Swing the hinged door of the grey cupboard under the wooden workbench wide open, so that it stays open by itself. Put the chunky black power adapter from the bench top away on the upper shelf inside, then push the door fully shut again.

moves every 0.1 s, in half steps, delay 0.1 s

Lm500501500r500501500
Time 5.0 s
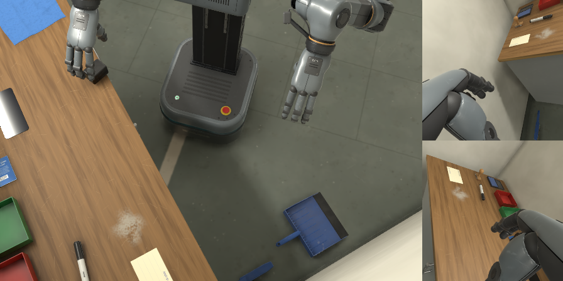C567 R437746409500600500471500404096t517487622i529606624m506607625r482607621e394743490 L563745381500600501529499596096t517513622i529394623m506393625r482393621e625752450

R507510500499498503500t500506502i499494501m500494500r501494500 L493504500t500496501i500504501m500505500r500505500
R518526503498494508500t500511502i499489501m500488500r501488500 L480512499501502502500
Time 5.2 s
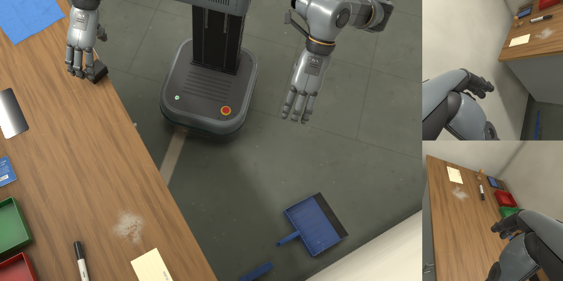C567 R438746409500600500472500404096t517487622i529606624m506607625r482607621e394743490 L563745381500600501528499596096t517513622i529394624m506394625r482394621e625752450

R531550504498490515500t500512501i499488501m500488500r501488500 L463524495502506503500i500504501m500505500r500505500
R543570504497484521500t500512500i499488500m500488500r501489500 L448534493503508505500t500493501i499506500m500505500r500505500
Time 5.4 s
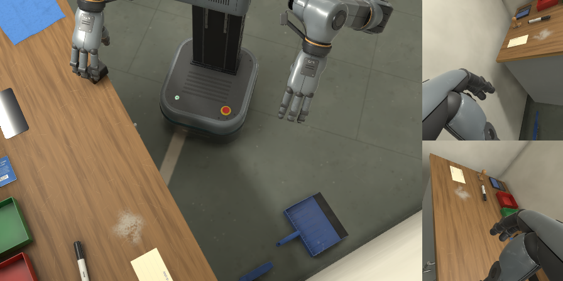C567 R439748409497600499474499404091t517493624i528599625m506601625r483600621e394744490 L561747381500600501529499596096t517510623i529398624m506397625r482397621e624753449

R553584504496480524500t500510500i499488500m500488500r501488500 L435542492503510508500t500492501m500505500r500505500
R556592507497480528500t500511500i499489500m500488500r501488500 L428546492503510508500i500505500m500505500r500505500
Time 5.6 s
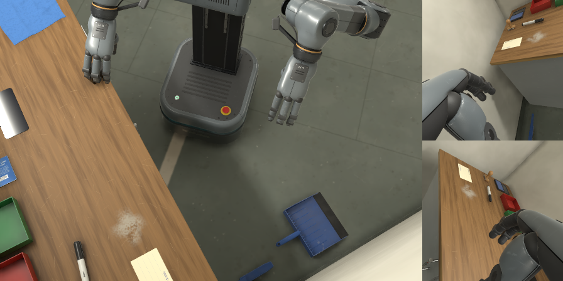C567 R445758409487599497481495402071t517502624i527590625m506591625r483591621e394746490 L553752380497600503533498594087t517505624i528402625m506401625r483401621e623755447

R554592506495480529500t500512500i499489500m500488500r501488500 L428546492504510507500t500496500i500505500m500505500r500505500
R551592505495478529500t500511500i499489500m500488500r501488500 L432544491503510508500t500497500i499505500m500505500r500505500
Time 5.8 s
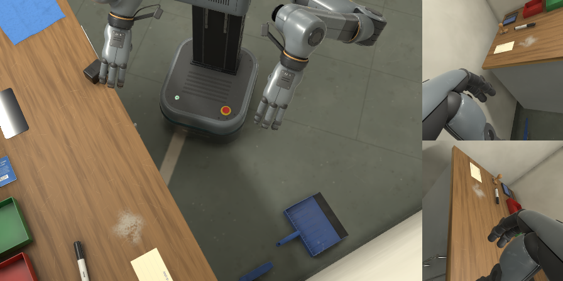C567 R449766410479598495488493401061t517507624i527584625m506585625r484585621e395748488 L547755379495600504536498593082t517502624i528404625m506403625r483403621e620758443

R548592505495478529500t500510500i500495500m500495500r500495500 L445534492502508506500t500497500i500505500m500505500r500505500
R545590504494478528500t500502500i500496500m500495500r500495500 L462524496500504504500t500496500i500505500m500505500r500505500
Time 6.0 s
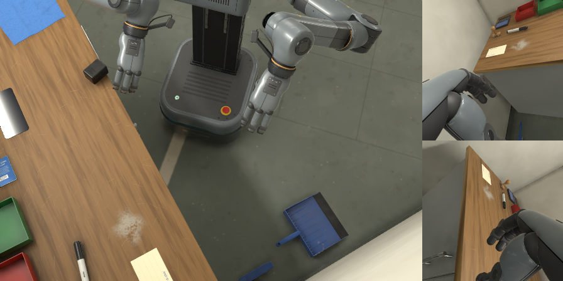C567 R456779410466593490499489401043t517516624i526575625m506576625r485576621e396750485 L538761378492600506540498592075t517499624i528408625m506407624r483407621e617761439

R540588503494478528500t500503500 L478514500502502503500i500505500m500505500r500505500
R534586502495478529500i500497500m500499500 L493506500t499496500i500505500m500505500r500505500
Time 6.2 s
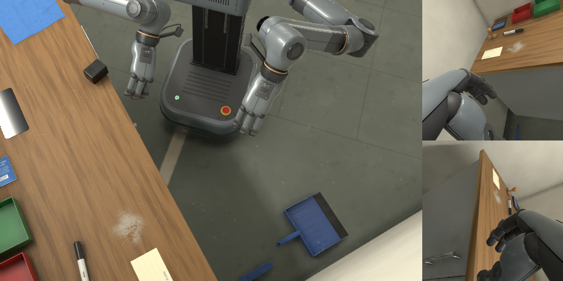C567 R461789410457589485509488401039t517518624i526574625m506574625r485574621e398752481 L534764378491599506541498591070t517497624i527411625m506410624r484410621e615763437

R529586501495478529500t500508498i500494499m500497499 Lt499497500i500505500m500505500r500505500
R525584498495478529500t500502500i500498500m500499500 L500500500t500497500i500505500m500505500r500505500
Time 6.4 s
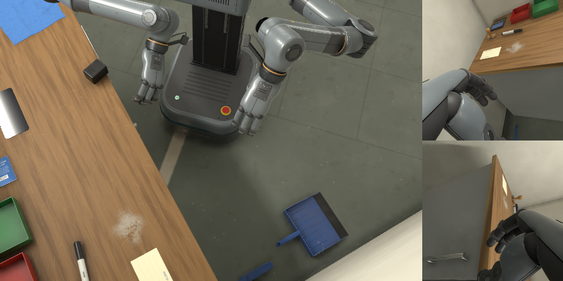C567 R464798410448583479518487403037t517520624i526572625m506573625r485573621e400755477 L534764378491599507542497591065t517495624i527414625m506413625r484413621e615763437

R519580497495480529500i500501500e520534473 Lt500497500i500505500m500505500r500505500e502500499
R512578497497480528500e518530476 Lt500497500i500505500m500505500r500505500
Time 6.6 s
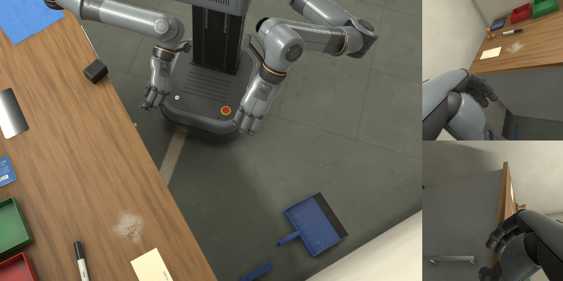C567 R466807409441576473528488405032t517523623i526570625m506572624r485573621e402758473 L534764378491599507541497591060t517494624i527418625m506416625r484417621e615763437

R507578496497478528500t500499500i500502500e521504477 Lt500496500i500505500m500505500r500505500
R506576494495478529500e532482468 Li500505500m500505500r500505500
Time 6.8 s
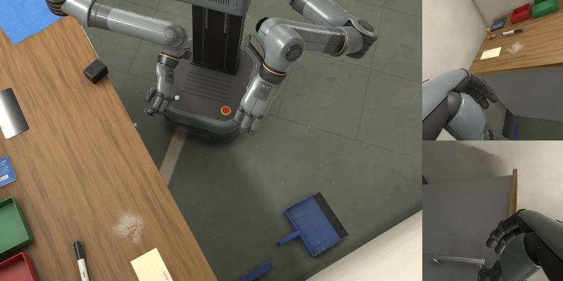C567 R467816409435569468536491407034t517521624i526572625m506572625r485573621e405762470 L534764378491599507541498591055t517492624i527421625m506419625r484420621e615763437

R506574494494478528500e538480464 Lt500496500i500505500m500505500r500505500
R506574494496480527500e553474457 Lt500496500i500505500m500505500r500505500
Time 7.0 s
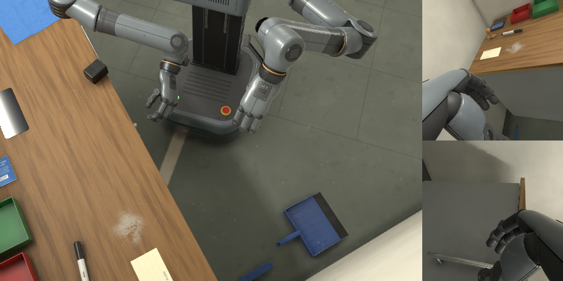C567 R468824408430560461545494411035t517521624i526573625m506572625r485573621e408760467 L534764378491599507542498591050t517490624i526424625m506423625r485423621e615764437

R502562496498484523500e565460453 Lt500496500i500505500m500505500r500505500e506492501
R500542496498488515500e559454462 Lt500495500i500505500m500505500r500505500
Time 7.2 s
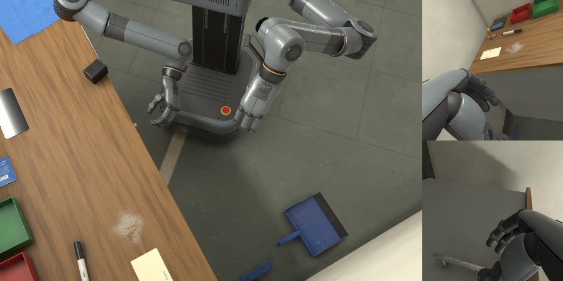C567 R468832407428552455552497415035t517521624i526573625m506572625r485573621e414757462 L534764378491599507542498591044t517487624i526427625m506426625r485426621e615764437

R499524498498492508500e540468477 Lt500495500i500505500m500505500r500505500
Lt500495500i500505500m500505500r500505500e499504498
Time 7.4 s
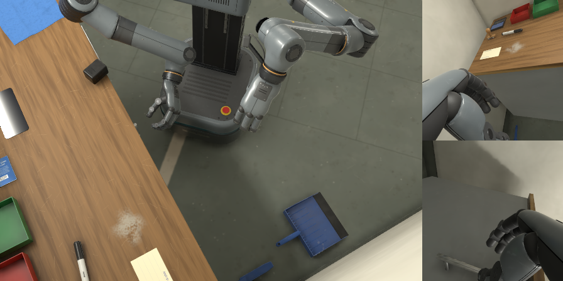C567 R468835406427548451556499417035t517521624i526573625m506572625r485573621e421753458 L534764378491599507542497591039t517485624i526430625m506429625r485429621e615762437

Lt500494500i500505500m500505500r500505500
Lt500494500i500505500m500505500r500505500
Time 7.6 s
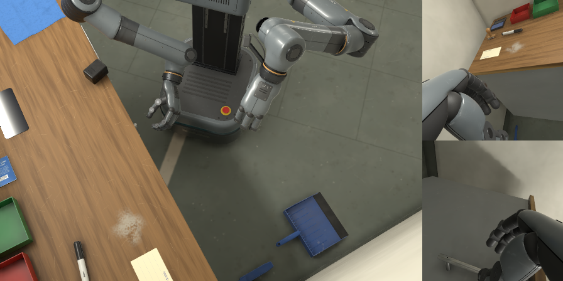C567 R468836406427547450556499417035t517521624i526573625m506572625r485573621e423751456 L534764378491599507542497591032t517482624i525433625m506432625r486432621e615762437

L500498500t500494500i500505500m500505500r500505500
Lt500494500i500505500m500505500r500505500
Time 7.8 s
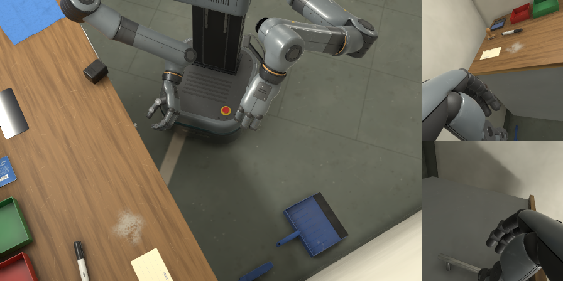C567 R468836406427548450556499417035t517521624i526573625m506572625r485573621e423751457 L534764378491599507542497591027t517479624i525435625m506434625r486434621e615763437

Lt500494500i500505500m500505500r500505500
Lt500494500i499505500m500505500r500505500
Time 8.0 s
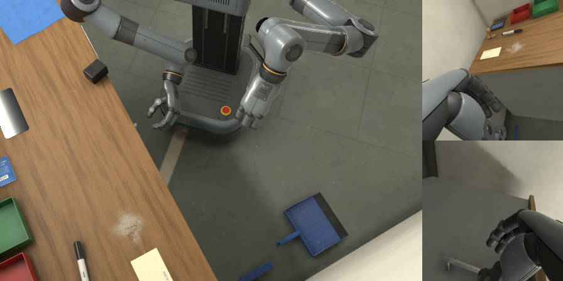C567 R468836406427548450556499417035t517521624i526573625m506572625r485573621e423751457 L534764378491599507542498591019t517474624i525439625m506438625r486438621e615763437

Lt500494500i499505500m500505500r500505500
Lt500494500i499506500m500505500r500505500
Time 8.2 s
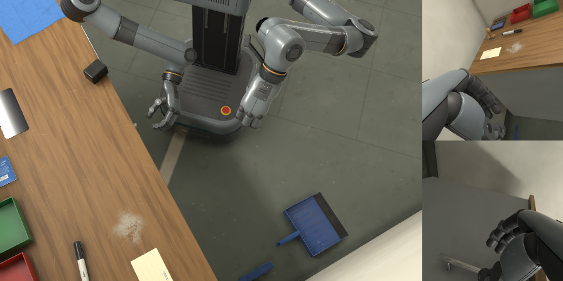C567 R468836406427548451556499417035t517521624i526573625m506572625r485573621e423751457 L534764378491599507542498591012t517471624i524442625m506441625r486441621e615763437

Lt500494500i499506500m500505500r500505500
Lt500494500m500505500r500505500
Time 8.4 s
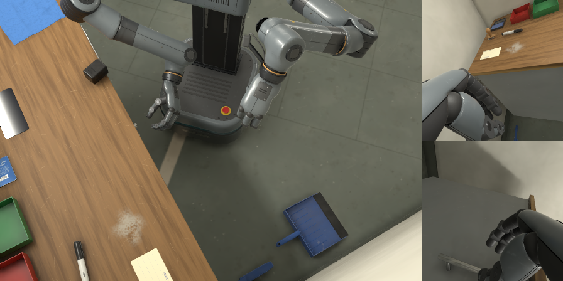C567 R468836406427548451556499417035t517521624i526573625m506572625r485573621e423751457 L534764378491599507542498591007t517468624i524445625m506444625r487444621e615763437

R492504495 Lt500494500
R482510487e506488498 Lt500494500
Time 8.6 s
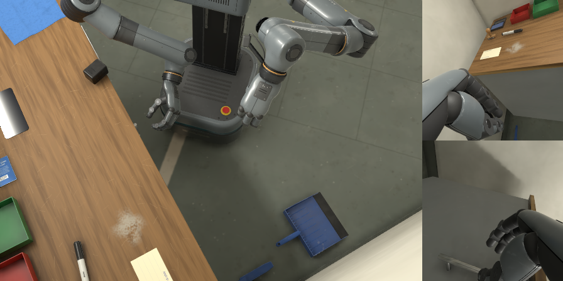C567 R468836406427548450556499417035t517521624i526573625m506572625r485573621e423751457 L534764378491599507542498591000t517464624i524448625m506447625r487447621e615763437

R469518477e514478496 Lt500495498i500502499m500502499
R458524468e520472494 Lt501488496i499507497m500504498
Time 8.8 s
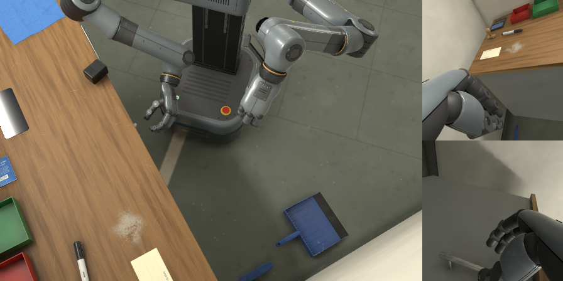C567 R466837405427548451556499417035t517521624i526573625m506572625r485573621e423750457 L534764378491599507542497591000t517462624i524448625m506448625r487448621e615763437

R454528465t500505500i500495500m500495500r500495500e522474493 Lt502481492i499511495m500505497
R458526468e523480492 Lt502483494i499510496m500504498
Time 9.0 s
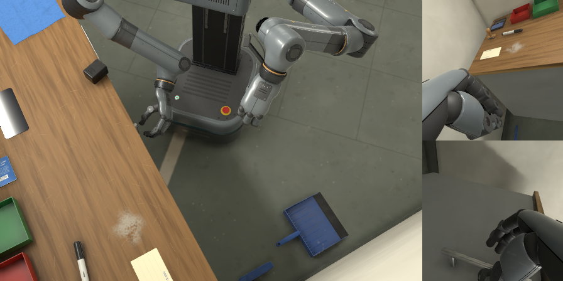C567 R461840402427548450556499417035t517521624i526573625m506572625r485573621e425747456 L534764378491599507542498591000t517460623i524449625m506450624r487449621e615763437

R465520475t500505500i500495500m500495500r500494500e523484492 Lt501492497i500505498m500501499
R472514482t500504500i500495500m500495500r500495500e522488493 Lt501499499i500501499m500500501
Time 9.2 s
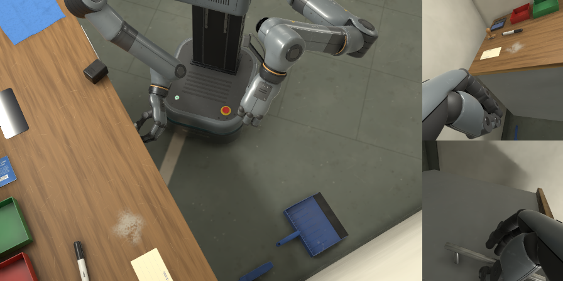C567 R457843398427548450556500417028t517524624i526569625m506569625r485569621e428745455 L534764378491599507542498591000t516458623i524449625m506450624r487449621e615763437

R481510489t500501500i500498500m500499500e516494495
Rt500506498i500496499m500498499 Lt501499499
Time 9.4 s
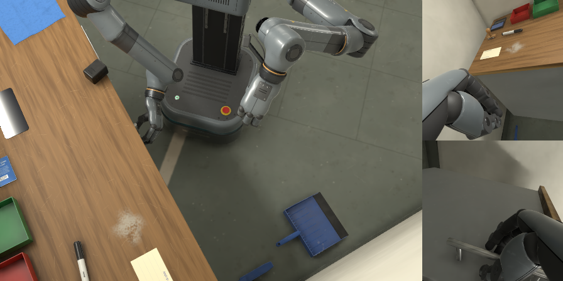C567 R453845396427548450556499417023t517527624i525567625m506566625r486566621e430744454 L534764378491599507542498591000t516458623i524448625m506449624r487449621e615763437

Rt500501500i500499500m500499500 Lm500500499
Rt500503499i500497499 Lm500500499
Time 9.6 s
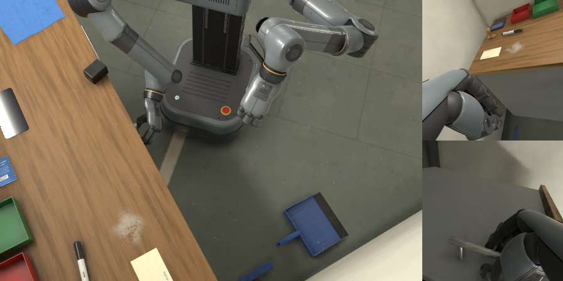C567 R452845395427548450556499417018t517530623i525564624m506565624r486564621e431743454 L534764378491599507542498591000t516460623i524448624m506450625r487449621e615763437

Rt501509498i500494499m500497499r500495500 Li500502500
R500500500t500502500i500496500m500496500
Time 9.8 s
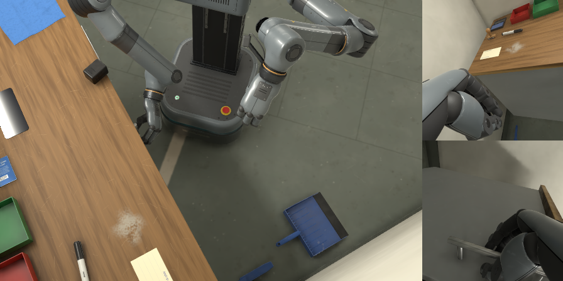C567 R452845395427548450556499417017t517530623i525563624m506564625r486564621e431743454 L534764378491599507542498591000t516460623i524448624m506450624r487449621e615763437

Rt500500501m500495500r501494500
Rt499499502i500498501r501494500
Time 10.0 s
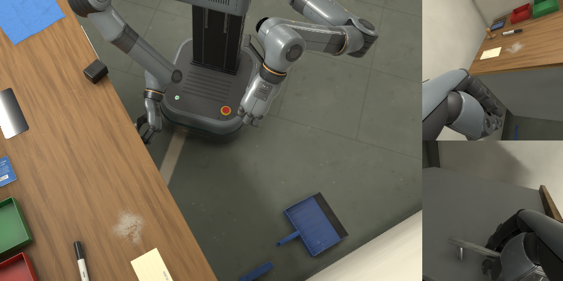C567 R452845395427548450556499417009t518535622i525560624m506562624r486561621e431743454 L534764378491599507542498591000t516460623i524448625m506450624r487449621e615763437

Rt500501501i500497500m500495500r501494500
Rt500504500i500496500m500495500r501494500
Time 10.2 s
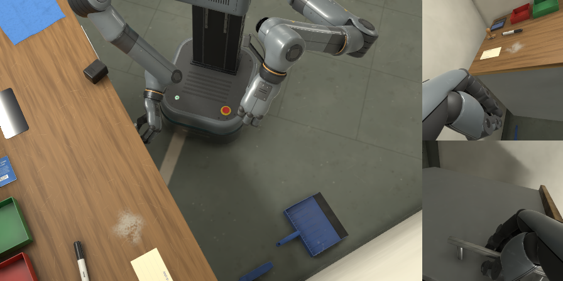C567 R452845395427548450556499417010t517533624i525559625m506559624r487556621e431743454 L534764378491599507542498591000t516460623i524448625m506450624r487449621e615763437

Rt500505500i500495500m500495500
Rt500505500m500495500 Li500502499
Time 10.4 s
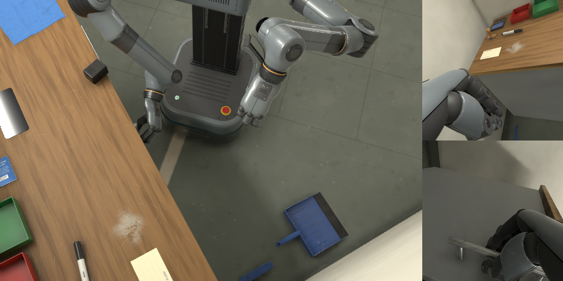C567 R452845395427548450556499417004t517535624i524557625m506556625r487553621e431743454 L534764378491599507542498591000t516460623i524448625m506450624r487449621e615763437

Rt500504500i500498500m500496500
Rt500505500i500500499
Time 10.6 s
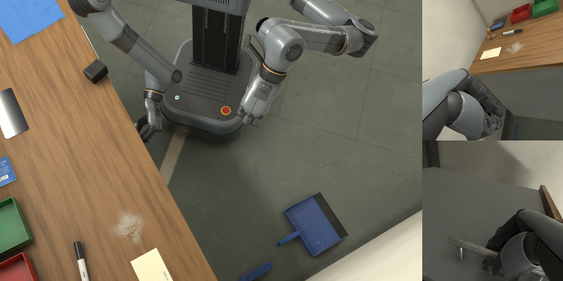C567 R452845395427548450556499417001t517537624i524555625m506554625r487551621e431743454 L534764378491599507542498591000t516460623i524449625m506450624r487449621e615763437

R507500503501502502500t501508497i499494498m500499499r500496500
R518500510t502517493i499488496m500497498 Lt500497499
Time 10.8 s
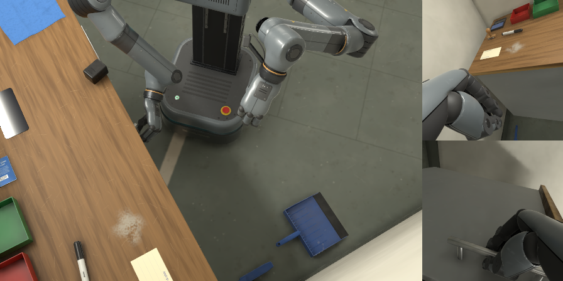C567 R452845395427548451556500417000t517539624i524556625m506551625r487551621e431743454 L534764378491599507542498591000t516460623i524449625m506450624r487449621e615763437

R533500514500502500500t503525488i499483493m500494496
R546500520500504500500t504527486i498481491m500493496 Lt501496500i500503499
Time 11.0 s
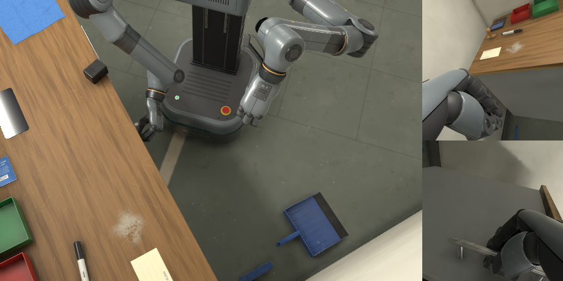C567 R454845396426547452555500416000t517541623i524555625m506550623r487548622e432744453 L533764378491599507542497591000t516460623i524449625m506450624r487449621e615763437

R566500524500506500500i498481491
R585498529502506499500t505526487
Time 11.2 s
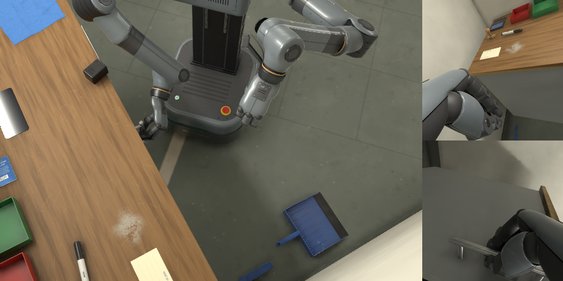C567 R457845397426547453554500416000t516542622i524554625m506549623r487548621e434745452 L533764378491599507542497591000t516460623i524449625m506450624r487449621e615763437

R600498531502508499500
R607500529500508500500t504525488e577528479 Lt500498499i500502499m500501500
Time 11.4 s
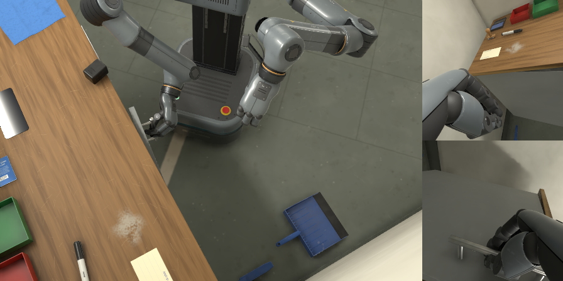C567 R465845400425547455551500414000t517542622i524554624m506549623r487547621e439747450 L533764378491599507542497591000t516459623i524448625m506449624r487449621e615763437

R601500523500508500500e587516484
R586500516500508500500e575518490
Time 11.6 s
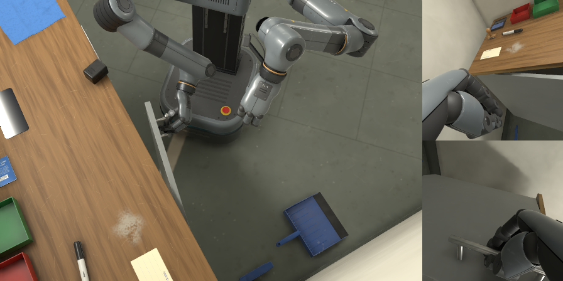C567 R479845404423548458548499412000t517543622i524553624m506549623r487547621e447750448 L534764378491599507541498591000t516459623i524448625m506449624r487449621e615763437

R567498512500508500500
R552498507500506500500
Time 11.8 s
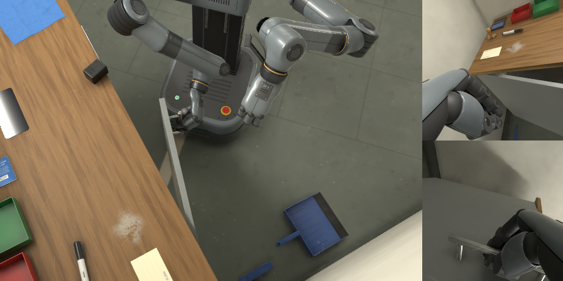C567 R488845406422548460545499411000t517544622i524553624m506549623r487547621e456752447 L534764378491599507541498591000t516459623i524448625m506450624r487449621e615763437

R541500505500504500500 L498500501
R533498503502504499500 L500500500t501497499i500503499
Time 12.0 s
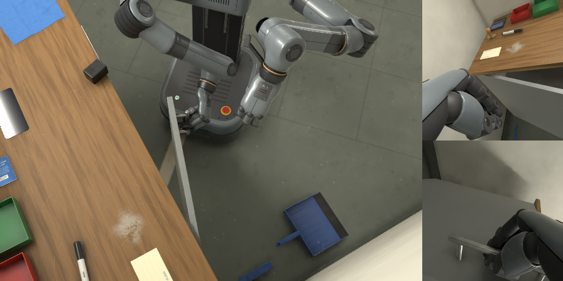C567 R493845407421547462543499410000t517544622i524553624m506549623r487547621e460754446 L534764378491599507542497591000t516459623i524448625m506450624r487449621e615763437

R523498502 L500500500
R520500501 L500500500
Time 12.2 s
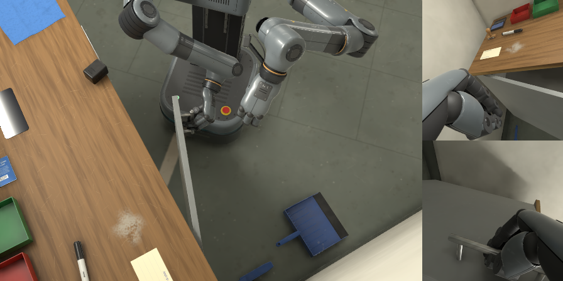C567 R496845407420548463542500409000t517544622i524553624m506549623r487547621e463756446 L534764378491599507542498591000t516459623i524448625m506450624r487449621e615763437

R517500501500500500500t502512495i499491496m500497499
Rt501500500i500499500m500499500
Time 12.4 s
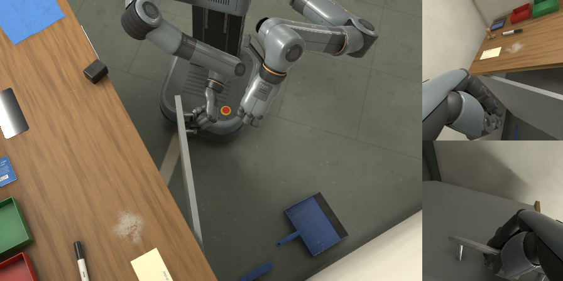C567 R498845407420548463542500409000t517544622i524553624m506549623r487547621e464756446 L534764378491599507542497591000t516459623i524448625m506450624r487449621e615763437

Rt500499500i500501500m500501500r500501500
Rt500499500i500501500m500502500r500502500
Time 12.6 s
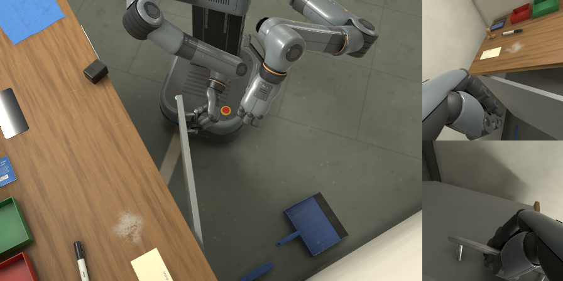C567 R499845407420548463541500409000t517542622i524554625m506549623r487547621e465757446 L534764378491599507542498591000t516459623i524448625m506450624r487449621e615763437

R498500501t500499500i500502500m500503500r500503500
Rt500498500i500503500m500503500r500504500
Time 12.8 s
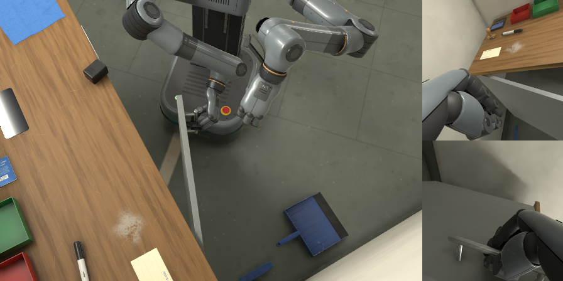C567 R499845407420548463542500409000t517541622i524555624m506551623r487548621e465757446 L534764378491599507542498591000t516459623i524448625m506450624r487449621e615763437

Rt500490500i501509500m500511501r499512500
Rt500484501i501514500m500515501r499516500
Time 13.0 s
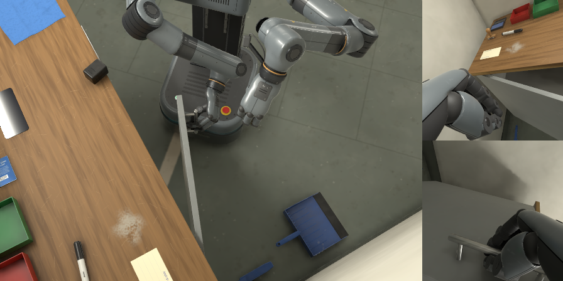C567 R499845407420548463542500409000t517540622i524556624m506553623r487551621e465757447 L534764378491599507542498591000t516459623i524448625m506450624r487449621e615763437

Rm500513501r498518501
Rt500491501m500509501r499511500
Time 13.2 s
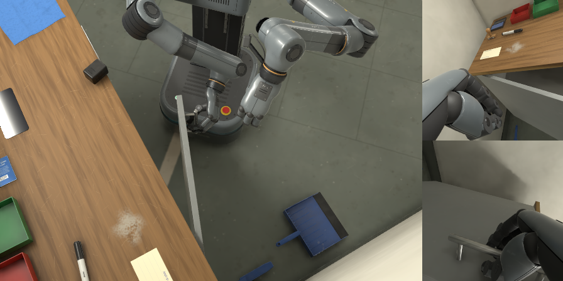C567 R499845407420548463542500409018t517530623i525566624m506563624r486562621e465756447 L534764378491599507542498591000t516459623i524448625m506450624r487449621e615763437

hold
hold
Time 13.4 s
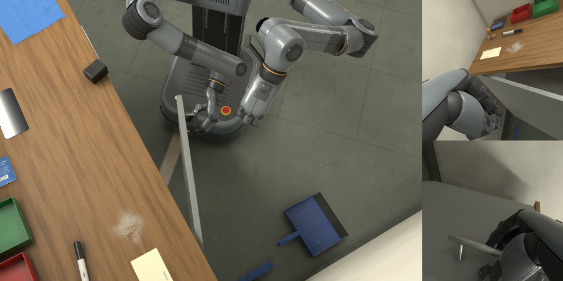C567 R499845407420548463542500409027t517525623i526569624m506568624r485569621e465756447 L534764378491599507542498591000t516459623i524448625m506450624r487449621e615763437

Rm500501500
hold
Li500502499
hold
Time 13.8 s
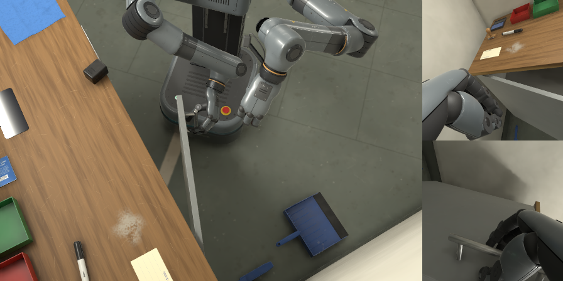C567 R499845407420548463542500409029t517524624i526570624m506570625r485570621e465756446 L534764378491599507542498591000t516459623i524448625m506450624r487449621e615763437

hold
R514490507
R531480516
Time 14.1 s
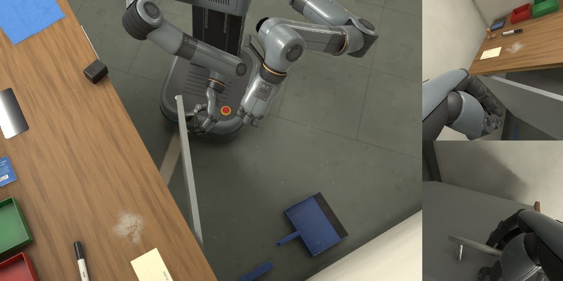C567 R499845407420548463542500409030t517524624i526570624m506570625r485570621e465757447 L534764378491599507542498591000t516459623i524448624m506450624r487449621e615763437

R547472522
R557464525t500497500i500503500m500503500r500503500e531498504
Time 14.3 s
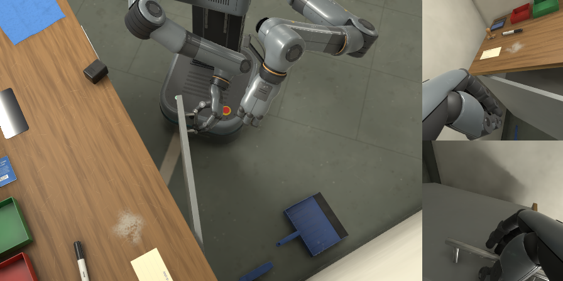C567 R503843409420548463542500409030t517524624i526570624m506570625r485570621e467756447 L534764378491599507542497591000t516459623i524448624m506450624r487449621e615763437

R553452528497504499500t500492500i501509500m500508500r499509500e529492505
R541438526495508496500t500486500i501513500m500513500r499512500
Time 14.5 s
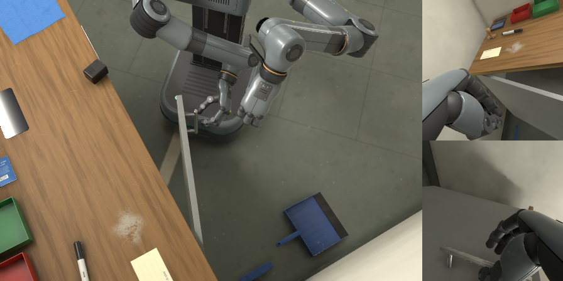C567 R508839412420548463542500409031t517523624i526570624m506571625r485571621e470755447 L534764378491599507542498591000t516459623i524448624m506450624r487449621e615763437

R514420517490512492500t500485500i501515500m500515500r499513500e514438510
R488404510484518489500t500489500r499510500e508410516
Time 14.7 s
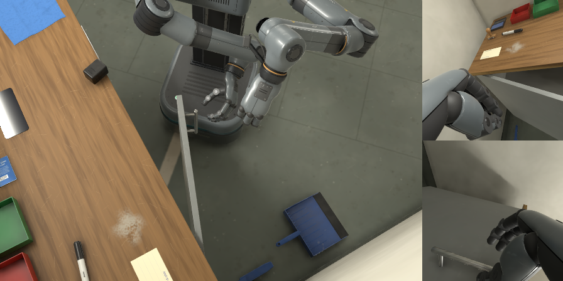C567 R514831415420549465538497408050t517514624i527580625m506580625r484580621e473753448 L534764378491599507542498591000t516459623i524448624m506450624r487449621e615762437

R474396507482520487500e501402523 L498498501
R470396505482522487500e499396532
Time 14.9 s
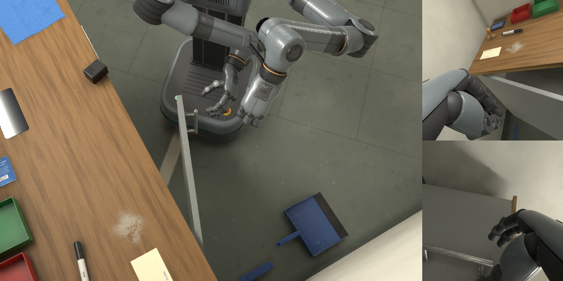C567 R512823416420550467533490406062t517508624i527586625m506586625r484585621e474743449 L534764378491599507542497591000t516459623i524448624m506450624r487449621e615763437

R470396505482522487500r500501500e496402538
R470396505482522487500e485412540
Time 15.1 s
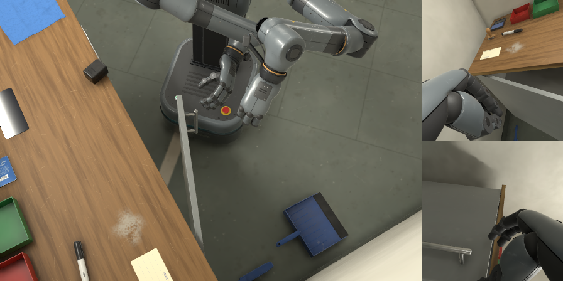C567 R509811417420552470525483405066t517506624i527588625m506588625r484588621e473732453 L534764378491599507542497591000t516459623i524448624m506450624r487449621e615763437

R468396506482522487500e486412549
R468398506481524486500e495408563
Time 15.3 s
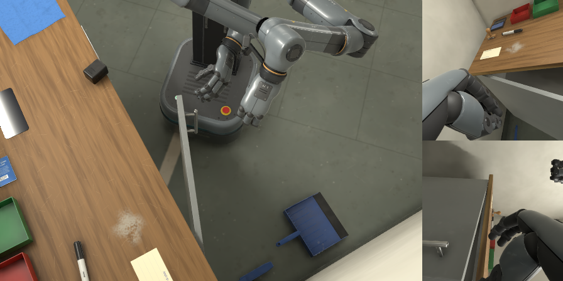C567 R506800417420554472516475405066t517505624i527588625m506588625r484588621e472722457 L534764378491599507542497591000t516459623i524448624m506450624r487449621e615763437

R467406507481526486500e503414572
R463418509479526485500e505424575
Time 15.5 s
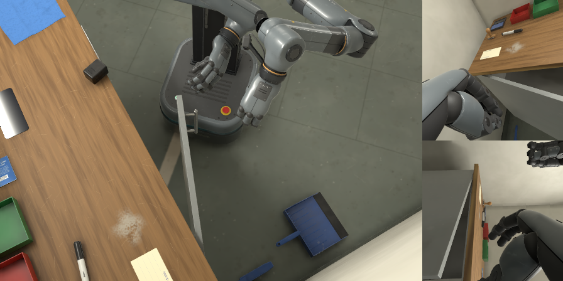C567 R502789418421557475506468406066t517505624i527588625m506588625r484588621e471712464 L534764378491599507542497591000t516459623i524448624m506450624r487449621e615763437

R463436509479526485500e501444561
R462454510479526485500e489468535
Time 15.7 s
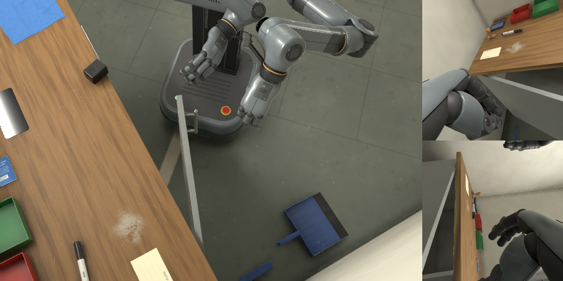C567 R498779419422559478495460408066t517505624i527588625m506588625r484588621e471703472 L534764378491599507542498591000t516459623i524448624m506450624r487449621e615763437

R462474510480526484500e484486515
R460488511480526484500e493488514
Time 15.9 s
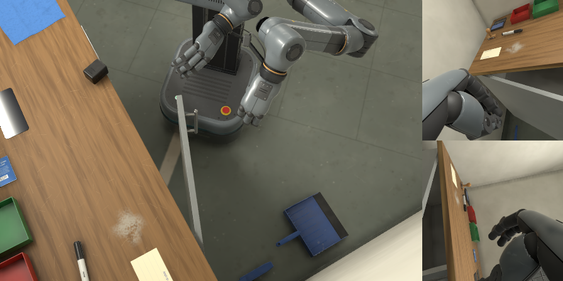C567 R493773421425563481481452414066t517505624i527588625m506588625r484588621e470699477 L534764378491599507542498591000t516459623i524448624m506450624r487449621e615763437

R463498512479526485500e505486518
R462502515479526485500e500492512
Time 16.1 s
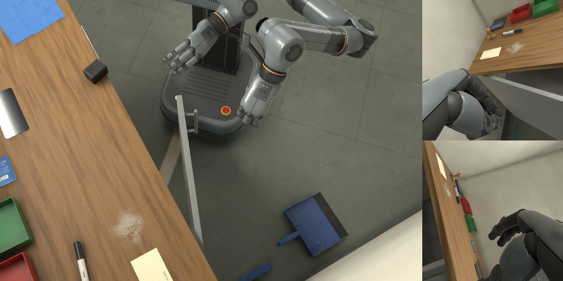C567 R490773422427566483472449419066t517505624i527588625m506588625r484588621e469698478 L534764378491599507542497591000t516459623i524448624m506450624r487449621e615763437

R462504515479526485500
R460506511479526485500
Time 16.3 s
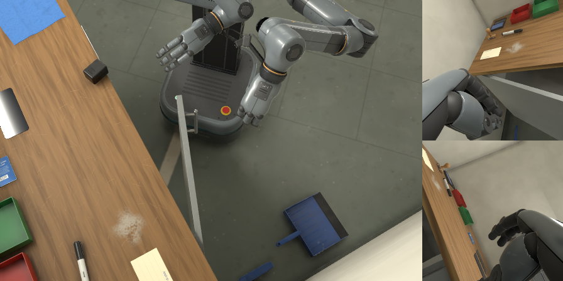C567 R486773424429569485461444427066t517505624i527588625m506588625r484588621e469697480 L534764378491599507542498591000t516459623i524448624m506450624r487449621e615763437

R460508511480526484500
R461506513480524484500e489492509 L497502499i500503500
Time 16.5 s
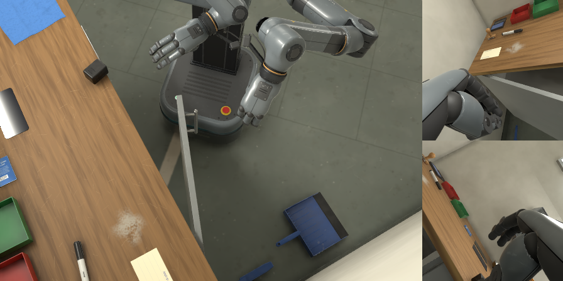C567 R481774425433573486448440439066t517505624i527588625m506588625r484588621e467697479 L534764378491599507542498591000t516459623i524448624m506450624r487449621e615763437

R460504516479526485500e497486518 L486508500
R462504515478526484500e491490513 L469518501500502504500
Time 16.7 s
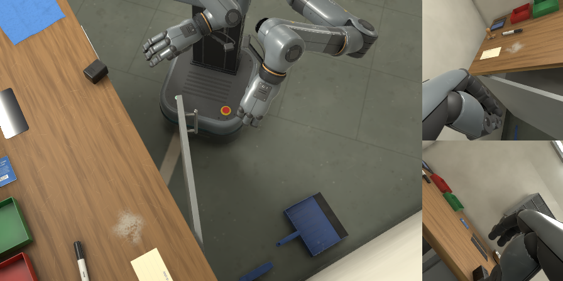C567 R476775427436576486439439449066t517505624i527588625m506588625r484588621e465696480 L533764378491599507541497591000t517459623i524448625m506450624r487449621e615763437

R461506513479526482500 L447532496502502506500i500503499
R461506513480526484500 L429546493503502508500
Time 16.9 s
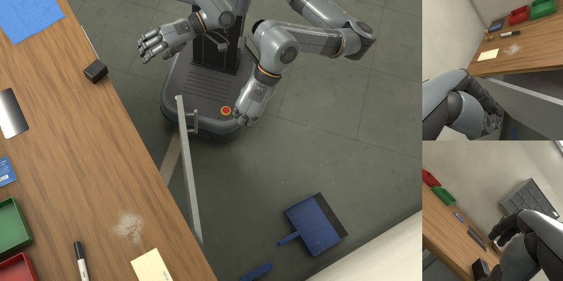C567 R472776429440579486431440460066t517505624i527588625m506588625r484588621e465695482 L529767378489599507542498591000t516459623i524448625m506450624r487449621e614764436

R459508514479526485500 L416552492504504509500
R459506514479524485500 L412554492505504511500
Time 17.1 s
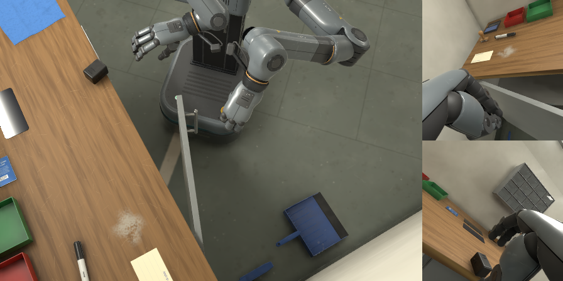C567 R469776430442580486425441469066t517505624i527588625m506588625r484588621e461694482 L523771377487599508543498590000t516459623i524449625m506450624r487449621e610767433

R462506515480524484500 L410554493503504512500i500502499
R460506516480526484500 L409556494503504512500
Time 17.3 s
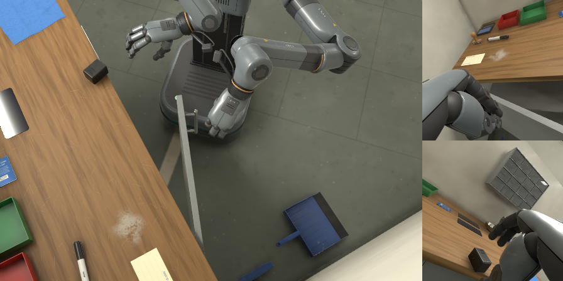C567 R465777431446582484420443482066t517505624i527588625m506588625r484588621e458694482 L513777377483598511544498590000t516459623i524448625m506450624r487449621e605771429

R459506514479526485500 L409556494502504511500
R464506514480524484500 L416552495502502511500
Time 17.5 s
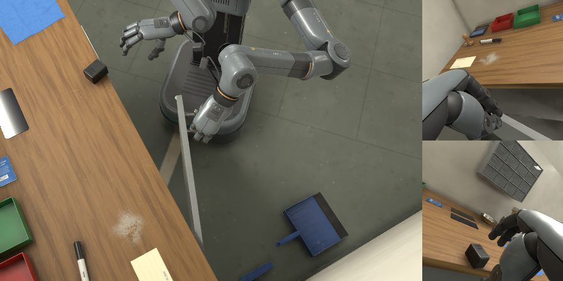C567 R459778433450585482414449498066t517505624i527588625m506588625r484588621e454694483 L500784376478597513546499589000t516459623i524448625m506450624r487449621e599775426

R479504509489514490500 L448532497
hold
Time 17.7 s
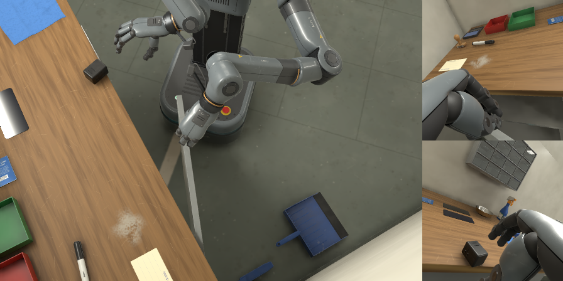C567 R456779434453586480412453506066t517505624i527588625m506588625r484588621e449694484 L493789376475596514547499588000t516459623i524448625m506450624r487449621e593779424

R501498502 L503500501
R503498501
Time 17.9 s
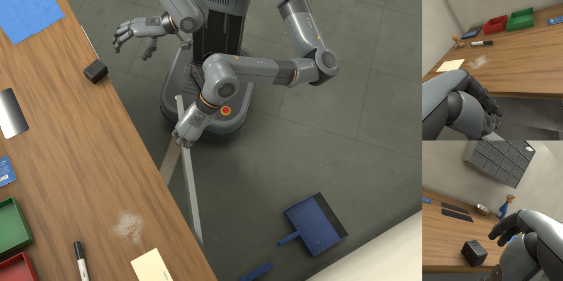C567 R455779435454586480411454509066t517505624i527588625m506588625r484588621e449694485 L491790376475596514547500588000t516459623i524448625m506450624r487449621e592779424

R500500500500500500500
hold
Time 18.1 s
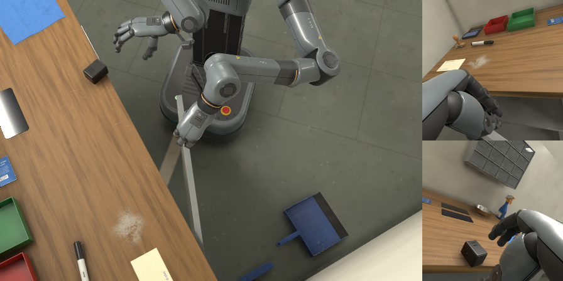C567 R456779435453586480412454508066t517505624i527588625m506588625r484588621e449694485 L491790376474596514547500588000t516459623i524448625m506450624r487449621e592780424

hold
L500498500
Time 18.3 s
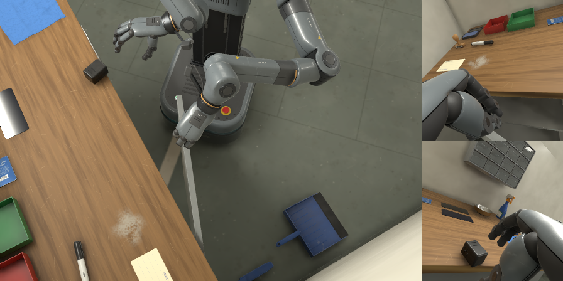C567 R455779435454586480411454509066t517505624i527588625m506588625r484588621e449694485 L491790376474596514547500588000t516459623i524448625m506450624r487449621e592780424

hold
L498500501
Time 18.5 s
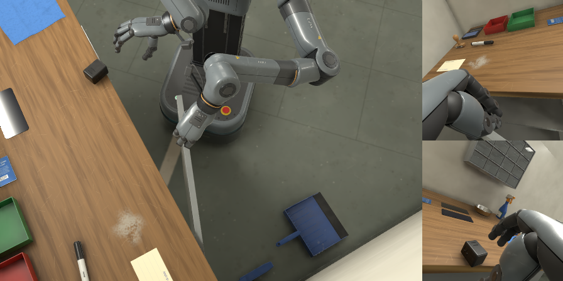C567 R456779435453586480412454509066t517505624i527588625m506588625r484588621e449694485 L491790375474596514547500588000t516459623i524448625m506450624r487449621e592780424

hold
hold
R483502506491512494500 L467528497502502503500
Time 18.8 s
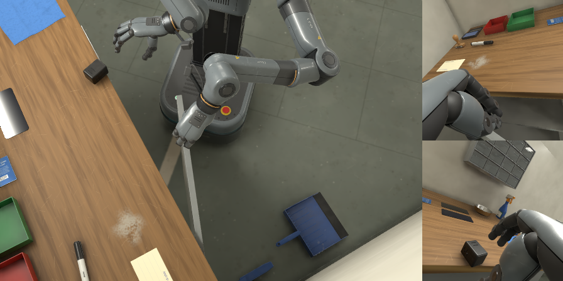C567 R455779435453586480412454509066t517505624i527588625m506588625r484588621e449694485 L491790376474596514547500588000t516459623i524448625m506450624r487449621e592780424

R467504512481522486500 L437558495503504508500
R458508515479526482500e462498522 L444576493503502508500
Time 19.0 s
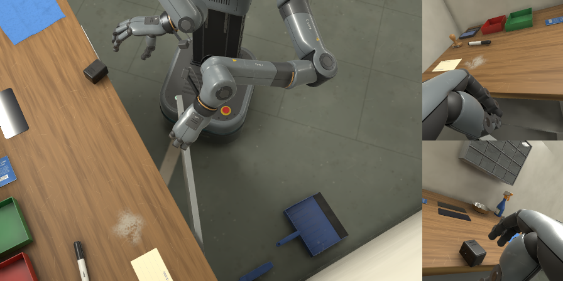C567 R454779435454586479411456513066t517505624i527588625m506588625r484588621e447694485 L488792376473595515547500588000t516459623i524448625m506450624r487449621e590781423

R458508515478526484500 L467580497
R463506517479526485500 L488580500
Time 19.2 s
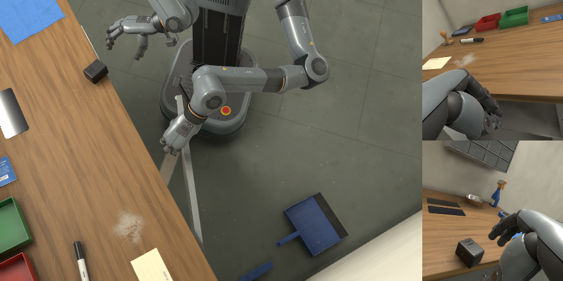C567 R448780437459588476410466528066t517505624i527588625m506588625r484588621e443694487 L480803375471594517548500588000t516459623i524448625m506450624r487449621e586785423

R466504517479524485500 L500578500
R462506515479524482500e437518524 L510566501
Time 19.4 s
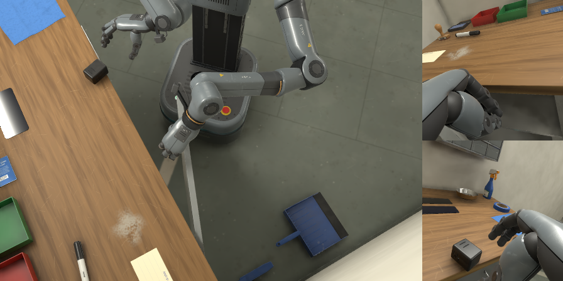C567 R445781439461588472412474539066t517505624i527588625m506588625r484588621e438694490 L480812375470594516548500588000t516459623i524448625m506450624r487449621e586789425

R459508514479526482500e430524524 L521548503
R460508516480526484500e441522526 L532526506
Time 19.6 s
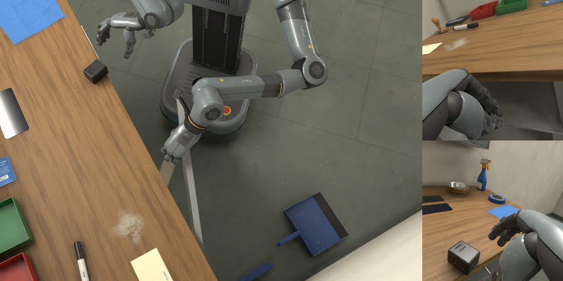C567 R440782440465588468415484549066t517505624i527588625m506588625r484588621e431696493 L481818375470594516548500588000t516459623i524448625m506450624r487449621e587793427

R468506516482522487500e446522527 L544508510
R476502511485518491500e455524522 L558498513
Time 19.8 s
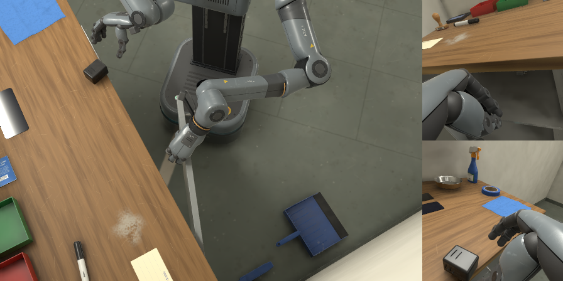C567 R436782442467588465419493558066t517505624i527588625m506588625r484588621e424698496 L485821376470594516548500588000t517459623i524448625m506450624r487449621e590794429

R483502506488512493500e466520514 L572500513e563486528
R493502504495506496500e483510506 L586500512t501493498i500506498m500502499r500501499e574478538
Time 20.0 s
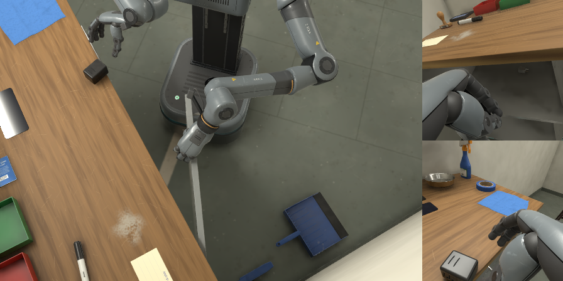C567 R433783443467587462423499563066t517505624i527588625m506588625r484588621e419701499 L492820377470594516548500588000t517459623i524448625m506450624r487449621e596794431

Re496502500 L597500511t502483493i499511495m500505497r500503499
L607500507501498502500t504473487i499517492m500508496r500504498
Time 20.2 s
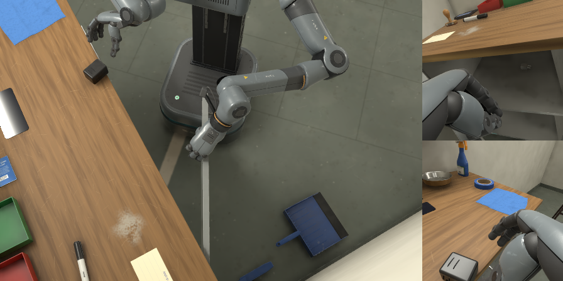C567 R433783443468587461424501565066t517505624i527588625m506588625r484588621e417702500 L501820378470594516548500588000t517458623i524448625m506450624r487449621e604791435

L611500503t505472486i499518492m500508496
L609500496502498499500
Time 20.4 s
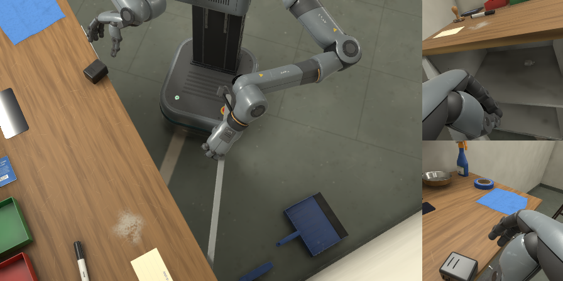C567 R433783443468587462424500565066t517505624i527588625m506588625r484588621e417702500 L510820379470594516548501588000t516457622i524449624m506450624r487450620e613788441

L608500490t505475487
L605498485500498500500t504478489i499515493m500507497
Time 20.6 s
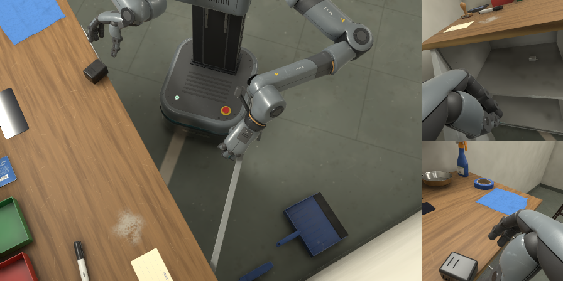C567 R433783443468587462424500565066t517505624i527588625m506588625r484588621e417702500 L523820379470594516547500588000t516455622i524449625m506450624r487452619e621783448

L601498480t503486493i499510495m500504498r500499501
L596500476500498500500t502493497i500505498m500502499r500498501
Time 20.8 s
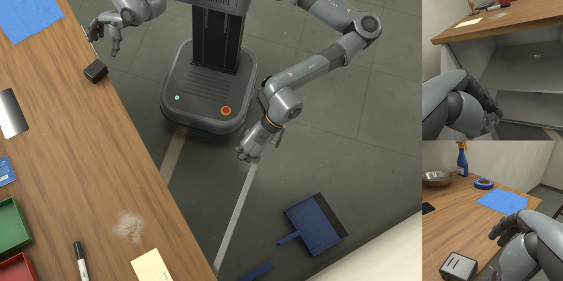C567 R433783443468587462424500565066t517505624i527588625m506588625r484588621e417702500 L534820377469594515546501589000t516455622i524449625m506450624r487452619e626777454

L590500471t501501499i500501499m500499500r500497501
L585500469502498499500t500502500i500501500r500498501
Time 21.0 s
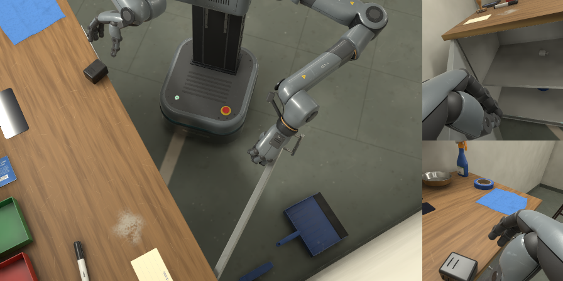C567 R433783443468587462424500565066t517505624i527588625m506588625r484588621e417702500 L548820374469594515546501589000t516457622i524448625m506450624r487451620e629772458

L579500468i500501500
L572500468i500501500
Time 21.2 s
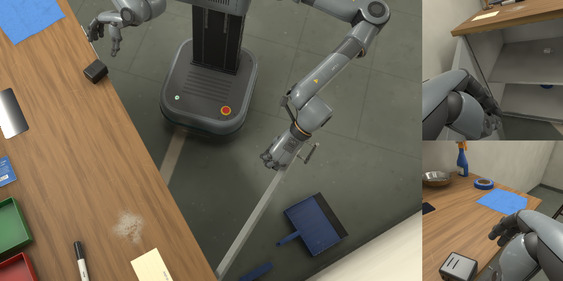C567 R433783443468587462424500565066t517505624i527588625m506588625r484588621e417702500 L557820370469594515545500589000t516459622i524448625m506449624r487449621e631769460

L567500467e499500498
L559500467e497506495
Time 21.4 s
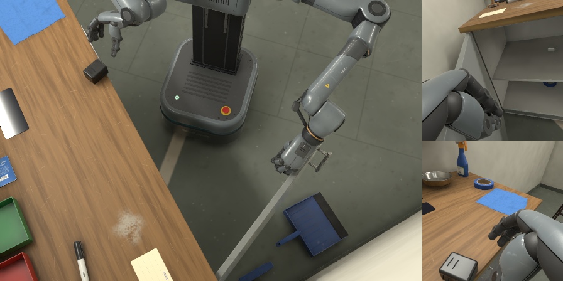C567 R433783443468587462424500565066t517505624i527588625m506588625r484588621e417702500 L563820367469594515545500589000t516459622i524448625m506449624r487449621e631769460

L554500465500498500500e494508487
L548500467e493510485
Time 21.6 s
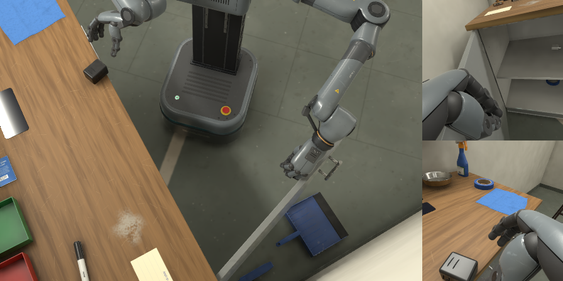C567 R433783443468587462424500565066t517505624i527588625m506588625r484588621e417702500 L571820362469594515545500589000t516459622i524448625m506449624r487449621e631770460

L544498469m500501500e491516487
L541498471t500498499
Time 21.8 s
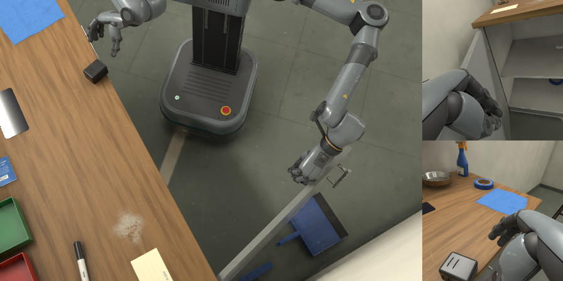C567 R433783443468587462424500565066t517505624i527588625m506588625r484588621e417703500 L576820359469594515544500590000t516459622i524448625m506449624r487449621e630771458

R500500500 L536502475
L530502476t501498500
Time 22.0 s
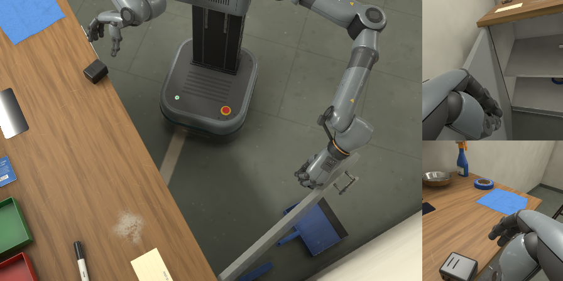C567 R433783443468586462424500565066t517505624i527588625m506588625r484588621e417702500 L581820355469594515544500590000t516459622i524448625m506449624r487449621e629773456

L525500477i500502499
L520498480
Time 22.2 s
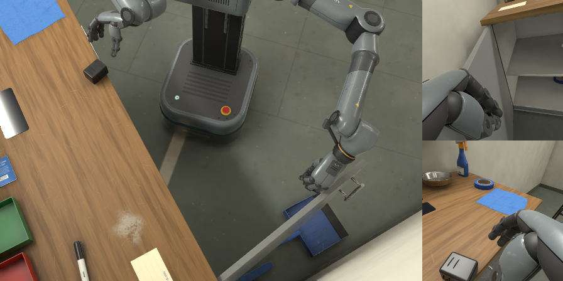C567 R433783443468587462424500565066t517505624i527588625m506588625r484588621e417702500 L584820353469594515544501590000t516459622i524448625m506449625r487449621e627774455

L518498484500498500500
L516500488
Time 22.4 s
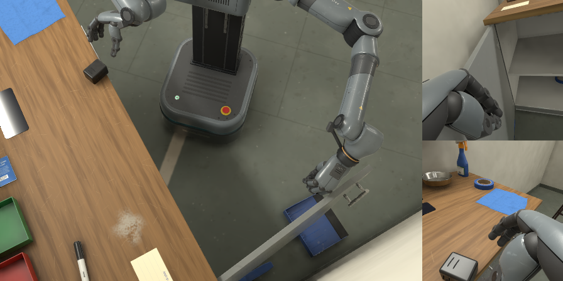C567 R433783443468587462424500565066t517505624i527588625m506588625r484588621e417702500 L586820350469594515544500590000t516459623i524448625m506449625r487449621e626775453

L512500490
hold
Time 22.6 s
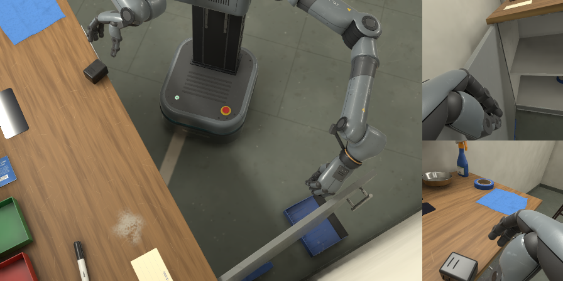C567 R433783443468587462424500565066t517505624i527588625m506588625r484588621e417702500 L588820349469594515543500590000t516459623i524448625m506449625r487449621e625776452

hold
hold
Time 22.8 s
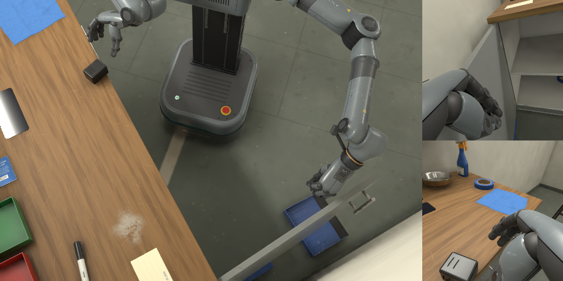C567 R433783443468587462424500565066t517505624i527588625m506588625r484588621e417702500 L588820349469594515543500590000t516459623i524448625m506449625r487449621e625776451

L500500500
hold
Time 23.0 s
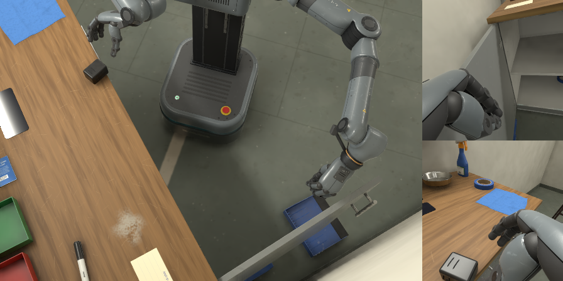C567 R433783443468587462424500565066t517505624i527588625m506588625r484588621e417702500 L588820349469594515543500590000t516459623i524448625m506449625r487449621e625776451

hold
R490508485 L498484501
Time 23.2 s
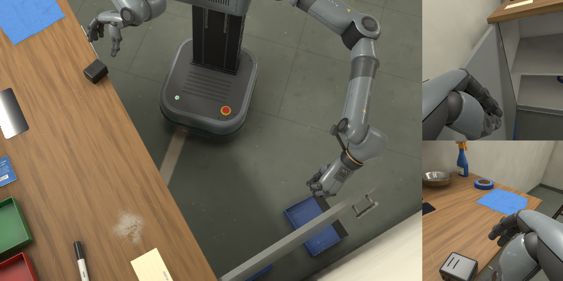C567 R433783443468587462424500565066t517505624i527588625m506588625r484588621e417702500 L588820349469594515543500590000t516459623i524448625m506449625r487449621e625776451

R479518468500502500500 L499466503
R473532458500504500500 L498450504
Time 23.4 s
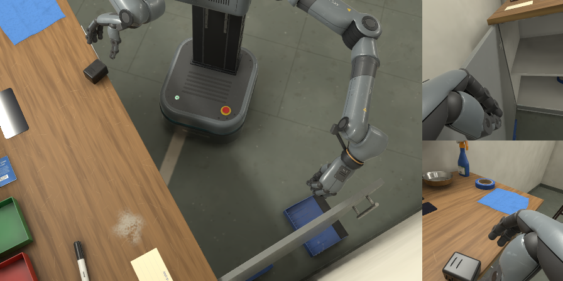C567 R432784441468586462424500565066t517505624i527588625m506588625r484588621e417703499 L588818349469594515543501590000t516459623i524448625m506449625r487449621e625776451

R470544453t500503500i500497500m500497500r500497500 L496442505
R473548462t500509500i499491500m500492500r501492500 L496448505
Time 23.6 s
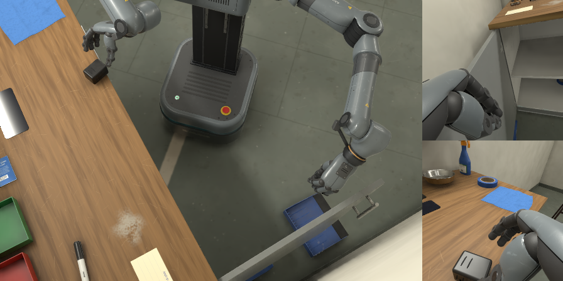C567 R429787437467587462425500566066t517505624i527588625m506588625r484588621e417704495 L588814349469594514543501590000t516459623i524448625m506449625r487449621e626774451

R479548475t500512500i499488500m500488500r501488500e487530468 L498460504
R485538484t500511500i499488500m500488500r501488500e484530475 L499480503
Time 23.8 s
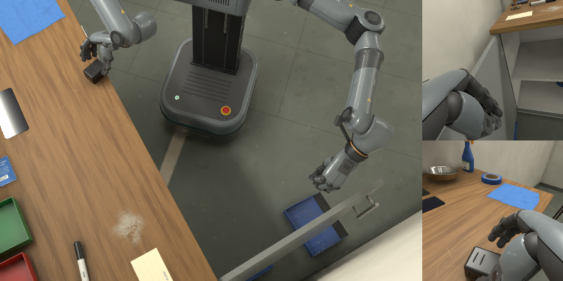C567 R426792433467587463425500566060t517508624i527584625m506585625r484585621e417706491 L588808350469594514543501590000t516459623i524448625m506449625r487449621e626771452

R490528488t500510500i499488500m500488500r501488500
R496514493t500509500i499490500m500493500r500495500
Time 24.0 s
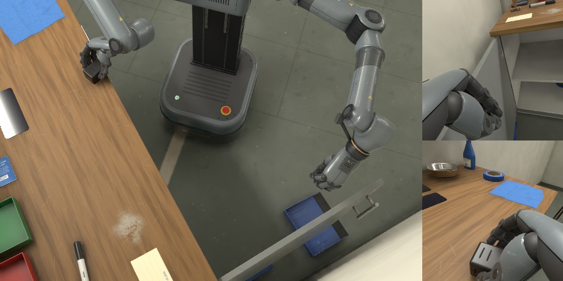C567 R424798431467586462425500566042t517517624i526575625m506575625r485575621e415710488 L587805350469594515543500590000t516459623i524448625m506449625r487449621e626770452

R499506498t500504499i500498499m500500499r500499500
Rt501517497i500493498m500498498r500498499
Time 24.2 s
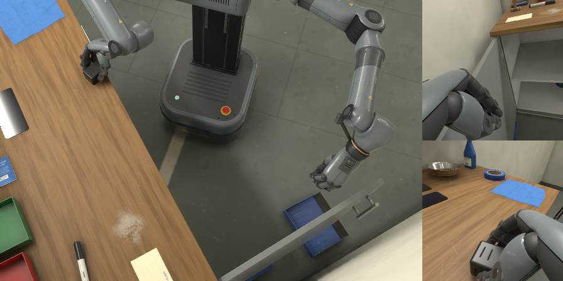C567 R424798430467586462425500566040t517516624i526573625m506573625r485572621e415711487 L587805350469594515543500590000t516459623i524448625m506449625r487449621e626770452

Rt502528492i499487496m500494497r500496499
Rt502531492i499484496m500492498
Rt502532491i499482496m500490498 L500498500
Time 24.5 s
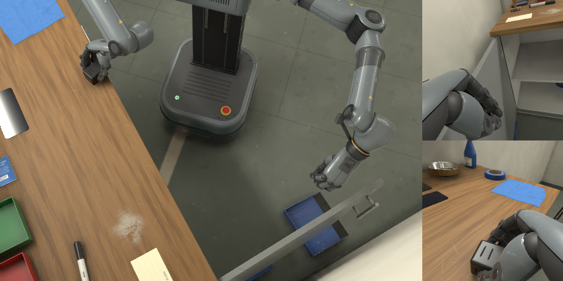C567 R424799430467586462425500566038t517518623i526573624m506573624r485572621e415711487 L588805350469594515543500590000t516459623i524448625m506449625r487449621e626770452

Rt502531491
hold
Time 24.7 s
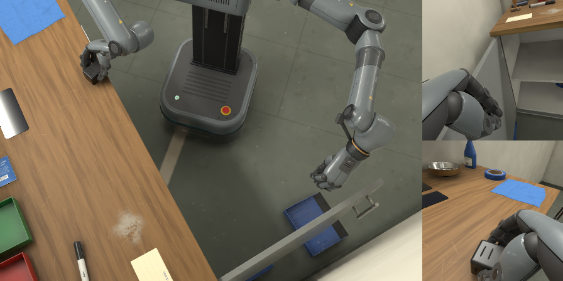C567 R424799430467586462425500566038t517518623i526573624m506573624r485572621e415711487 L588805350469594515543500590000t516459623i524448625m506449625r487449621e626770452

R498500501
R498484501
R500462500
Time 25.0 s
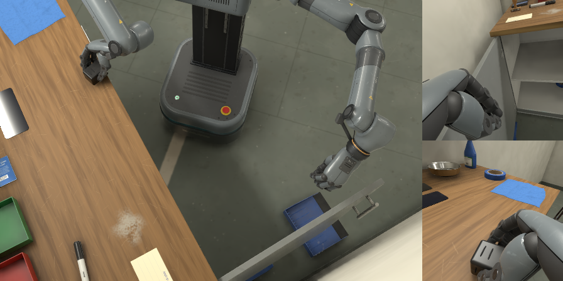C567 R424799430467586462425500566038t517518623i526573625m506573624r485572621e415711487 L588805350469594515543500590000t516459623i524448625m506449625r487449621e626770452

R508434497
R520422494
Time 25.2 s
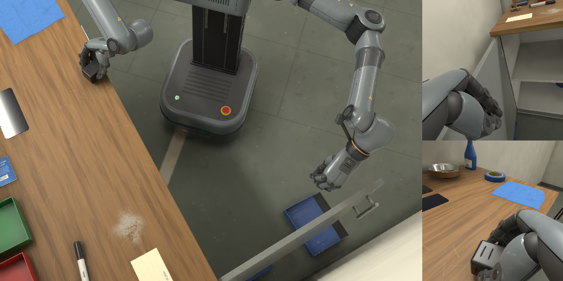C567 R423796430467587462425500566038t517518623i526573625m506573625r485573621e414710489 L587805350469594515543500590000t516459623i524448625m506449625r487449621e626770452

R545438478500502500500
R572464461e556482454
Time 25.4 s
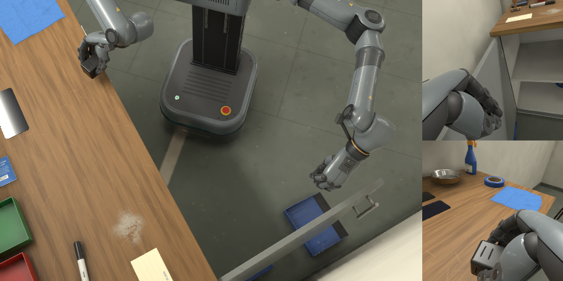C567 R425786429467587462425500566038t517518623i526573625m506573625r485573621e415707492 L587805350469594515543500590000t516459623i524448625m506449625r487449621e626770451

R590490452501502502500e572490435 Lt501498499
R596504450500504500500e575504428
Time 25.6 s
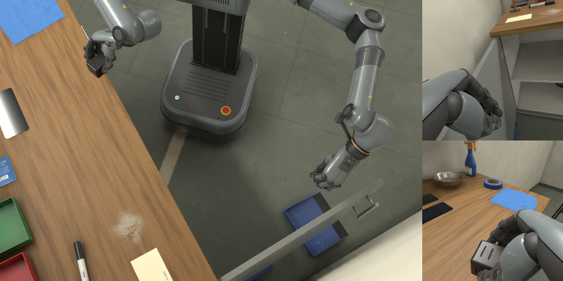C567 R433782425467587463425500567038t517518623i526573625m506573625r485573621e421705487 L587805350469594514543500590000t516459623i524448625m506449625r487449621e626770452

R596512450e573514429
R591514449e575518435
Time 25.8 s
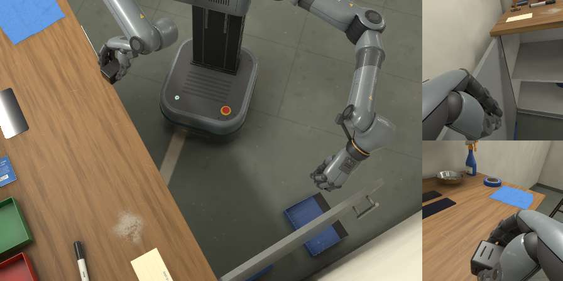C567 R444782419466587464427500568038t517518623i526573625m506573625r485573621e429706479 L588806350469594515543500590000t516459622i524448625m506449625r487449621e626770452

R586520445500498500500
R584526439498494501500
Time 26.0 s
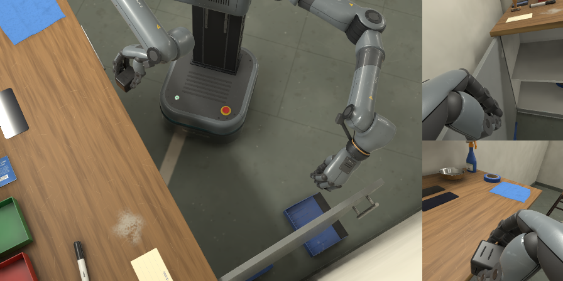C567 R454784414466587464427500568038t517518623i526573625m506573625r485573621e438708471 L588805350469594515543500590000t516459622i524448625m506449625r487449621e626770452

R576536433497490499500
R566544429499488498500
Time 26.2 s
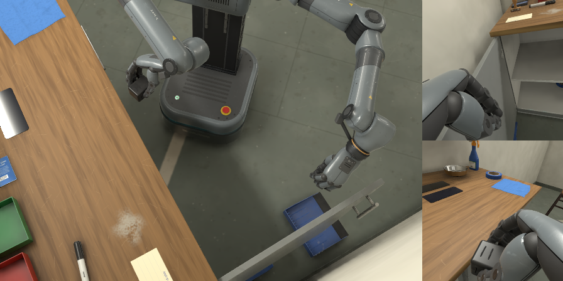C567 R463787407466587463426499567038t517518623i526573625m506573625r485573621e446712465 L588805350469594515543500590000t516459622i524448625m506449625r487449621e626770452

R554552425499484498500
R545556421497480499500
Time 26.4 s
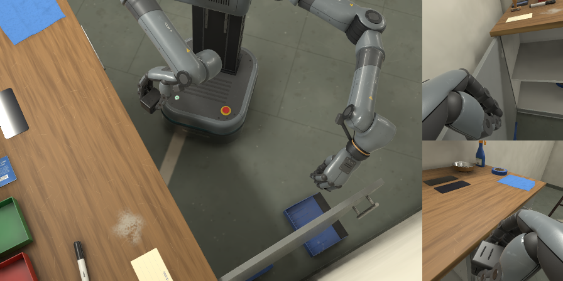C567 R471791399468587462423499564038t517518623i526573625m506573625r485573621e453717459 L588805350469594515543500590000t516459622i524448625m506449625r487449621e626770452

R537560421497478499500
R535562421499476498500
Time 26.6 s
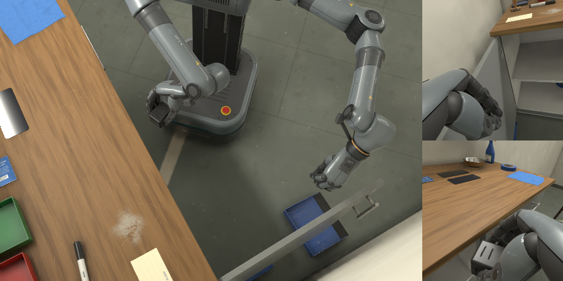C567 R477798391471587460419500559038t517518623i526573625m506573625r485573621e460724455 L588805350469594515543500590000t516459622i524448625m506449625r487449621e626770452

R533562422500476500500
R529556427498478501500
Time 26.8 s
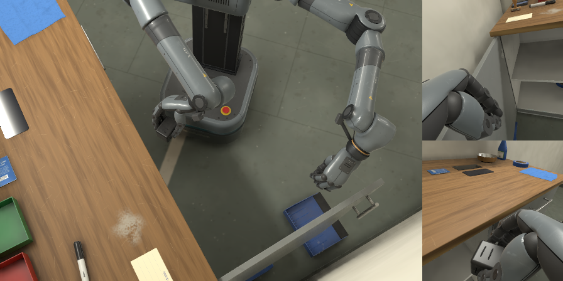C567 R480803384473587458416500554038t517518623i526573625m506573625r485573621e465732452 L588805350469594515543500590000t516459622i524448625m506449625r487449621e626770452

R523544443497484499500
R515528460497488499500
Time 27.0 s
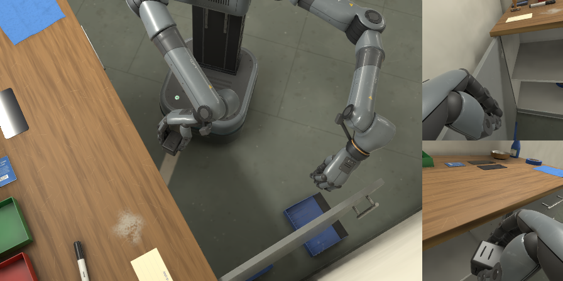C567 R485811374478587456411499545038t517518623i526573625m506573625r485573621e471741450 L588805350469594515543500590000t516459622i524448625m506449625r487449621e626770452

R503514479
R498502494
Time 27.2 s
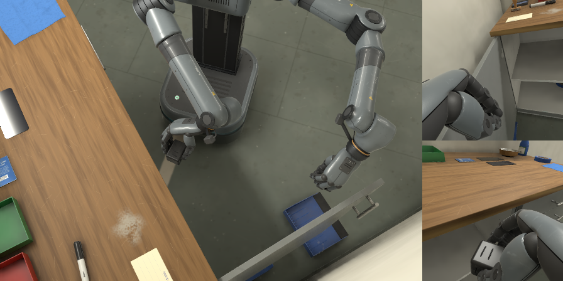C567 R487815369480587455409500541038t517518623i526573625m506573625r485573621e474746449 L588805350469594515543500590000t516459622i524448625m506449625r487449621e626770452

R497498499
Lt501497500i500503499
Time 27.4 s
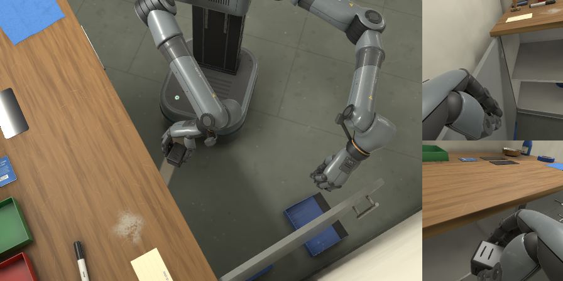C567 R487815369480587455408500540038t517518623i526573625m506573625r485573621e475747449 L588805350469594515543500590000t516459622i524448625m506449625r487449621e626770452

hold
hold
Li500502499
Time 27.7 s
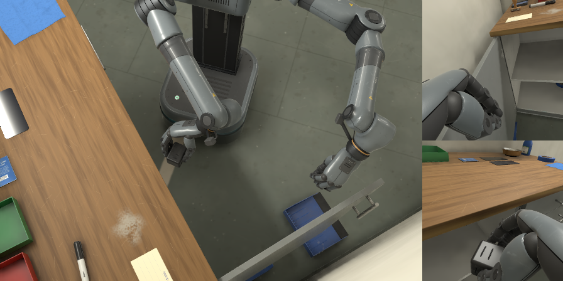C567 R487815368480587454408500540038t517518623i526573625m506573625r485573621e475747449 L588805350469594515543500590000t516459623i524448625m506449625r487449621e626770452

R497500499
hold
Lt500498499
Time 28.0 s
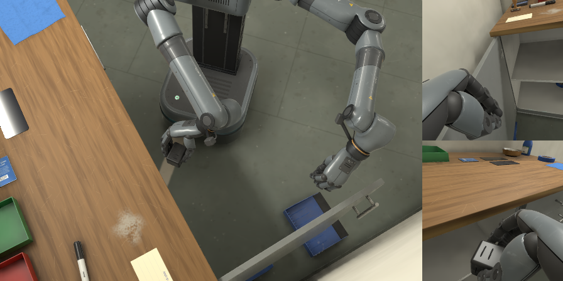C567 R487815368480587454408500540038t517518623i526573625m506573625r485573621e474747449 L588805350469594515543500590000t516459623i524448625m506449625r487449621e626770452

R500498500
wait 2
R500502500
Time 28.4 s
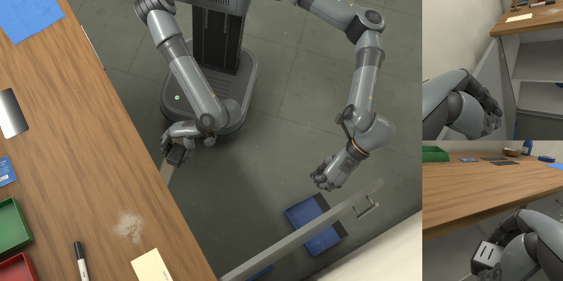C567 R487815368480587454408500540038t517518623i526573625m506573625r485573621e474747449 L588805350469594515543500590000t516459623i524448625m506449625r487449621e626770452

R500508500e503504501 Le503500501
R500512500e501508502 L498498501e502502499
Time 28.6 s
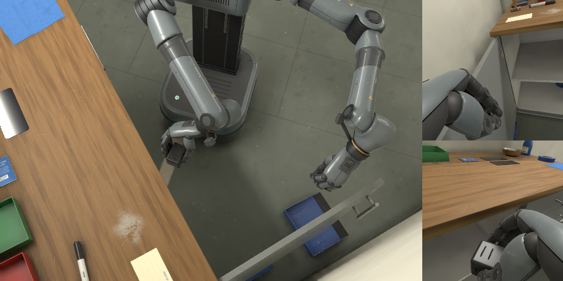C567 R487815368480587454408500540038t517518623i526573625m506573625r485573621e475747449 L588805350469594515543500590000t516459623i524448625m506449625r487449621e626770452

R501512502e500514500 Le499508498
R501516502e498518501 Le499512498
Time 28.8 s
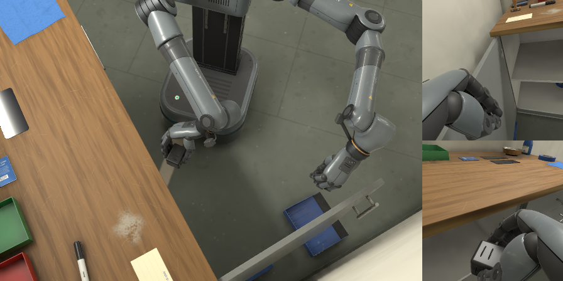C567 R486817368480587454408500540038t517518623i526573625m506573625r485573621e475748449 L587805350469594515543500590000t516459623i524448625m506449625r487449621e626771452

R500520500e500520500 Le501514497
R500524500e500524500 Le499516498
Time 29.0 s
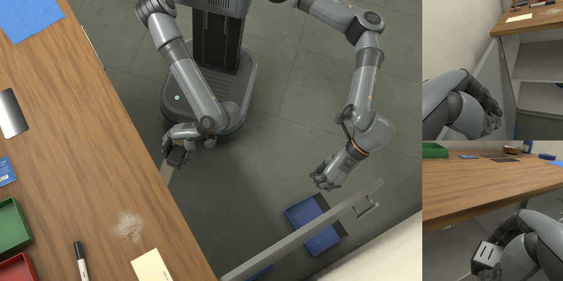C567 R487819368480587454408500540038t517518623i526573625m506573625r485573621e475750449 L587805350469594515543500590000t516459623i524448625m506449625r487449621e626772451

R500528500e500528500 Le501518497
R500530500e501530502 L500498500e500520496
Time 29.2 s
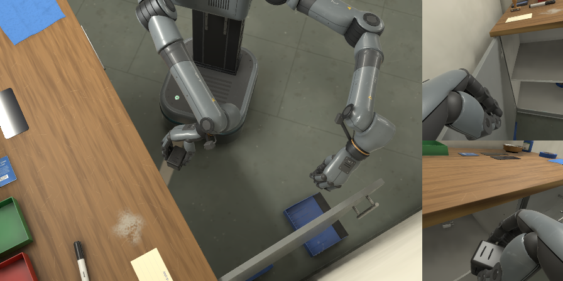C567 R487822368480587454408500540038t517518623i526573625m506573625r485573621e475753449 L587805350469594515543500590000t516459623i524448625m506449625r487449621e626774451

R498530501e498532501 Le497522495
R500534500e498534501 Le498526494
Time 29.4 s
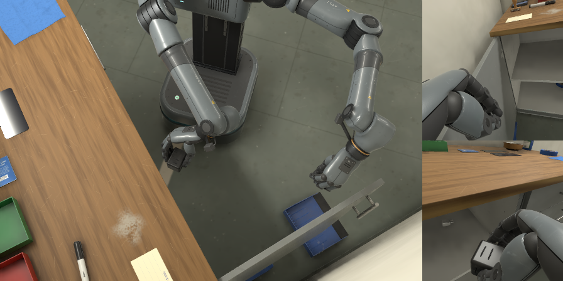C567 R487826368480587454408500540038t517518623i526573625m506573625r485573621e475756449 L587805350469594515543500590000t516459623i524448625m506449625r487449621e626776451

R500536500e500534500 Le497524495
R501538502e500536500 L498498501e497520495
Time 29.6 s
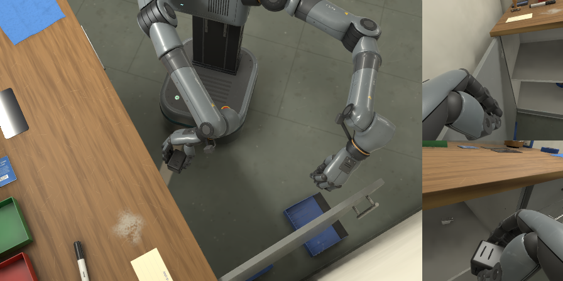C567 R486829368480587454408500540038t517518623i526573625m506573625r485573621e475760449 L588805350469594515543500590000t516459623i524448625m506449625r487449621e626779450

R500540500e500540500 Le497524495
R500540500e500538500 Le496526493
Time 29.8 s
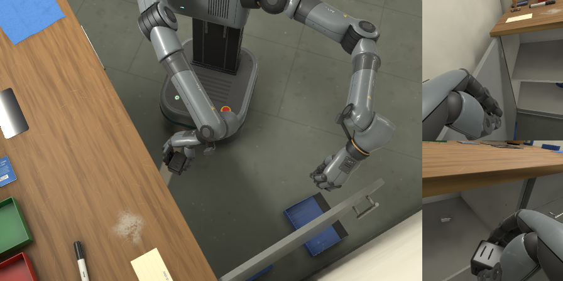C567 R487834368480587454408500540038t517518623i526573625m506573625r485573621e475764449 L587805350469594515543500590000t516459623i524448625m506449625r487449621e625781450

R500532500t504531491e498532501 Le494522494
R500532500e498534501 L501498502e493524493
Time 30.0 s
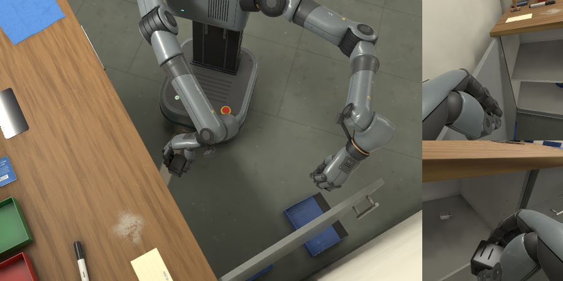C567 R487839368480587454408500540038t517518623i526573625m506573625r485573621e475769449 L587805350469594515543500590000t516459623i524448625m506449625r487449621e625784449

R498536501e500536500 Le495530492
R498536501e500534500 Le495528492
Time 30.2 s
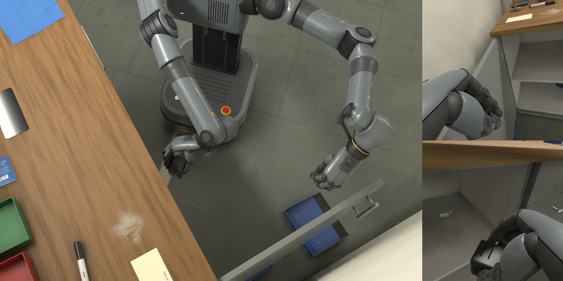C567 R487842368480587454408500540038t517519623i526573625m506573625r485573621e475772449 L588805350469594515543500590000t516459623i524448625m506449625r487449621e624787448

R500532500e500532500 Le494524490
R500530500e500532500 Le495522492
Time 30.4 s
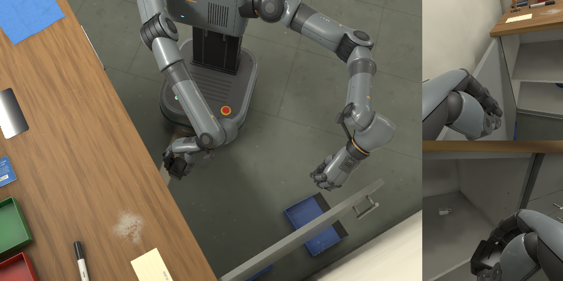C567 R486846368480587454408500540038t517519623i526573625m506573625r485573621e475776449 L588805350469594515543500590000t516459623i524448625m506449625r487449621e624790447

R501530502e500530500 Le493522493
R501530502e500530500 L498500501e492522491
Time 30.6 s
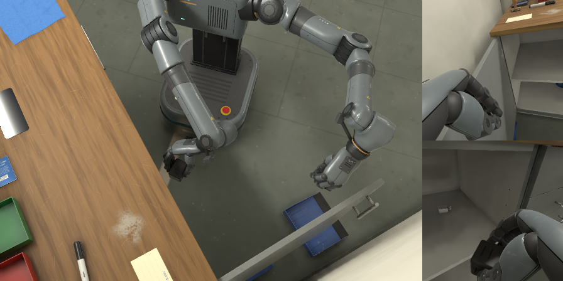C567 R486850368480587454408500540038t517519623i526573625m506573625r485573621e475780449 L588805350469594515543500590000t516459623i524448625m506449625r487449621e623792447

R500532500e500532500 Lt501497500i500503499e492524491
R500532500e500532500 Le492524491
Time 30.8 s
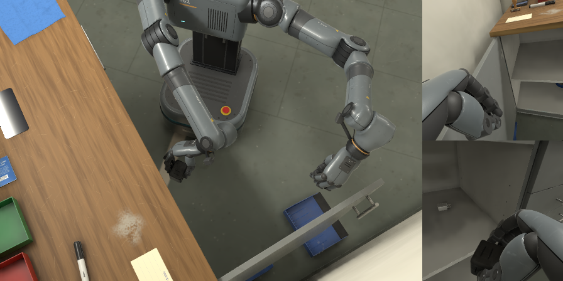C567 R487852368480587454408500540038t517519623i526573625m506573625r485573621e475783449 L587805350469594515543500590000t516459623i524448625m506449625r487449621e622795446

R500528500e500530500 Le492522491
R498528501e498530501 Lt501498499e491522489
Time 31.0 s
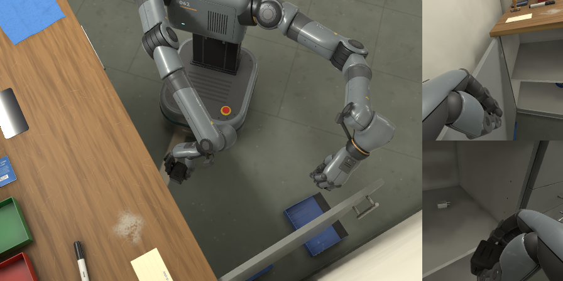C567 R487856368480587454408500540038t517519623i526573625m506573625r485573621e475787449 L587805350469594515543500590000t516459623i524448625m506449625r487449621e622797445

R498534501e498534501 L501500502e490526488
R500536500e500536500 Le487526487
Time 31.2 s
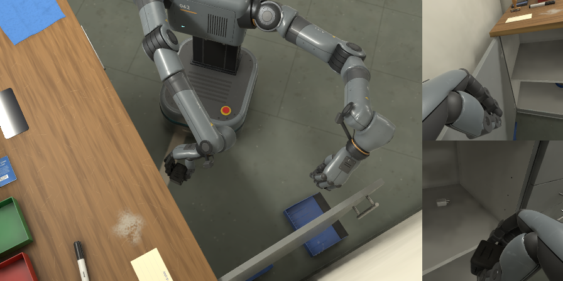C567 R486859368480587454408500540038t517519623i526573625m506573625r485573621e475790449 L587805350469594515543500590000t516458623i524448625m506449625r487449621e621800443

R500534500e500536500 Le487524487
R500532500e500534500 Le486524485
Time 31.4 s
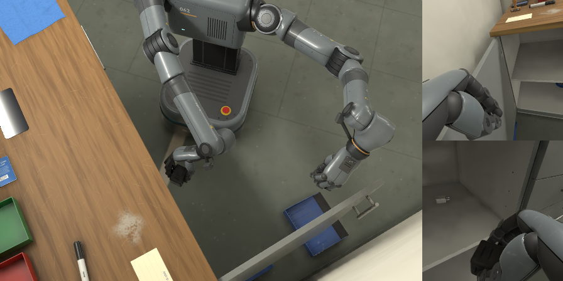C567 R486864368480587454408500540038t517519623i526573625m506573625r485573621e475794449 L588805350469594514543500590000t516459623i524448625m506449625r487449621e619803442

R500530500e500532500 L498500501e487522487
R500526500e498530501 Le487520487
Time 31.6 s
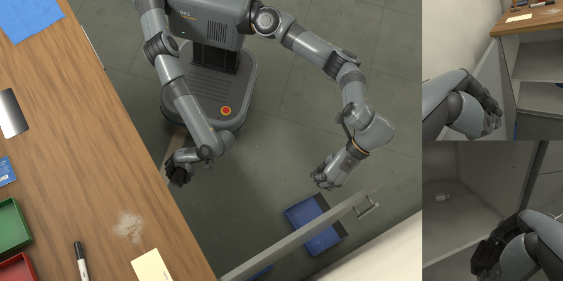C567 R486867368480587454408500540038t517519623i526573625m506573625r485573621e475798449 L588805350469594514543500590000t516459623i524448625m506449625r487449621e618806441

R501522502e498526501 Le488516489
R500520500e500520500 Le490512492
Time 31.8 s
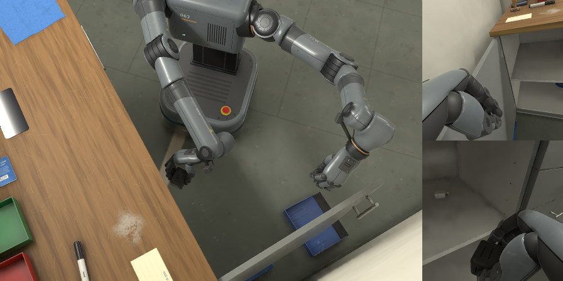C567 R487871368480587454408500540038t517519623i526573625m506573625r485573621e475802449 L587805350469594515543500590000t516459623i524448625m506449625r487449621e616808439

R498516501e500516500 Le493510493
R499514503e500512500 Li500502499
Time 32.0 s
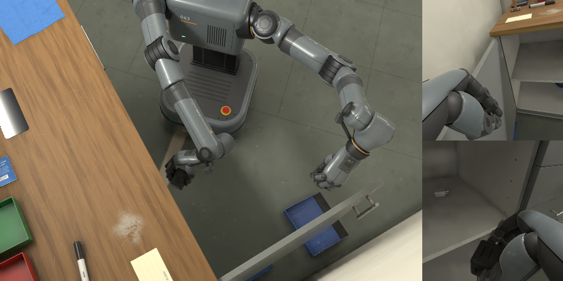C567 R487872368480587454408500540038t517519623i526573625m506573625r485573621e475804449 L587805350469594514543500590000t516459623i524448625m506449625r487449621e615809438

R500510500e503510501 L500502500t500498499
R500506500e500506500
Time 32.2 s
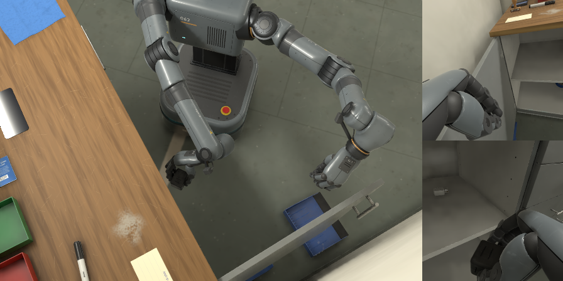C567 R486874368480587454408500540038t517519623i526573625m506573625r485573621e475806449 L587805350469594514543500590000t516459623i524448625m506449625r487449621e614810438

Rt502531491r500495499
Li500502500
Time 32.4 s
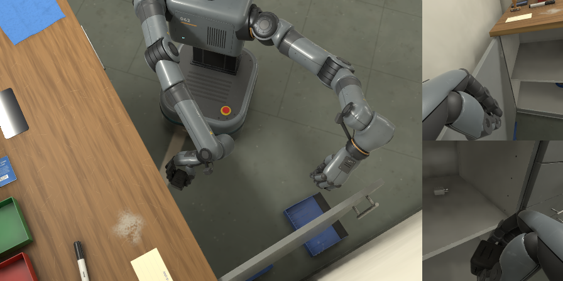C567 R487875368480587454408500540038t517519623i526573625m506573625r485573621e475806449 L587805350469594514543500590000t516459622i524448624m506449625r487449621e614811437

hold
R500500500
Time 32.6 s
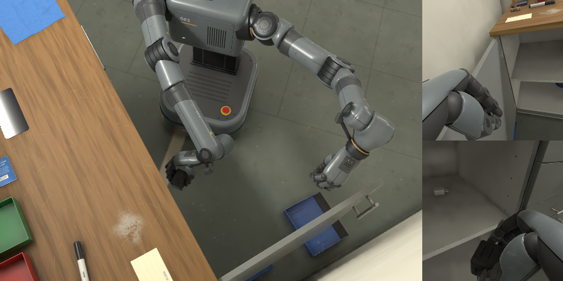C567 R486875368480587454408500540038t517519623i526573625m506573625r485573621e475806449 L587805350469594514543500590000t516459622i524448625m506449625r487449621e614810437

hold
R497502499
R488508496
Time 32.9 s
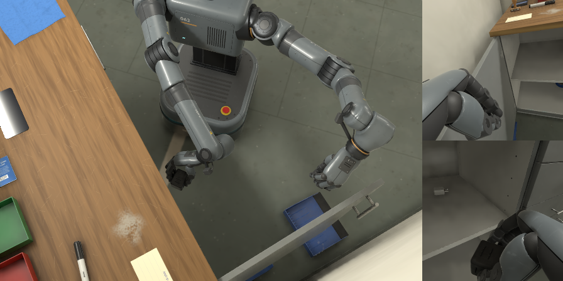C567 R486875368480587454408500540038t517518623i526573625m506573625r485573621e475806449 L587805350469594514543500590000t516459622i524448625m506449625r487449621e614810437

R473516491
R453526485
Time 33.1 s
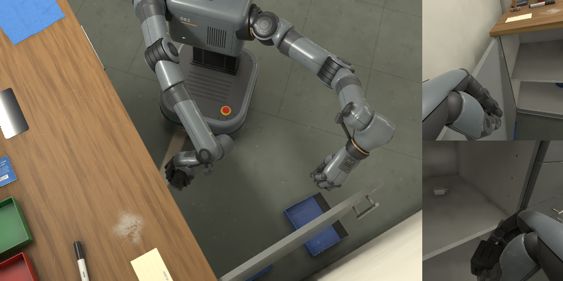C567 R486875368480587454408500540038t517518623i526573625m506573625r485573621e474807449 L587805350469594514543500590000t516459622i524448625m506449625r487449621e614810437

R437534479 Li500503499
R426536474e458526494 Lt501497500
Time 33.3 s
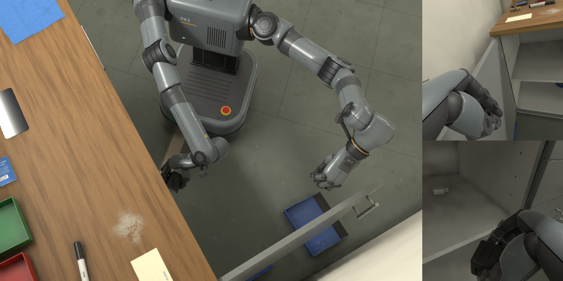C567 R482878367480587454408500540038t517518623i526573625m506573625r485573621e472808448 L588805350469594514543500590000t516459622i524448625m506449625r487449621e614810437

R422530471e460528493
R422524471
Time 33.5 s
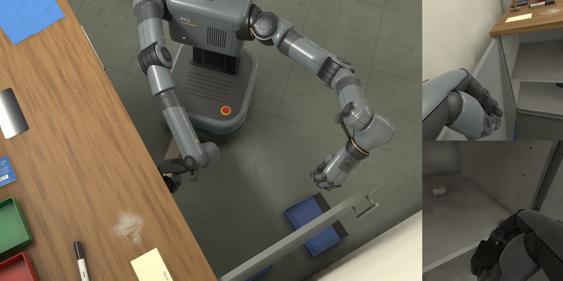C567 R472883363480587454408500540038t517519623i526573625m506573625r485573621e468811447 L588805350469594514543500590000t516459623i524448625m506449625r487449621e614811437

R422516471
R424510470 Lt501498499i500502499
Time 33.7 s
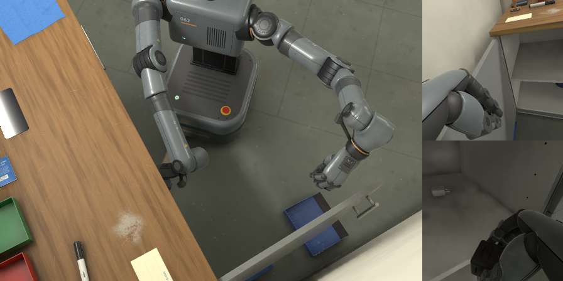C567 R464886360480587454408500540038t517519623i526573625m506573625r485573621e464814447 L587805350469594514543500590000t516459623i524448625m506449625r487449621e614811437

R426506469
R428506470
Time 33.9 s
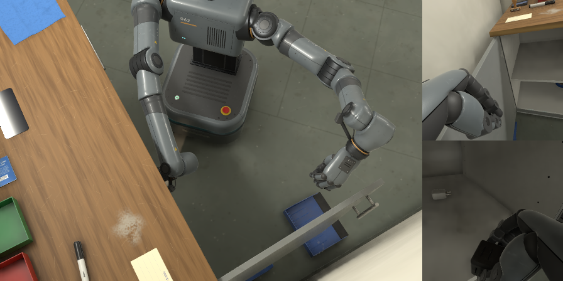C567 R455887357480587454408500540038t517519623i526573625m506573625r485573621e461816446 L587805350469594514543500590000t516459623i524448625m506449625r487449621e614811437

R433506474
R455514481
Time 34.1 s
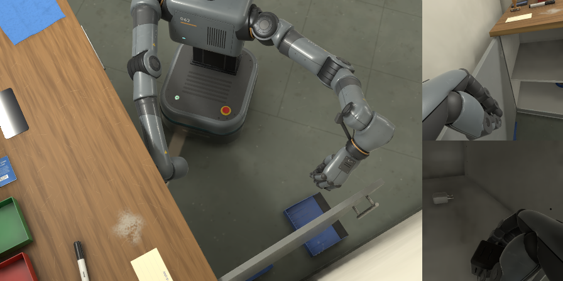C567 R447888354480587455408500540038t517519623i526573625m506573625r485573621e459820446 L587805350469594514543500590000t516459623i524448625m506449625r487449621e614811437

R475522490
R491524497
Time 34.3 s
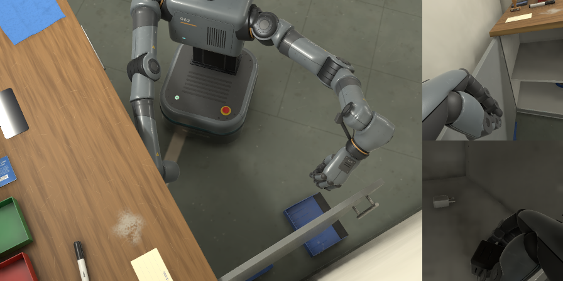C567 R441889352480587455408500540038t517519623i526573625m506573625r485573621e459824446 L587805350469594514543500590000t516459623i524448625m506449625r487449621e614811437

R499518498t502523495i499486497m500493499r500496499
R502510499t500508499i500495499m500497499r500499500
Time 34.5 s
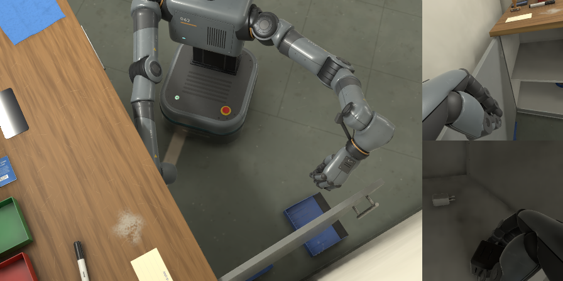C567 R440892351480587455408500540038t517519623i526573625m506573625r485573621e460827447 L587805350469594514543500590000t516459623i524448625m506449625r487449621e614811437

Rt500499500i500501500m500501500r500501500
Rt500499500i500501500r500502500
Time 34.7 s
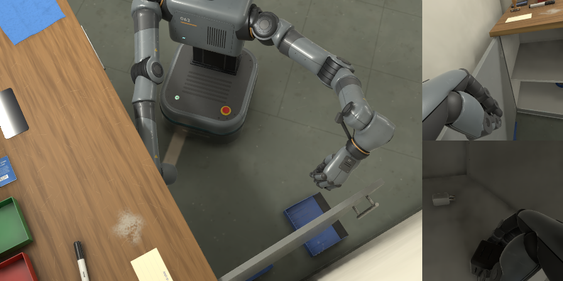C567 R440892351479586454408500540039t517518624i526573625m506573625r485573621e461829447 L588805350469594514543501590000t516459623i524448625m506449625r487449621e614811437

Rt500499500i500502500m500502500r500502500
R501506502t500498500i500502500m500502500r500503500
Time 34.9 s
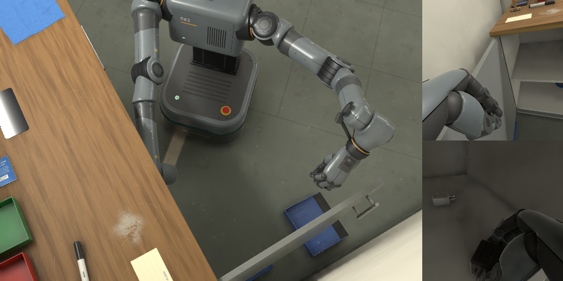C567 R440892351479586454408499540042t517516624i526575625m506574625r485574621e461829447 L587805350469594514543501590000t516459623i524448625m506449625r487449621e614811437

Rt500495500i501505500m500506500r499507500
Rt500491500i501509500m500510500r499510501
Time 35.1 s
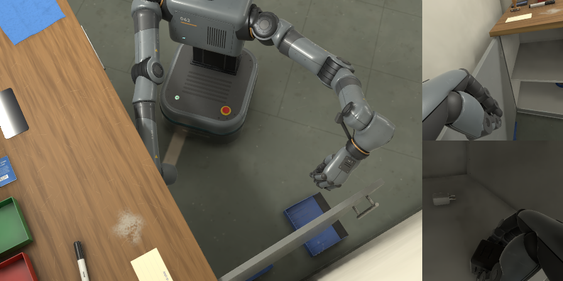C567 R440892351479586454408499540044t517515624i526576625m506575625r485574621e461829447 L588805350469594514543500590000t516459623i524448625m506449625r487449621e614811437

Rt500494500m500508500r499512501
Rr499514500 L498500501
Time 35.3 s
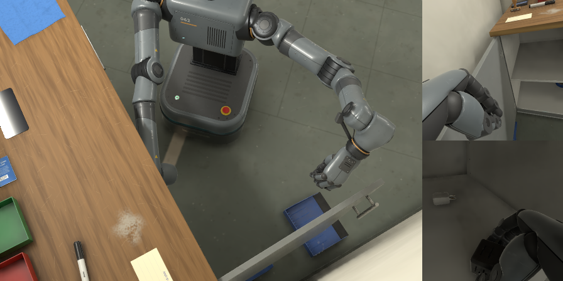C567 R440893351480587454408499540052t517511624i527580625m506581625r485577621e461829447 L588805350469594514543500590000t516459623i524448625m506449625r487449621e614811437

R500506500499500498500r499513500
Rr499511500
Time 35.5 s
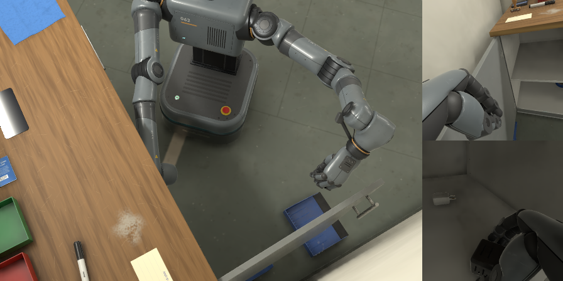C567 R440892351479587454408499540059t517508624i527584625m506585625r484582621e461829447 L588805350469594514543501590000t516459623i524448625m506449625r487449621e614811438

R501504502500500500500 L501500497
R505490508503500505500r500505500 L503500491500494500500
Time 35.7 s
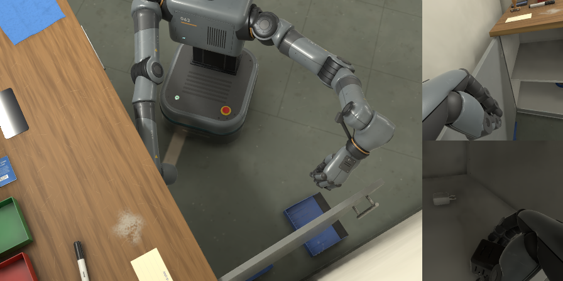C567 R440892351480586454408500540060t517508624i527585625m506585625r484588621e461829447 L588805350469594514543501590000t516459623i524448625m506449625r487449621e614811438

R512474519505500511500t500501500r500502500 L505500482500486500500
R528458537505500516500r500495500 L512498474501478502500
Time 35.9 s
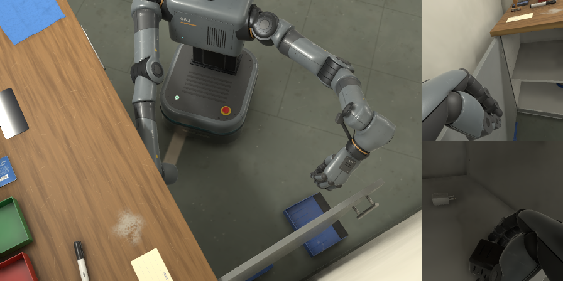C567 R440892352478587455408497540060t517508624i527585625m506585625r483592621e461828447 L588805349469594514542500591000t516459623i524448625m506449625r487449621e614811437

R542458554506500517500r501493500e484424501 L517498463499470503500
R559474567506500513500e491436504 L518500458499466503500
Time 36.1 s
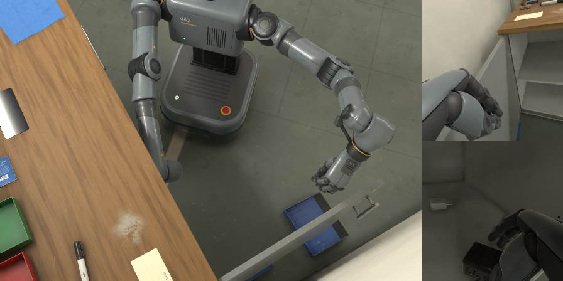C567 R443887355473586457409491540060t517509624i527585625m506585625r483591621e459820446 L589805346467594512534500594000t516459623i524448625m506449625r487449621e613810436

R574492574504500507500r500497500 L517500453499464503500
R579500578503502505500 L517502453499464503500
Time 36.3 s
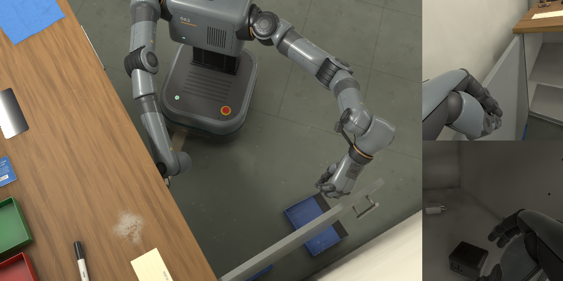C567 R449884362469585458409486539059t517509624i527585625m506585625r484586621e458812447 L591805341465593507522501598000t516459623i524448625m506449625r487449621e612810436

R579502578503502505500r500499500 L519500455499464503500
R576502575503500505500 L519500455499464503500
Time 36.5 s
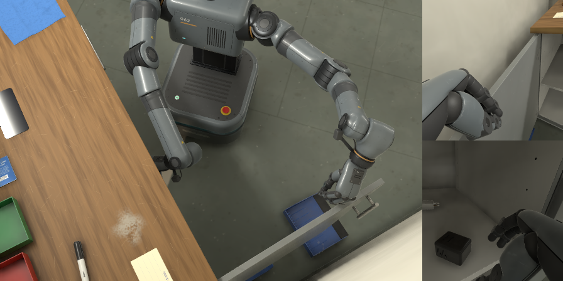C567 R457884371467585459409484539059t517509624i527585625m506585625r484586621e459808447 L593805336463593502508501600000t516459623i524448625m506449625r487449621e610810434

R571502571503500505500 L517498453499462503500
R556502557 L517500453499462503500
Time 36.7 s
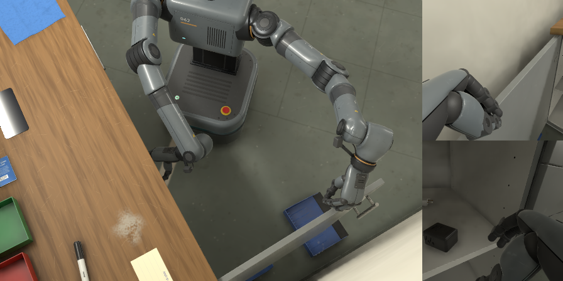C567 R464884377466585460410482539059t517509624i527585625m506585625r484585621e461805448 L594805332462593499498501600000t516459623i524448625m506449625r487449621e608809432

R539502539502502503500 L517500453499464503500
R520500520 L517500453498464501500
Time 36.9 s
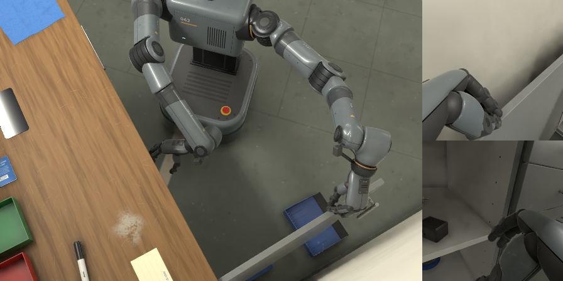C567 R472884385464584460410480539059t517509624i527585625m506585625r484585621e464803448 L597805325461592492480500598000t516459623i524448625m506449625r487449621e605808430

L516502454498464501500
L516506454499464503500
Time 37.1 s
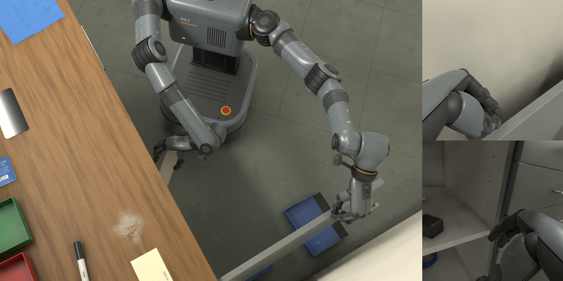C567 R475885388463584461410479539059t517509624i527585625m506585625r484585621e465803448 L599805320462592487467500594000t516459623i524448625m506449625r487449621e600806427

L514516455499466503500
L511544469498476501500
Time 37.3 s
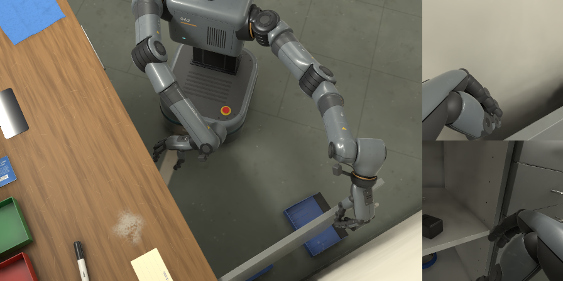C567 R475884388463584461411479539059t517509624i527585625m506585625r484585621e465803448 L601806314463591481455500589000t516459623i524448625m506449625r487449621e595804425

L506568484499486498500t500498499
L507568493
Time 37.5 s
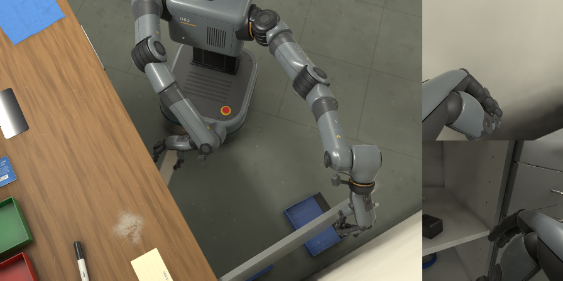C567 R475884388463584461411479539059t517509624i527585625m506585625r484585621e465803448 L602808311464591478447500585000t516459623i524448625m506449625r487449621e592805423

L501548497
L497522499498500501500
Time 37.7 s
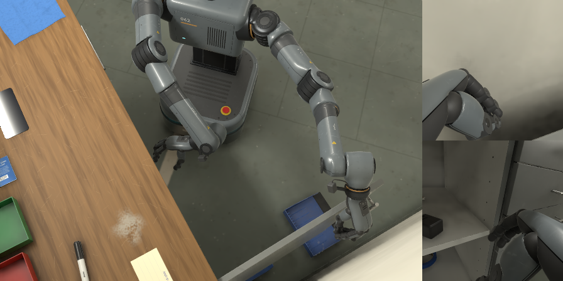C567 R475885388463584461411479539059t517509624i527585625m506585625r484585621e465803448 L603818310466591477444500583000t516459623i524448625m506449625r487449621e596811424

L498506501
L501500502
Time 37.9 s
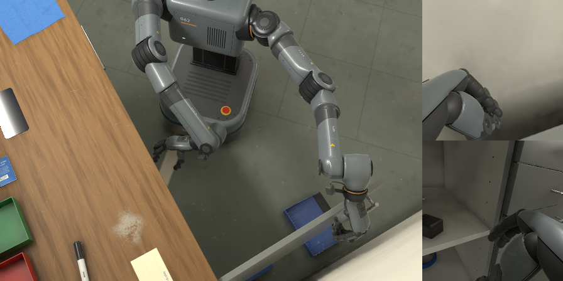C567 R475884388463584461410479539059t517509624i527585625m506585625r484585621e465803448 L602821310465591476444500583000t516459622i524448625m506449625r487449621e598814425

hold
hold
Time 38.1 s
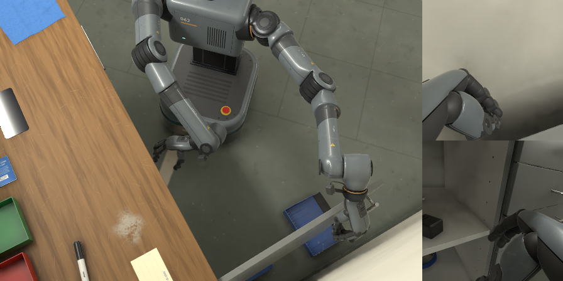C567 R475884388463584461411479539059t517509624i527585625m506585625r484585621e465803448 L602821310465591476444500583000t516459622i524448625m506449625r487449621e599814425

R500500500
hold
R503502501
hold
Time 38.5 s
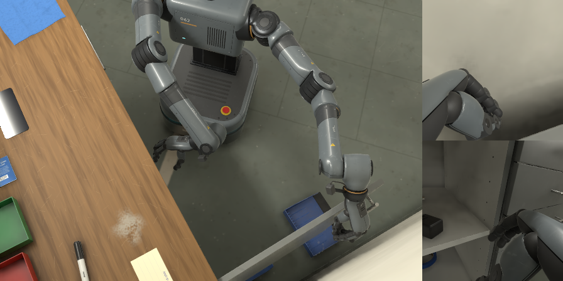C567 R475884388463584461411479539059t517509624i527585625m506585625r484585621e465804448 L603821310465591476444500583000t516459622i524448625m506449625r487449621e599814425

hold
hold
R498480504501498497500 L494500509e518500510
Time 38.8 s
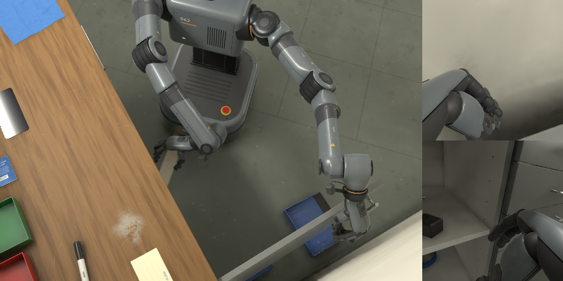C567 R475885388463584461411479539059t517509624i527585625m506585625r484585621e465804448 L603821310465591476444500583000t516459622i524448625m506449625r487449621e599814425

R497460507501496497500 L490500518t501497500i500503499
R496434512499492498500 L487498525
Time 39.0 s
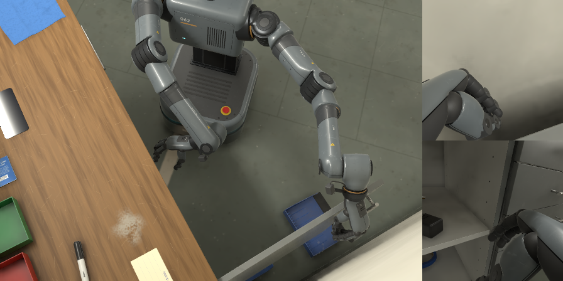C567 R475884388463585461410479539059t517509624i527585625m506585625r484585621e464802448 L602821310465591476444500583000t516459622i524448625m506449625r487449621e600814426

R495414515500490496500 L484498527500504500500
R494402516500490496500 L482500535500508500500
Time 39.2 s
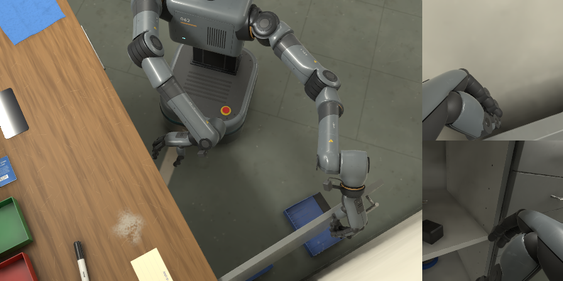C567 R475876389466585460409480536059t517509624i527585625m506585625r484585621e462796450 L601821313465591476444501583000t516459623i524448625m506449625r487449621e604815428

R493400519500490496500 L477502546500512500500i500503499
R493398519500490496500 L471502554500516500500t500498499
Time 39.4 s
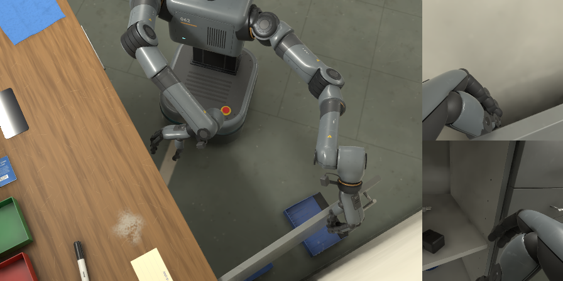C567 R474866391469585458407482532059t517509624i527585625m506585625r484585621e458787453 L599821317465591477446501584000t516458623i524448625m506449625r487449621e608816431

R493398519500490496500 L461502561501520502500i500502499
R493398519500490496500 L450502570500522500500t500501499i500500499m500499499r500498500
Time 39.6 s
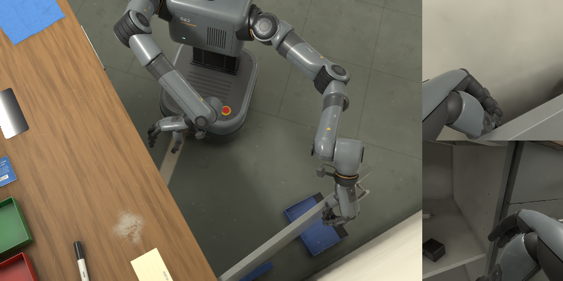C567 R474857392472586457406484530059t517509624i527585625m506585625r484585621e453780458 L596821321464591478450501586000t516458623i524448625m506449625r487449621e614818436

R492398517500490496500 L442502576500522500500t500502500i500498500m500498500r500497500
R494398516500490496500 L434502575500522500500t500509500i501490501m500490501r499493500
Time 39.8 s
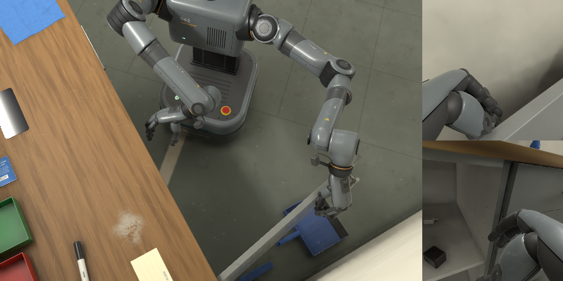C567 R473843395476586455404486525059t517509624i527585625m506585625r484585621e449773463 L590822330462591482458501591000t516458623i524447625m506449625r487449621e619818442

R494398516500490496500e473454551 L426502574500522500500t500505501i500495501m500495501r500495500e530476547
R493398519500490496500e474458552 L419502571501520502500t501509501i501493500m500492500r499491500e521474541
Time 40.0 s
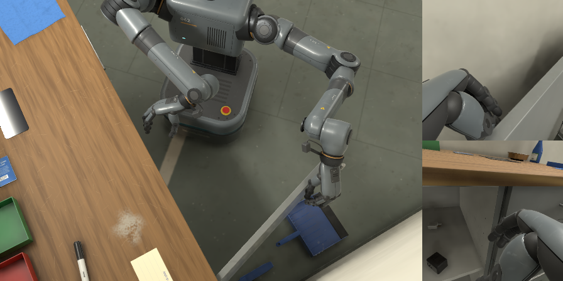C567 R472832397479586454403488521059t517509624i527585625m506585625r484585621e445768468 L583822339461591485466501594000t516461623i524444625m506445625r487446621e623816448

R493398519500490496500e473466551 L417502567501516502500t501504501i500499499m500498499r500496500e514480529
R492398517498490494500e476472548 L415500560500514500500t501507500i501494499m500493499r499492500e506488513
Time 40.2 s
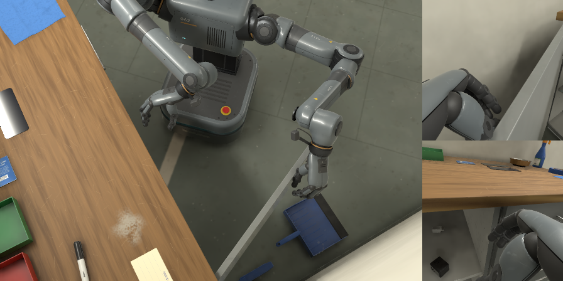C567 R472820399483587453402490517059t517509624i527585625m506585625r484585621e442763474 L574823347460591488473501596008t516465623i525440625m506441625r486442621e626813452

R491398515498490494500 L409500554500512500500t500502500i500498500m500498500r500498500e500498500
R484400515500488496500 L406498550501510502500t500507500i501494500m500494500r499494500e491508482
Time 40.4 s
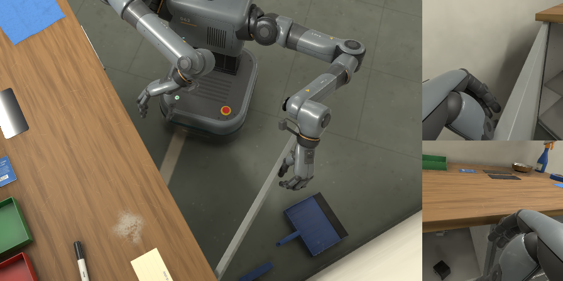C567 R471809401487587452401492513059t517509624i527585625m506585625r484585621e440760480 L565823354459591490478501598013t517468623i525439624m506439624r486438621e627812454

R474404515498486494500 L403498545t500505500i500498500m500498500r500498500e485518469
R455422512498486494500 L401502538499504506500t500508500i501493500m500493500r499493500e481524462
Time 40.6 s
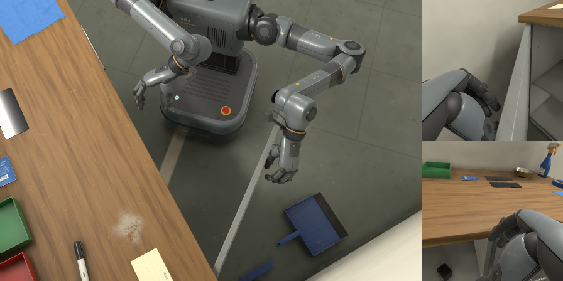C567 R470797402491587451401494508059t517509624i527585625m506585625r484585621e437758485 L554823360459591492482501598018t517470623i525436625m506436625r486435621e626812453

R439442508498486494500 L397504533498504511500t500503500i500498500m500498500r500498500e476526459
R440464503498488494500 L397506525498500515500t500508500i501493500m500493500r499494500
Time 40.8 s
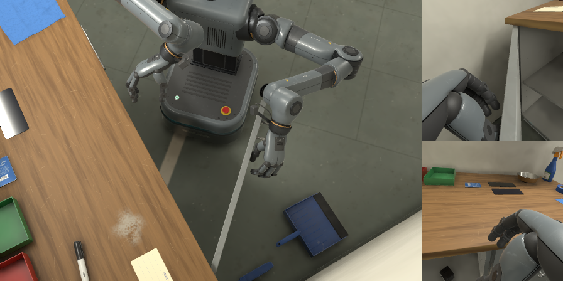C567 R465788404496587450400497503059t517509624i527585625m506585625r484585621e432757490 L543823365457590492483501599024t517474623i525433625m506433624r486432621e624815449

R455484500500490496500 L400506519499498520500t500505500i500498500m500498500r500498500
R476496499 L406508513498496523500t501509500i501493500m500493500r499493500
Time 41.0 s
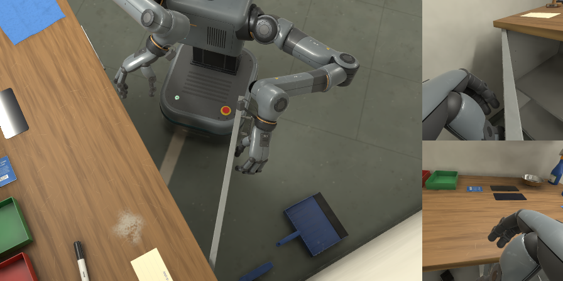C567 R459784404500586450400499498059t517509624i527585625m506585625r484585621e426758494 L532823368452587491483501599029t516476623i526431625m506430624r485430621e621818444

R493498500 L409510511495496522500t500502500i500498500m500498500r500498500
L413510506493494523500t500505500i501493500m500493500r499493500
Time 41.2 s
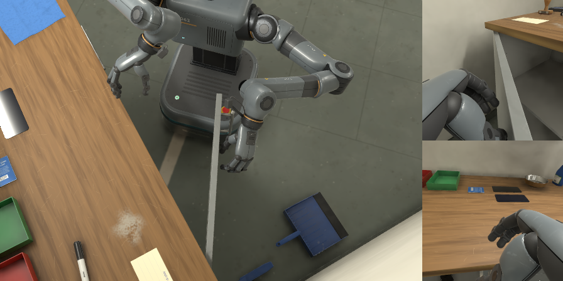C567 R456783404502587450400500495059t517509624i527585625m506585625r484585621e424759496 L521824369445583490482500598037t517481623i526428625m506428625r485427621e616822438

L416508499495492522500t500501500i500497500m500497500r500498500
L421508496496492519500t500506500i501493500m500492500r499493500
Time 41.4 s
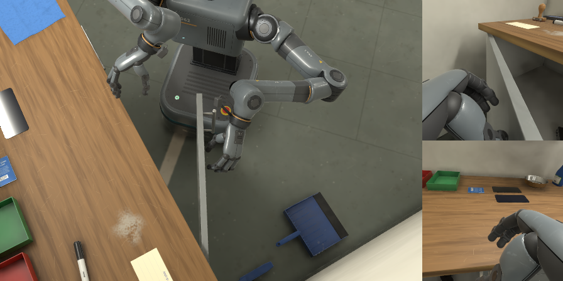C567 R456783404502587450400500496059t517509624i527585625m506585625r484585621e424759496 L511825370439578487480500598042t517483623i526425625m506425625r485424621e612826434

L425508494495490518500t500502500i500498500m500498500r500498500
L431506492494490516500t500507500i501494500m500494500r499493500e450520470
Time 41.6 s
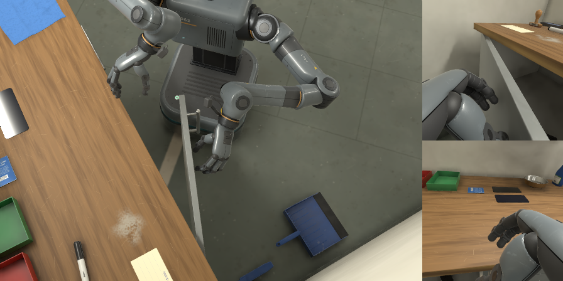C567 R456783404502587450400500496059t517509624i527585625m506585625r484585621e424759496 L502826370434573484476500597047t517485623i526421625m506421625r485421621e606830430

L436506489495490515500t500502500i500498500m500499500r500498500
L442504487496488512500t500507500i501493500m500493500r499493500
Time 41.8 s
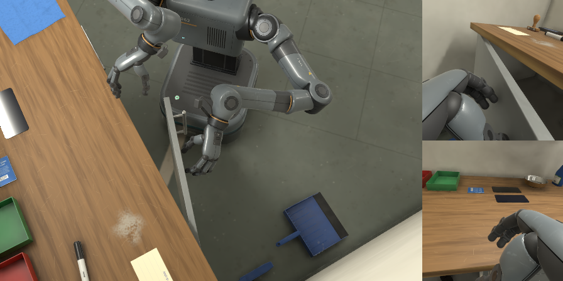C567 R456783404502587450400500496059t517509624i527585625m506585625r484585621e424759496 L496826369431570481473500596051t517487623i527420625m506419625r484419621e600832426

L445504488498488508500t500502500i500498500m500498500r500499500
R500500500 L449502487499490506500t500505500i500495500m500495500r500495500
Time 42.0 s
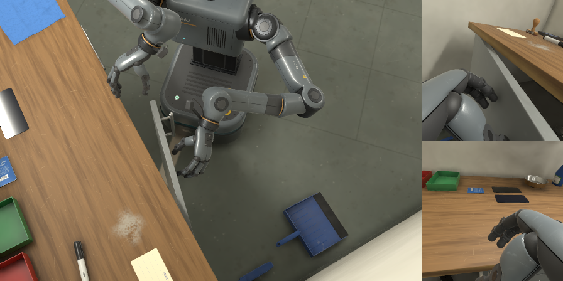C567 R456783404502587450400500496059t517509624i527585625m506585625r484585621e424759496 L489827367428566477470500595056t517489623i527417625m506417625r484417621e594834423

L454500487498490504500t500502500i500498500m500498500r500499500
L459500488498490504500t500504500i500496500m500496500r500496500
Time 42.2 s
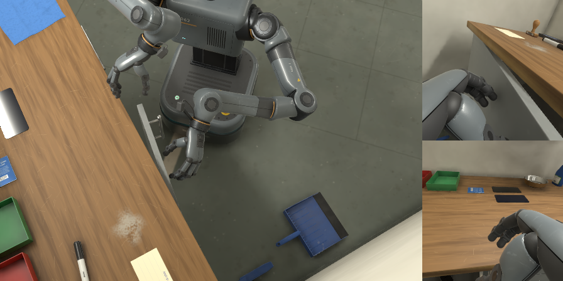C567 R456783404502587450400500496059t517509624i527585625m506585625r484585621e424759496 L481827365427563473465500594062t517492623i527414625m506414625r484414621e587835421

L465500489498492501500t500502500i500498500m500498500r500498500
L469500489500492500500t500504500i500497500m500497500r500496500
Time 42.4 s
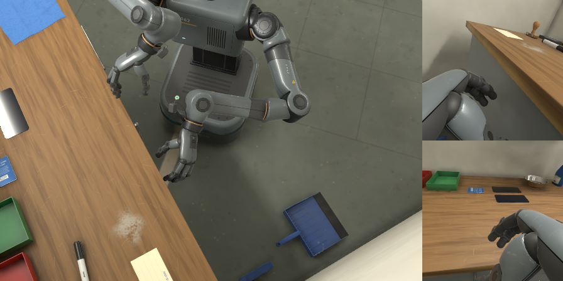C567 R456783404502587450400500496059t517509624i527585625m506585625r484585621e424759496 L477827364428562469461500592066t517494623i527412625m506412625r484412621e582835419

L472500490500492500500
L476500492498494501500e472492494
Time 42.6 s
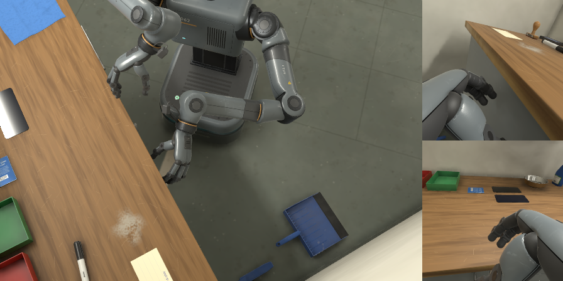C567 R456783404502587450400500496059t517509624i527585625m506585625r484585621e424759496 L473827363429562467458500591069t516496623i527410625m506410625r484410621e577835418

L480500491500496500500e478490495
L483498492500496500500e478492495
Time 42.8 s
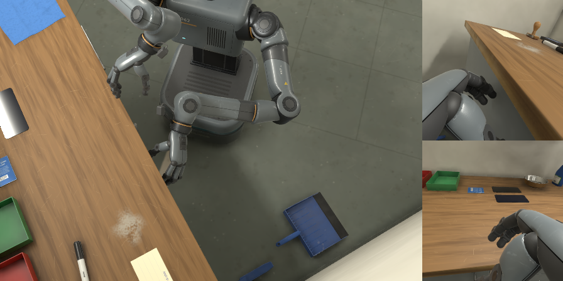C567 R456783404502587450400500496059t517509624i527585625m506585625r484585621e424759496 L470827361430562465456500590072t516498623i528409625m506409625r483409621e574834417

L484500494500496500500
L485500495
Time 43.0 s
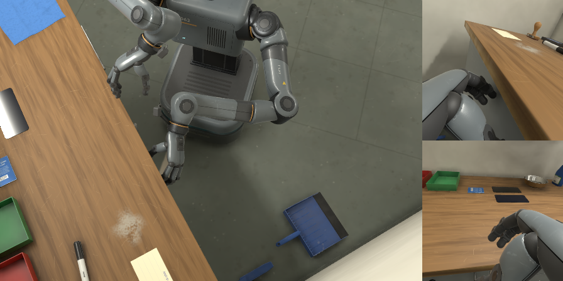C567 R456783404502587450400500496059t517509624i527585625m506585625r484585621e424759496 L469827361430562465455500589072t516498623i528410625m506409625r483408621e572833417

L489500498i500498500
L500502504
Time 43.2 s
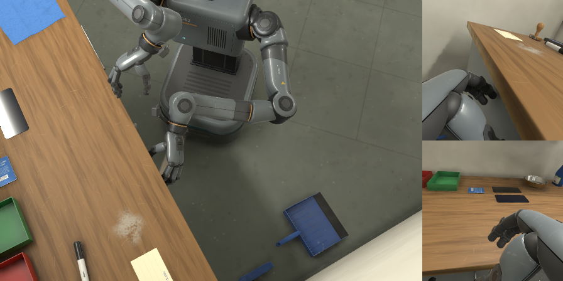C567 R456783405502587450400500496059t517509624i527585625m506585625r484585621e424759496 L469827360431562463452500588071t516498623i527411625m506409625r483408621e571833417

L519500514i500497500
L548496526
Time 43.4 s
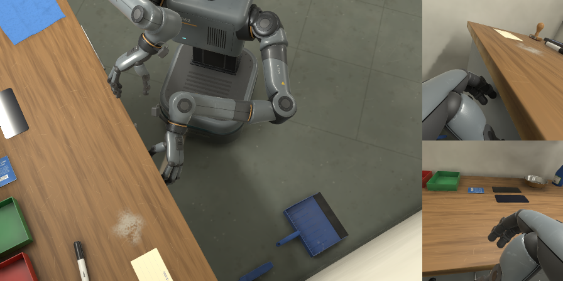C567 R456783404502587450400500496059t517509624i527585625m506585625r484585621e424759496 L469827361431562463453500588072t516498623i528409625m506409625r483408621e571833417

L570490536
L580488539i500501500e577502520
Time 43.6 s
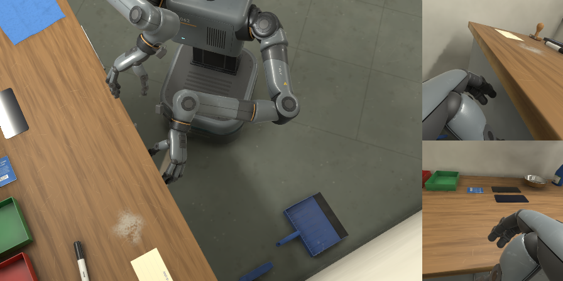C567 R455783404502587450400500496059t517509624i527585625m506585625r484585621e424759496 L473827363431562464454500589073t516498623i528408625m506409625r483408621e576834418

L578486540e574500524
L561488532e559500522
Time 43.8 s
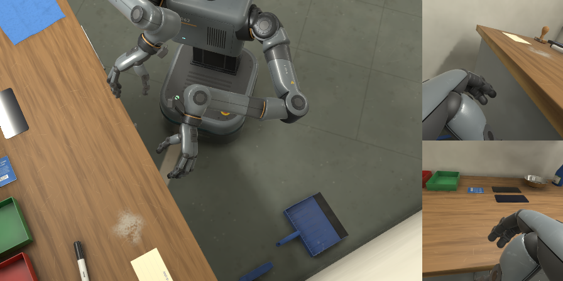C567 R456783404502587450400500496059t517509624i527585625m506585625r484585621e424759496 L482825368430562463454500589073t516498623i528408625m506409625r483408621e584835420

L540492522e537494514
L519496511
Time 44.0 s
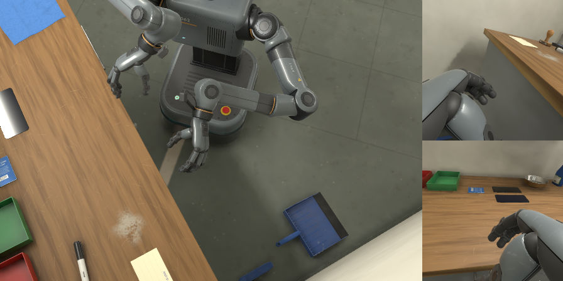C567 R456783404502587450400500496059t517509624i527585625m506585625r484585621e424758496 L489824371430562463454500589073t516498623i528409625m506409625r483408621e591835422

hold
hold
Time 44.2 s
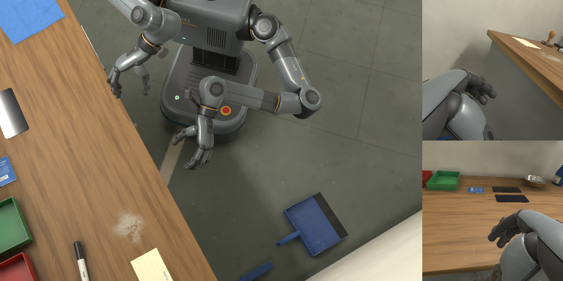C567 R456783404502587450400500496059t517509624i527585625m506585625r484585621e424759496 L492823373431562463454500589073t516498623i528409625m506409625r483408621e593834423

hold
hold
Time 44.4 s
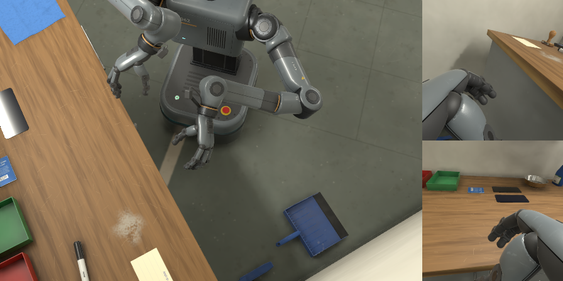C567 R456783404502587450400500496059t517509624i527585625m506585625r484585621e424759496 L492823373431562464454500589073t516498623i528409625m506409625r483408621e593834423

hold
hold
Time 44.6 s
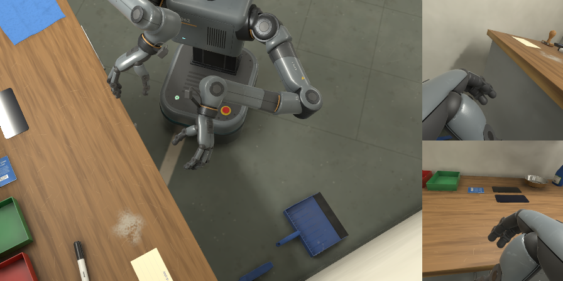C567 R456783404502587450400500496059t517509624i527585625m506585625r484585621e424759496 L492823373431562464454500589073t516498623i528409625m506409625r483408621e593834423

hold
hold
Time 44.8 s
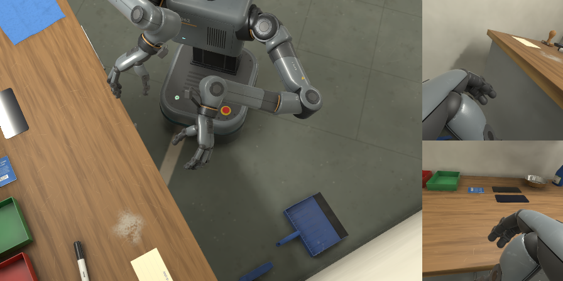C567 R456783404502587450400500496059t517509624i527585625m506585625r484585621e424759496 L492823373431562464454500589073t516498623i528409625m506409625r483408621e593834423

hold
hold
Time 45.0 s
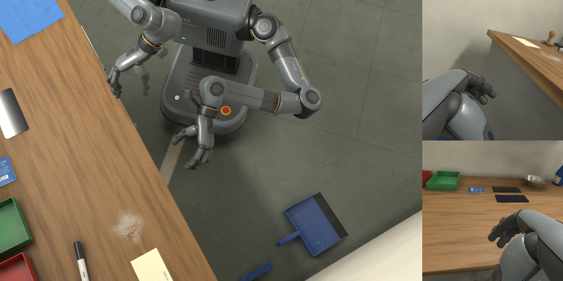C567 R456783404502587450400500496059t517509624i527585625m506585625r484585621e424759496 L492823373431562464454500589073t516498623i528409625m506409625r483408621e593834423

done
